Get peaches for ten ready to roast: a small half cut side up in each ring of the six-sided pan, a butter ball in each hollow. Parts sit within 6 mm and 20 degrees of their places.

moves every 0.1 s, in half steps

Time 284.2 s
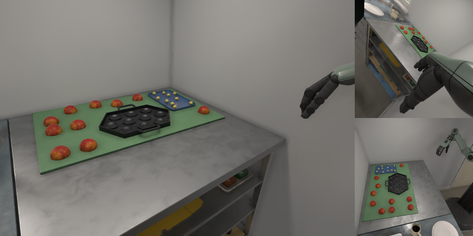C526 R598550361500600500415500553115t519487648i527625649m505626650r484626645e588531282

hold
Rm500498500
Ri497500500m500477498r500488501
Ri495500500m501448482r500451492
Ri493500499m502437455r502431465
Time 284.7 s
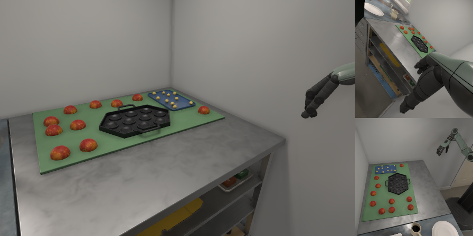C526 R598550361500600500415500553105t519487648i524625649m505597645r484605646e588531282

Rm502456451r503443438
Rm502482466r504475446
Rr501495472
Rm500498492
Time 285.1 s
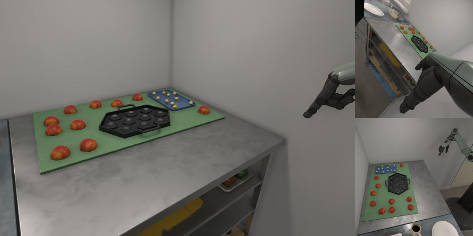C526 R598550361500600500415500553081t520487647i520621650m508553595r487549582e588531282

Ri500501500m500500495
R479500505500498500500t500503501i500497500m500500496
R447502510498496499500t500507501i500493500
R409506515497494498500t500510501i500491500
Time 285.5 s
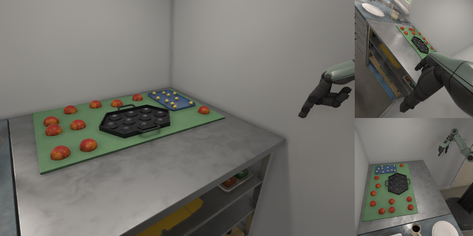C526 R593550362500600499414500551075t520490648i520616650m508553590r487548580e585531283

R375508519499492497500t500511500i500491500
R362508514499490497500t500510500i500491500
R362504507498490499500t500510500i500490500
R364504497498490499500t500510500i500495500
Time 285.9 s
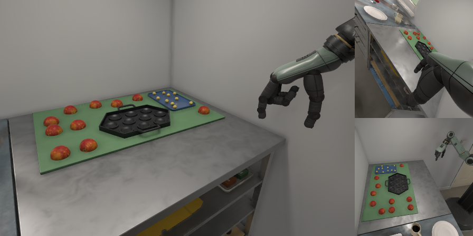C526 R564552365503600498411503545055t520504649i520604650m508552589r487548580e572534284

R361504490500490500500t500509500i500495500
R360504482500490500500t500504500
R361504473500488500500t500503500
R363504467500488500500t500506500i500493500m500500499r500500498
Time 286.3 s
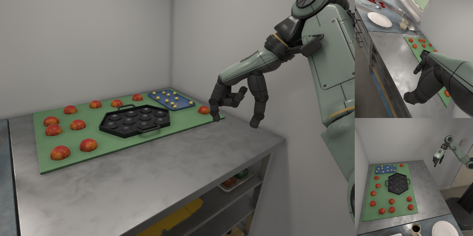C526 R537553362504600498408505539045t520512649i520600650m508552589r487548580e558537282

R366504459501490503500t500501500i500499500m500500501r500500499
R371502451501490503500m500500501
R374500443502490501500t500498500r500500501
R377500435502490501500
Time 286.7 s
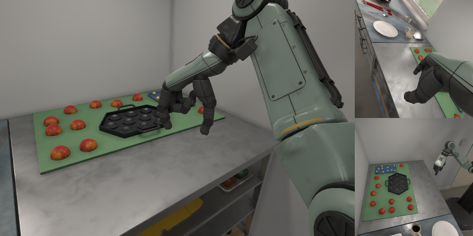C526 R503553351505600499405505530043t520513649i520598650m508552590r487548579e546540276

R382500429501490503500
R388500423499488504500
R391498418501488506500
R397498410499490504500
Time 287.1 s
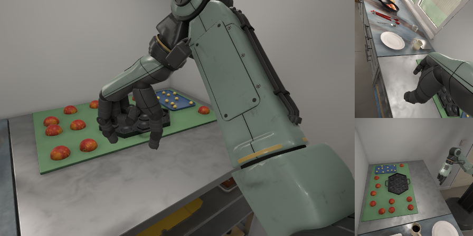C526 R477553335504600500403504522043t520513649i520598650m508552590r487548580e537542268

R400498402499490504500
R411498403501488506500
R429498413499490504500
R447496429499492504500
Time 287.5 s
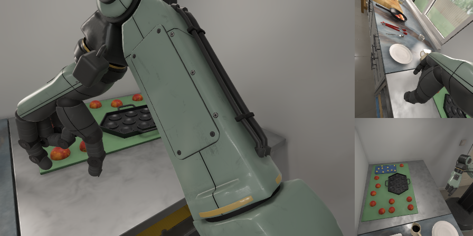C526 R459553316502600501401502515043t520513649i520598650m508552590r487548580e531544259

R463498448499494504500
R478500468
hold
R498498499
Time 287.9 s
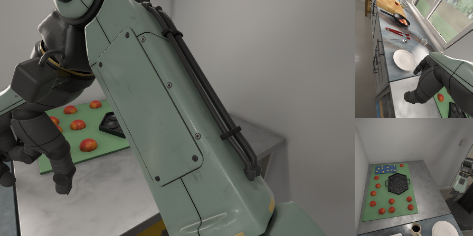C526 R452553306500600501401500512043t520513649i520598650m508552590r487548580e530545256

hold
hold
B500500498
B500500492
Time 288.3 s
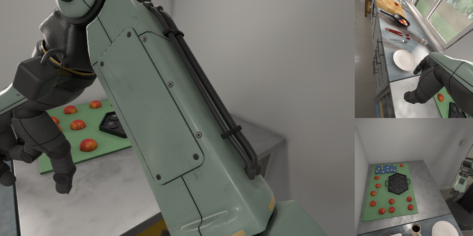C526 R452552306500600500401500512043t520513649i520598650m508552590r487548580e530545256

B500500483
B500500474
R502500501 B500500467
R503500502 B500500460
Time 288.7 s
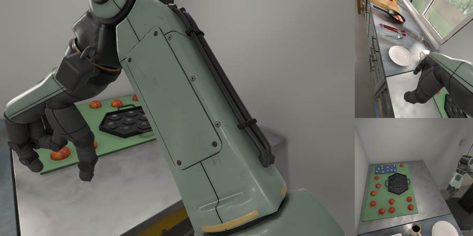C526 R459552315500600500402500519043t520513649i520598650m508552590r487548580e533545259

B500500454
B500500448
B500500443
B500500440
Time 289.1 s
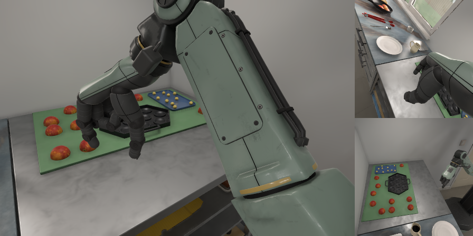C526 R476552332500600500406500534043t520513649i520598650m508552590r487548580e540545265

B500500437
B500500435
R500500500 B500500435
B500500435
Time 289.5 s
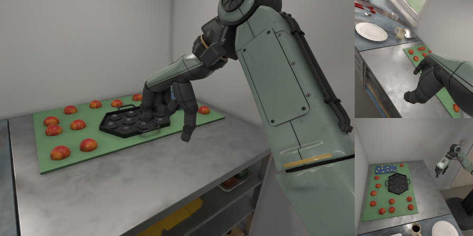C526 R501552349500600500415500552043t520513649i520598650m508552590r487548580e550545271

B500500436
B500500439
B500500443
B500500448
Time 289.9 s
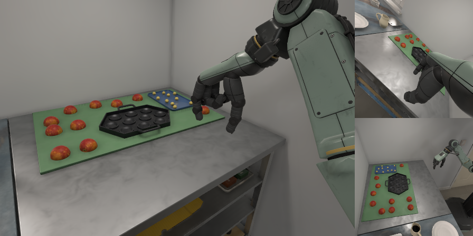C526 R524552359500600500425500566043t520513649i520598650m508552590r487548580e561545274

B500500453
B500500459
B500500466
B500500474
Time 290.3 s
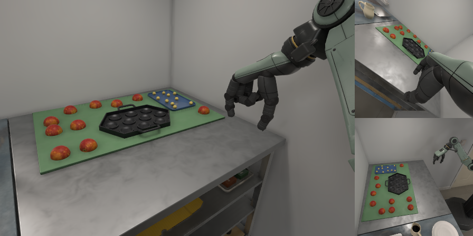C526 R544552365500600500435500576043t520513649i520598650m508552590r487548580e568545275

R498500499 B500500482
R496500499 B500500490
B502500496
B508500499
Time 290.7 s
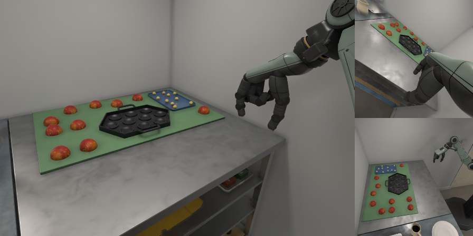C526 R551552366500600500438500579043t520513649i520598650m508552590r487548580e570545275

B518500498
B528500495
B536500493
B544500491
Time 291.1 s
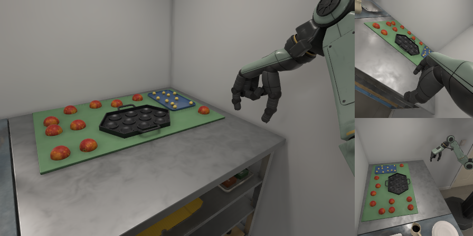C526 R550552377500600501439500580043t520513649i520598650m508552590r487548580e568545286

B550499490
B554499489
B557499490
B559499489
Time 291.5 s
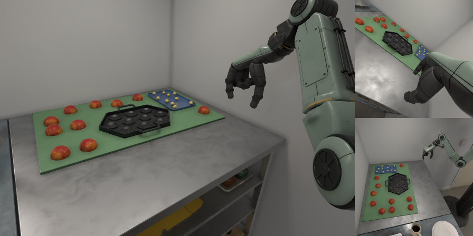C526 R551552401500600500442500582043t520513649i520598650m508552590r487548580e566545310

B558499489
B556500490
B551500491
B546500490
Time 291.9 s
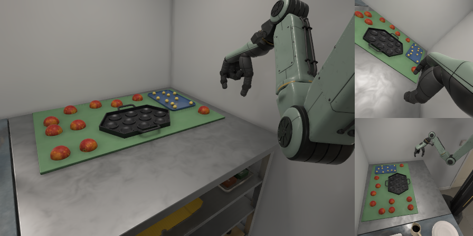C526 R551553424500600500444500583043t520513649i520598650m508552590r487548580e563545334

B538500491
B530500493
B521500496
B511500498
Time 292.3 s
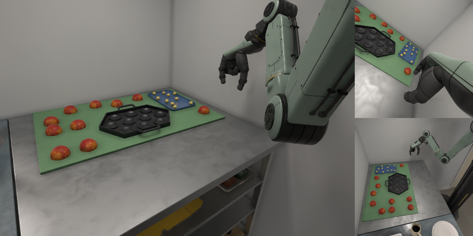C526 R552553440500600500446500584043t520513649i520598650m508552590r487548580e563545348

hold
hold
hold
hold
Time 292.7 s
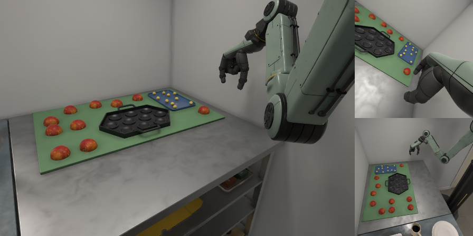C526 R552552440500600500447500585043t520513649i520598650m508552590r487548580e563545348

hold
hold
hold
hold
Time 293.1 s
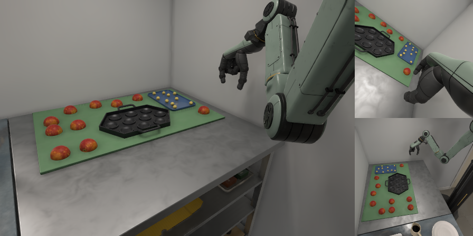C526 R552553441500600500447500585043t520513649i520598650m508552590r487548580e563545348

R486508517508502488500
R470520540516502472500
R457536555522504461500
R448546566529506454500
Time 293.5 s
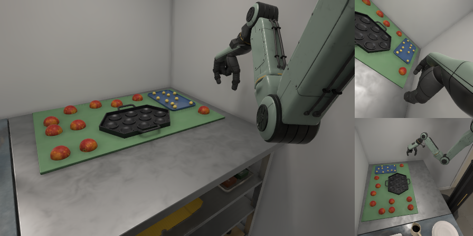C526 R548557449517598510448501586043t520513649i520598650m508552590r487548580e557546347

R446552568531504451500
R450558565530504453500
R455564562528504456500
R458570558527502458500
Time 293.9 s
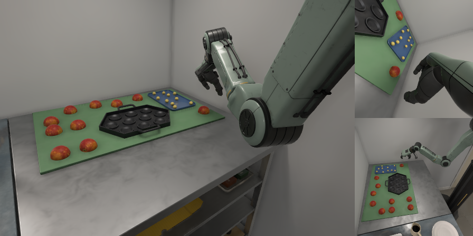C526 R540567462547585524452501588043t520513649i520598650m508553590r487548580e548546346

R463574547522500464500
R471574536518500474500
R480566522513500485500
R488554511508498491500
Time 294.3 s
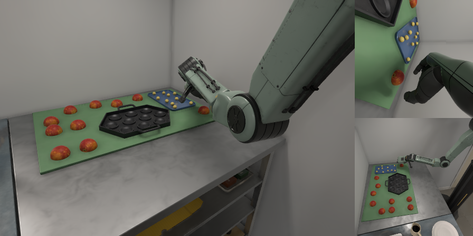C526 R534582473566567534454501589043t520513649i520598650m508553590r487548580e543544348

R497532505
hold
hold
hold
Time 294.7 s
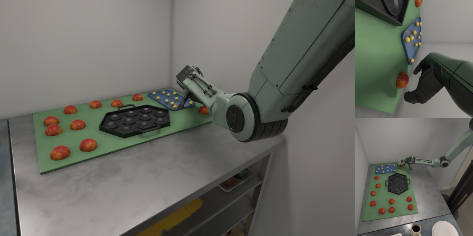C526 R533587474568564536454500589043t520513649i520598650m508553590r487548580e542544348

R501520498
R501538498t500502500i500498500
R500538500t500506500i500495500
R498528499t500509500i500492500
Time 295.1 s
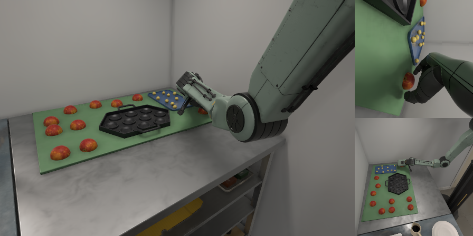C526 R533594474568564536454500589040t520515649i520596650m508553590r487548580e542544348

R498516499t500510500i500490500
Rt500502500i500498500m500500499r500500499
Rt501504499i501496499m500500497r500500497
Rt501506499i501494499m500499496r500500496
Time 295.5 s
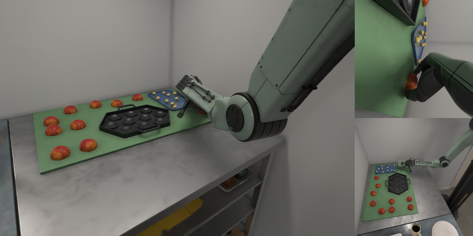C526 R533595474568564536453500588033t519520649i520592650m508553589r487548579e542544348

R500498500499502502500t501508499i500492499m500500496r500500496
R495482497494506513500m500500496r500500496
R487466494487514525500m500500496r500500497
R479462488481524542500m500500496r500500497
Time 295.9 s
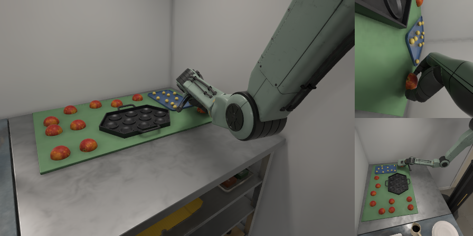C526 R531592472563572529458499591032t520521649i519590650m508552583r487548573e542544349

R474470485477530559500m500500496r500501497
R472478484478534567500
R473486479480536571500m500500496r500501497
R475490476486536573500
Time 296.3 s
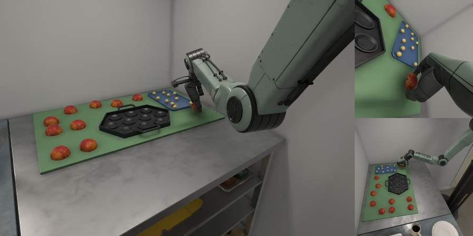C526 R524589467524597505482499598032t520521649i519590650m508552579r487549570e544542353

R476492474491536574500
R478496473496536573500m500502498r500502499
R476502471501534573500
R475506469506534572500
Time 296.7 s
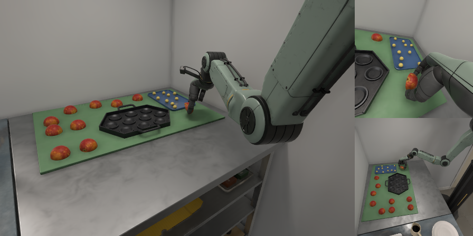C526 R517588462477597502506499600033t520521649i519590650m508554576r487551568e550546345

R475508469511534568500t500506500i501495500
R479510471513530560500t500502500i500498500
R481512475513524548500t500499500i500500499m500499500r500499500
R485512483511518534500i500501500
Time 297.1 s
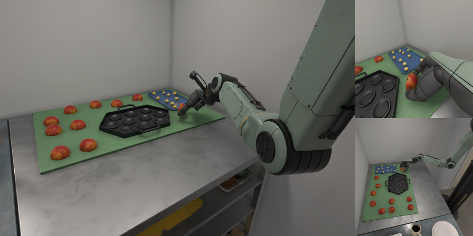C526 R509589456434572522531500595034t519520649i519591650m508554575r487551568e554551329

R491514489507512522500t500499500
R497506493t500499500i500501500
R502498497499502497500t500496500i500504500m500500502r500500501
R503490499497500491500t500493500i500507500m500499506r500499505
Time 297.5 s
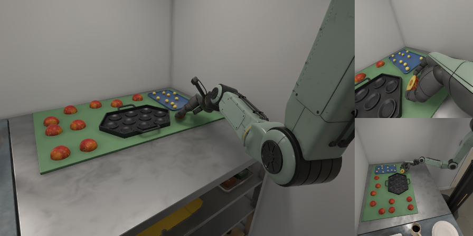C526 R508590454430565528537500593036t519518649i519593650m508553576r487551568e554552325

R500486500496498488500i500507500m500498508r500499506
R500486500492500483500m500499509r500499507
R500488500491500477500m500500507r500499506
R500490500490500476500m500501505r500499505
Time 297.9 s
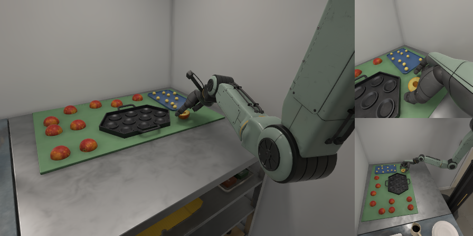C526 R508587454439576524537500593045t519512649i519600650m508552587r487549577e553551327

R500492500490500476500
R500492500493500478500
R503496499494500481500m500500501
R500498500
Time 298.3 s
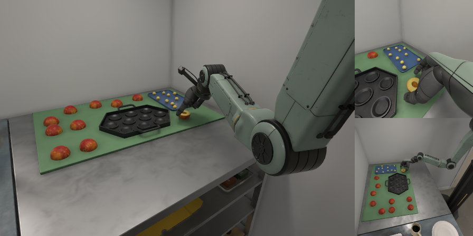C526 R509587454452586519537500593046t519512649i519600650m508552589r487548579e551550331

hold
hold
hold
R510510500
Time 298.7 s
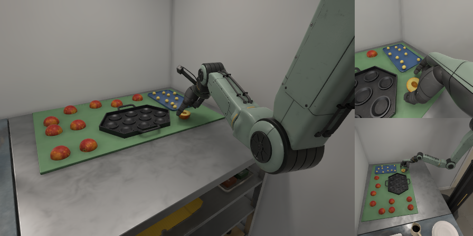C526 R509587454453586519537500593046t519512649i519600650m508552590r487548579e551550331

R519518501t500502500i500498500
R514524500t500505500i500494500
R504522501t500509500i500491500
R500514500t500510500i500490500
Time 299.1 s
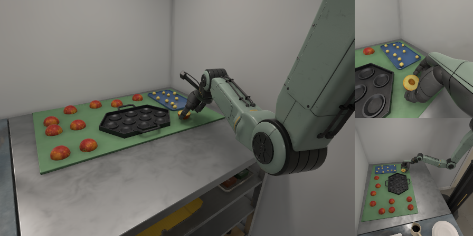C526 R512591454453586518537500593036t519518649i519593650m508552590r487548579e552550330

Rt500510500i500495500
Rt500499500i501500500
Rt500502500i501495500m500500499r500500499
R498496499t501505499i501491499m500499496r500500496
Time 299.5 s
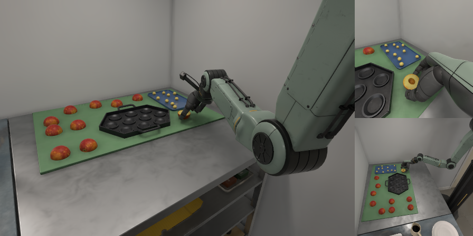C526 R512592454453586519537500593033t519520649i520591650m508552589r487548579e552551330

R487474494i501492499
R469454486t501509499i501492499m500500496r500500496
R435460468498498499500m500500496r500500497
R406480453t500507499i500494499m500500498
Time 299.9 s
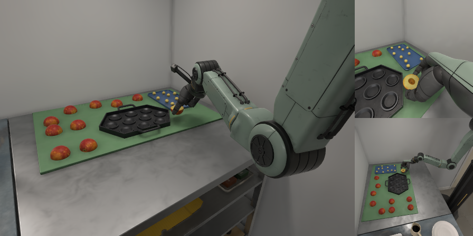C526 R501584449453587518536500593032t519520649i520590650m508552583r487548574e551551329

R406500453t500502500i500498500m500500501r500500501
R425516461500498500500t500499500i501500500m500500503r500500502
R454530476t500499500i500501500
R479534488t500499500i500501500
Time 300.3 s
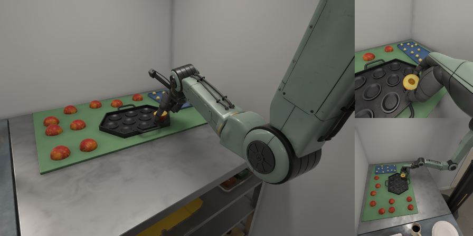C526 R487588442454587518536500593034t519518649i520592650m508552586r487548575e548551327

R495522497t500499500i500501500
Rt500497500i500503500
Rt500496500i500505500r500500501
Rm500500502r500500502
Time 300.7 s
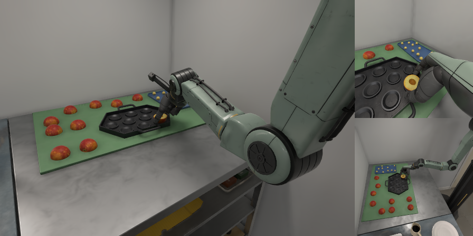C526 R487590441453587518536500593039t519515649i520595650m508552586r487548576e548551327

R498496499t501500500i500501500m500500503r500500503
R495474497499498497500t501499500i500502500m500501503r500500503
R485452490497492491500t500499500
R456454472492478473500i500502500
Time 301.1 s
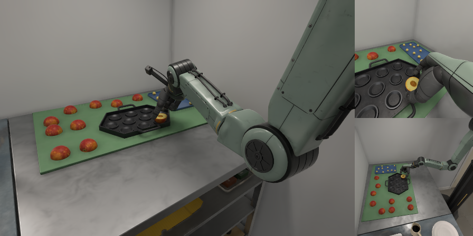C526 R485585440456588516533500594041t520515649i520597650m508552589r487548579e547551328

R426468452488464453500r500500501
R410482441490458444500
R406492436494456442500
R412498435497456444500
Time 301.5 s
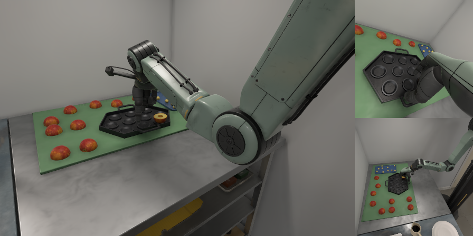C526 R467581426496600501500499600042t519514649i520598650m508553589r487548580e534547335

R416498435500458447500
R419500437505460450500
R421504439510462451500
R424508438513462453500
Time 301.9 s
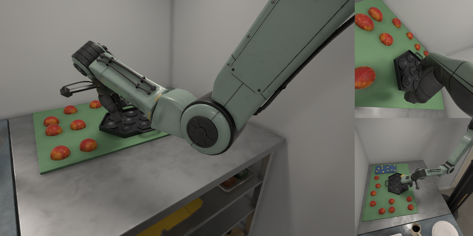C526 R450581412533594511469500595042t519514649i520598650m508553589r487548580e519542335

R426508437515462457500
R429510437520464460500
R434514438522466461500
R444516444520468468500
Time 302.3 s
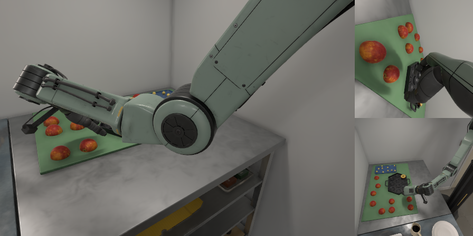C526 R436583400555576536445500583042t519514649i520598650m508553589r487548580e507537329

R453518456518474474500
R467522467514480483500
R479524478510488490500
R491516492503494495500
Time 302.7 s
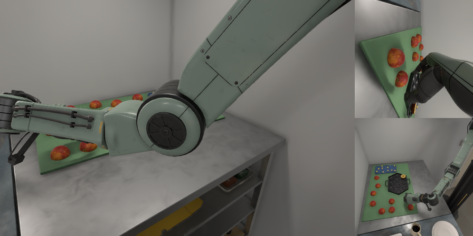C526 R429587394558564550435500576042t519514649i520598650m508553589r487548580e501535324

R497504498
hold
hold
R502520501
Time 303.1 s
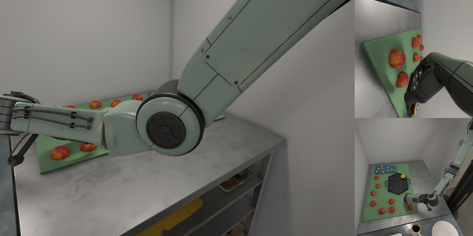C526 R429588394558564550434500575042t519514649i520598650m508553589r487548580e501535324

R501540503t500502500i500498500
R499542502t500505500i500495500
R497530501t500508500i500491500
R500516500t500510500i500490500
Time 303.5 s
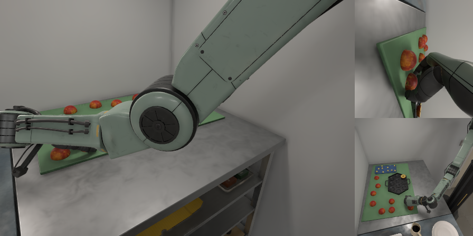C526 R429596394558564550435500576033t519520649i519592650m508553589r487548580e499533325

Rt500502500i500498500r500500499
Rt501505499i501495499m500500497r500500497
Rt501506499i501493499m500500496r500500496
Rt501508499i501491499m500500496r500500496
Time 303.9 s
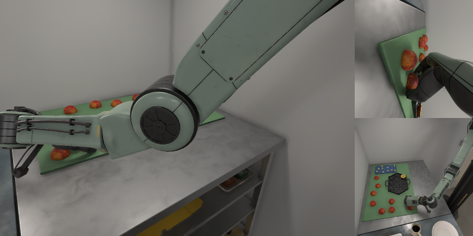C526 R429596394558564550434500576031t519521649i519590650m508553586r487548576e499533325

Rm500500496r500500497
R502492501497502505500m500500496r500500497
R503474502488508514500m500500496r500500497
R507464507478518529500m500500496r500501497
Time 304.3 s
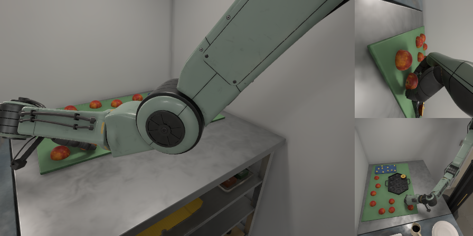C526 R429593394554572543438500578031t519521649i520590650m508553581r487549572e501535325

R511466512469526545500m500500496r500501497
R516476516464532556500
R519482515464534560500m500501497r500501497
R521488515467534562500
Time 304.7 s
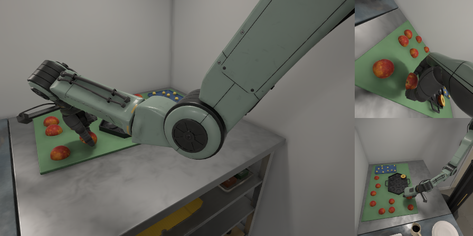C526 R431589396523597511459500591031t519521649i520590650m508553577r487550569e511540329

R523492513472534566500
R523496509477534569500r499502499
R524500507481534570500
R523504506487532569500
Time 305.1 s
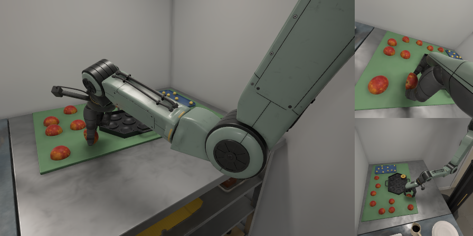C526 R434588397471596495484500599032t519521649i520590650m508554576r486552567e529547327

R522506503491532569500
R519510501496532565500t500504500i500496500
R516512499500528556500t500501500i500499500
R511512498502520543500t500499500i500501500
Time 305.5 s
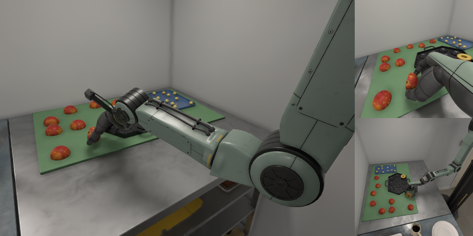C526 R436589398432573504506500600033t519521649i519591650m508554576r486552567e547552317

R508514498501514530500
R506512499502508518500t500499500i500501500
R503504499502504504500t500499500i500501500
R503494499500502493500t500495500i500504500
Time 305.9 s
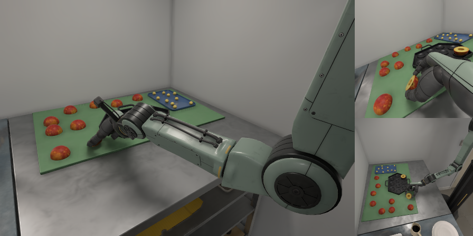C526 R437590398425566509511500599035t519519649i519592650m508554576r486552567e551552314

R501486498499500484500t500492500i500508500m500499506r500498505
R497482501496500473500m500498509r500499506
R496484502495500458500m500498509r500499506
R496488502495500451500m500500507r501499506
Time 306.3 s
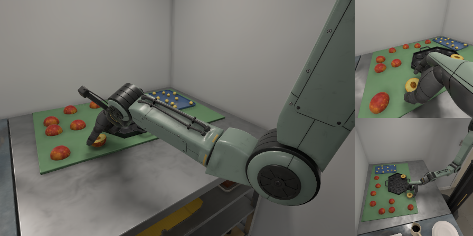C526 R438588398439579507512500599045t519512649i519600650m508552585r486551573e545552318

R494490501495498451500r501498505
R496494499496498453500t500501500m500501503r500498504
R497494498496500461500
R498496499495500472500r500500502
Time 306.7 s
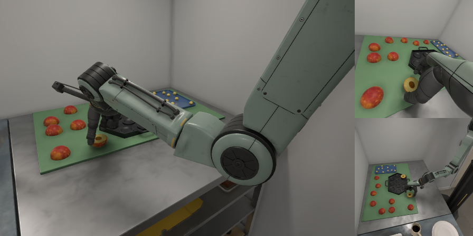C526 R438586398471595504511500599045t519512649i519600650m508552589r486548579e532548324

R500498500497500486500r500500501
hold
hold
R502514501
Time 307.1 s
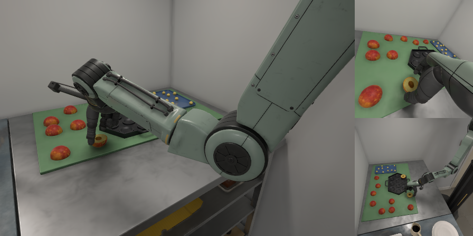C526 R438587398474597503511500599045t519512649i519600650m508553590r486548580e529547325

R504528501t500501500i500498500
R503526499t500505500i500495500
R503514499t500508500i500492500
Rt500510500i500490500
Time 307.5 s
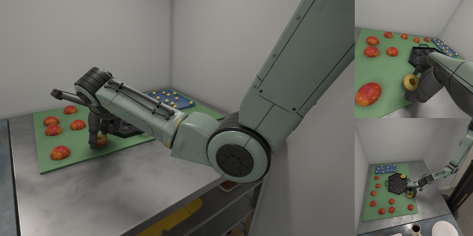C526 R439591398474597503511500599038t519517649i519595650m508553590r486548580e530548325

R500500500t500510500i500495500
Rt500499500i500499500
Rt501501499i501495499m500500499r500500499
R502496501t501505499i501491499m500500496r500500497
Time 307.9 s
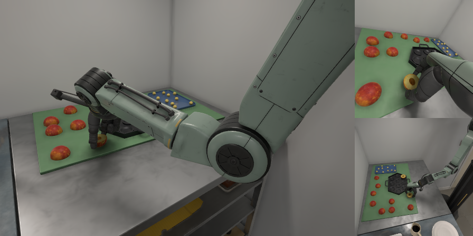C526 R439591398474597503511500599033t519520649i520590650m508553589r486548579e530548325

R509480508500502500500t501507499r500500496
R520462521500504500500t500509499i501492499m500500496r500500496
R542462545500508500500m500500496r500500497
R563472567500514500500m500500496r500500497
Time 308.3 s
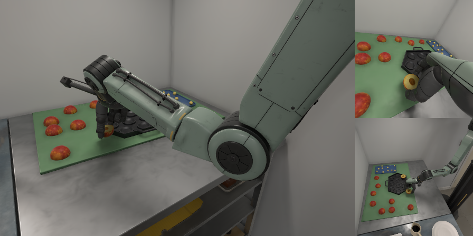C526 R446585405474597504516500599032t519520649i520589650m508553583r486548574e531548326

R574486580500518500500m500500496r500501497
R577494582500518500500
R574500580501516498500m500500496r500501497
R567506572501516498500t500506499i500494499m500500498
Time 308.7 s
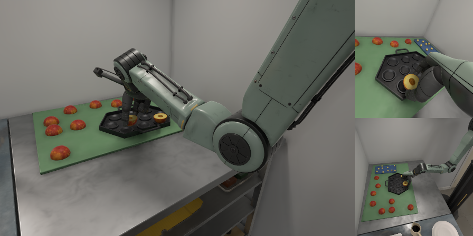C526 R462584423475597507529500596032t519520649i520589650m508553578r486550571e534548331

R557514561501514498500t500502500i500498500m500500501r500499500
R545522548501510498500t500499500i500501500r500499502
R527526528502506501500r500500502
R513526513502504501500t500499500i500501500
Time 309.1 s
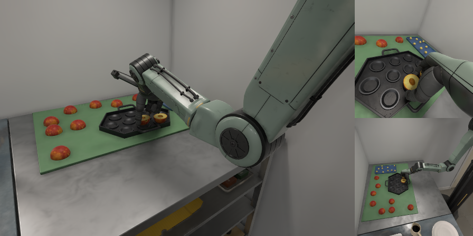C526 R471589432475596508535501594034t519519649i519591650m508553580r486549572e535548334

R505516503t500499500
Rt500497500i500503500
Rt500495500i500506500m500500503r500499502
Rt500497500m500500506r500499505
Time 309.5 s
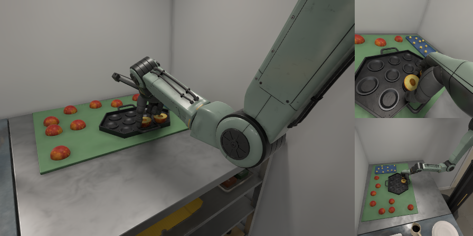C526 R471590432475596509535500594040t519515649i519595650m508553582r486549573e536548334

Rm500500507r500499505
R498496499m500500505r500500504
R492472494499494494500i500501500m500500503r500500503
R479450485498486489500t500499500i500502500m500500502
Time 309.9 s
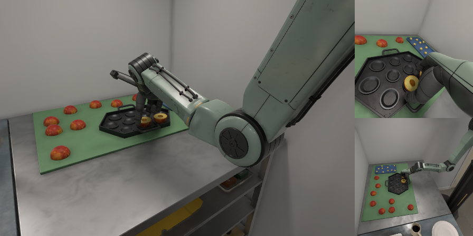C526 R470586431478597508532499595042t519514649i519597650m508552589r486548579e535547334

R449456465494466474500
R420472443493446461500i500501500
R408488432496438453500
R406496428501436452500
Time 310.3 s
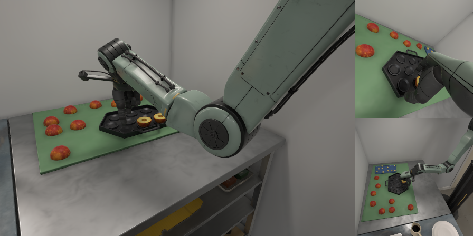C526 R454581418507600502492499600043t519514649i519599650m508552589r486548580e525544336

R407500427507436454500
R409502423511436456500
R411504422517436458500
R413508421523438463500
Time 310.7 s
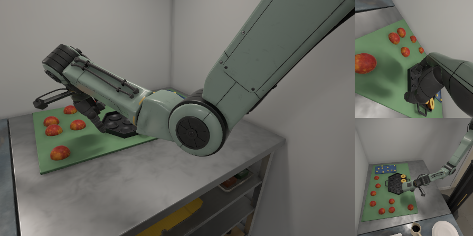C526 R435581402535591523446500584043t519514649i519599650m508552589r486548580e513540332

R417510419528438466500
R422512420531438468500
R429516427531444475500
R441520438529450483500
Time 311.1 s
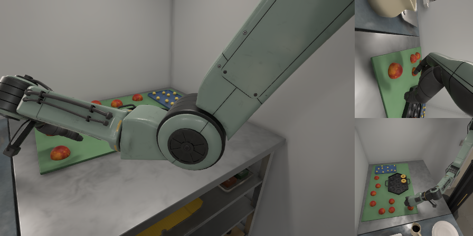C526 R418583387536572559415500552043t519514649i519599650m508552589r486548580e509540322

R458526455522462489500
R474528470515476493500
R487520487506488499500
R497506498502496501500
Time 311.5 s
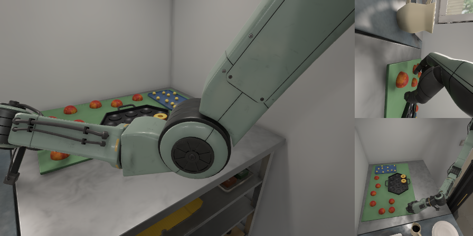C526 R412587382529564571407500538043t519514649i519599650m508552589r486548580e509540318

R502500501
hold
hold
hold
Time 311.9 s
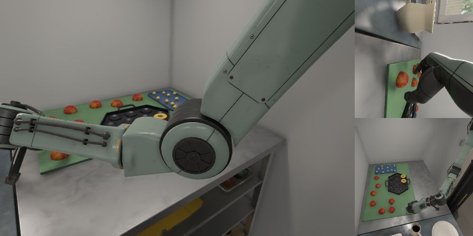C526 R412587382529564571407500538043t519514649i519599650m508552589r486548580e510541318

R500520500
R500540500t500502500i500498500
R500540500t500506500i500495500
R500530500t500509500i500491500
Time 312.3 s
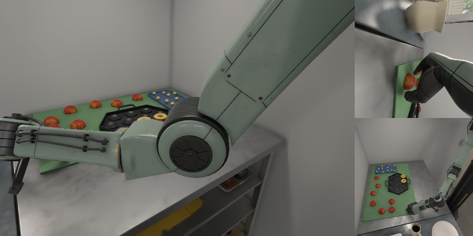C526 R412594382529564571407500538038t519517649i519595650m508552589r486548580e509540318

R500516500t500510500i500490500
R500504500t500501500i500498500
Rt501505499i501495499m500500497r500501498
Rt501506499i501493499m500499496r500500496
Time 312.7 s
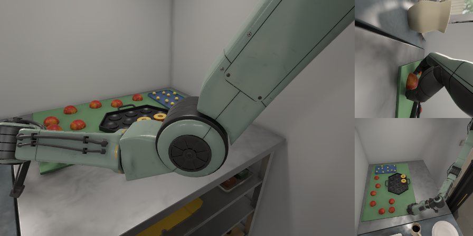C526 R412596382529564571407500538032t519521648i519591650m508552588r486549578e508540319

R502498501499500502500t501508499i501492499
R505484503491500503500m500500496r500500497
R510470507481502506500t501508499m500500496r500500497
R517468514467506513500m500500496r500500497
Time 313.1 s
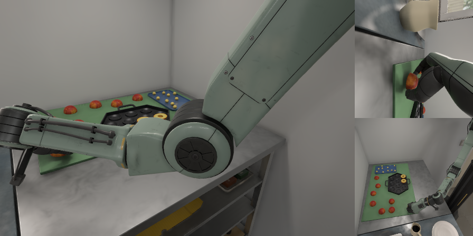C526 R414592383527572563408500539031t519521648i519591650m508552582r486548574e511541319

R522474520455508520500m500500496r500501497
R526482523448508523500m500500496r500501497
R527486524447508524500
R529488525446508526500m500501497r500501497
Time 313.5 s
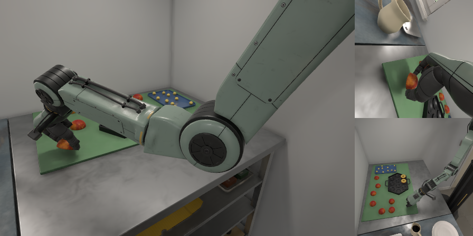C526 R419589386514594529410500544031t519521648i519591650m508552578r486549570e518544326

R529490525445508528500
R531494526445508528500
R532498527445508528500m500501499r500502499
R532500527445508530500
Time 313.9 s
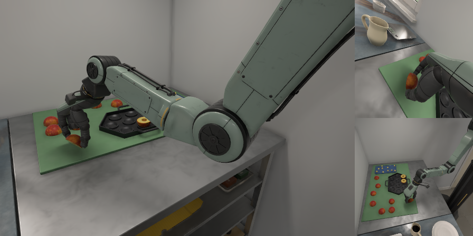C526 R425588390493599488413500549032t519521648i519591650m508554576r486551568e524544333

R532502524445508530500
R532506524445508530500
R532508524447508531500
R529508522452508530500t500505500i500496500
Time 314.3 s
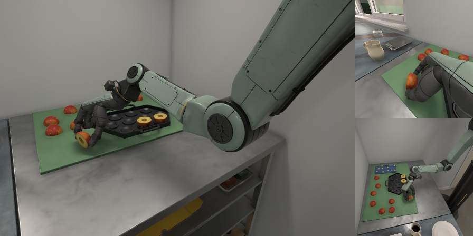C526 R431589393469582452416500554032t519521648i519591650m508554576r486552568e530544341

R525508517460508526500t500501500i500499500
R520510514469506520500t500499500i500501500
R513512509479504512500
R507510505488502507500t500499500i500501500
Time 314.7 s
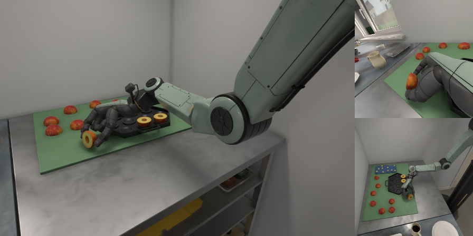C526 R434590395457566438418500557035t519520649i519592650m508554576r486552568e533543345

R503502502t500499500
R502494501505498496500t500496500i500504500m500500501r500500501
R500486500515492489500t500493500i500507500m500499506r500498505
R498482499526482484500m500500507r500499506
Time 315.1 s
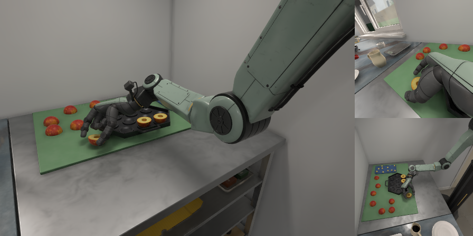C526 R434589395461570440416500555040t519516649i519596650m508553578r486551570e533543346

R494482498541472479500m500500507r500499506
R493488495551466475500m500500507r500499506
R493488493557462476500m500499506r500498505
R495490494557462481500
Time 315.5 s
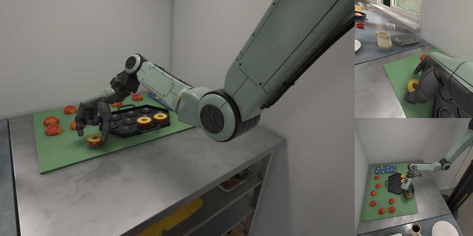C526 R434587396487592464406499533045t519512649i519599650m508553588r486549578e527542345

R497494493551468486500m500500502r500499502
R500496493543472491500
R502498494533478494500
R499500497522486496500
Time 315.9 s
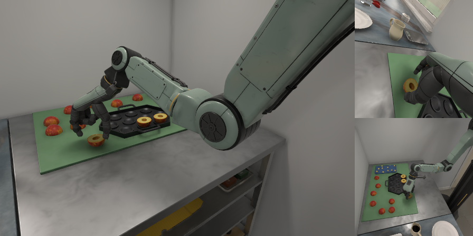C526 R435586396500600498401500510045t519512649i519599650m508553589r486548580e526543340

R499500497510494500500
R500498500
R502500501500500500500
hold
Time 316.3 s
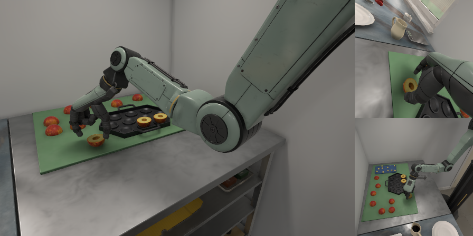C526 R435586396500600500400500509045t519512649i519599650m508553589r486548580e527544339

R502504504
R508510510
R510518514t500503500i500497500
R508522510t500507500i500494500
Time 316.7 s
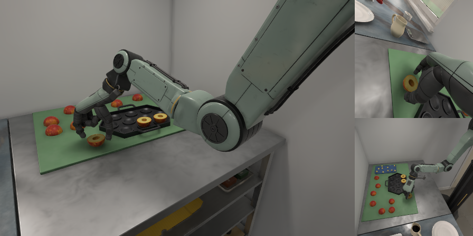C526 R436589398500600500400500509044t519513649i519599650m508553589r486548580e527543340

R502520504t500510500i500491500
R500512500t500511500i500490500
Rt501502500i501497500
Rt501504499i501494499m500500497r500500497
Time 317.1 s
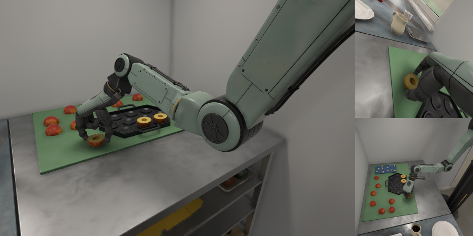C526 R436591398500600500400500509033t519521649i519592650m508553589r486548580e527544340

Rt501506499i501493499m500499496r500500496
R502492501t500508499i500492499
R507472507i501493499m500500496r500500497
R519458525500498500500m500500496r500500497
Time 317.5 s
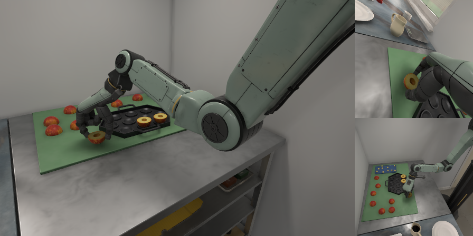C526 R437588399500600500400500509032t519521648i519590650m508552584r486548575e527544340

R540462552500494500500m500500496r500500497
R557476573498494499500t501508499m500500496r500501497
R562492579498494499500m500500496r500501497
R556506570500494500500t500505500i500496500m500500499r500500499
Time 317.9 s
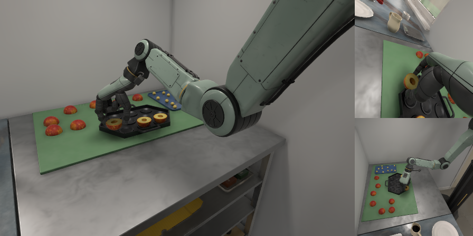C526 R450584415500600500400500504032t519521648i520590650m508552579r486549571e529541348

R545518555500494500500t500501500i500499500m500500502r500499501
R532522539t500499500i501500500m500500503r500499502
R517526521t500499500i500501500
R506524509t500499500
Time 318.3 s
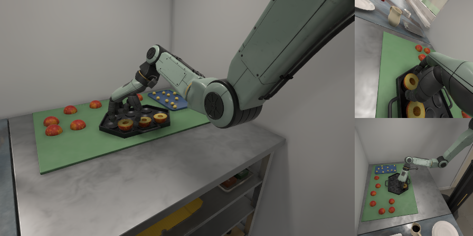C526 R455589422500600499400500502034t519519649i520592650m508552582r486548573e531539354

R503512502t500499500i500501500
Rt500496500i500504500
hold
R500500500m500500503r500500503
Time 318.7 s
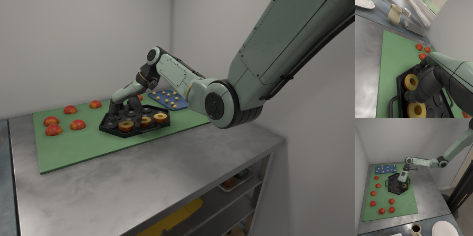C526 R456590422500600500400500502039t519516649i520595650m508552582r486548573e531539353

R500490500m500500505r500500505
R499464502t501499500i500502500m500500506r500500505
R497434501503498499500t501498500i500503500
R493404500503494499500i500502500m500500503r500500502
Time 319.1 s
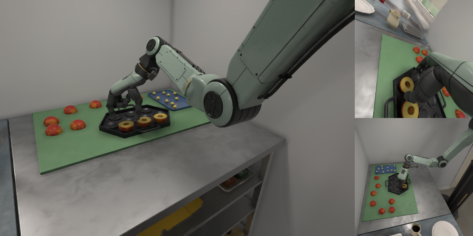C526 R455579422500600501400500501042t520514649i520598650m508552588r486548578e530539354

R484386499507490500500t500499500
R468384500514482500500
R451394500523472501500
R433408502533460505500
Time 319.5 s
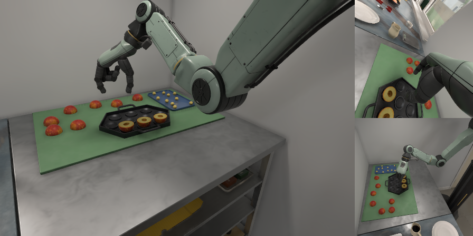C526 R447555423497599516401499483043t520514649i520598650m508552589r486548579e524534359

R421424502539450510500
R416442503543446515500
R416458506544446521500
R418470507542446527500
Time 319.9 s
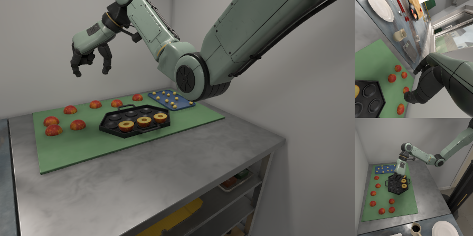C526 R427542425473587542417501445043t520514649i520598650m508552589r486548579e515528362

R423478510536448529500
R432484511528452529500
R443490512522460527500
R457496509516470523500
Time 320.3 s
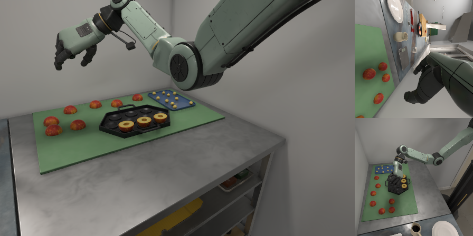C526 R411538428443569544440500420043t520514649i520598650m508552589r486548579e512523366

R472496505510480517500
R489498502
R499500502502498504500
hold
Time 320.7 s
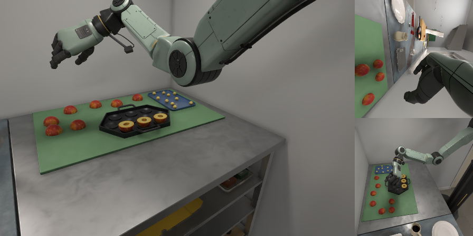C526 R408538428436564542445500416043t520514649i520598650m508552589r486548579e511521367

hold
hold
R500508500e500508500
R500520500e500520500
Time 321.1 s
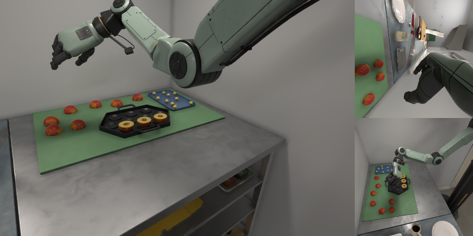C526 R408539428436564542445500417043t520514649i520598650m508552589r486548579e511522367

R500530500e500530500
R500538500e500536500
R500546500e501540498
R500546500e501540498
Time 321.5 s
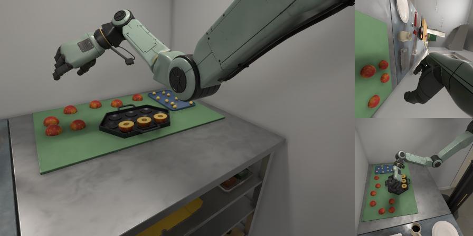C526 R408547428436564542445500417043t520514649i520598650m508552589r486548579e511530367

R500540500e500538500
R500538500e500538500
R500538500e500540500
R500540500e500540500
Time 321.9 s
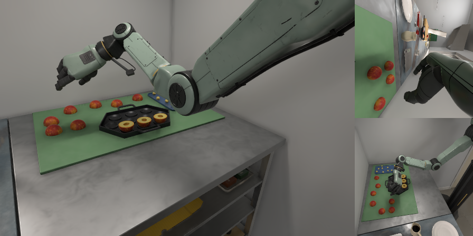C526 R408558428436564542445500417043t520514649i520598650m508552589r486548579e511539367

R500538500e500540500
R501538498e500540500
R501538498e500540500
R500538500e500538500
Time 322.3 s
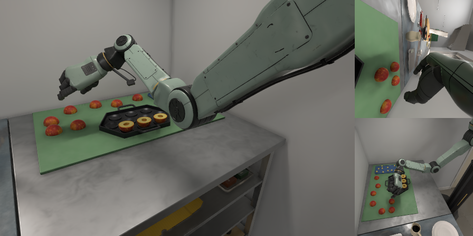C526 R408565428436564542445500417043t520514649i520598650m508552589r486548579e511548367

R502538501e499538502
R502538501e499538502
R500538500e499538502
R500538500e500538500
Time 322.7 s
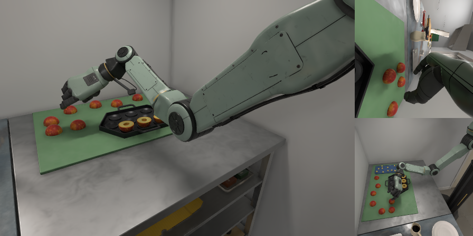C526 R408575428436564542445500417043t520514649i520598650m508552589r486548579e511556367

R500536500e500538500
R500538500e500538500
R500538500e500538500
R500536500e500538500
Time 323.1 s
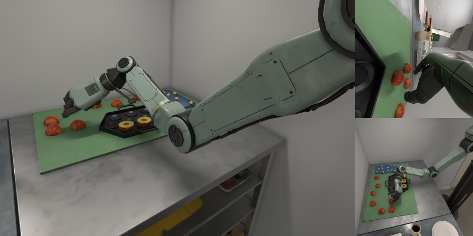C526 R408583428436564542445500417043t520514649i520598650m508552589r486548579e511565367

R500530500e499538502
R500522500e498532503
hold
hold
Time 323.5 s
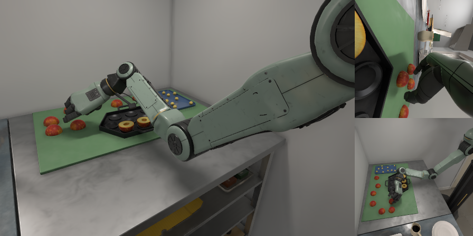C526 R408587429436564542445500417043t520514649i520598650m508552589r486548579e511571367

R501500498
hold
hold
R500522500
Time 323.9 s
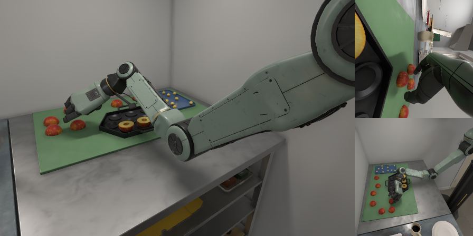C526 R408587428436564542445500417043t520514649i520598650m508552589r486548579e511571367

R500540500t500502500i500498500
R500540500t500506500i500495500
R501532498t500509500i500492500
R501518498t500511500i500490500
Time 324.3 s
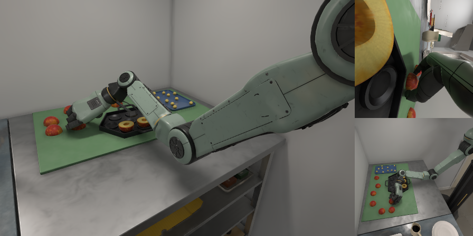C526 R408596428436564542445500417033t519520649i520592650m508552589r486548579e512573366

Rt500502500i500497500
Rt501505499i501495499m500500497r500501497
Rt501506499i501494499m500499496r500500496
R500498500498502499500t501508499i501492499m500500496
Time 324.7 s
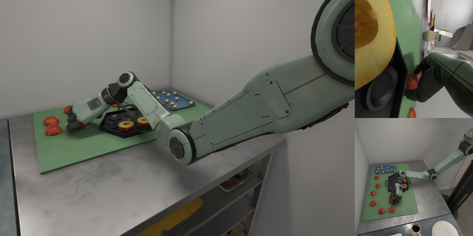C526 R408596428436564542445500417031t519521648i520590650m508552587r486549577e512573366

R503484495492508490500m500500496r500500497
R506470487486514481500m500500496r500500497
R506466480479522471500m500500496r500501497
R510474475470530462500m500500496r500501497
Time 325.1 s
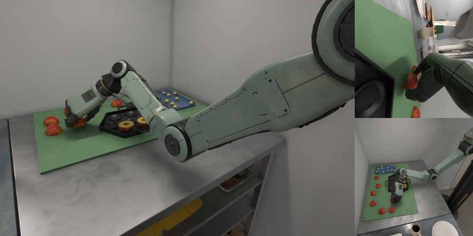C526 R411591425454579540434500425031t519521649i520590650m508552581r486549572e509571366

R513480475461534458500
R513486475453538458500m500500497r500501497
R516488477451540462500
R517490478447538464500m500501498r500501497
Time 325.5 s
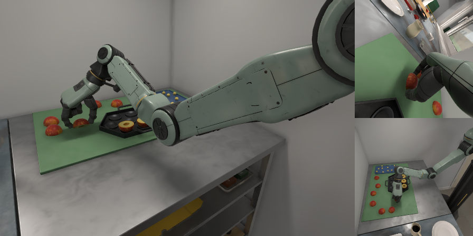C526 R415589418490598516415500448031t519521649i520590650m508552578r486550569e501561370

R519494479444538469500
R521496480443540473500
R524500480440540478500m500501499r500501499
R525502481439540483500
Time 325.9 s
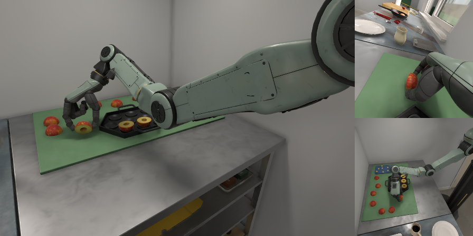C526 R421588412507595471403500476032t519521649i520590650m508553576r486551567e499553376

R527504482440538488500
R527508482442536492500i500494499
R526510484449532497500t500503500i500497500
R523510484456528501500t500499500i501500500
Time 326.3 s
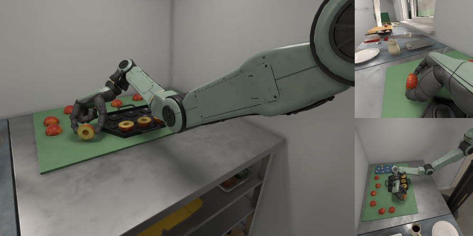C526 R426589406499575434400500502032t519521649i519590650m508554576r486552567e507557378

R518510488467520502500i500501500
R511512491477514501500t500499500i500501500
R505508496i500501500
R503502499500502500500t500498500i500502500
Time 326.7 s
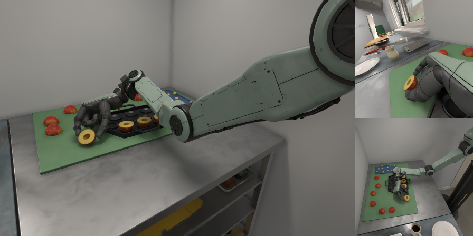C526 R428590404491565425401500511034t519519649i520592650m508554576r486552567e512563377

R501490503511498498500t500495500i500506500m500499502r500499502
R500482500520494499500t501493500i500508500m500499507r500498506
R497480498533490498500r500499506
R498484496548486497500t500497500m500500507r500499507
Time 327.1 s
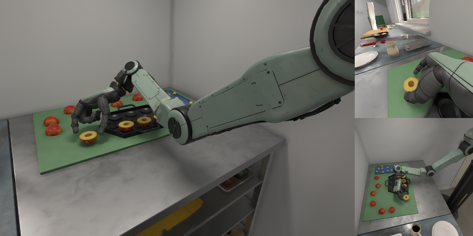C526 R428588405495576435400500507044t520513649i520599650m508552582r486550572e511564375

R498486496553484497500m500500507r500499506
R499492494549486500500r500499505
R501496496539488500500r500499503
R501496498529490500500m500500501
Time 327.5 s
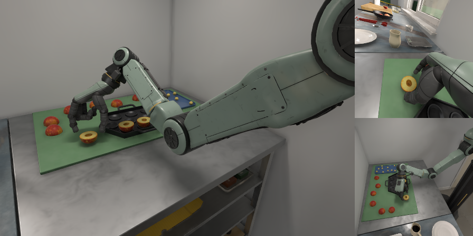C526 R428587405501595469400500496045t519512649i520600650m508552589r486548579e508568369

R501498498519494501500r500500501
hold
hold
R500508493
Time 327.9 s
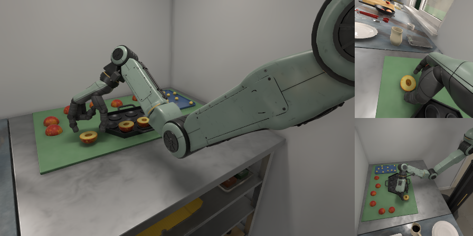C526 R428587405501597475400500494045t519512649i520600650m508552589r486549580e508569367

R500516486t500502500i499498500
R499522487t500506500i499495500
R499522494t500509500i500491500
R500514500t500511500i500490500
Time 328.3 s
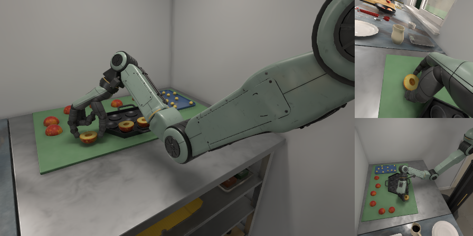C526 R428591403501597474400500494035t519519649i519593650m508552589r486549580e509571365

Rt500501500i500499500
Rt501503500i501496500m500500499r500500499
Rt500506499i501493499m500500496r500500496
R500496500
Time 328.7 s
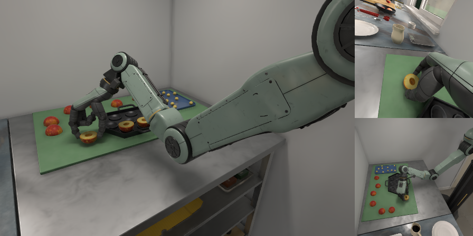C526 R428591403501597474400500494032t520521649i520591650m508552587r486549578e509571365

R505476506t501508499i501492499m500500496r500500496
R512454518t501508499m500500496r500500497
R532452546m500500496r500500497
R553464575500498500500m500500496r500501497
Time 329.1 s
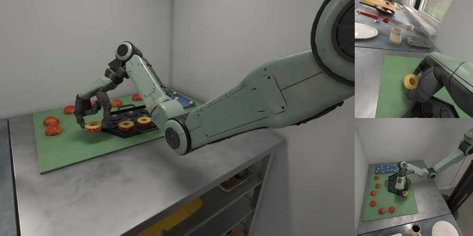C526 R431584408501597475400500494031t520521649i520590650m508553582r486549573e509568370

R562478593
R565490596m500500496r500501497
R563502592
R557510583t500506499i500494499
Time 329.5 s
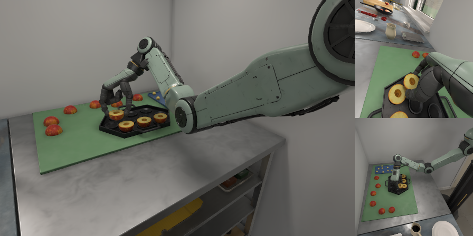C526 R447582431501597474400500493031t520521649i520590650m508553577r486550570e515560382

R546520568t500502500i500498500m500500501r500500501
R534530550t500499500i500501500m500500502r500500502
R520534528m500500502
R507530512t500499500i500501500
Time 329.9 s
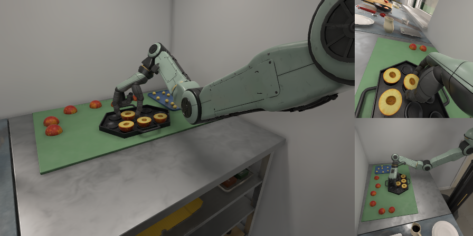C526 R454588440501596474400500493033t519520649i519592650m508552579r486550571e519555387

R502518504t500499500i500501500
Rt500497500i500503500
Rt500496500i500505500m500500503r500499502
Ri500504500m500500507r500499505
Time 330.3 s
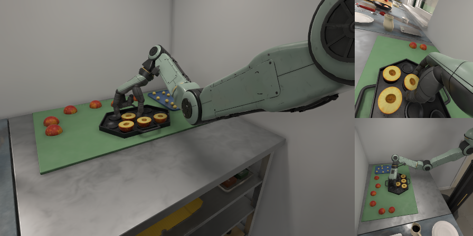C526 R454590441501597474400500493039t519517649i519596650m508552581r486549573e520556387

Rm500500507r500499506
R498492503503500499500t500498500i500501500m500500506r500499505
R492472512512498501500i500501500r500500503
R479460531527496504500t500498500i500502500m500500502r500500502
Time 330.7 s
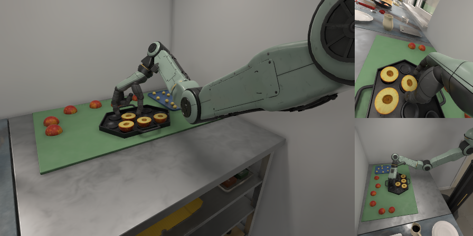C526 R453586443501598481400500492042t519514649i519597650m508552588r486548579e519555387

R463468557548494504500
R454482575562494506500m500500501
R447492580569494509500
R449502581571494510500
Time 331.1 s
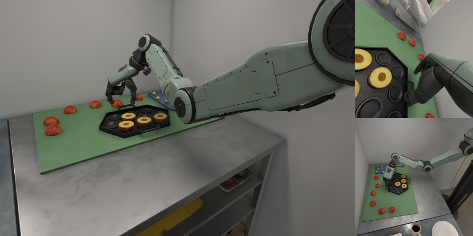C526 R444582459497598520401500488043t519514649i519599650m508552589r486548580e515554386

R452508581571492510500
R457512577566492509500
R461516568558494511500
R469520556549496510500
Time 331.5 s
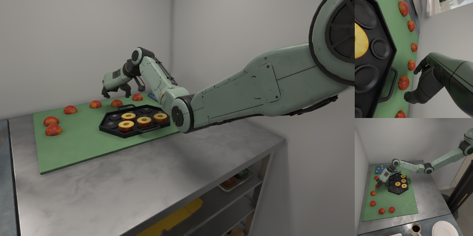C526 R433584478489577562401500483043t519514649i519599650m508552589r486548580e513559381

R477524540536496508500
R487524523523498506500
hold
hold
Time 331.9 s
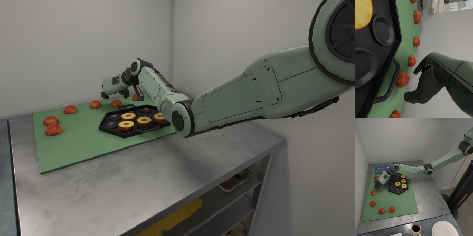C526 R430587485486565575402500482043t519514649i519599650m508552589r486548580e513561379

R498500499
hold
hold
R500520500
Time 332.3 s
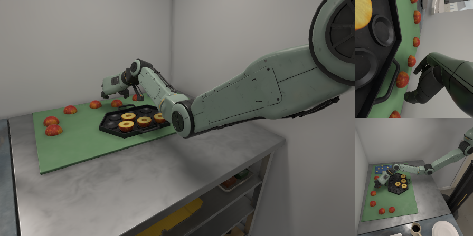C526 R430587484486564575402500482043t519514649i519599650m508552589r486548580e513561379

R500540500t500502500i500498500
R500542500t500506500i500495500
R500530500t500509500i500491500
R501516498t500511500i500490500
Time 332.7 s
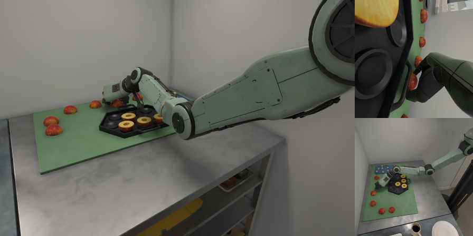C526 R430595485486564575402500482035t519519649i519594650m508552589r486548580e513562378

Rt500502500i500498500
Rt501504499i501495499m500500497r500500497
Rt501506499i501493499m500500496r500500496
R500496500t501508499i501492499m500500496
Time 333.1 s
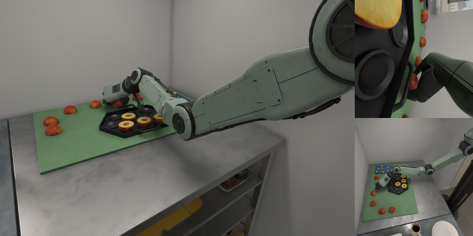C526 R430596484486564575402500482031t519521648i520590650m508552587r486548577e513563378

R498472499498502499500m500500496r500500497
R495444497494504498500m500500496r500500497
R491430489479514498500m500500496r500500497
R485430483463524497500m500500496r500501497
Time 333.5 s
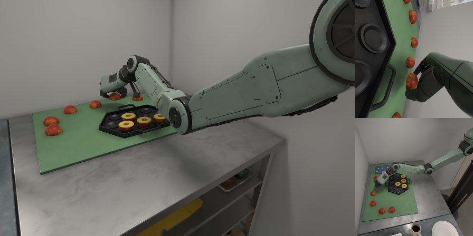C526 R429584482492573568401499489031t519521648i520590650m508552581r486549573e511559380

R480438479452532496500m500500496r500501497
R478454475442538499500
R479470474440540503500m500501497r500501497
R483478476442538506500
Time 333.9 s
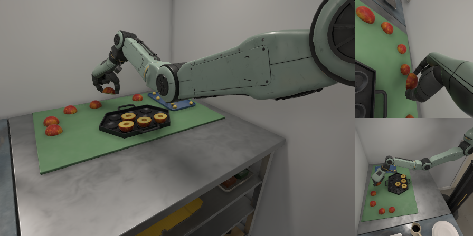C526 R425577476505593537401500514031t519521648i520590650m508553577r486550570e502539387

R484484477445536513500
R485490475443540519500m500501499r500502499
R486494474443542524500
R489500473445540528500
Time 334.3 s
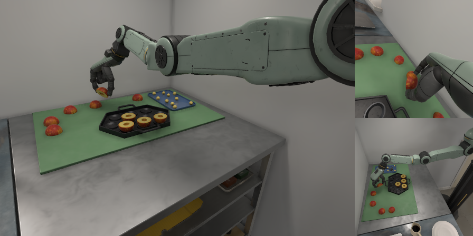C526 R421575468493599489412500547032t519521648i520590650m508554575r486552568e501523393

R491506474446540533500
R492512473450540534500
R495518472455538537500
R494528469461534539500
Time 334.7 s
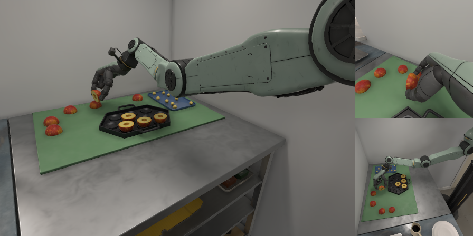C526 R417578460461583461430500571032t519521648i520590650m508554575r486552568e507537391

R497536469465532537500t500506500i500495500
R496544473474526531500t500502500i500498500
R498550482481518524500t500499500i501500500
R497548491490510515500i501500500
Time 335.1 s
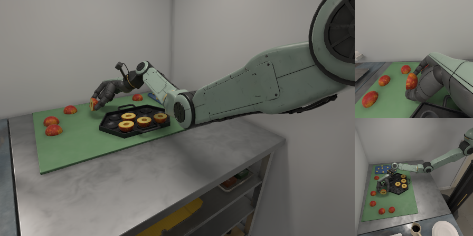C526 R416587455438565457443500582034t519520649i520591650m508554575r486552568e514557383

R498540496t500499500i500501500
R501520498501502498500t500499500
R503500499503502495500t501497500i500503500
R501486498508502488500t501494500i500507500m500499504r500498503
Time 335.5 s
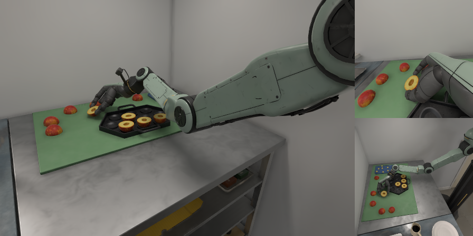C526 R416590455438567459445500583037t519518649i520593650m508554575r486552568e515559382

R499482497514504480500t500493500i500507500m500498508r500497507
R497484498520506470500i500505500m500498509r500497508
R497488498524508461500t500498500m500500508r500499507
R495488497526510455500m500500506r500500505
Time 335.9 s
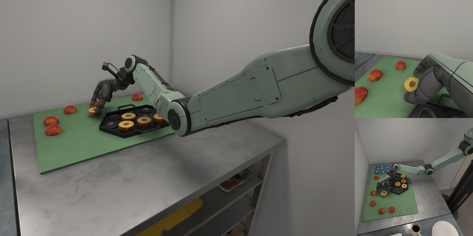C526 R416588455452583471449500586045t519512649i520600650m508552585r486549576e510560379

R493490495527510453500r500500503
R493492495527510453500
R493494495524510454500
R495496497521510459500m500500501r500500501
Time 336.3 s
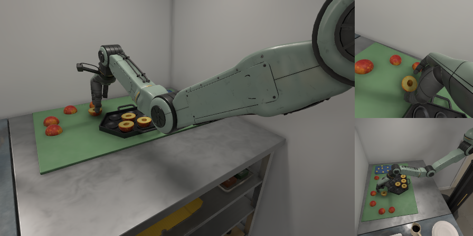C526 R416587455485599493457500590045t519512649i520600650m508552589r486549579e499555374

R494496498517508465500
R497498498513504475500
hold
hold
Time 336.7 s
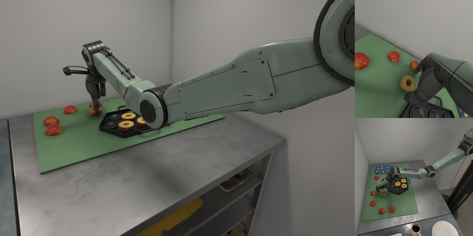C526 R416586456499600500459500591045t519512649i520600650m508552590r486549580e493551372

hold
hold
R494516498
R491528496t500502500i500498500
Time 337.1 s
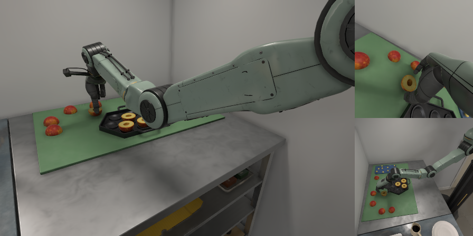C526 R415589455499600500459500591045t519512649i520600650m508552590r486549580e493551372

R493524495t500506500i500495500
R498514499t500509500i500491500
R501506498500500500500t500510500i500490500
Rt500501500i500499500
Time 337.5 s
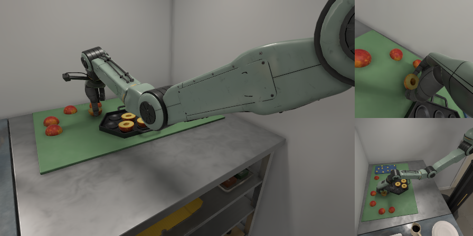C526 R415591455500600500459500591032t519521649i520591650m508552590r486549580e493551371

Rt500504499i500496499m500500498r500500498
Rt501506499i501493499m500499496r500500496
R502494501500502500500
R510470500500506500500t500507499i501493499m500500496r500500496
R524444497500512500500m500500496r500500497
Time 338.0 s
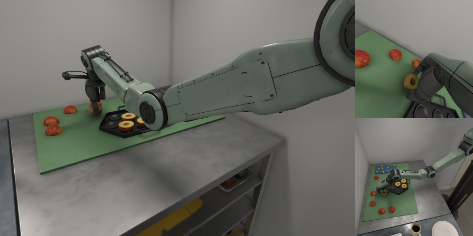C526 R416589455500600500461500592031t520521648i520590650m508551585r486549575e493551371

R558446494500526500500m500500496r500500497
R589458493498540499500m500500496r500501497
R612474492498550499500
R627486492498558499500m500500496r500501497
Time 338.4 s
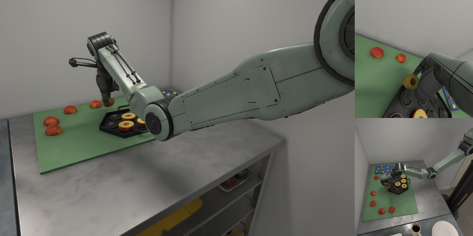C526 R433579453499600501488499599031t520521648i520590649m508552580r486550572e498559369

R632500491498560496500
R630508490498560496500m500501498r500501497
R613524490498554496500t500503500i500497500m500501500r500500499
R589538493498542496500t500499500i500501500m500500502r500500502
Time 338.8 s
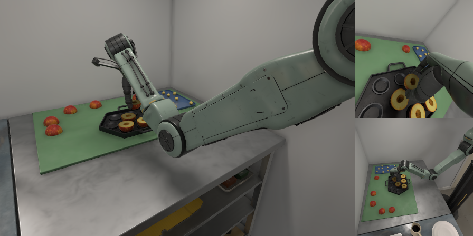C526 R461581451499600501531500595031t519521648i520591650m508552577r486550568e506569366

R558544496498528496500
R530544499499514497500t500499500
R510530500t500499500i500501500
R503514499498502499500t500498500i500502500
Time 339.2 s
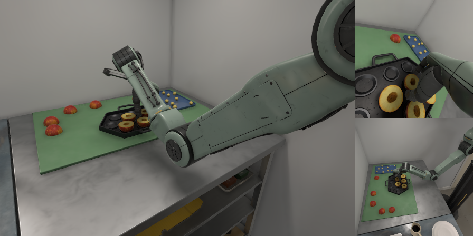C526 R469590450500600500543500590034t519519648i520592650m508552579r486550571e510573364

Rt500496500i500504500
hold
Rt500501500i500499500m500500504r500499503
R498482506499494497500t500498500i500502500m500500507r500498505
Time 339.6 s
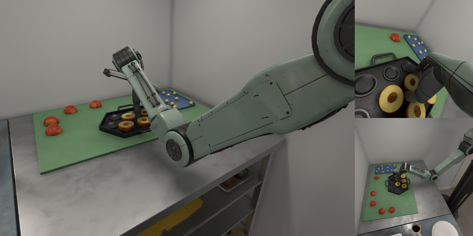C526 R469590450500600500544500590039t519516648i520596650m508552579r486550571e510573364

R494456515497486493500t501500500i500500501m500500507r500499506
R484448538496468485500t500497500i500504500m500501505r500499505
R473460564494446474500m500501503
R468474578494434467500i500502500m500501502r500500502
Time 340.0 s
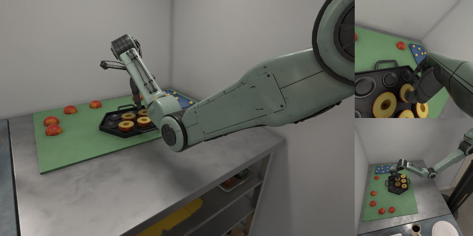C526 R466581458512599498520500598042t519515648i520598650m508552588r486548579e506564371

R466486581499430466500
R466496578507428466500
R468500575511428466500
R469504573514428469500
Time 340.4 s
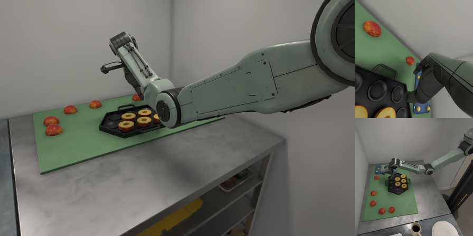C526 R460579477538592512467501594043t519514648i520599650m508553589r486548580e503553379

R472506573519428472500
R474512570524428475500
R476514566526432479500
R481516562526438484500
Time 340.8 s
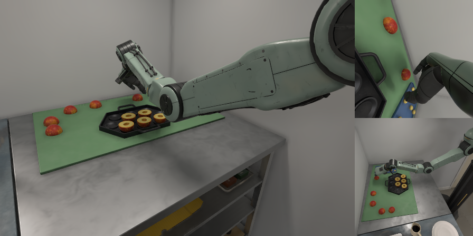C526 R454580494541578547424501565043t519514648i520598650m508553589r486548580e505551382

R485520558525442488500
R489528548523450491500
R492536536518464495500
R497534522513478499500
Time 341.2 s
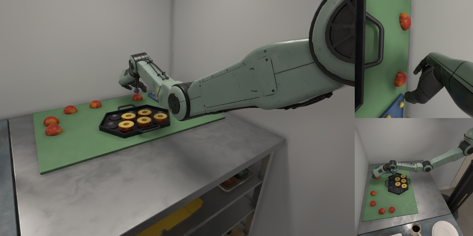C526 R451585505526566570406501534043t519514648i520598650m508553589r486548580e510551385

R499520509
R502506501502496501500
hold
hold
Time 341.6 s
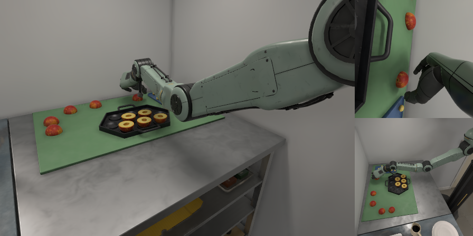C526 R450587507522564573404500529043t519514648i520598650m508553589r486548580e512552385

R500522500
R498540499t500502500i500498500
R498542499t500506500i500495500
R500530500t500509500i500492500
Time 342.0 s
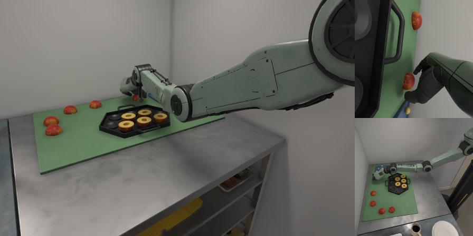C526 R450593507522564573404500529041t519515648i520597650m508553589r486548580e512553385

R500516500t500510500i500490500
Rt500502500i500497500
Rt501505499i501495499m500500498r500500498
Rt501506499i501493499m500500496r500500496
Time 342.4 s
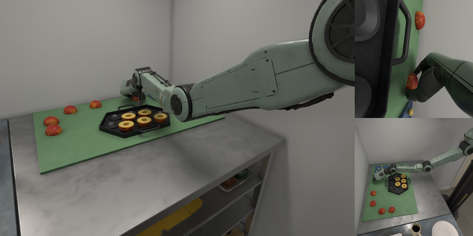C526 R450596507522564573404500529032t519521648i520591650m508553588r486549578e512552385

R501498498500502500500t501508499i501492499
R501482496496514502500m500500496r500500496
R501466491491526503500m500500496r500500497
R501464488483536508500m500500496r500500497
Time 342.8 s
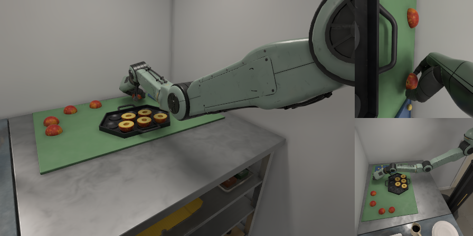C526 R451592505530568566409500542031t519522648i520591650m508553582r486549573e510551385

R502476487474544514500m500500496r500501497
R505480489468548522500
R510484490460548531500m500500497r500501497
R512488489457546538500m500500497r500501497
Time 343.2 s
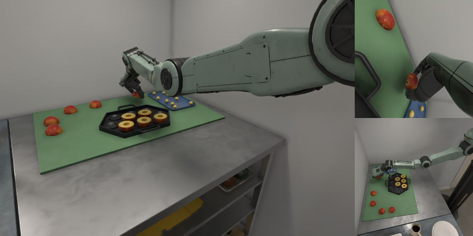C526 R452589501533589533430499571031t519522648i520591650m508553578r486550570e505536390

R516488491458542547500
R518492491459538552500m500501498r500501498
R519494494460536558500
R519498494464534563500
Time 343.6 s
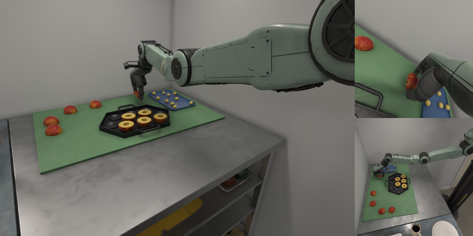C526 R454588498497600499454499589032t519522648i520591650m508554576r486551567e511531396

R521502490469532563500
R522506489472528566500
R520508489478526567500
R517510490481524562500t500504500i500496500
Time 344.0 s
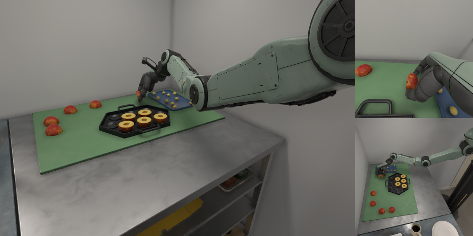C526 R457589495449585487475500597032t519522648i520591650m508554576r486551567e525549394

R514512490487520554500t500501500i500499500
R511512491491514545500t500499500i500501500
R507514493495510533500
R505508496498506518500t500499500i500501500
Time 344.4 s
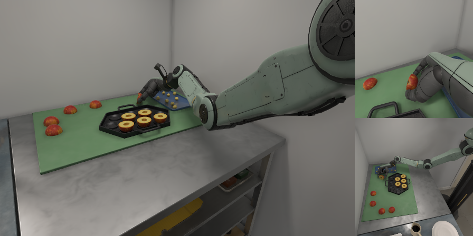C526 R458590493426566489485500599034t519520648i519592650m508554576r486551567e533561388

R506502499499502504500t500499500i500501500
R504494501501500496500t500496500i500504500
R501488498502500489500t500492500i500507500m500499506r500498505
R500486500503500485500m500499507r500499506
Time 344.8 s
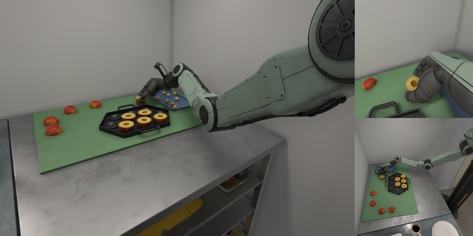C526 R458589493428569490486500599042t519515648i519598650m508553579r486550570e533562388

R500486500503500478500i500504500m500500507r500500508
R500488500503500475500m500500507r500499507
R500490500504500473500m500499506r500499505
R501494498505500475500m499499505r500499503
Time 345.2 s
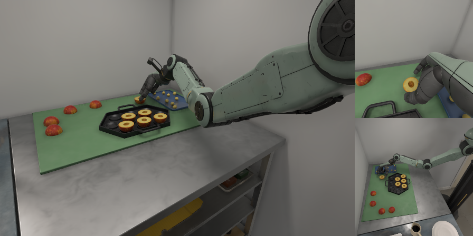C526 R459587493441580491486500599046t519512648i519600650m508553587r486549578e529559389

R500494500503500478500
R500496500501500484500m500500501
hold
hold
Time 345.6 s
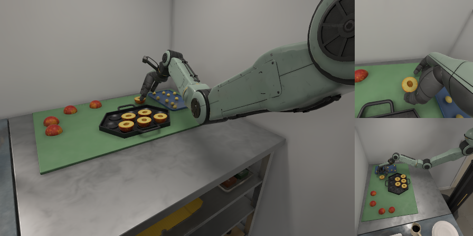C526 R460587494450586493486500599045t519512648i519600650m508552589r486548579e527557389

hold
R492508497
R485518497t500503500i500499500
R489524498t500506500i500495500
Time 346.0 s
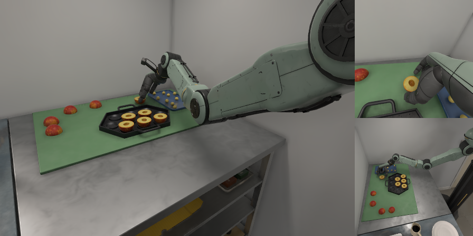C526 R458589493450586493486500599045t519512648i519600650m508552589r486548579e526557389

R496520499t500509500i500492500
R500512500t500510500i500490500
Rt500505500i500498500
Ri501496500m500500499
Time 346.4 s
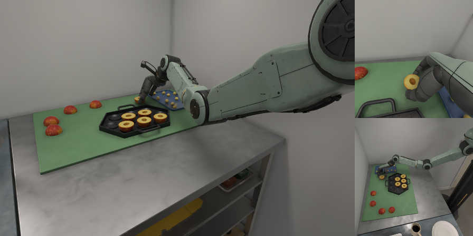C526 R458592493450586493486500599033t519521649i519593650m508552589r486548579e526557389

Rt501505499i501493499m500500496r500500496
R502496497500498500500i501492499
R511476488500494500500t501508499i501492499m500500496
R524458473500488500500m500500496r500500497
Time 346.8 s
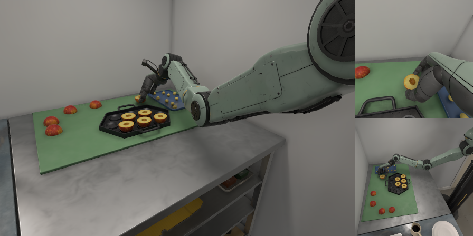C526 R459588491451586491483500599031t520521648i520591650m508552585r486548575e527558388

R546460447500474500500m500500496r500500497
R568474423500460500500m500500496r500501497
R579488413500454500500m500500496r500501497
R577498412497454501500t500506499i500494499
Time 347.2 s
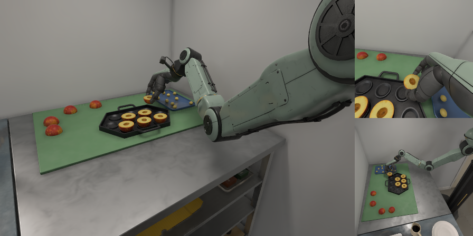C526 R472584476454587481460499592031t520521648i520591650m508552580r486549572e536568384

R566510422497458501500t500502500i500498500m500500501r500499500
R554518435497464501500t500499500i500501500m500500503r500499502
R535526459496476499500
R519532479496488499500t500499500i500501500
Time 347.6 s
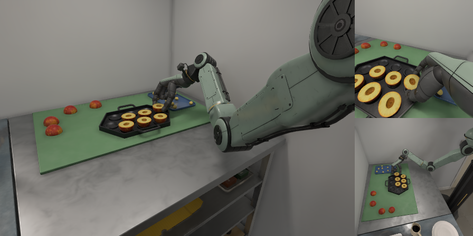C526 R484588461461587470438499579034t519520648i520592650m508552582r486549573e543574380

R508522491497494501500t500499500
Rt500497500i500503500
R500500500t500496500i500504500
Ri500504500m500500502r500500502
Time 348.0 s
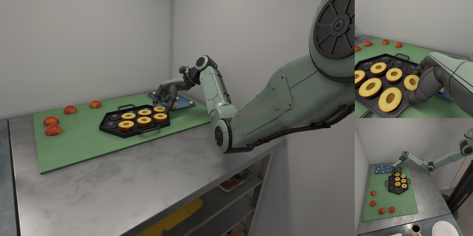C526 R485590460461586468437500577039t519516648i520596650m508552582r486549573e544574379

Rm500500505r500500504
R500498500501500498500m500500506r500500505
R489480502503496495500t500498500i500501500m500500505r500500504
R475460505508492491500t500499500r500500503
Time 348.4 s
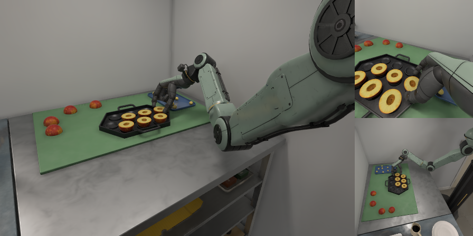C526 R483587461464588469435500576041t520515649i520597650m508552588r486548578e543573380

R447460510517484482500t500499500i500502500
R418476514526476472500t500499500
R397486516534470468500i500501500m500500501
R391492517541468468500
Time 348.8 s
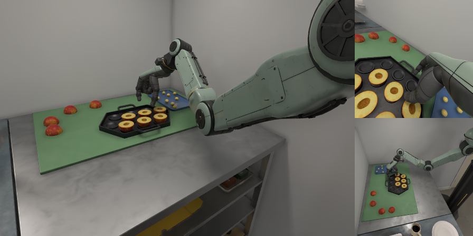C526 R465583465488598484422500562043t520514649i520599650m508552589r486548579e530564385

R388494518545466470500
R385498516549464471500
R379500517557462474500
R375504516560460476500
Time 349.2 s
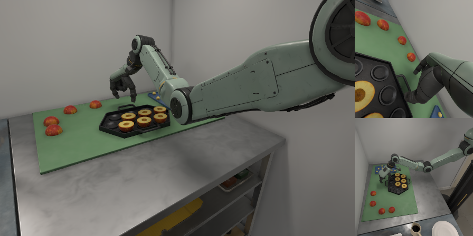C526 R444582470507598516409500541043t520514649i520599650m508552590r486548579e512554384

R374508518563460482500
R378510518565458486500
R394514517560462490500
R408514514553468497500
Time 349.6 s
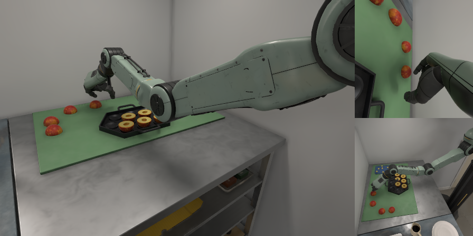C526 R415584477507577563400501509043t520514649i520599650m508552590r486548579e499549378

R430520513540474501500
R453524509529480500500
R477516506518490502500
R493506503
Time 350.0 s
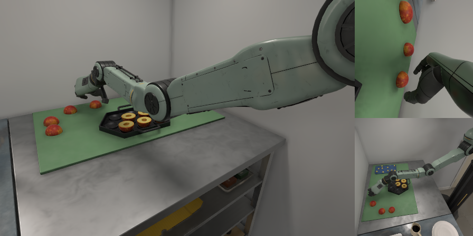C526 R406587479499564577400500498043t520514649i520599650m508552590r486548579e495548376

R500502500
hold
R500504500
R500518500
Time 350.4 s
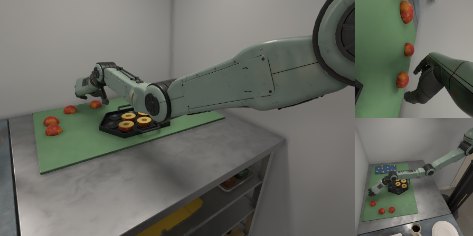C526 R406587479498564577400500498043t520514649i520599650m508552590r486548579e496548376

R500536500t500502500i500499500
R500540500t500505500i500495500
R500532500t500509500i500492500
R500518500t500511500i500490500
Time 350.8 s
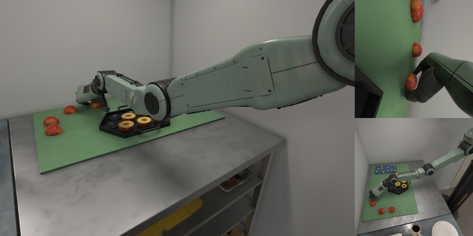C526 R405596479498564577400500498034t519520649i519592650m508552590r486548579e495548376

Rt500501500i500498500
Rt501504499i500495499m500500497r500500498
Rt501506499i501493499m500499496r500500496
R503498499i501494499m500500496
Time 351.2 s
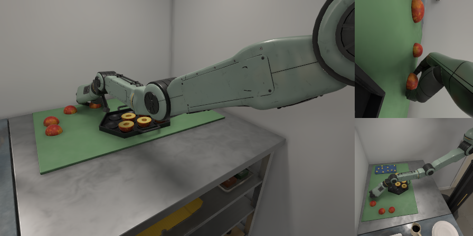C526 R405596479498564577400500498031t519521648i519591650m508552586r486549576e495547376

R511478495496502499500t501508499i501493499m500500496r500500497
R520456489493506500500m500500496r500500497
R529454486479520503500m500500496r500500497
R537466484463534504500m500500496r500501497
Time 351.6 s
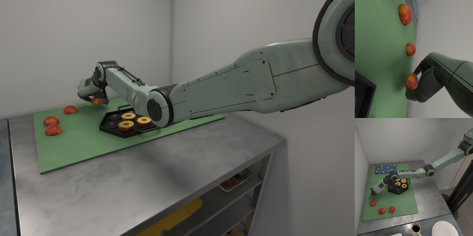C526 R411589476505573568400499508031t519521648i520590650m508552581r487549573e497551375

R536474490452544506500m500500496r500501497
R529484500447550510500
R523486509445554516500m500501497r500501497
R520490509448554523500
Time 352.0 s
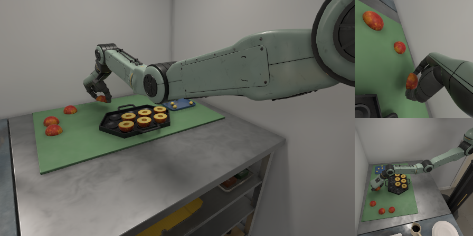C526 R417586475515594530411499545031t519521648i520590650m508553577r486550569e494538381

R518492510451552529500
R518494512453552533500m500501499r500502499
R517496514458552537500
R517500514462552542500
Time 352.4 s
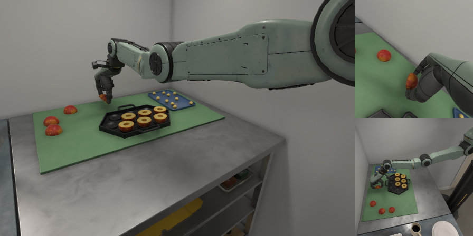C526 R420586475493600494436500577032t519521648i520590650m508554576r486552568e497526389

R515504513467550545500
R515506510474546545500
R514508507479544544500
R514510505483546546500
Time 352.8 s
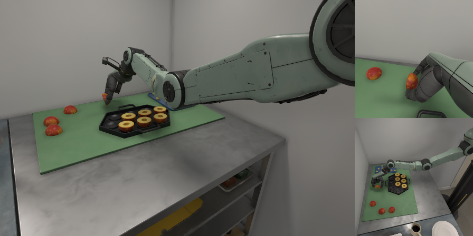C526 R422587477455588485468500595032t519521648i520590650m508554576r486552568e506544387

R512512503486548549500t500506500i500495500
R511514502491542545500t500502500i500498500
R506514502496534538500t500499500i501500500
R503518499500524529500i501500500
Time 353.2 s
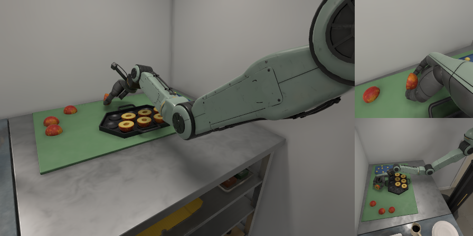C526 R423589479427569498497500600034t519520648i520591650m508554576r486552568e513562378

R501518498500516517500t500499500i500501500
R503508499t500499500
R503498499499504497500t501497500i500503500
R503490499500504490500t501494500i500507500m500499504r500498503
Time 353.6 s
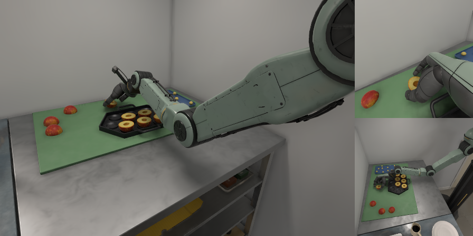C526 R423590478425566502504500600037t519518648i520594650m508554576r486552568e515566375

R501484498500506486500t501493500i500507500m500499507r500497507
R500484500499510480500m500500507r500497508
R499488497498512474500m500500507r500499507
R499492497498514474500i500501500m500500506r500499505
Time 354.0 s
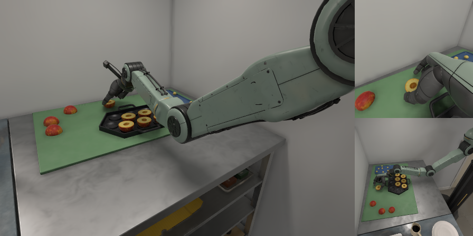C526 R424587478437577507512500599045t520512648i520600650m508553585r487549577e510563375

R501492498498514474500m500499505r500500503
R501496498497512476500m500500503
R500494500496510481500
R498498499498506489500
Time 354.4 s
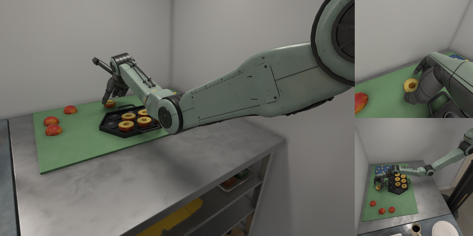C526 R424586478450586510520500598046t520512648i520600650m508553589r487549579e504557376

hold
hold
hold
R501514496
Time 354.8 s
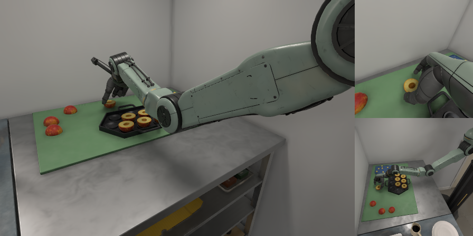C526 R424587478451586511520500598046t520512648i520600650m508553589r487549579e503556376

R500528493t500503500i500498500
R502526494t500506500i500495500
R501514498t500509500i500491500
Rt500511500i500490500
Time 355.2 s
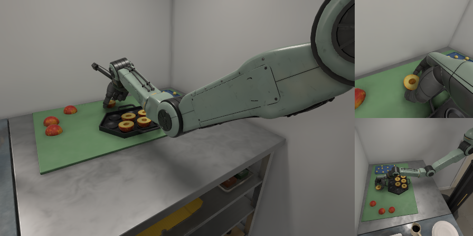C526 R424592477451586510520500598035t520519649i520593650m508553589r487549579e504558375

R500500500t499500500i500499500
Rt500503500i501497500m500500499r500500499
Rt501506499i501493499m500499496r500500496
R503496499t501507499
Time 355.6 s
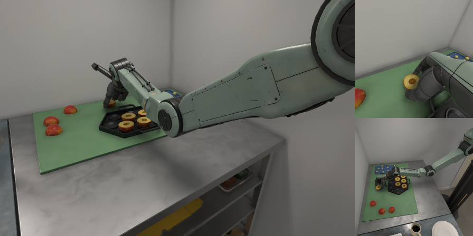C526 R424592477451586510520500598032t520521649i520591650m508552588r486549578e504558375

R509474497500508500500t500508499i500492499m500500496r500500496
R525452493500518500500m500500496r500500497
R556452482500540500500m500500496r500500497
R586464474498564499500m500500496r500501497
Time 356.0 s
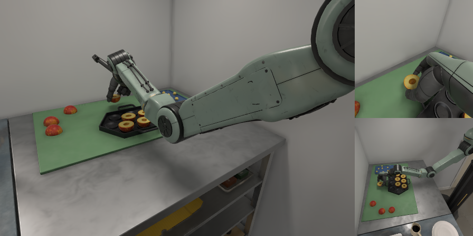C526 R434583475454586521542500591031t519521648i519590650m508552582r487549573e504561372

R600480471498576499500
R599492473498576499500m500500496r500501497
R596504473499576497500
R591512477499572497500t501506500i501495500
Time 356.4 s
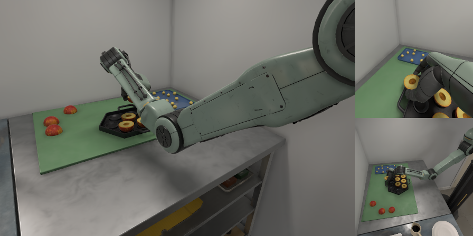C526 R453581470469586541581501559031t519521648i519590650m508552578r486550570e503565367

R577522480499562497500t500502500i500498500m500500501r500500501
R562530484498550496500t500499500i500500499m500500502r500500502
R538536490497530498500i500500499m500500502
R519534496498514499500t500499500i500501500
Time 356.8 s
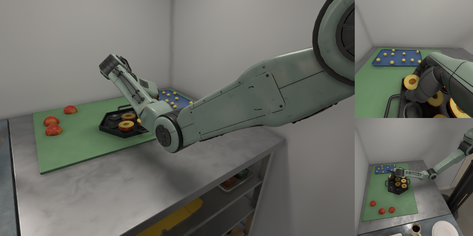C526 R468588467486586549597501526033t519520649i519592649m508552579r486550571e503565368

R507522497t500499500
Rt500497500i500503501
R500500500t500495500i500505500m500500503r500499502
Rt500496500m500500506r500499505
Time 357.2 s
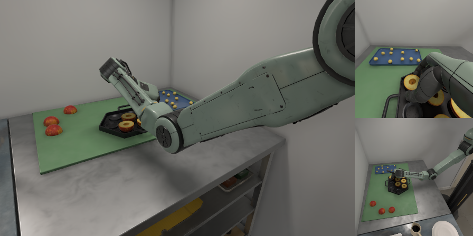C526 R468590467487586549597500525039t519516649i519596650m508552581r486549572e503565367

Rm500500507r500499506
Rt501500500m500500506r500499505
R497486498498498499500t501499500i501501500r500500503
R488460492494490498500m500501502r500500502
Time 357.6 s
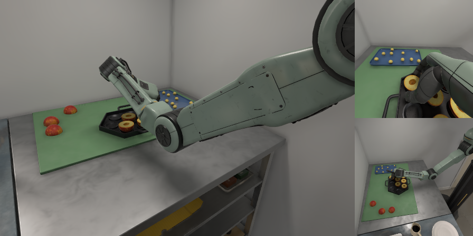C526 R468589467487587548597500525041t520515649i519598650m508552588r487548578e503565368

R471452482485472494500i500501500
R449464472475450487500
R433478464469436481500
R425488461469432479500
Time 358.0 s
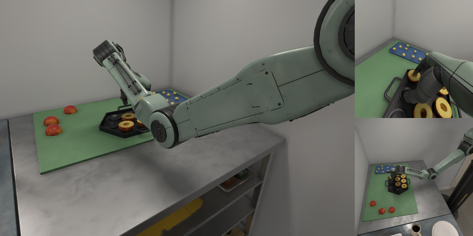C526 R455581459483596523579499562043t520514649i519598650m508553589r487548579e500562368

R422494459472432474500
R420496457474430470500
R420498455478430468500
R418498453485432465500
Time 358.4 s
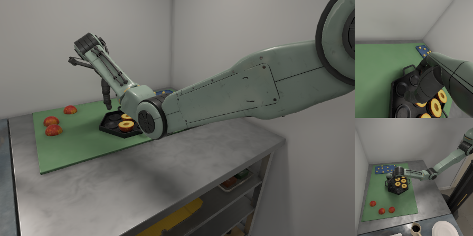C526 R438581449502600500536500593043t520514649i519598650m508553589r487548579e492555367

R416500452490432464500
R416502450495430465500
R418504446500430464500
R419504445506430463500
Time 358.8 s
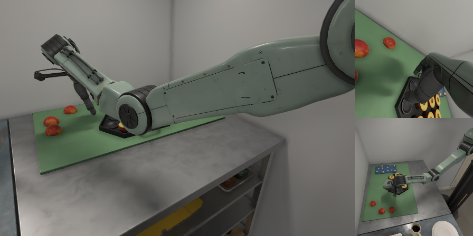C526 R423581439527596503490500599043t520514649i519598650m508553589r487548579e483549361

R420506443510432464500
R421508441515432467500
R424510441520432470500
R427512440525432471500
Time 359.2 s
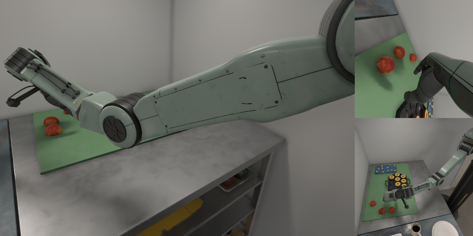C526 R404582426544582537436500577043t520514649i519598650m508553589r487548579e477550350

R433514442527434475500
R443516449525442481500
R455522459521454488500
R469526471517466492500
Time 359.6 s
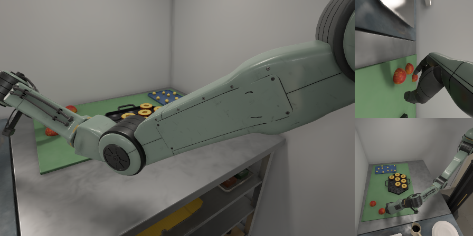C526 R391585417534567566411501545043t520514649i519598650m508553589r487548579e479559340

R481522485512478496500
R493512493
hold
hold
hold
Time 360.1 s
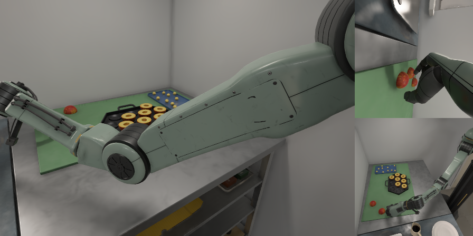C526 R389587416530564571408500539043t520514649i519598650m508553589r487548579e481562337

R502520501
R502538501t499502500i500498500
R502540501t499506500i500494500
R499530502t500509500i500491500
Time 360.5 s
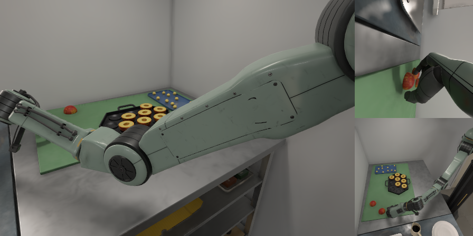C526 R389594416530564571408500539039t519516649i519596650m508553589r487548579e482563337

R500516500t500510500i500490500
Rt500502500i500497500
Rt501504499i501495499m500500497r500500497
Rt502505499i502494499m500500496r500500496
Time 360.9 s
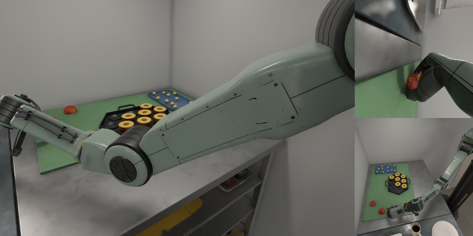C526 R389596416530564571408500539032t519521649i519591650m508553588r487548579e482564337

R502498501497500501500t501508499i501492499m500500496
R505482503489502505500m500500496r500500497
R513468506476504510500m500500496r500500497
R524466511460506519500m500500496r500500497
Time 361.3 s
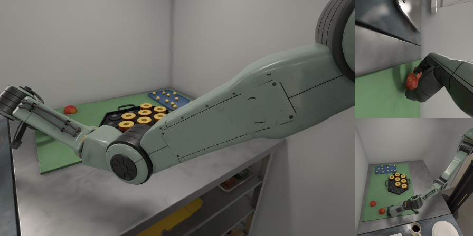C526 R390594416529569566408500540031t519522648i519590650m508553583r487549574e482563339

R534472518447510524500m500500496r500501497
R539478522439510529500
R539484522438510530500m500500497r500501497
R541490521437512532500
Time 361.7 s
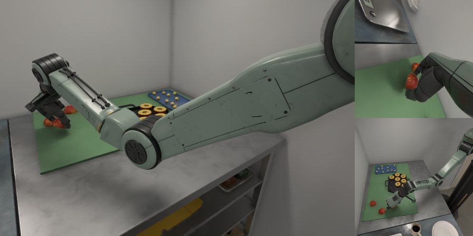C526 R398589418513595527412499547031t519522648i519590650m508553578r487550570e488563351

R541492521436512534500m500501497r500501497
R543496522436512536500
R545500523435512538500
R547504520437510539500
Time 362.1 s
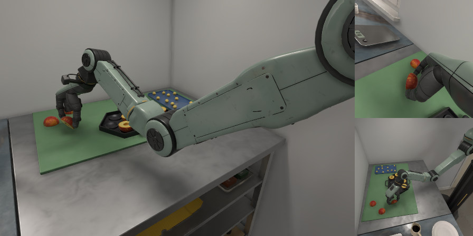C526 R405588420486597480416500555031t519522648i519590650m508554575r486551568e499565364

R545508519438510540500i501493499r500501500
R540510515445512538500t500503500i500497500
R534510514454510532500t500499500i500501500r500499500
R525512510466508525500r500499500
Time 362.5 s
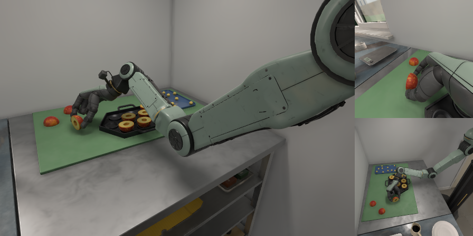C526 R412589422462578450420500560032t519521649i519591650m508554575r486551568e512570370

R515514506478504519500t500499500
R511510502489502509500t500499500i500501500
R505500503497502501500t500498500i500502500
R502492501507502493500t500495500i500505500m500500502r500500501
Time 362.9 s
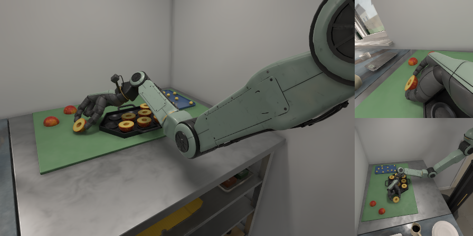C526 R415590423452565441422500563035t519519649i519592650m508554575r486550568e516571370

R500484500515500489500t500493500i500507500m500499507r500499506
R498482496525498481500i500506500m500498509r500498509
R496484495538500470500m500499509
R495486494548500462500m500500507r500499505
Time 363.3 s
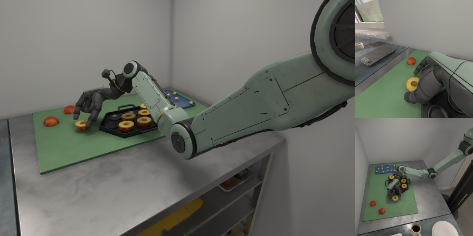C526 R415588423463581455422500563044t519513649i519599650m508552585r487548576e512571368

R495488494550500459500r500500503
R495492494548500462500r500500503
R496494495543500466500
R496496495534500472500
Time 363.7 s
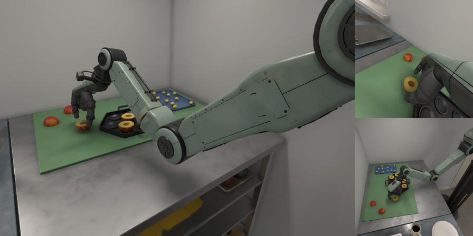C526 R415587423486598484422499563045t519512649i519600650m508552589r487548579e504570362

R496498495525498478500m500500501
R499500497517498485500
hold
hold
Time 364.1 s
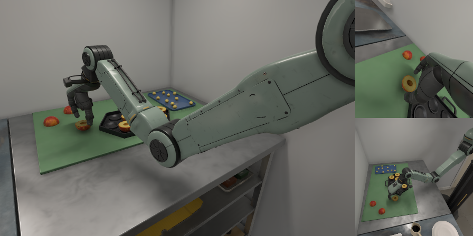C526 R415586423500600500422500563045t519512649i519600650m508552590r487548580e500569359

R500504500
R498516499
R498528499t500502500i500498500
R499524502t500506500i500494500
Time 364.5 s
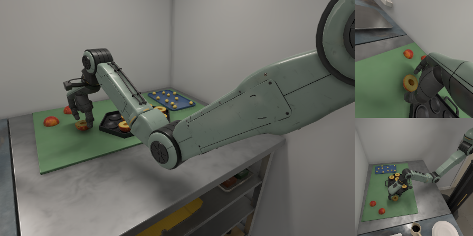C526 R415589423500600500422500563045t519513649i519599650m508552590r487548580e501570358

R500514500t500509500i500491500
Rt500511500i500490500
R500500500t500501500i500498500
Rt501503500i501496500m500500498r500500498
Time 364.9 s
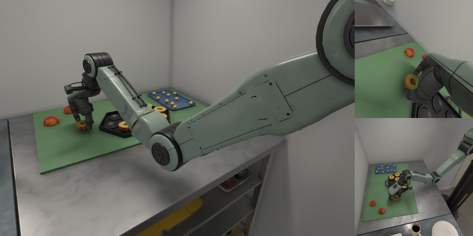C526 R415591423500600500422500562034t519519649i519593650m508552590r487548580e501571358

Rt501506499i501493499m500499496r500500496
R502494501
R511470502500504500500t500508499i501492499m500500496r500500496
R524446507500510500500m500500496r500500497
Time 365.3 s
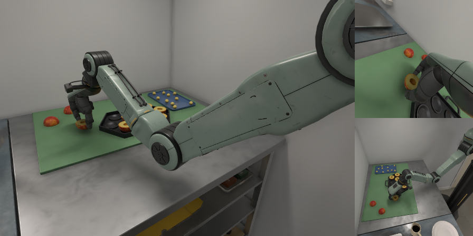C526 R416590424500600500422500563033t520519649i519591650m508552586r487548576e501570358

R562450516500522500500m500500496r500500497
R597472525498534499500t500506500i500494500m500500498
R598502526498534499500t500502500i500498500m500500501r500500501
R577528522498528499500t500499500i500501500m500500503
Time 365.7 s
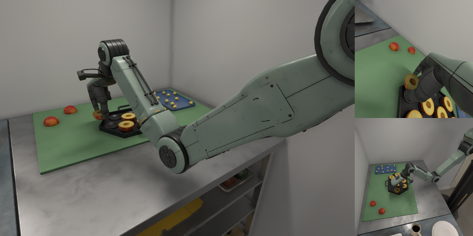C526 R433582428499600500438499578034t519519649i519592650m508552582r487548573e507575359

R545542512499516497500m500500502
R517540504499506497500t500499500i500501500
R502524501t500499500i500501500
Rt500497500i500503500
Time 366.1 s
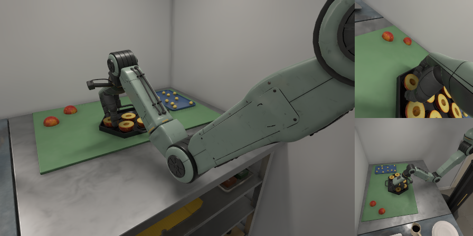C526 R439590430500600500444500583036t519518649i519593650m508552584r487548574e511579356

Rt500496500i500503500
R501500498t500498500m500500501r500500501
R498496499m500500503r500500503
R487478501503496495500t500499500i500502500m500500504r500500504
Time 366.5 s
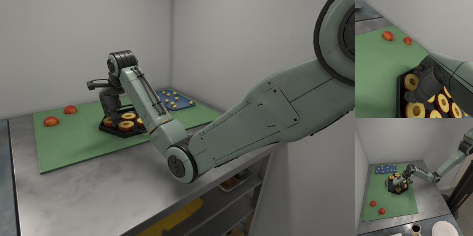C526 R439589430500600500444500583040t519515649i519596650m508552585r487548576e511579356

R468458500510488490500m500501504r500500504
R426464498519470479500i500502500
R387482498529456469500
R369496497538448466500
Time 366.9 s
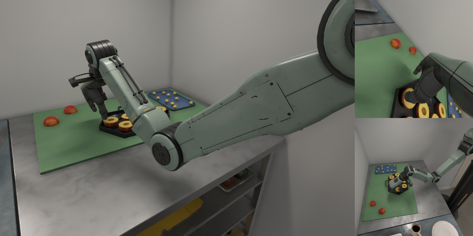C526 R425583431514598515428500569043t519514649i519598650m508553589r487548579e499569358

R367502496545446470500
R371506494549446475500
R378508494550446481500
R390512495546450486500
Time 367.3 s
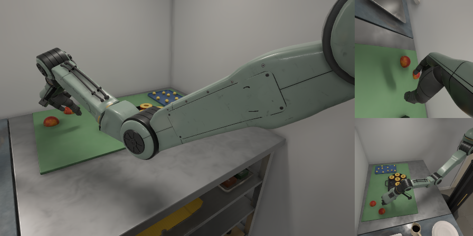C526 R400583432522585549408501540043t519514649i519598650m508553589r487548579e485559353

R405516498542456492500
R429522497531466497500
R455524498522476500500
R477516501
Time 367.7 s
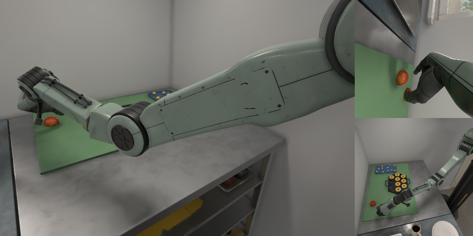C526 R379586432509565575401501511043t519514649i519598650m508553589r487548579e481555350

R494508501503494502500
hold
hold
hold
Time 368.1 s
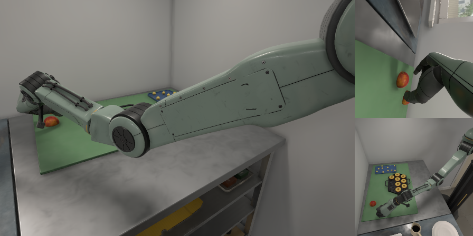C526 R378587432506564576400500508043t519514649i519598650m508553589r487548579e481556350

hold
hold
R501498503
hold
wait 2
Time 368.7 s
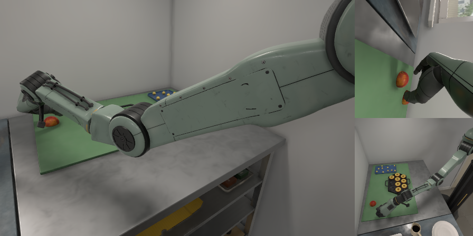C526 R378587433506564576400500508043t519514649i519598650m508553589r487548579e481555350

R500520500
R499540497t500502500i500498500
R501542498t500505500i500495500
R500530500t500509500i500492500
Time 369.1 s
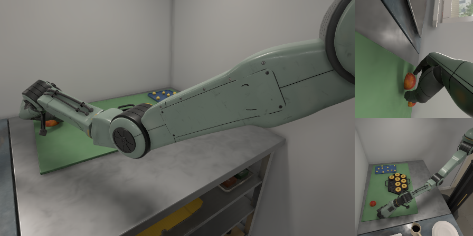C526 R378594433506564576400500508040t519516649i519596650m508553589r487548579e481556350

R500516500t500511500i500490500
Rt501502500i501497500
Rt501505499i501494499m500500497r500501497
Rt501506499i501493499m500499496r500500496
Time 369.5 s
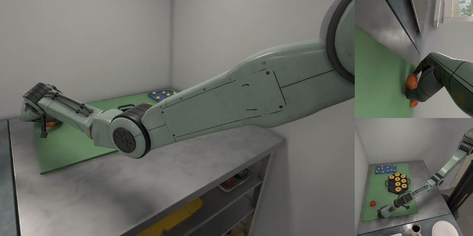C526 R378596433506564576400500508032t519521649i520590650m508553588r487549578e481556350

Rt501508499i501492499
Rm500500496r500500497
Rt501508499m500500496r500500497
Rm500500496r500500497
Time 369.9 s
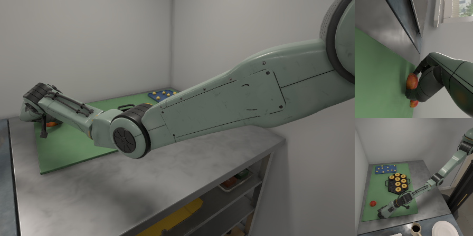C526 R378596433506564576400500508031t519522649i520590650m508552582r487549573e481556350

Ri501492499m500500496r500501497
Rm500500496r500501497
hold
Rm500501497r500501497
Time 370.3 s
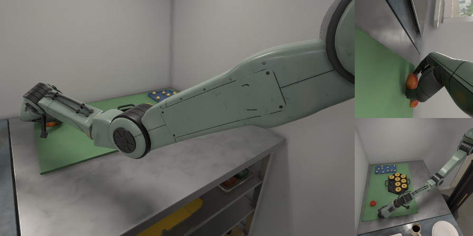C526 R378596433506564576400500508031t519522649i519590650m508552578r487550570e481556350

R504492501494504501500
R509476504484510501500
R516464511469518506500m500501499r500502499
R526466518453528509500
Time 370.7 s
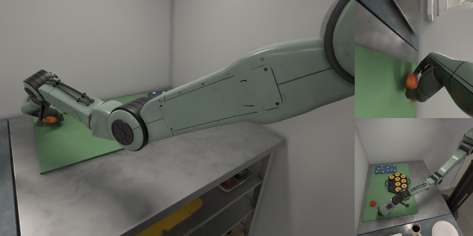C526 R381591433511577563402499518031t519522649i520590650m508554576r486552568e480553352

R536476522440534513500
R539482524439536519500
R541488525438536523500
R542490524440536527500
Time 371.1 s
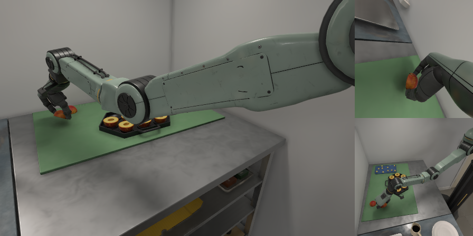C526 R390589437509598519411499545031t519522649i520590650m508554576r486552567e482543364

R545492523442536531500
R547498523446536533500
R550500522448536537500
R551502521452536542500
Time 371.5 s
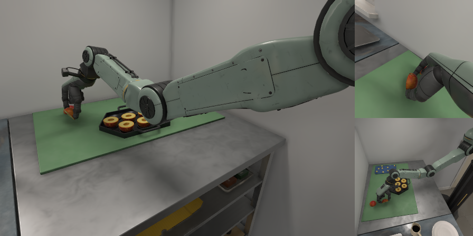C526 R399588440481596480427499568031t519522649i520590650m508554576r486552567e493548373

R551506518455536544500
R549508514458534547500
R544510511465530544500t500504500i500496500
R536512510472526537500t501500500i500499500
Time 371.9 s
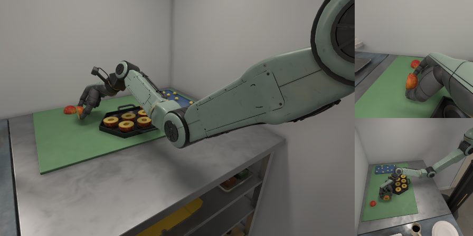C526 R408589442445576465446500584032t519521649i519591650m508554576r486552567e508565372

R527512506480520530500t500499500i500501500
R518514502488514521500
R511510502495508511500t500499500i500501500
R506500502499504502500i500501500
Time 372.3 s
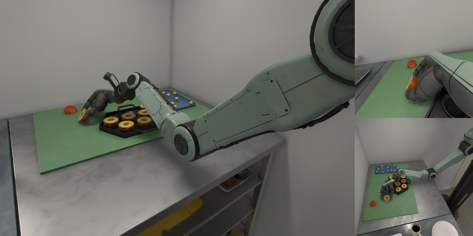C526 R411590443433565465454500589034t519520649i519592650m508554576r486552567e515572369

R503494499503502492500t500495500i500505500m500500501r500500501
R498488499509502484500t500492500i500508500m500499506r500498505
R497482498514504473500m500499507r500499506
R498484496519508462500m500500507r500499506
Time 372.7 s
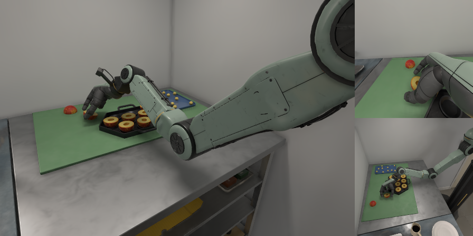C526 R411588443440574470456500590044t519513649i519599650m508553581r487551572e512571368

R495486497523510453500m500500507r500499506
R492490497525512447500m500499506r500498505
R492492497523512445500r500498504
R493494495521512449500
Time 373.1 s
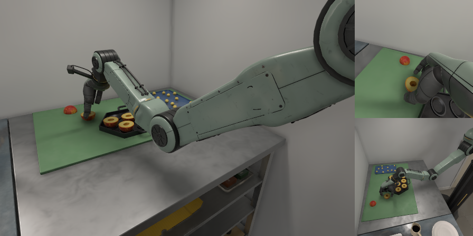C526 R411587443475596490465500594045t519512649i519600650m508552589r487548579e500564366

R495494497517510454500m500500501
R497496498514506461500
R496496499509504472500
R498498499506504485500
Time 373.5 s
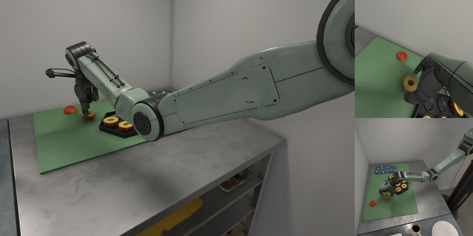C526 R411586443499600499470500595046t519512649i519600650m508552589r487548579e490555365

hold
hold
R500502500
R502516504
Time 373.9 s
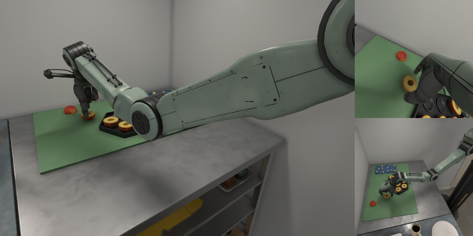C526 R411587443500600500470500595046t519512649i519600650m508552589r487548579e489554364

R503530507t500502500i500498500
R502526504t500506500i500495500
R502512501t500509500i500492500
Rt500511500i500490500
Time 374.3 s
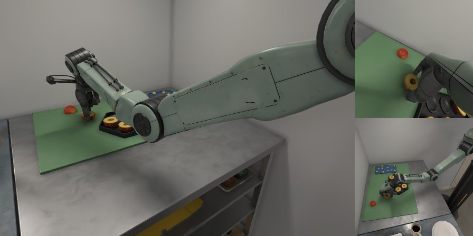C526 R412591444500600500470500595038t519517649i519595650m508552589r487548579e490555364

R500500500t500501500i500499500
Rt500503500i501496500m500500499r500500499
Rt500506499i501493499m500499496r500500496
R502496501
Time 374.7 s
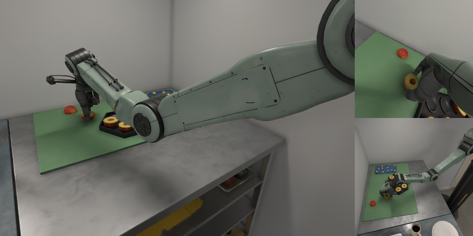C526 R412591444500600500470500595033t519520649i520592650m508552587r487548577e490555364

R511476502500508500500t501508499i501492499m500500496r500500496
R525456503500522500500m500500496r500500497
R549460507500544500500t501508499m500500496r500500497
R570476511500564500500m500500496r500501497
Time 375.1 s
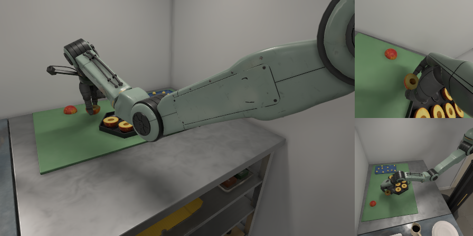C526 R420584445499600500494500600033t520520649i520592650m508552582r487548573e490555364

R577490512498570499500
R574500512499568497500t500506499i500494499m500500498r500500498
R565512511499560497500t500502500i500498500m500500501r500499500
R553520507499550497500t500499500i500501500m500500502r500499502
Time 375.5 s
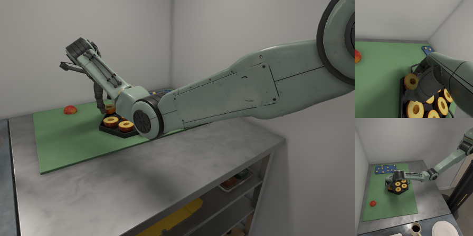C526 R435585447499600500541500591034t520519649i519592650m508552580r487548571e490554365

R535528505499532497500
R518530502499516497500t500499500i500501500r500500501
R507520500t500499500
Rt500497500i500503500
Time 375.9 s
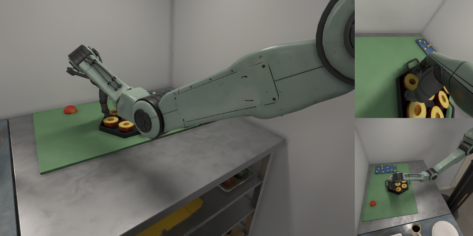C526 R438590448500600500552500586036t519518649i519594650m508552582r487548573e490554366

Rt500497500i500503500
R500500500m500500501r500500501
R497498501500498500500m500500504r500500504
R488486504498486496500t500498500i500502500m500500506r500500505
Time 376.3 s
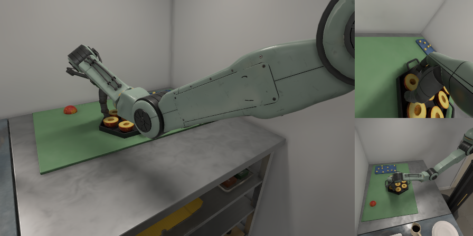C526 R438589448501600500550500587040t520515649i519596650m508552584r487548575e490554366

R474474506495472489500m500501505r500500505
R456476511494454481500t500499500m500501504
R445486513493440475500
R438492513495434472500
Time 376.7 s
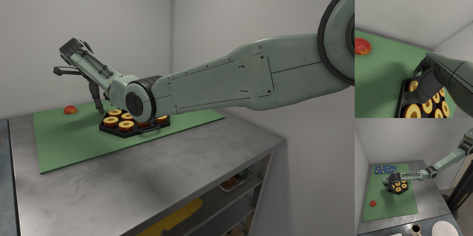C526 R428585450518598497514500599042t520514649i519598650m508553589r487548579e485544368

R436496512499432473500r500500501
R437498510504430473500
R438500509508430474500
R438500509511432476500
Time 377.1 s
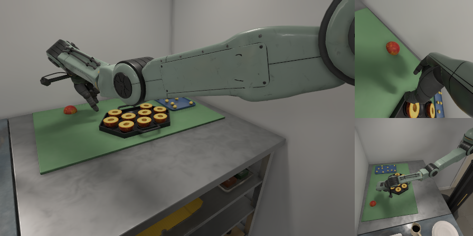C526 R415584453536592515462500592042t520514649i519598650m508553589r487548580e480534368

R439502507514432476500
R439504507517430478500
R442506506520430482500
R449506507523432484500
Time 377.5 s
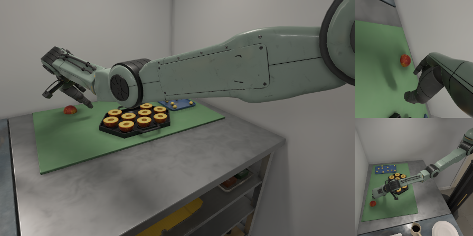C526 R404584456537583542425501566042t520514649i519598650m508553589r487548580e478534366

R451506508525434488500
R456508508525438493500
R461506507523442494500
R466508508522446496500
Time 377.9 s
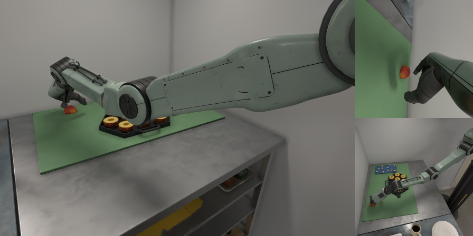C526 R391585459514568572402501519043t520514649i519598650m508553589r487548580e482544364

R470510508520450499500
R474510509518456502500
R480514508515464503500
R485512507511474502500
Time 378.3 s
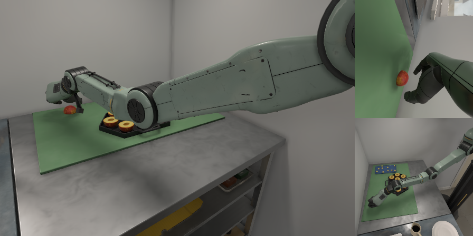C526 R385587461493559580400501491043t520514649i519598650m508553589r487548580e486548367

R495508504
R499502502501496503500
hold
hold
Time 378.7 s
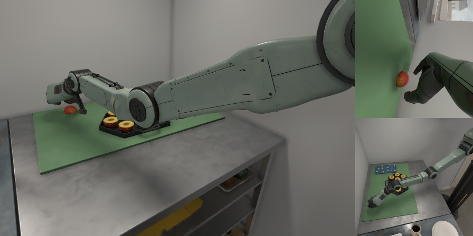C526 R384587461488557581401500485043t520514649i519598650m508553589r487548580e487548368

R501520498
R501540498t500502500i500498500
R500542500t500506500i500495500
R500528500t500509500i500492500
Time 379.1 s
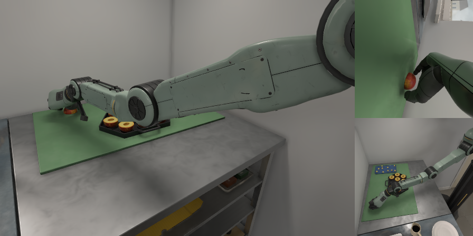C526 R384595461488557581401500485037t520518649i519595650m508553589r487548580e487547368

R501514498t500510500i500490500
R501506498t500502500i500497500r500500499
Rt501505499i501494499m500500496r500500497
Ri501493499r500500496
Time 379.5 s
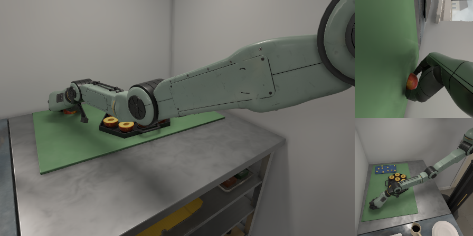C526 R384596461488557581401499485032t519521649i519591650m508553587r487548578e487547368

R503500499498500499500t501508499i501492499m500500496r500500496
R512486496494504498500m500500496r500500496
R523470494489506498500m500500496r500500497
R535460495479514498500m500500496r500501497
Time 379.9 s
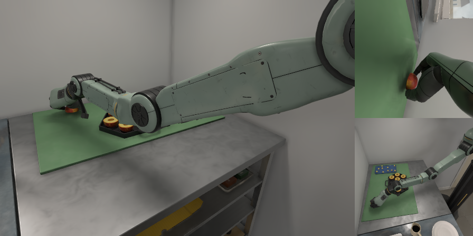C526 R387593460490561579401500487032t519521648i519591650m508553583r487548573e489550367

R548468494458526498500m500500496r500501497
R551476496440536500500
R545482502434540504500m500500497r500501497
R540486506432542507500
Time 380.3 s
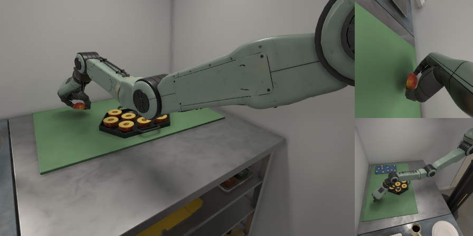C526 R398589458505587550401499512032t519521648i519591650m508553578r487549570e489544372

R537488506433542512500m500501498r500501498
R535490505434542518500
R535496505435540524500m500501499r500502499
R536496508439540529500
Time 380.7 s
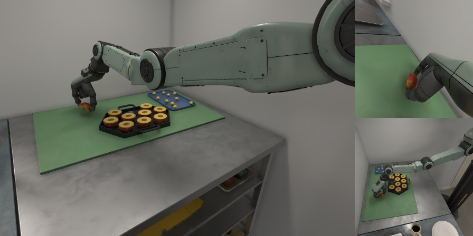C526 R405588456500600500410500543033t519521648i519591650m508554576r487551568e492529383

R537500506443540534500
R537506503445540538500
R535510502449540543500
R533510501455536542500t501505500i501495500
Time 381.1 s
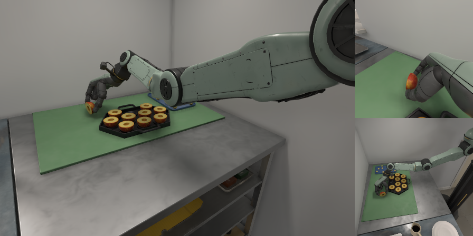C526 R412589456462585463430500571033t519521648i519591650m508554576r487552568e504542387

R528512498464530538500t500501500i500499500
R521510497473526532500t500499500i500501500
R514512497481518524500
R508510498490510515500t500499500i500501500
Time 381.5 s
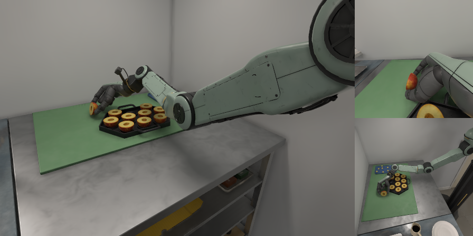C526 R415590455440568458443500582035t519520649i519593650m508554576r487552568e514557383

R506504499497504505500t500499500i500501500
R502494501503502495500t500496500i500504500m500499502r500499502
R500486500509502487500t500493500i500507500m500499506r500498505
R498484496515504479500m500500507r500497508
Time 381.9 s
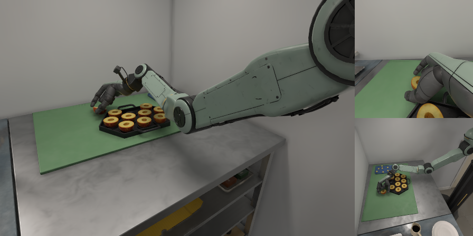C526 R416589455441571461445500584042t519515649i519598650m508553580r487550571e514559381

R496486495521508469500m500500507r500498508
R496488495525510459500m500500507r500499506
R495490494527510453500m499499505
R493490495528510452500m499499503r500500502
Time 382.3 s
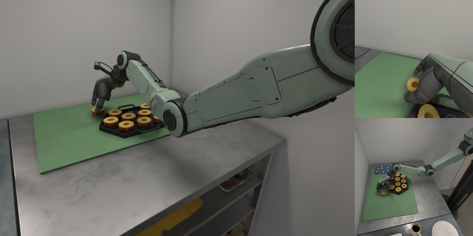C526 R416587455461589478451500587045t519512649i519600650m508553588r487549578e507559377

R492492497526510452500
R494494498523510455500m500500501
R495496497520508460500
R495498497514506469500
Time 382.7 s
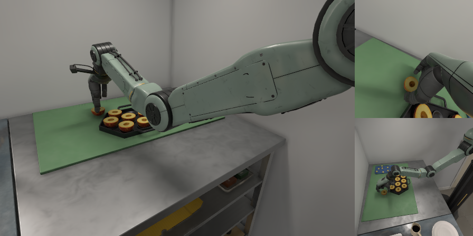C526 R416586455493600497458500591045t519512649i519600650m508552589r487549579e496553373

R497498498509504480500
hold
R502500501502500497500
hold
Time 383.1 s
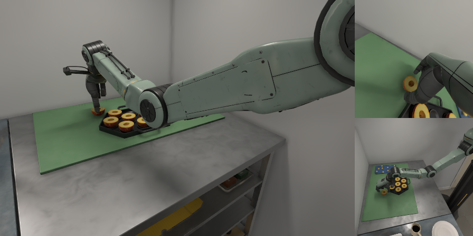C526 R416586456500600500459500591045t519512649i519600650m508552589r487549579e493550372

hold
R502508501
R507522505t500501500
R508526506t500504500i500496500
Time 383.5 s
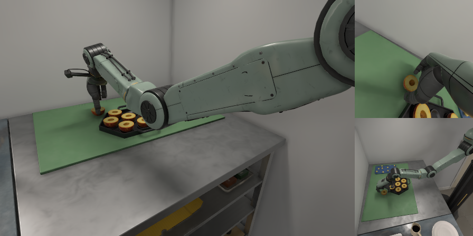C526 R417589456500600500459500591045t519513649i519600650m508552589r487549579e493551372

R505518503t500508500i500493500
R502510501t500510500i500490500
Rt500511500i500490500
Rt500502500i501496500m500500499
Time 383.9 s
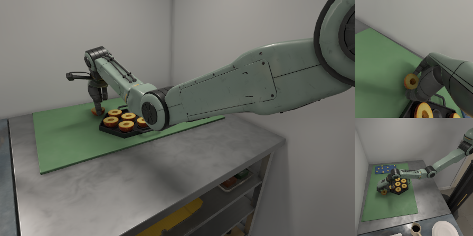C526 R417591456500600500459500591031t519522649i519592650m508552589r487549579e494552372

Rt500504499i501494499m500500497r500500497
Rt501505499i501493499m500500496
R503484499500502500500t501508499i501492499m500500496r500500496
R506460499500504500500m500500496r500500497
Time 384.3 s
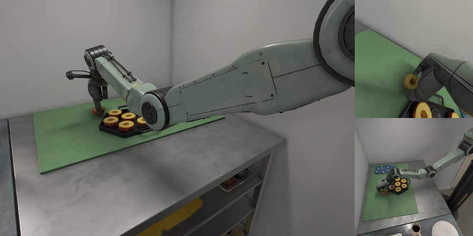C526 R418589456500600500460500592031t520521649i520590650m508552585r487549576e494552372

R529446500500520500500t500508499m500500496r500500497
R561444503500544500500m500500496r500500497
R584460504500560500500m500500496r500501497
R595480507498566499500
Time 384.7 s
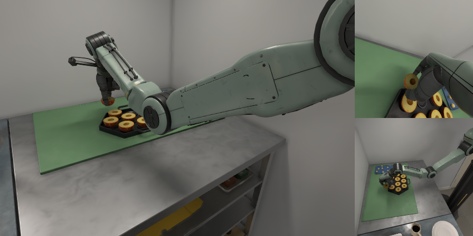C526 R432579457499600501494499600031t520521648i520590650m508552579r487549572e495554371

R595498507498566499500m501500497r500501497
R590512506499564497500m500501498r500501497
R575526503499554497500t500504500i500497500m500500499r500500499
R555540501498538496500t500499500i500501500m499500502r500499502
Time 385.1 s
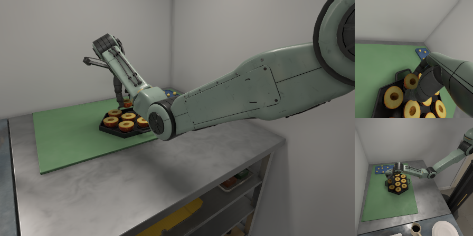C526 R449581458498600501534500594032t519521649i520591650m508553577r487550569e498558370

R533546501498522496500
R513540502499512497500t500499500m500500501
R504524501t500499500i500501500
R501510498t500498500
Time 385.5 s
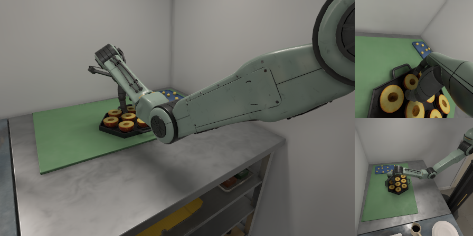C526 R453590458500600500544500590034t519519649i520592650m508553579r487549571e500560370

Rt500495500i500505500m500500501r500500501
Rm500500506r500500504
Rt500498500m500500507r500499506
R502496501m500500507r500499506
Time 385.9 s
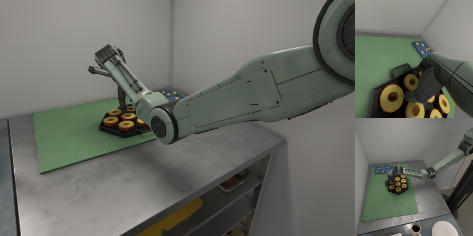C526 R453590458500600500544500590041t519515649i520597650m508552584r487549575e500560370

R507472505t500499500i500501500m500500505
R518450512t500503500i500498500m500500504r500500503
R548450533500496500500t500506500i500495500m500500502
R579462554t500510500i500491500r500500501
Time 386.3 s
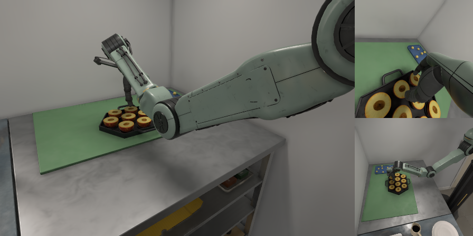C526 R461581463500600500542500591035t519519649i520594650m508552590r487548580e501558373

R597478567499496502500t500511500i500490500
R601492569499494502500t500510500i500489500
R601502569500494500500t500499500i500499500
R596510566501496498500t500503499i500495499m500500498r500500498
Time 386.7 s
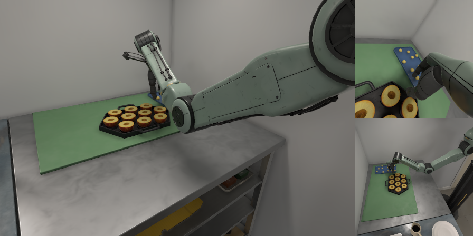C526 R480579476500600499539501592021t519528649i520584650m508552590r487548580e513559381

R586518559501496498500t501500500i500498500m500501500r500500499
R571524549t500504500i500496500m500500501
R548532533502498501500t500503500i500497500m500500501r500500501
R525536517t500501500i500498500
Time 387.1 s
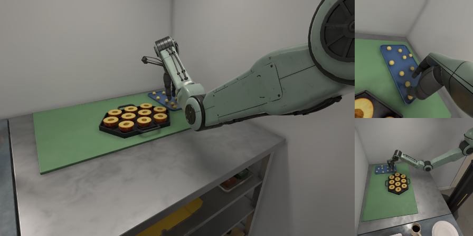C526 R497585488500600499537501593017t520531648i520581650m508552590r487548579e522560385

R509524504t500504499i500495499m500500498r500500499
Rt500502500i500499500m500501500r500500501
R500500500i500498500m500500501r500501500
Rt500504499i500495499m500500498r500501498
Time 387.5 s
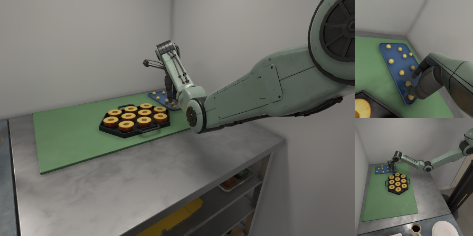C526 R497587488500600500537500593014t520533648i520578650m508552589r487549579e523561385

Rt500499500i500501500m500500501r499500500
R499512502t500499501m500500501r500499501
R499526502i500501501
R502528501t500504500i500497500
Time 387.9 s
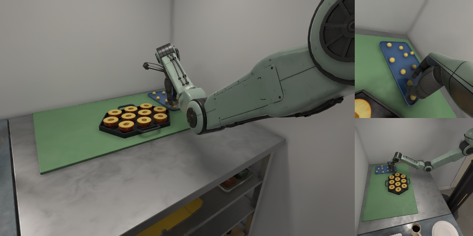C526 R497591488500600500537500593014t520532649i521579650m508552590r487548580e523562384

R502522501t500506500i500496500
R501512498t500506500i500495500
Rt500504500
Rt500505500i501495500
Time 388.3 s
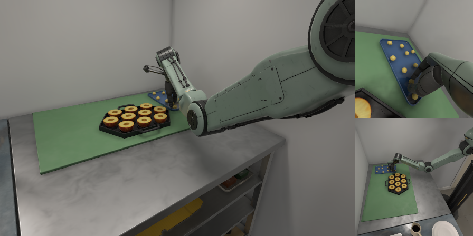C526 R497593488500600500537500593005t520539649i521574650m508552590r487548580e524563384

Rt500505500i501495500
R498496499t500501499i500498499
R491476492500498500500t500503498i500496498m500500498r500501498
R479456478m500500496r500500497
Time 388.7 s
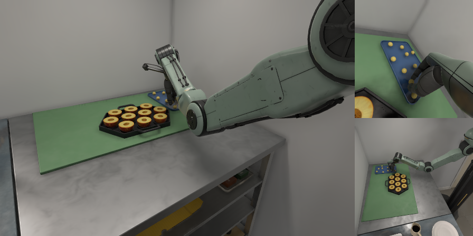C526 R496590487500600500536500593004t520539648i521572650m508553588r487549579e523563383

R452454453500494500500t500506499i500495499r500500496
R426464427500490500500m500500496r500500496
R415476415498488499500
R413484411498488499500
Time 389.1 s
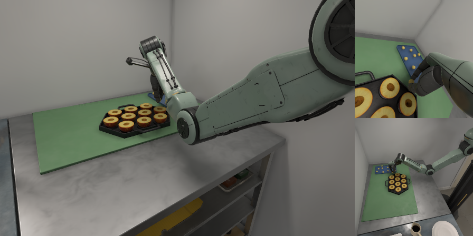C526 R480582471500600501529499596003t519540649i521572650m508553584r487549574e517566377

R413492411498488499500
R413496411498488499500
R411498410498486499500
R411498410497486501500i501495499m500500498r500501499
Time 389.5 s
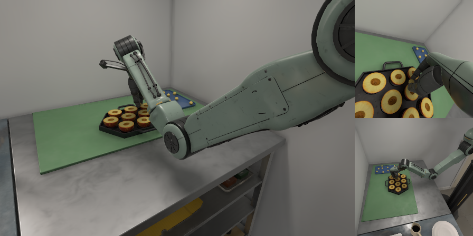C526 R460581451500600501519499598003t519540649i521572650m508553584r487549574e508569367

R415502412497488501500
R420506419500490500500
R431508431500490500500
R445510443497492501500t501503499i500496499
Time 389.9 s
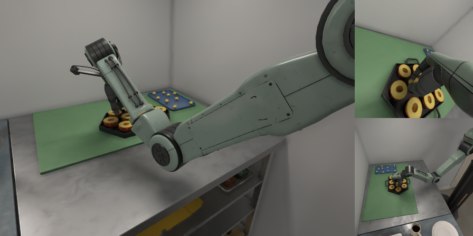C526 R444583435500600501512499599003t519540649i521572651m508553582r487550573e501571358

R464516461497494501500t500501500i500499500
R479520478t500499500i500501500
R490514490
R497506498t500499500i500501500
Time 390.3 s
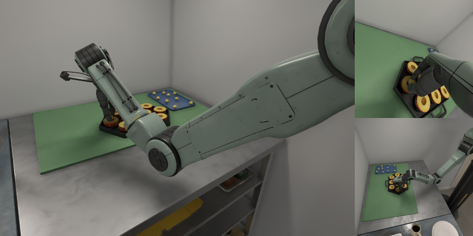C526 R439586430500600500510500599005t519539649i521573651m508553582r487550573e499572354

Rt500499500i500501500
Rt500497500i500503500
Rt500496500i499505500m500500502r500499502
Ri499504500m500499504r500499504
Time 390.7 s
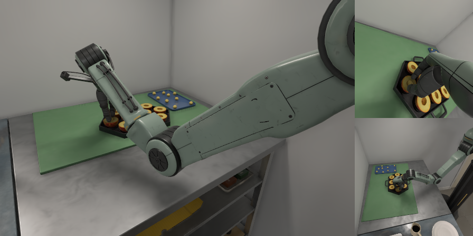C526 R439586430500600500510500599010t519535649i521577651m508553583r487549574e500572354

Rt500499500m500500506r500499505
Rm500499504r500500504
Rt500501500i500499500m500500503
R511492515t500499500i500500499
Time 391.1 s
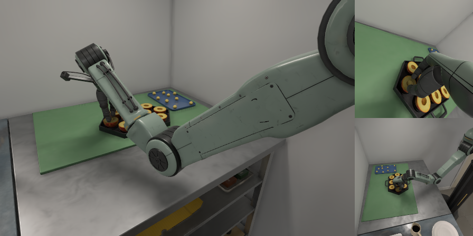C526 R440586431500600500510500600011t519535649i521578651m508552589r487549579e500572354

R526484533t500501500i500499500r500500501
R544486559t500497500i499502500
R560492582
R568496592
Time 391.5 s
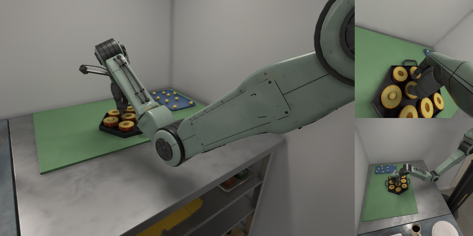C526 R449583443500600500510500599013t519533649i520579650m508552589r487549580e503570361

R570498592
R570500592
R571500595
R571500595
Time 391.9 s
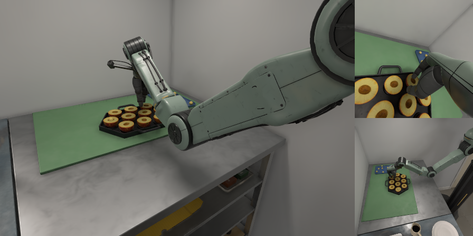C526 R467583466500600499510501599014t519532649i520579650m508552589r487549580e511567372

R569502594
R568504592
R567504590
R563506582
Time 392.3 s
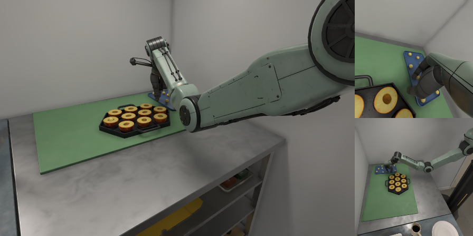C526 R482584486500600499510501600014t519532649i520579650m508552589r487549580e518560384

R553506571
R539510553
R527514538
R515512520
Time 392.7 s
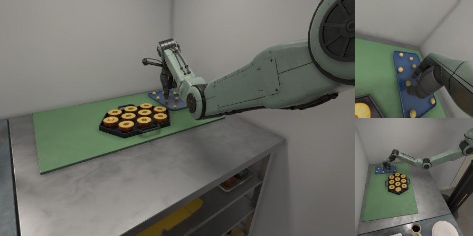C526 R490587497500600499510501599014t519532649i520579650m508552589r487549580e523554390

hold
R500500500
hold
hold
R499512502
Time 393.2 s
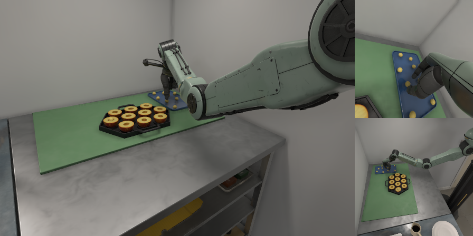C526 R490587497500600500510500599014t519532649i520579650m508552589r487549580e524554390

R499526502500498500500t500503500i500497500
R498528499t500506500i501494500
R499524497t500507500i501493500
R500514500t500506500i501493500
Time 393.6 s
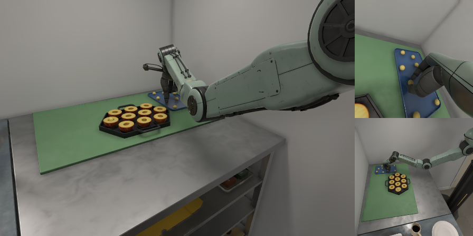C526 R490592497500600500509500600008t519536649i521575651m508552589r487549580e524555390

Rt500505500i501493500
Rt500503499i500497499
Rt501505498i501496498m500500498r500500497
R498500499m500500496r500500496
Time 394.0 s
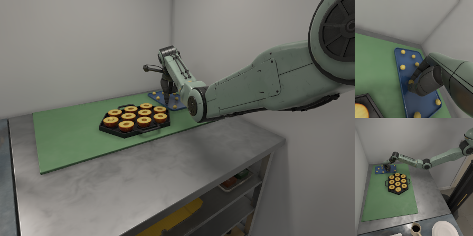C526 R490593497500600500509500600004t519539649i521571651m508552589r487549579e524555390

R491480492
R482456480t500504499m500500497r500500497
R456450458m500500497r500501497
R427460430
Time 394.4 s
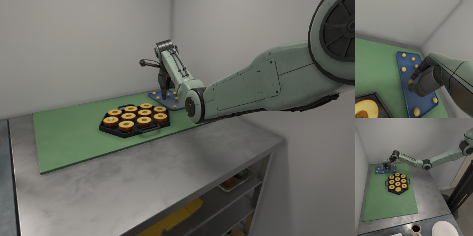C526 R485586493500600500509500600004t519539649i522572650m508552584r487549574e521556388

R411474415
R406484411
R406492411498498499500
R406496411
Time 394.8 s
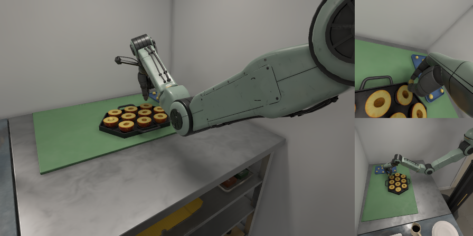C526 R465581474500600501509499600004t519539649i522572650m508552583r487550573e511561378

R406500411
R409500413
R421506424
R435510439500498500500t501503499i500496499
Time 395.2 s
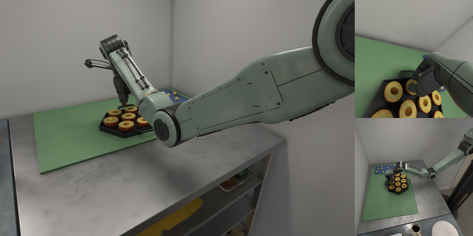C526 R445582455500600501509499600004t519539649i522572650m508552583r487550573e501562369

R456518458t500501500i500498500
R474524475t499500500i500501500
R487518487t500499500
Ri500501500
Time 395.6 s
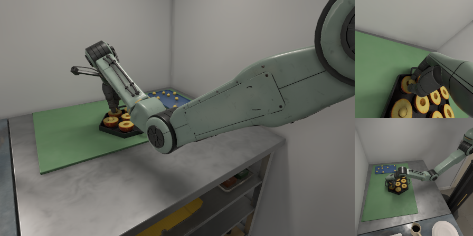C526 R438586449500600501508499600005t519538649i522572651m508552583r487550573e498564364

Rt500499500i500501500
Rt500498500i500503500
Rt500497500i499504500m500500501r500500501
Rt500498500m500500503r500499503
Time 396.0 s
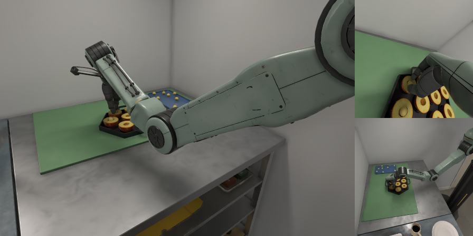C526 R438586449500600500508500600009t519536649i521575651m508552583r487550573e498564364

Rm500499504r500499505
Rm500500503
Rm500500503r500500503
hold
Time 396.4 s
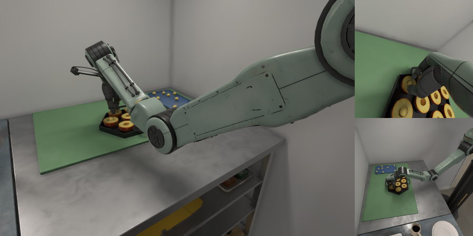C526 R438586449500600500508500600010t519535649i521577651m508552587r487549579e498564364

R507496507t501499500i500501499m499501502
R524488521
R547484542t500498500i499502500
R570488565
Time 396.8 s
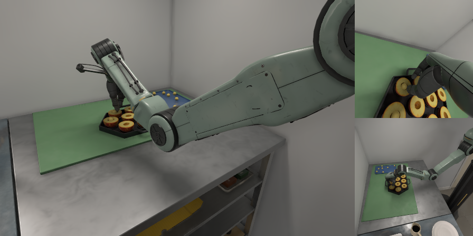C526 R444584453500600501508499600013t520534649i521578650m508553589r487549579e501563367

R584494579
R589498583i500501500
R588500580
R588502580
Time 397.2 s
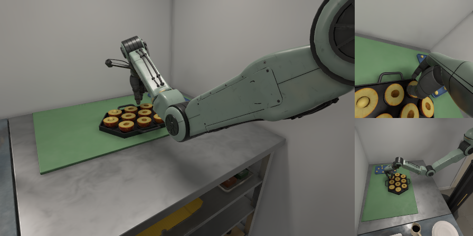C526 R463583471500600500508500600014t519533649i520579650m508553589r487549579e510562377

R588502580
R587502582
R587502582
R587504579
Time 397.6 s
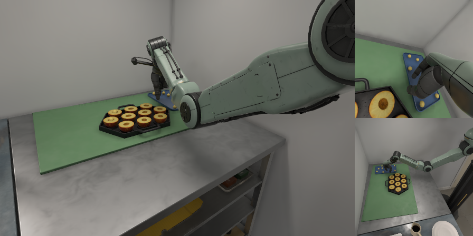C526 R480584487500600500507500600014t519533649i521579650m508553589r487549579e520557386

R581504573
R571506566
R558510554
R543514539
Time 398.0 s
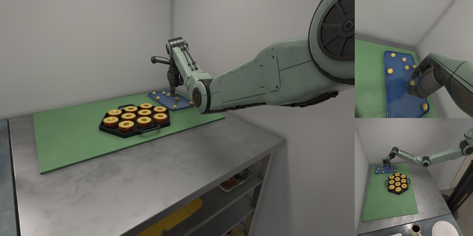C526 R499586504500600499508501600014t519533649i520579650m508553589r487549579e528550395

R525512524
R510506510
hold
R498500499
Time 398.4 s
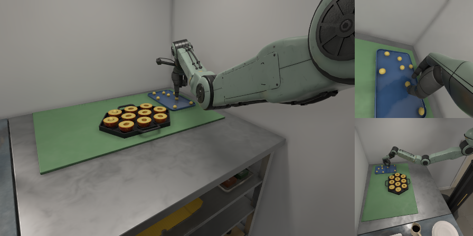C526 R503587507500600500507500600014t519533649i520579650m508553589r487549579e530548396

hold
hold
R500514500
R500528500t500502500i500498500
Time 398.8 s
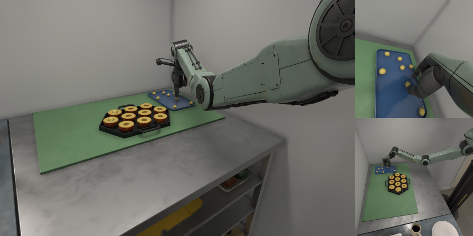C526 R502588507500600500508500600014t519533649i520579650m508553589r487549579e530549396

R500530500t500505500i500494500
R500522500t500505500
Rt500505500i501494500
R500502500t500505500i501494500
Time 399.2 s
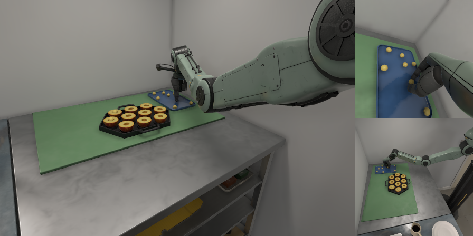C526 R502593507500600500508500600006t520538649i521573650m508553589r487549579e530550395

Rt500505500i501494500
Rt500502499i500497499
R498496496t500503498i500496498m500500497r500500498
R490480486m501500496r500500496
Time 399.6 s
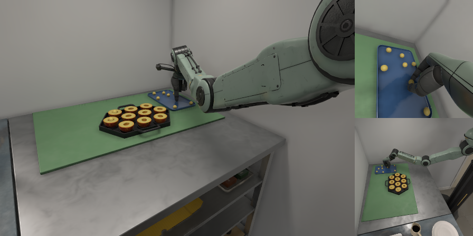C526 R502593507500600500508500600004t519539649i521571650m508553589r487549579e530550395

R479464471t501507499i501494499
R459464443m500500496r500500497
R443474420497498501500
R432482408
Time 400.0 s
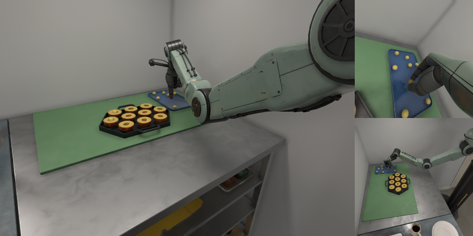C526 R496586497500600501507499600003t519540649i521571651m508553584r487549575e526558389

R429488403498498499500r500501499
R428494400
R428496400498498499500
R428498400
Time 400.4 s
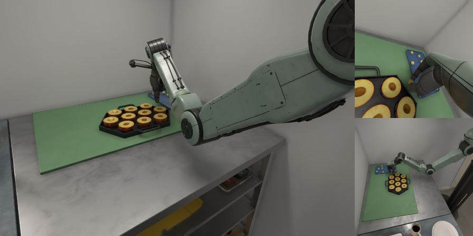C526 R480584476500600501506499600003t519540649i521571651m508553583r487550574e519568376

R430498401496498499500
R431500402496496499500
R434502406
R443504420
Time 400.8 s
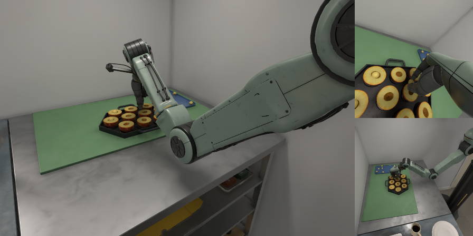C526 R463583452500600501504499600003t519540649i521571651m508553583r487550574e512573365

R452506436498498499500t501504499i501495499
R464510453t500502500i500498500
R478514468t500499500i500501500
R490510483
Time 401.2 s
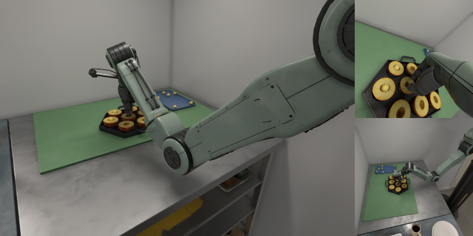C526 R455585442500600501503499600004t520539649i521572651m508553583r487550574e509575359

Rt500499500
Rt500499500i500501500
Rt500497500i499503500
Rt500495499i499507499m500500502r500500502
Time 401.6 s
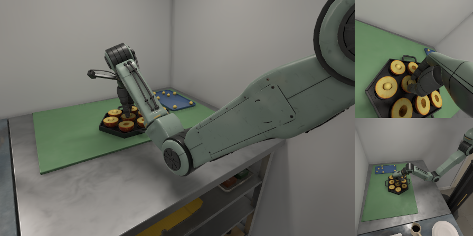C526 R454586440500600500503500600007t519537649i521573651m508553583r487550574e508575359

Rt500497499i499505499m500500503r500499504
Rt500499500r500499504
Rt500501500m500500503r500499503
Rr500500502
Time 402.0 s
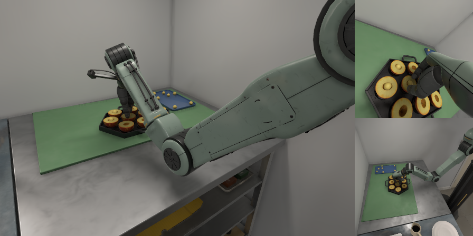C526 R454586440500600500503500600012t519534649i521578650m508553586r487548578e508575359

R501496506500498500500t500499500m500500502
R507482522501494498500t500499500m500500502r500500501
R516474545501488496500t500498500i500501500
R526480576500478493500
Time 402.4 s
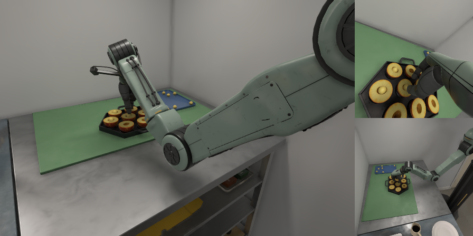C526 R456583445502600500498500600013t519534649i520579650m508553589r487548579e508573363

R533490600501470488500i500501500
R536496610502468487500
R538500611502466489500
R538502611504466491500
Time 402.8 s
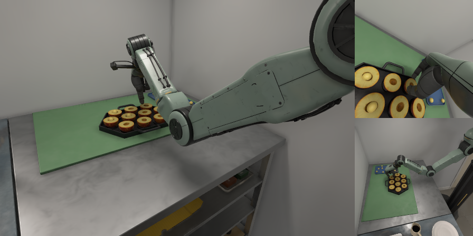C526 R464582469512599502474501597014t519533649i521579650m508553589r487548580e512563377

R539504609507468490500
R537506605508470491500
R534508599508470491500
R531510589509472494500
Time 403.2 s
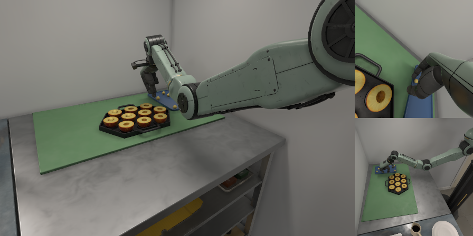C526 R473583492519598509452502588015t519533649i521579650m508553589r487548580e517550390

R527514574508476496500
R519520554507484497500
R512522535506490499500
R506514516
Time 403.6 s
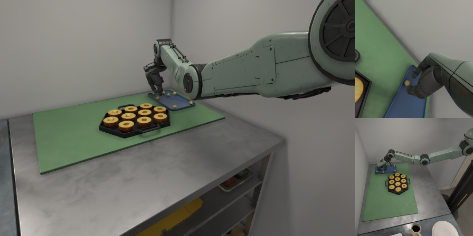C526 R477587505521597514441501581015t519533649i521579650m508553589r487548580e520540397

R499504504503498499500
hold
hold
R500516500
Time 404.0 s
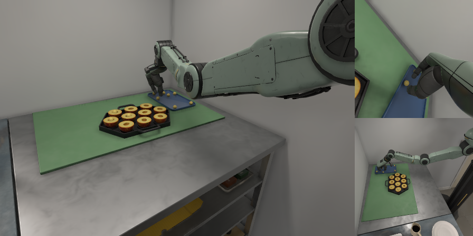C526 R477587506521597516440500580015t519533649i521579650m508553589r487548580e521540397

R500528500t500502500i500498500
R500530500t500506500i500495500
R500522500i500495500
R500512500t500505500i500494500
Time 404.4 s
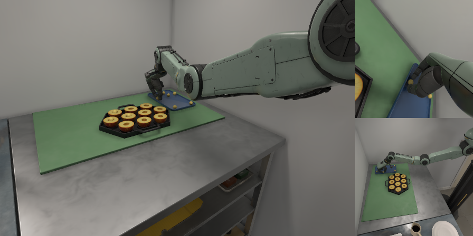C526 R477593506521597516440500580008t519537649i521575650m508553589r487548580e521541396

Rt500504500i501494500
Rt500504500i501494500
Rt500502499i500497499
R499498497t501504498i501496498m500500498r500500498
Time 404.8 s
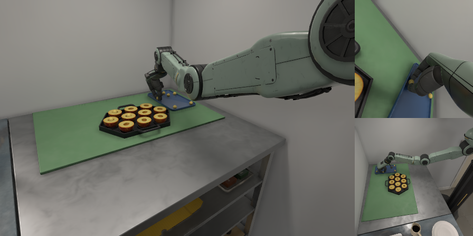C526 R477593506521597516440500580004t519539649i521572651m508553589r487548580e521541396

R495478487m500500496r500500496
R486458474t501506499i501495499
R474462453500498500500m500500496r500500497
R465476435
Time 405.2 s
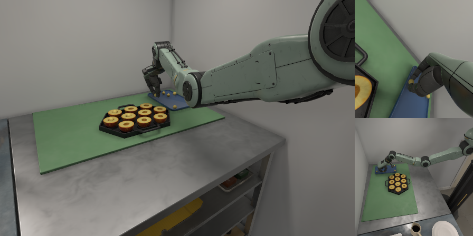C526 R474587500520597516440499580004t519540649i522572651m508553585r487548575e520547393

R462484425498498499500m500500498r500501498
R452486411498496499500
R446490398498496499500
R446494395498496499500
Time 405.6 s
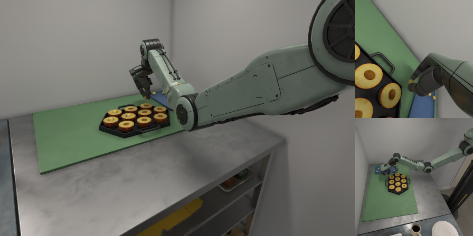C526 R466584484520597517438499578004t519540649i522572651m508553583r487549574e515560381

R450498400
R455502413498498499500
R464506432498498499500t501504499i500496499
R474510453t500501500i500499500
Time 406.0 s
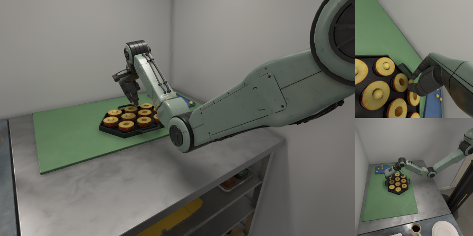C526 R454584462519597518436499577004t519540649i521572651m508553583r487549573e511568371

R484514470t500499500i500501500
R493508485
R498504496t500499500i500501500
Rt500499500i500501500
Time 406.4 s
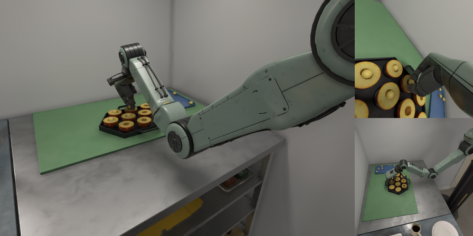C526 R452586458520597517436499577006t519538649i521573651m508553583r487549573e511570368

Rt500496500i499504500
Rt500495500i499506500m500500502r500500502
Ri499506499m500500503r500499504
Rt501497500i499505499r500499505
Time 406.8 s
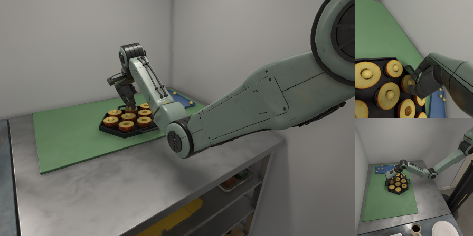C526 R452586458520597517436500577013t519534649i521578650m508553585r487549576e511570369

Rt501499500i500502500m500500503
R502498501500498500500t501500500r500500502
R510492517502494497500t500501500m500500503
R523484537507490493500i500498500r500500501
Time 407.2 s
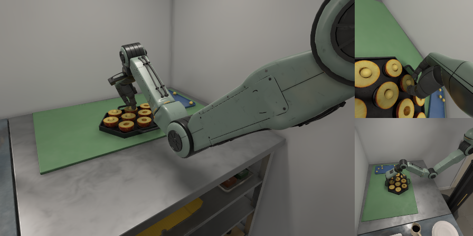C526 R453585459521596518434500576014t520533649i521580650m508553588r487548579e511569369

R539486563511482488500i500499500
R553494582515476486500t500499500
R560500592517474485500i499501500
R563502596520474485500
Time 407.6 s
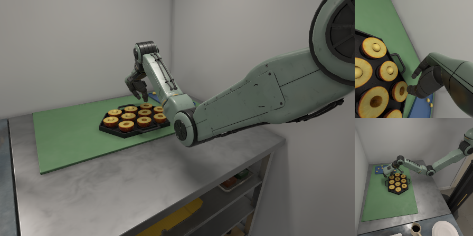C526 R464584477527591531423501564014t519533649i521579650m508553589r487548580e516566377

R563502596522474486500
R564506595523472487500
R562508593524472490500
R563508592523474491500
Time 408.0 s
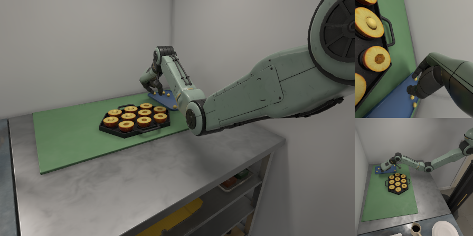C526 R478584499527582551412501547015t519533649i520580650m508553589r487548580e524562385

R557510583520476492500
R549510570519480494500
R537514552515484496500
R526516537511488498500
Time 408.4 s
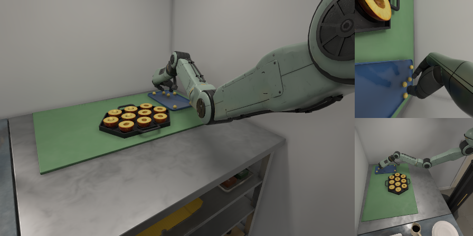C526 R489587515523573565406501533015t519533649i520580650m508553589r487548580e531557391

R514514519507494500500
hold
hold
R498498499
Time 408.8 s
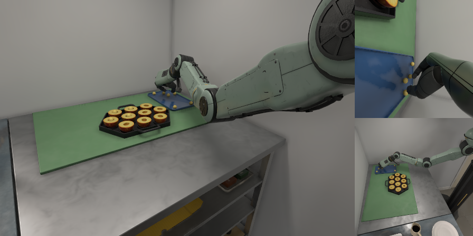C526 R490588517521571567405500530015t519533649i520580650m508553589r487548580e533557392

hold
hold
R499514502
R499528502t500503500i500497500
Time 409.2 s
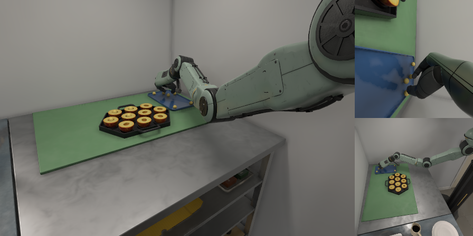C526 R490590518521571567405500530015t519533649i520580650m508553589r487548580e533557392

R498528499t500506500i501494500
R498522499t500506500i501494500
Rt500505500i501494500
R501504498t500505500i501494500
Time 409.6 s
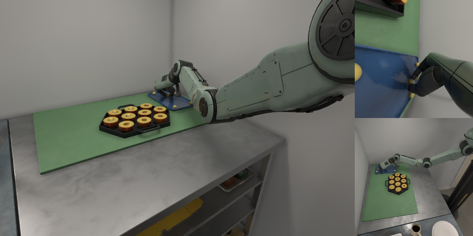C526 R490594518521571567405500530006t519539649i521574651m508553589r487548580e533557391

Rt500501499i500498499
Rt500504498i500496498m500499498r500500498
R498498499m500499496r500500497
R495476487500504500500t501505499i501495499r500500496
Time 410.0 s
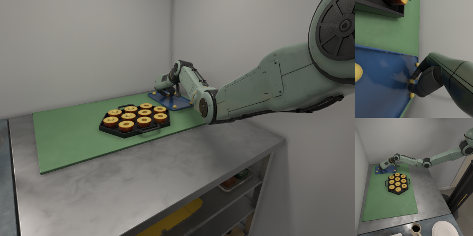C526 R490593517521571567405500531004t519539648i521572650m508552587r487548577e533558391

R487456467500508500500m500500496r500500497
R476456443500514500500
R469470425500520500500m500500498r500501498
R463480412499526497500
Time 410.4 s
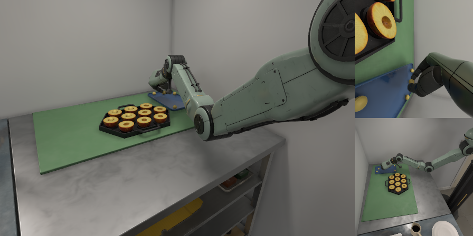C526 R485585503529571564409499542004t520539649i521572650m508552583r487549574e529566383

R458484396499530497500
R453486385500532500500
R452490380498534499500
R451492377499534497500
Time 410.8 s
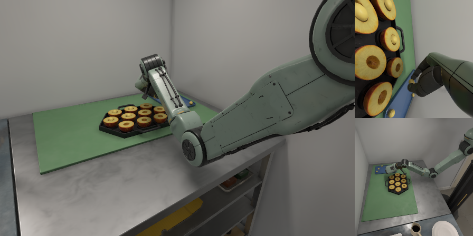C526 R475583478543571556421499562004t520539649i521572650m508552583r487549574e521576368

R450496378499534497500
R450498378498534499500
R450498378498536499500
R452500380499536497500
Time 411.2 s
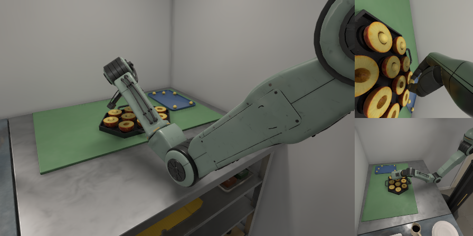C526 R465582450556571543439499580004t520539649i521572650m508552583r487549574e511580354

R452500382499534497500
R455504389498530499500
R462506404498526499500
R470512426498522499500t500503499i500497499
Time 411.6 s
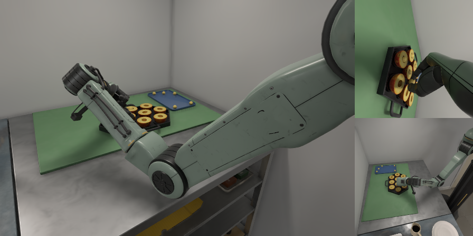C526 R456584427563571531457499590004t520539649i521572650m508552583r487549574e502579345

R481518450498516499500t500501500i500499500
R489520470498510499500t500499500i500501500
hold
Rt500499500i500501500
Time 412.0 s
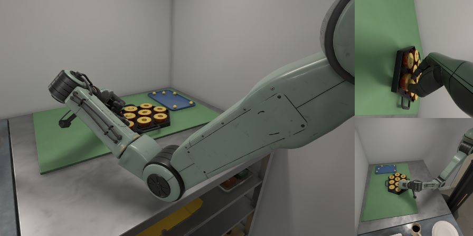C526 R454587422565571527463500593006t520538649i521573650m508552583r487549574e499578342

R500500500t500499500i500501500
Rt500497500i499504500
Ri499504500
Ri500503500
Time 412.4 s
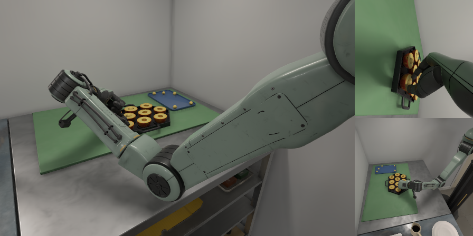C526 R454587422565571526463500593010t519535649i521577650m508552583r487549574e499578342

Ri500501500
R502490508499502502500t500499500i500501500
R504474522497506508500
R508468544495512518500t500498500i499503500m500500502r500500502
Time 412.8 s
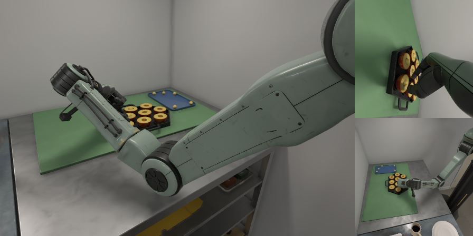C526 R454583425563574523466500594012t519534649i521578650m508552583r487549574e498576344

R516474572490518529500m500500503r500499504
R520480591487522537500m500499504r500499504
R521486600489524541500t500499500m500500503r500499503
R524490603494526544500m500500503r500500502
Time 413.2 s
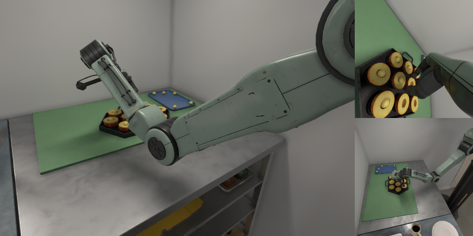C526 R458580445542590507483500599014t519533649i520580650m508552588r487548578e499568359

R525492605494528547500i500499500
R527496609498528549500r500500501
R529498614501530552500m499501501
R530502615503532553500
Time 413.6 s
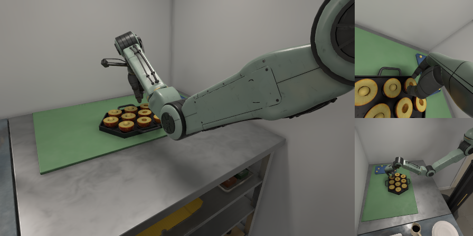C526 R463580469507600499506500600014t519533649i520580650m508552589r487548580e506560375

R531502618506532555500
R531506618510532556500
R530508615516532555500
R528512611518532551500
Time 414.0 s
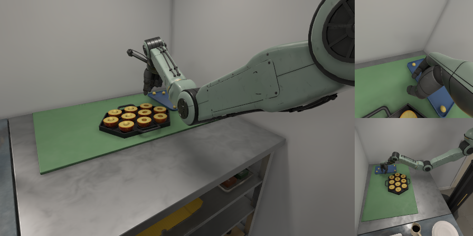C526 R468581495468594509530501595015t519533649i520580651m508553590r487548580e517555386

R526514610521534551500
R525518602523532547500
R521522587523528540500
R514526568520522531500
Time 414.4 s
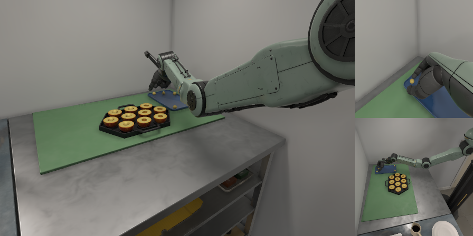C526 R472584518444577532550501587015t519533649i520580651m508553590r487548580e523552391

R508530544514514522500
R505526525509508511500
hold
R497504501
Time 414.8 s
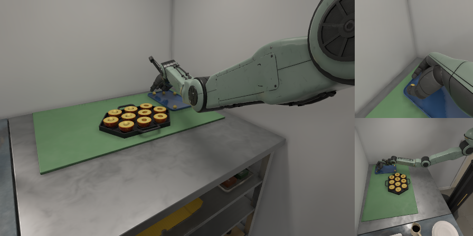C526 R473588523441571538554500584015t519533649i520580651m508553590r487548580e524549394

hold
hold
R499516497
R499530497t500502500i500496500
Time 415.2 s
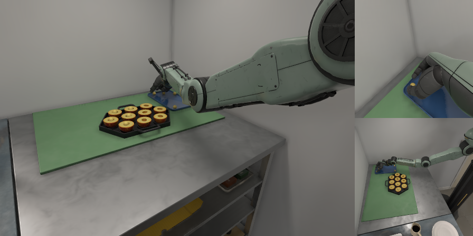C526 R473590523441571538554500584015t519533649i520580651m508553590r487548580e524549393

R499530497t500505500i501493500
R500520500t500505500i501493500
R500512500t500505500i501493500
Rt500504500i501493500
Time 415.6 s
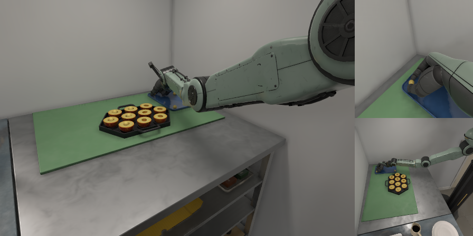C526 R473594523441571539554500584005t520538649i521571651m507553590r487548580e524549394

Rt500505500i501493500
Rt500503499i501495498m500500499r500500499
R501500498m501500496r500500497
R501484488500494500500t500504498r500500496
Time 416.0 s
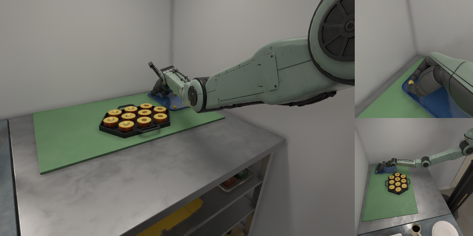C526 R473594522441571539554500584005t520538649i522569651m508553588r487548578e524549393

R501462477500488500500i500497499m500500496
R502458465500482500500m500500496r500501497
R502470451499472502500
R502480441499466502500
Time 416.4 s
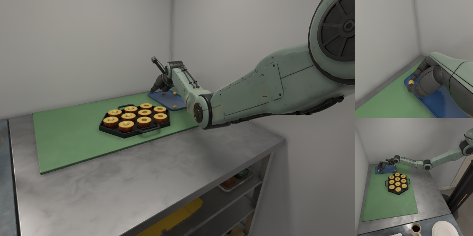C526 R473586512435571528540500592004t520538648i521570651m508553583r487549574e528560388

R502482436502466501500
R501484421502456501500
R502486397499444502500
R501488382499436502500
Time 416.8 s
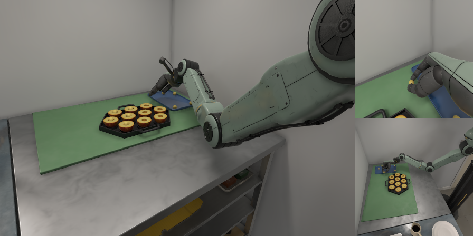C526 R473583491430571504506499600004t520538648i521570651m508553583r487549574e536571381

R500492376499432502500
R498494375497430501500
R497496377497430501500
R496498378499430502500
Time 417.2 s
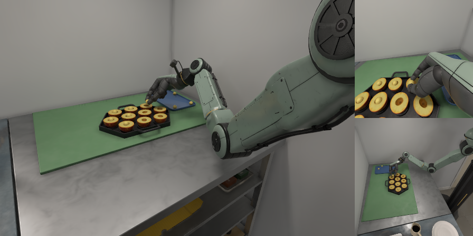C526 R472583462437572470457499590004t520538648i521570651m508553583r487549574e542577376

R496500378497432501500
R495504390497438501500
R494508406497446501500r500500499
R495514429497460501500t500502500i500498500
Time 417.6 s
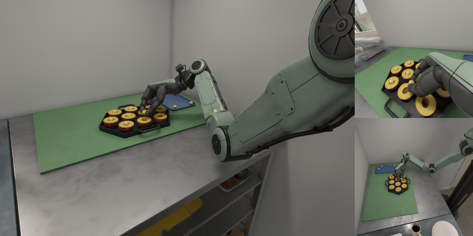C526 R471584438455572447423499564004t520538648i521570651m508553583r487549573e542578374

R499518456497474501500t500499500i500501500r500500501
R500516478497486501500r500500501
R500508493t500499500
Rt500499500i500501500
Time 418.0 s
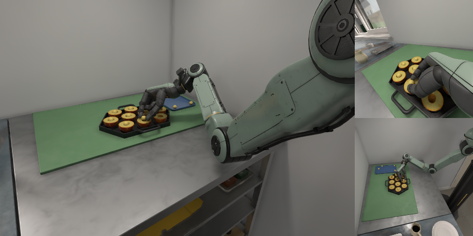C526 R472587434459571443418499558006t520537648i521571651m508553583r487549574e541578374

Rt500498500i500502500
Rt499495500i499505500
Rt499495500i499505500
Rt499495500i499505500
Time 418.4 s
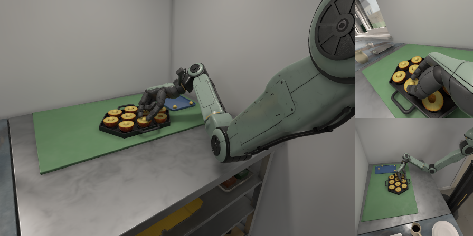C526 R472587434459571442418500557011t520534648i521575650m508553583r487549574e541578374

hold
R501498503501498498500t499496500i499504500m500500501r500500501
R509488518508492496500i499505499m500500503r500499503
R520480538516486491500t500501501i500500499m500500507r500499505
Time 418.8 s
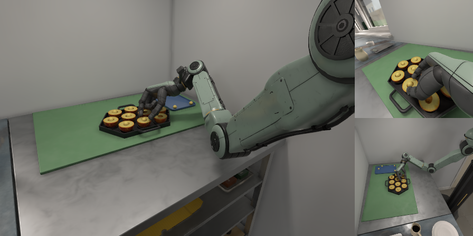C526 R473585437463574444416500554018t519529648i520580650m508553585r487549576e541576376

R535482563527478485500t500505500i500498500
R546488582538470480500t500506500
R552490591542466481500t500502499i500501500r500500501
R553494589543466483500t500504499i500497499m500500498r500500499
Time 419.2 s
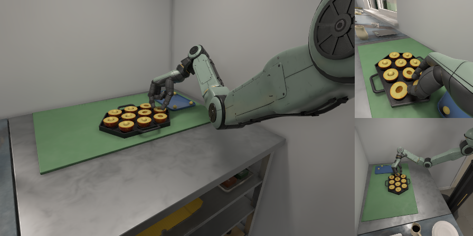C526 R485584455486591461406499533012t520535648i521578650m508553590r487548579e540561390

R553498585546466486500t500501500i500499500m499500500r500500501
R552502579546468490500t500500501r500500501
R548504572542472492500t500501500i500499500m500500498r500500498
R540508562535478495500t500503499i500497499m500500496r500500496
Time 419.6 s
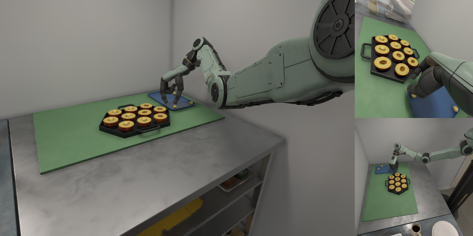C526 R495585471498599486401500512010t520536649i521577650m508553589r487548579e542549399

R529512546526484498500t500501500i500499500m500500501r500500501
R518514530518488498500t500502500i500499500m500499500r500501500
R510510514m500500498r500501498
Rt500499500i500502500m500500502r500500501
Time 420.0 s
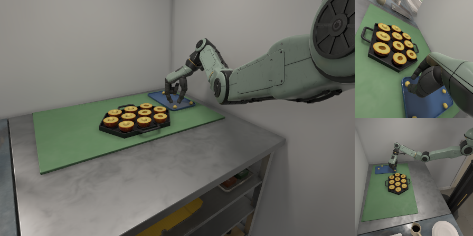C526 R500587479500600499400500503006t520538648i521574649m508552586r487549577e543546400

Ri500502501m500500503
hold
R498504499
R498516499
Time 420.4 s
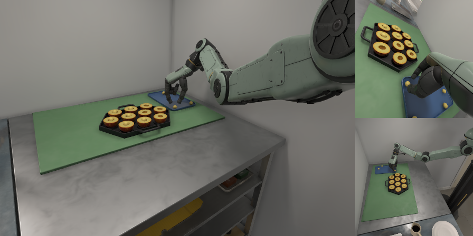C526 R500588479500600500400500503009t519537648i521577650m508552590r487548579e543546400

R500528500
R500528500
R500520500t500501501i500497500
R499508497t500504501i500494500
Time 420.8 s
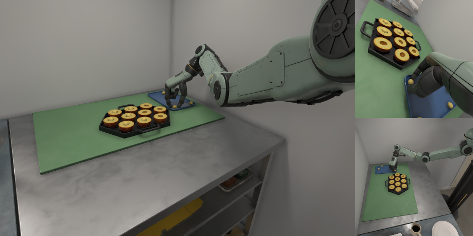C526 R500593479500600500400500503007t519537649i521575651m508552590r487548579e543547400

R501502496t500504500i500494500
R499500497t501506500i501493500
Rt501503499i501496499
Rt501505499i501495498m500500497r500500498
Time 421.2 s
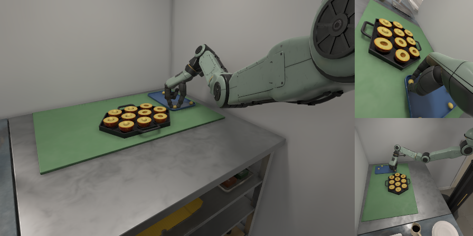C526 R500593479500600500400500503004t519539649i521572651m508552590r487548579e543548399

Rm500499496r500500496
R499494497
R491470492m500500497r500500497
R478448480
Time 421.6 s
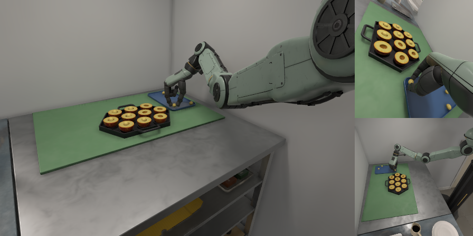C526 R498589478500600500400500503003t519540649i521572651m508552585r487549575e543549399

R452450457m500501497r500501498
R430464435500502500500
R417478423
R411490417
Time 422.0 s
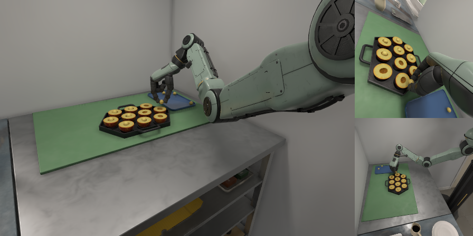C526 R483582463500600501400500504004t519540649i521572651m508553583r487549573e536557392

R418502425
R431510438497502501500t501504499
R452518457t500502500i500498500
R474524475t500499500i500501500
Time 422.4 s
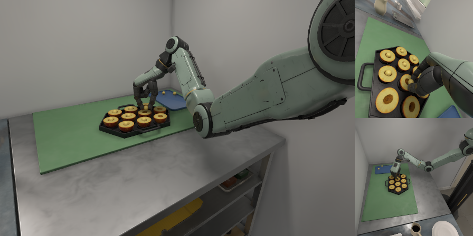C526 R469584451500600500400500505004t519539649i521572651m508553583r487549573e528565384

R490518490
R497508498t500499500i500501500
Rt500499500i500501500
Rt500498500i500503500
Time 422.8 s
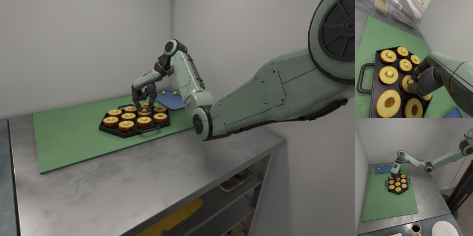C526 R468586451500600500400500505006t519538649i521573651m508553583r487549573e528566383

Rt500495500i499505500m500500502r500500501
Rt500497500m500500503r500499504
Rt500499499m500499504r500499505
Ri500500499m500499504
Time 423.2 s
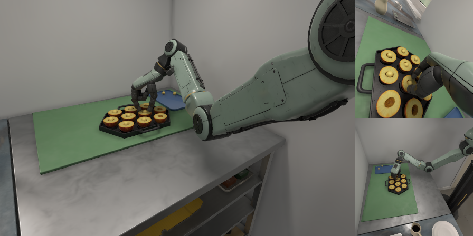C526 R468586451500600500400500505012t519534649i521578651m508552586r487549577e528566383

R503496507500508500500i500500499m500500503r500500502
R505488525494522501500t501499500i500501500m500501502
R510486546486540503500t500498500i499503500r500500501
R516490569482558505500t500498500m500500501
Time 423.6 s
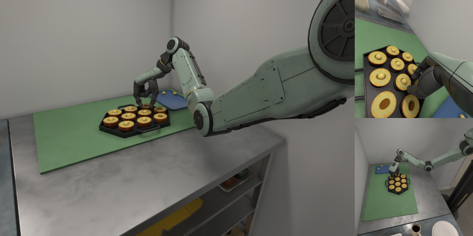C526 R470584458498600493404500527013t519534649i520579650m508553589r487548579e529564385

R519496581480568508500
R521498582480572511500
R522500581483574515500
R522500581486574517500
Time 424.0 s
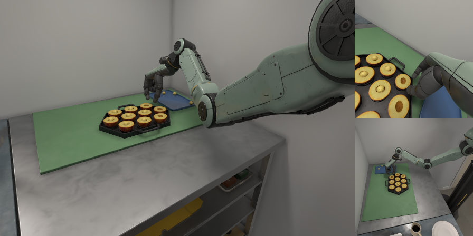C526 R474583475481597482432501574014t519533649i520580650m508552590r487548579e532559389

R523502579488574518500
R523504579491574520500
R523504576494574523500
R522506571497572522500
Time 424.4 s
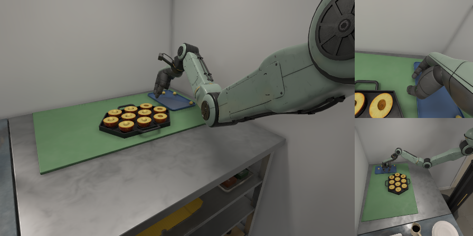C526 R478584493458590491482501598014t519533648i520580650m508552590r487548579e534559390

R520506567500570522500
R518506563504566519500
R515506559505564518500
R512508554508560517500
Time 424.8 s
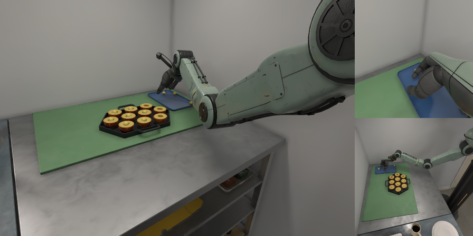C526 R482584508446583516530501595014t519533648i520580650m508552590r487548579e532560389

R509506550509554516500
R510508546510552514500
R509508543509550511500
R506510541510546510500
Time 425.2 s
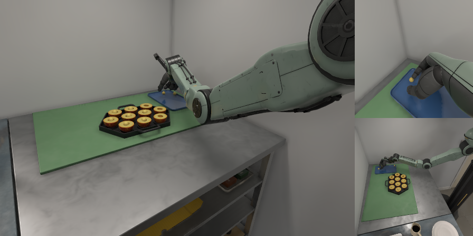C526 R484586518448576538560501580014t519533648i520580650m508552590r487548580e528557390

R504512537509540508500
R503516531508534506500
R502512518508522503500
R501506506504510501500
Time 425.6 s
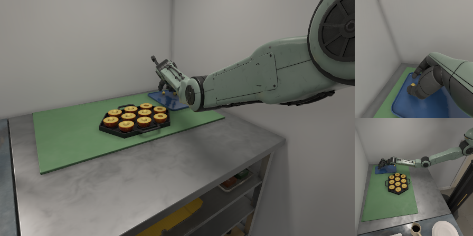C526 R485588526456571555578500563014t519533648i520580650m508552590r487548580e522548393

hold
hold
R500502500
R500514500
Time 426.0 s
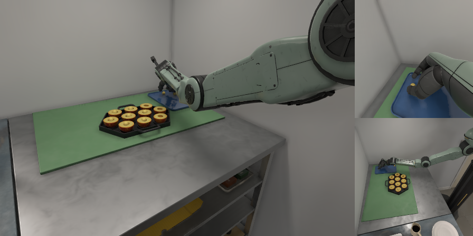C526 R485588526456571556578500562014t519533648i520580650m508552590r487548580e522548393

R500526500t500502500i500499500
R500528500t500505500i500496500
R500520500
R501510498t500504500i500495500
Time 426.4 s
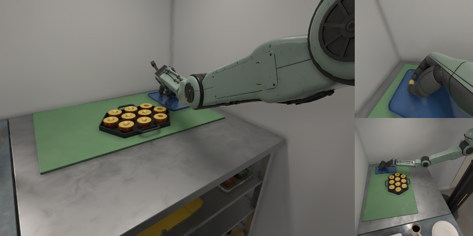C526 R485594526456571556578500562008t520537649i521576650m508552590r487548580e522547394

R501504498t500504500i500495500
Ri501495500
Rt500504500i501495500
R500500500t499501500i500499500
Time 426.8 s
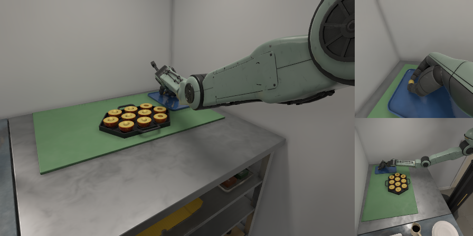C526 R485594525456571556578500562004t520539649i521572651m508552590r487548580e522547394

R500486493500494500500t499503499i500497499m500500498r500500498
R501470484500490500500m500500496r500500497
R505464479500486500500t501505499i501495499r500500496
R504472469500480500500m500500496r500500497
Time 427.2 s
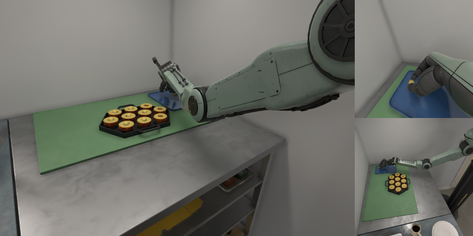C526 R485588521452571552573500569003t519540649i521571650m508552586r487549576e524555390

R506482460499474502500m500500497r500501497
R503486456499472502500m500500497
R503486456500470500500
R504488452500466500500
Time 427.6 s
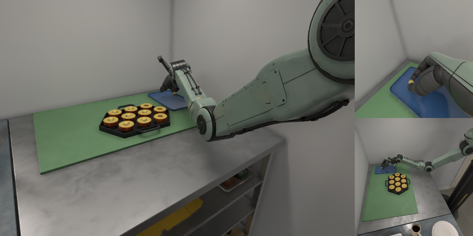C526 R486585511442571540556500583003t520540649i522571651m508553583r487549574e531567383

R505490436500456500500
R507492422499448502500
R507492415499442502500
R504492409501438503500
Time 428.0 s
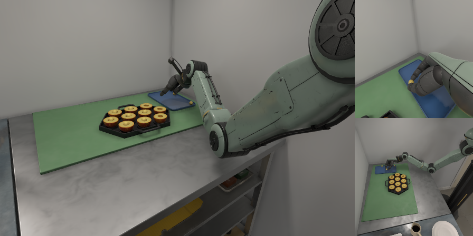C526 R486583492431571515520499598003t520540649i522571651m508553582r487550574e540576376

R503494403499434502500
R504496396499428502500
R504498389499424502500
R502500387497422501500
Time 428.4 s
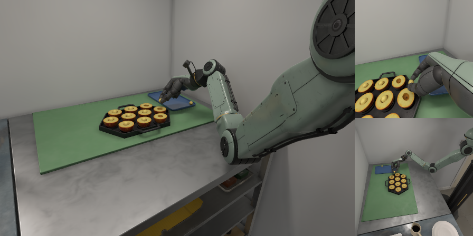C526 R487583467433571478468499595003t520540649i522571651m508553582r487550574e548580373

R500502391497426501500
R500506405497436501500
R497512423497446501500t501504499i500497499
R497516447497462501500t500501500i500499500
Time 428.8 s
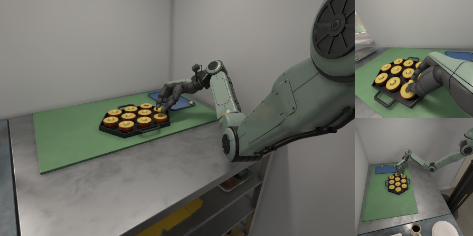C526 R487584446449571452430499572003t520540649i521572651m508553582r487550574e549579375

R499520470497478501500t500499500i500501500
R500516486496488499500
Rt500499500i500501500
Rt500498500i500501500
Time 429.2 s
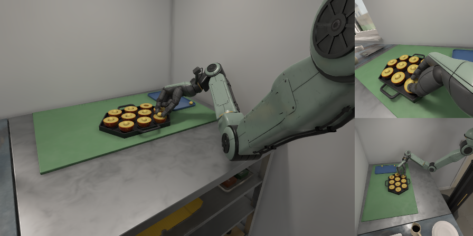C526 R487587443453571447425500566005t520539649i521573651m508553582r487550574e549578375

Rt500496500i500503500
Rt499494500i499506500m500500502r500500502
Rt499494500i499506500m500499504r500499504
Ri499505499m500499504r500499505
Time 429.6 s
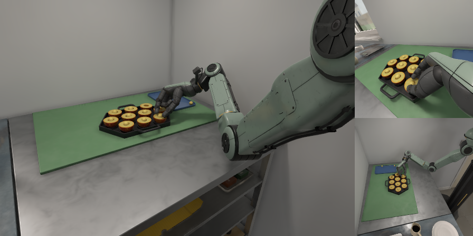C526 R487587443453571447425500566012t520534649i521578650m508552585r487549577e549578376

Rt499497500i499503499m500500503
Rm500500503r500500502
Rt499500500i499503500m500501503
R500496510505500496500t499501500i499502500
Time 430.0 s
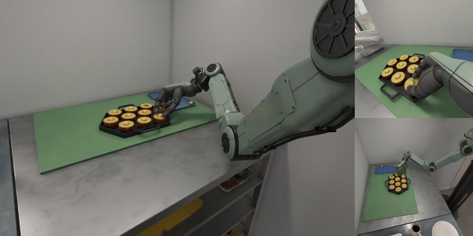C526 R487587443453571447425500566015t520533649i520580649m508552589r487549579e549578376

R501486530512502489500t500505499i500498500m500501499r500500499
R503480556524502480500m500500496r500500497
R507482582536502469500r500500496
R509486601544502460500t500500501i500500501m499500502r500500502
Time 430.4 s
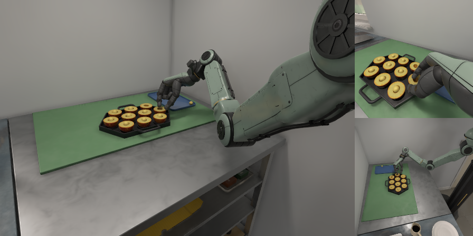C526 R489584459468588464426500567009t520537648i520578650m508552586r487549576e546571382

R507490607548502458500i500498501
R507494607549502456500t500501500i501497500m500500502r500500502
R509498608549504456500t499500500i500498500m500500501r500500501
R507500609551504455500i500499500
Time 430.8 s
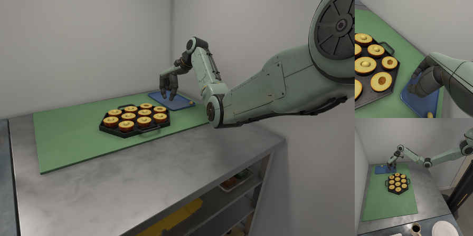C526 R492584484499600498427501569009t520537649i521577650m508552589r487548580e538560390

R506502608551502455500t500499500
R507504607551502455500
R507508607549502456500
R505512598547502460500
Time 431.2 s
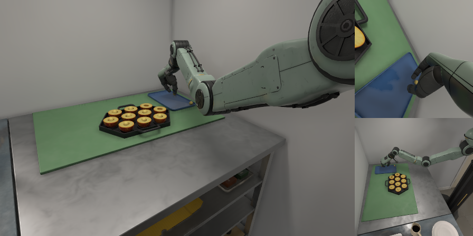C526 R495585506528592527429502570009t520536648i521576650m508552589r487548580e530552394

R506512584541502465500
R506514569535500470500
R503518553527500478500
R501518534519500486500
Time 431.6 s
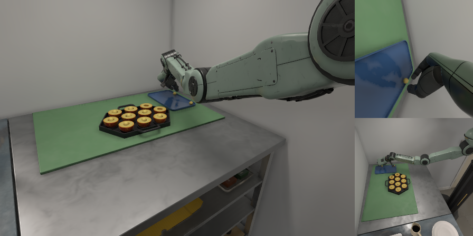C526 R498587524549573548430501571009t520536648i521576650m508552589r487548580e524543397

R500508517
R499504504504498498500
hold
hold
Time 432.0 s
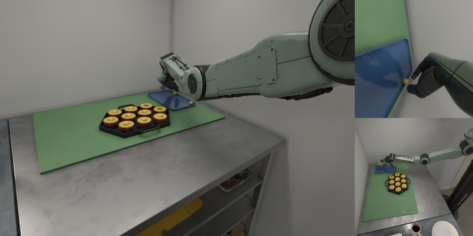C526 R498588525550571550429500571009t520536648i521576650m508552589r487548580e524542397

R500514500
R502528501
R502528501
R500520500
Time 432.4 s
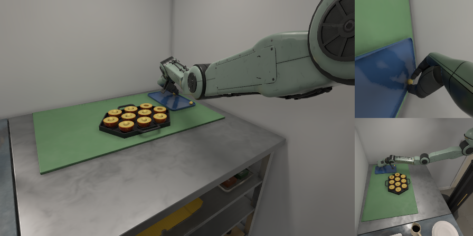C526 R498593525550571550429500571009t520536648i521576650m508552589r487548580e524541398

R498512499
hold
hold
Rt500501500i500497500
R503500499t500504500i501494500
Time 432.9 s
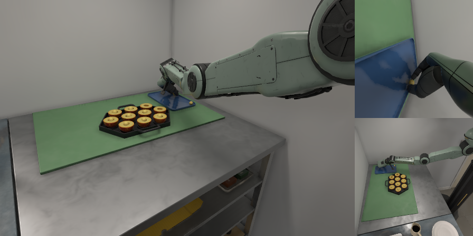C526 R498594525550571550429500571009t520536648i521576650m508552589r487548580e523541398

Ri501494500
Rt500504500i501494500
Rt500502500i500496499r500500499
Rt500503499i500495498m500500497r500500497
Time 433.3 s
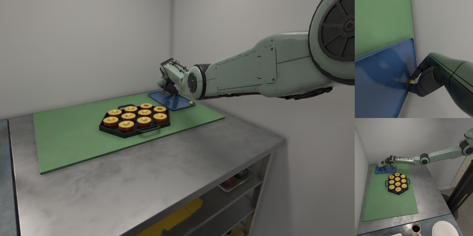C526 R498594525550571550429500571005t520538649i521571651m508552589r487548580e524541398

Rm500500496r500500496
Ri501497499r500500496
Rm500500496
Rr500501498
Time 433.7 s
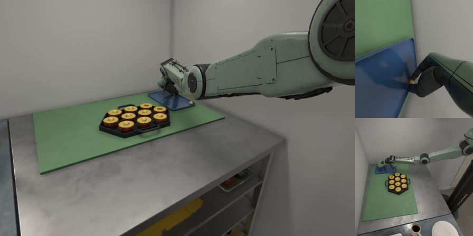C526 R498594525550571550429500571005t519538649i522571650m508553585r487549575e524541398

hold
R498498499
R494482491
R488464479
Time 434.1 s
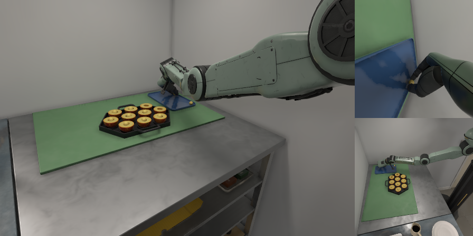C526 R497593524550571550429500571005t519538649i522571650m508553583r487549574e524543397

R478464461
R471476444500502500500
R467484439
R461486430
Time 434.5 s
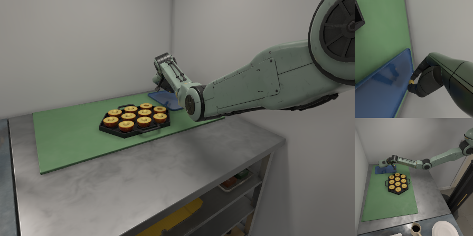C526 R492587515550571550429499571005t519538649i522571650m508553583r487549574e522556388

R453490412
R447492401
R443494396t502504499i500497499m500500499r500500499
R445496397
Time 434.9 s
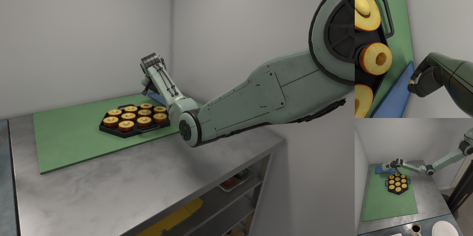C526 R482584495549571550429499571005t519538649i522571650m508553583r487549574e518568375

R446500402
R452502411
R460504424
R468508444t500502500i500498500
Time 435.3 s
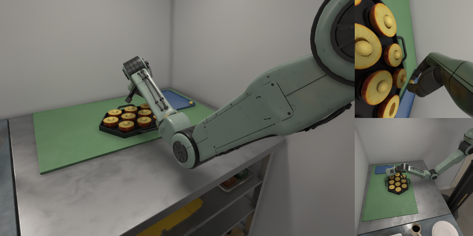C526 R469585473550571550429499571005t521539649i521571650m508553582r487549573e514576364

R477512463t499500500i500499500
R488512479498502499500t500499500i500501500
R496506492
Rt501499500i500502500
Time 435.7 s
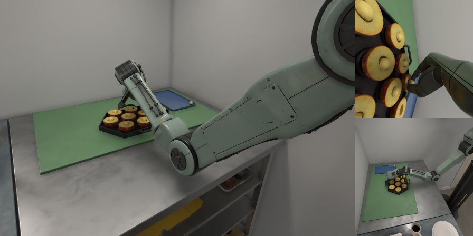C526 R466587467551571550430500571006t520537649i521572651m508553582r487549573e513577361

hold
Rt500496500i499504500
Ri499504500
Rt500498500
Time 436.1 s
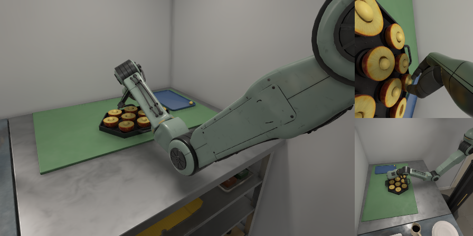C526 R466587467551571549430500571011t520534649i521576650m508553582r487549573e513577361

R503500499t500501500i500500499
R517492507499494502500t501500500i500501500
R536482515498484503500t500501500i500502500m500500503r500499503
R561484525494474505500t499498500i499504500m500499504r500499504
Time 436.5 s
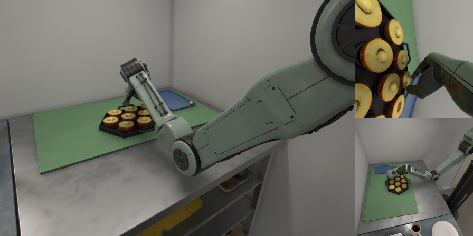C526 R470585469547572552426500567012t521534649i521577650m508553583r487549574e516578361

R581492534490468508500m500499504r500499505
R590496538490464508500m500500503
R589498539490462508500m500500503r500500502
R589500539488462507500m500501502r500500501
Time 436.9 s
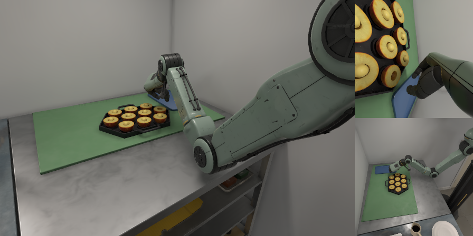C526 R487584477529577557411500545014t520533649i520580650m508552588r487548579e531581367

R591500541488464504500m500501502r500500501
R593502542488464504500
R590502542488462504500
R584506540488464504500
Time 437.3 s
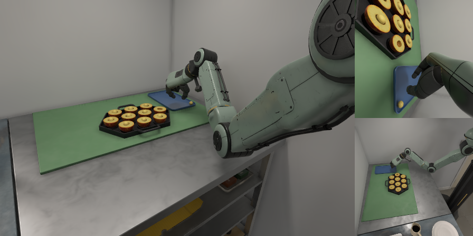C526 R506584485510583555402500518015t520532649i520580650m508553590r487548580e545575378

R576508535489470502500
R560512526490476500500
R541514518493482500500
R520510509
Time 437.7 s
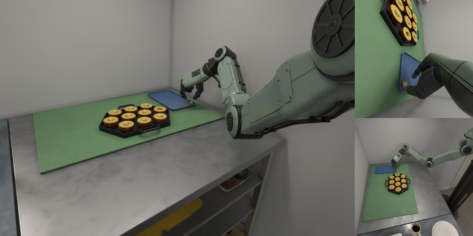C526 R519587491499586550400500498015t520532649i520580650m508553590r487548580e554567387

R508504503
R500500500500500500500
hold
R500500500500502500500t500502500i500499500
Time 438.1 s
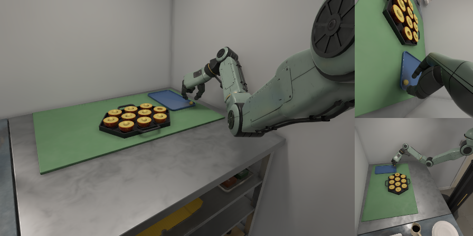C526 R520588491498587550400500498015t520532649i520580650m508553590r487548580e554566388

R499500502500514500500t500501500
R494500501500530500500t500504499i501496499m500500498r500500498
R491498499500550500500t499501500i500499500m499500500r499500500
R490500500501564498500r500500501
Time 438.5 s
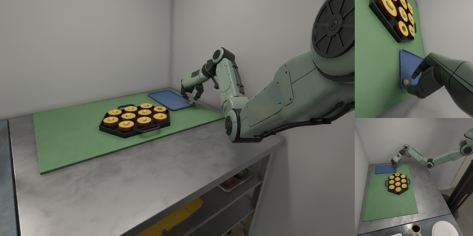C526 R520588492510587549402500520011t520535648i521578650m508553589r487548579e551570384

R491500503501570498500t500502500i500498500m500500499r500500499
R491498503500574500500t500501500i500499500m500500501r500500501
R491498506501574498500t500501500i500499500m500500501
R491498506501572498500t500503499i500497499m500500499r500501499
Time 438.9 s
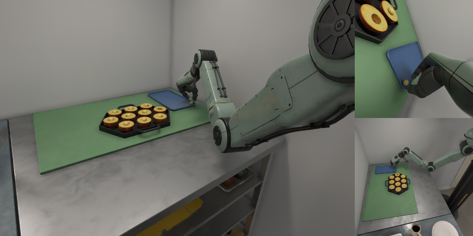C526 R519588492534587536427500568010t519536649i521577650m508552589r486548580e542574379

R493498507501572498500t500501500i499500500m501500500r500501500
R494498508501574498500t500503499i500497499m500500499r500500499
R494498508502572497500i500498500m500500497r500500497
R494498508502570497500m500500496
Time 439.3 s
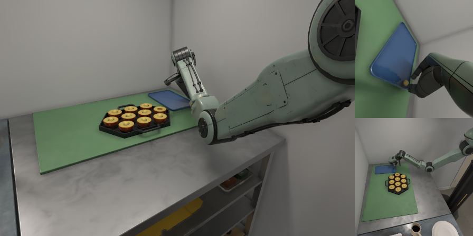C526 R518588493547587513474500597006t520539648i521575649m508553588r486549578e531567382

R495498507501564498500m500500496r500500496
R498498506501554498500t500497501i500502501m500500503r500499503
R499498504501542498500m500500503
R501498503501532498500r500500504
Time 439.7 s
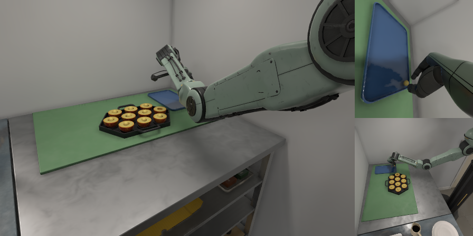C526 R518588493549587492516500599008t520537648i521576650m508552587r486548578e523554390

R500498500500518500500m500500502
hold
R500500500
hold
R500502500
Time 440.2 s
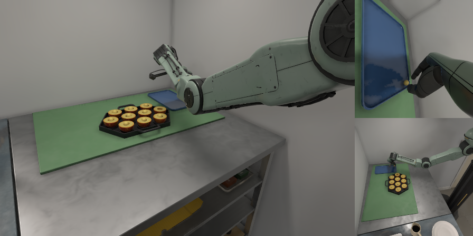C526 R518588493548587489523500597009t520536649i521576650m508552589r486548580e521550392

R500514500
R500526500
R502528501
R502522501t500501500i500498500
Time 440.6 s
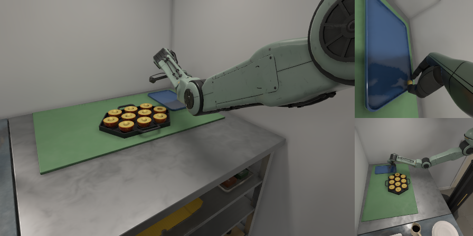C526 R518592493548587488523500597009t520536649i521576650m508552589r486548580e521551391

R503512499t500505500i500494500
R504504498
R506502499i501494500
Rt500500499i501496499
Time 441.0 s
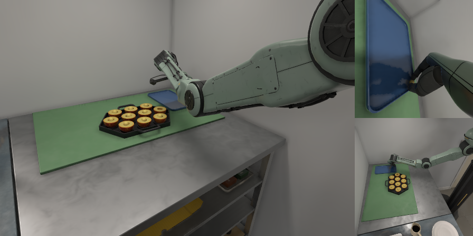C526 R518593493548587489523500597003t520541649i521572651m508552589r486548580e522551391

Rt500502499i501495498m500500497r500500497
Rm500500496r500500496
R499500497t500502500
R494482491i500497499m500500496r500501497
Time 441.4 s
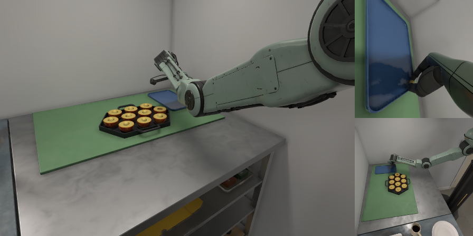C526 R519593493548587489523500597002t520541648i522571650m508552586r486548576e522552391

R482464483
R457458463
R431466441498502499500t500504499r500500499
R416478428
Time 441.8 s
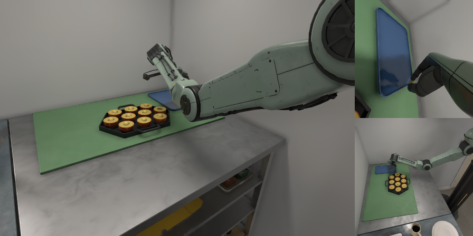C526 R510586485548587488524500597003t520540649i521570650m508553583r486549574e517554387

R413486426
R416494428
R423496432
R433500442
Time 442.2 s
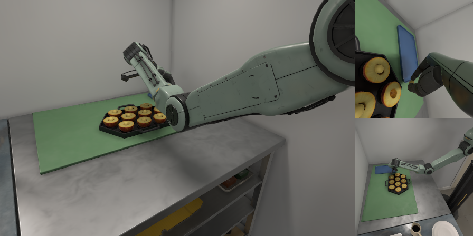C526 R491584469548587488524500597003t519540648i521570650m508553583r486549574e508558379

R445504453t501503499
R460510466t500501500i500499500
R474514477t500499500i500501500
R488510489
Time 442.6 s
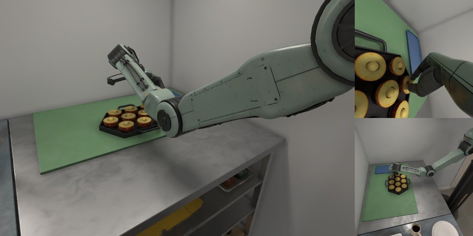C526 R482586461549587488524500597003t519539649i521571650m508553583r486549574e503558375

Rt500499500i500501500
Rt500499500i500501500
Rt500497500i499503500
Rt500496500i499505500
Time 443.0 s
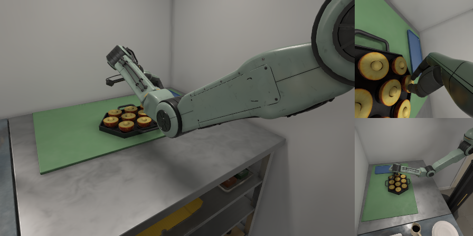C526 R481586461548587488524500597005t519538648i521572650m508553583r486549574e503558374

Ri499505500
Rt501500500i499502500
R503484502502500501500t500498500i499503500m500500501r500500501
R504458505t500499500i500501500m500500503r500499503
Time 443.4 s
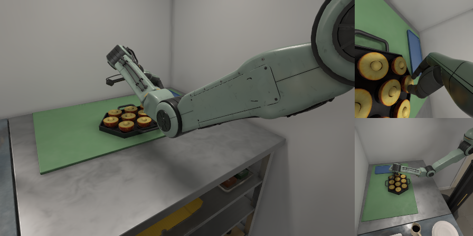C526 R482585461548587488524500597010t519535648i521576650m508553583r486549574e503558374

R518440517503496509500t500496500i500504500m500499504r500499504
R535434534503490521500t500493500i499506500m500499504r500500504
R552446548502486528500t500490500i499509500m500500503r500500503
R559462555505484532500t500489500i499511500
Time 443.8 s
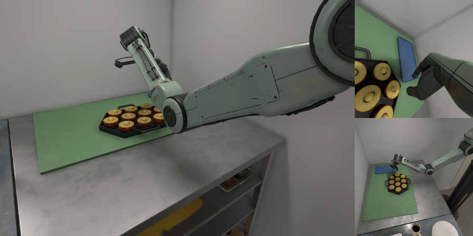C526 R488572468537593493517500598021t519528648i520583650m508552588r486549579e509558379

R561476556506484533500t500489500i499511500m499501501
R559482555503484534500t500489500i499511500
R554488552503484531500t500489500i500511500m500500501
R548492547501486527500t500489500i500511500
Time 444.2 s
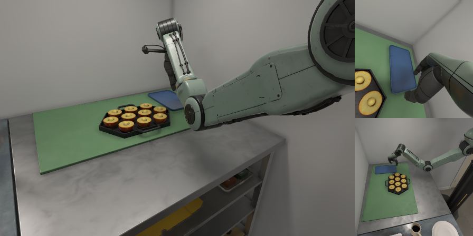C526 R500568481513599499505500600042t519514649i519598650m508552589r486548579e524560386

R538496536501490523500t500489500i500510500
R528496526500492517500t500491500i500509500
R516498516500496510500
R507498507
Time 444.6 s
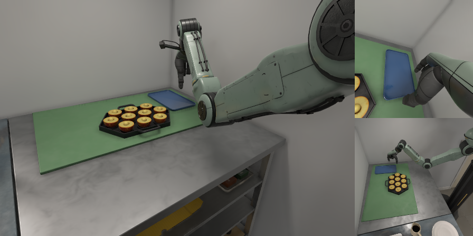C526 R506567487501600500498500600060t519503649i519610650m508552590r486548579e532559390

R502500501502500501500
R500500500
hold
hold
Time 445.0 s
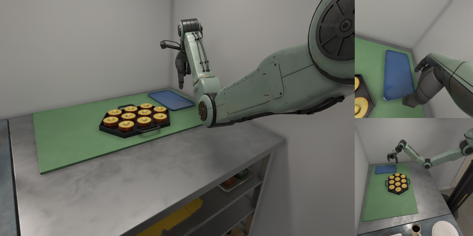C526 R506567487500600500498500600061t519502649i519610650m508552590r486548579e532559390

hold
hold
hold
hold
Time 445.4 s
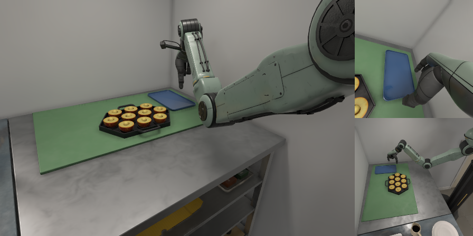C526 R506567487500600500498500600061t519502649i519610650m508552590r486548579e532559389

hold
hold
hold
hold
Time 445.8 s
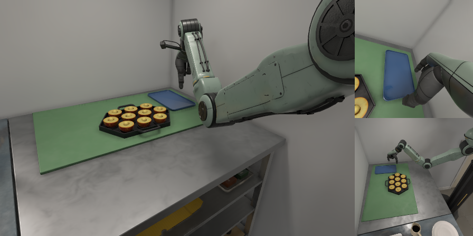C526 R506567487500600500498500600061t519502649i519610650m508552590r486548579e532559389

done
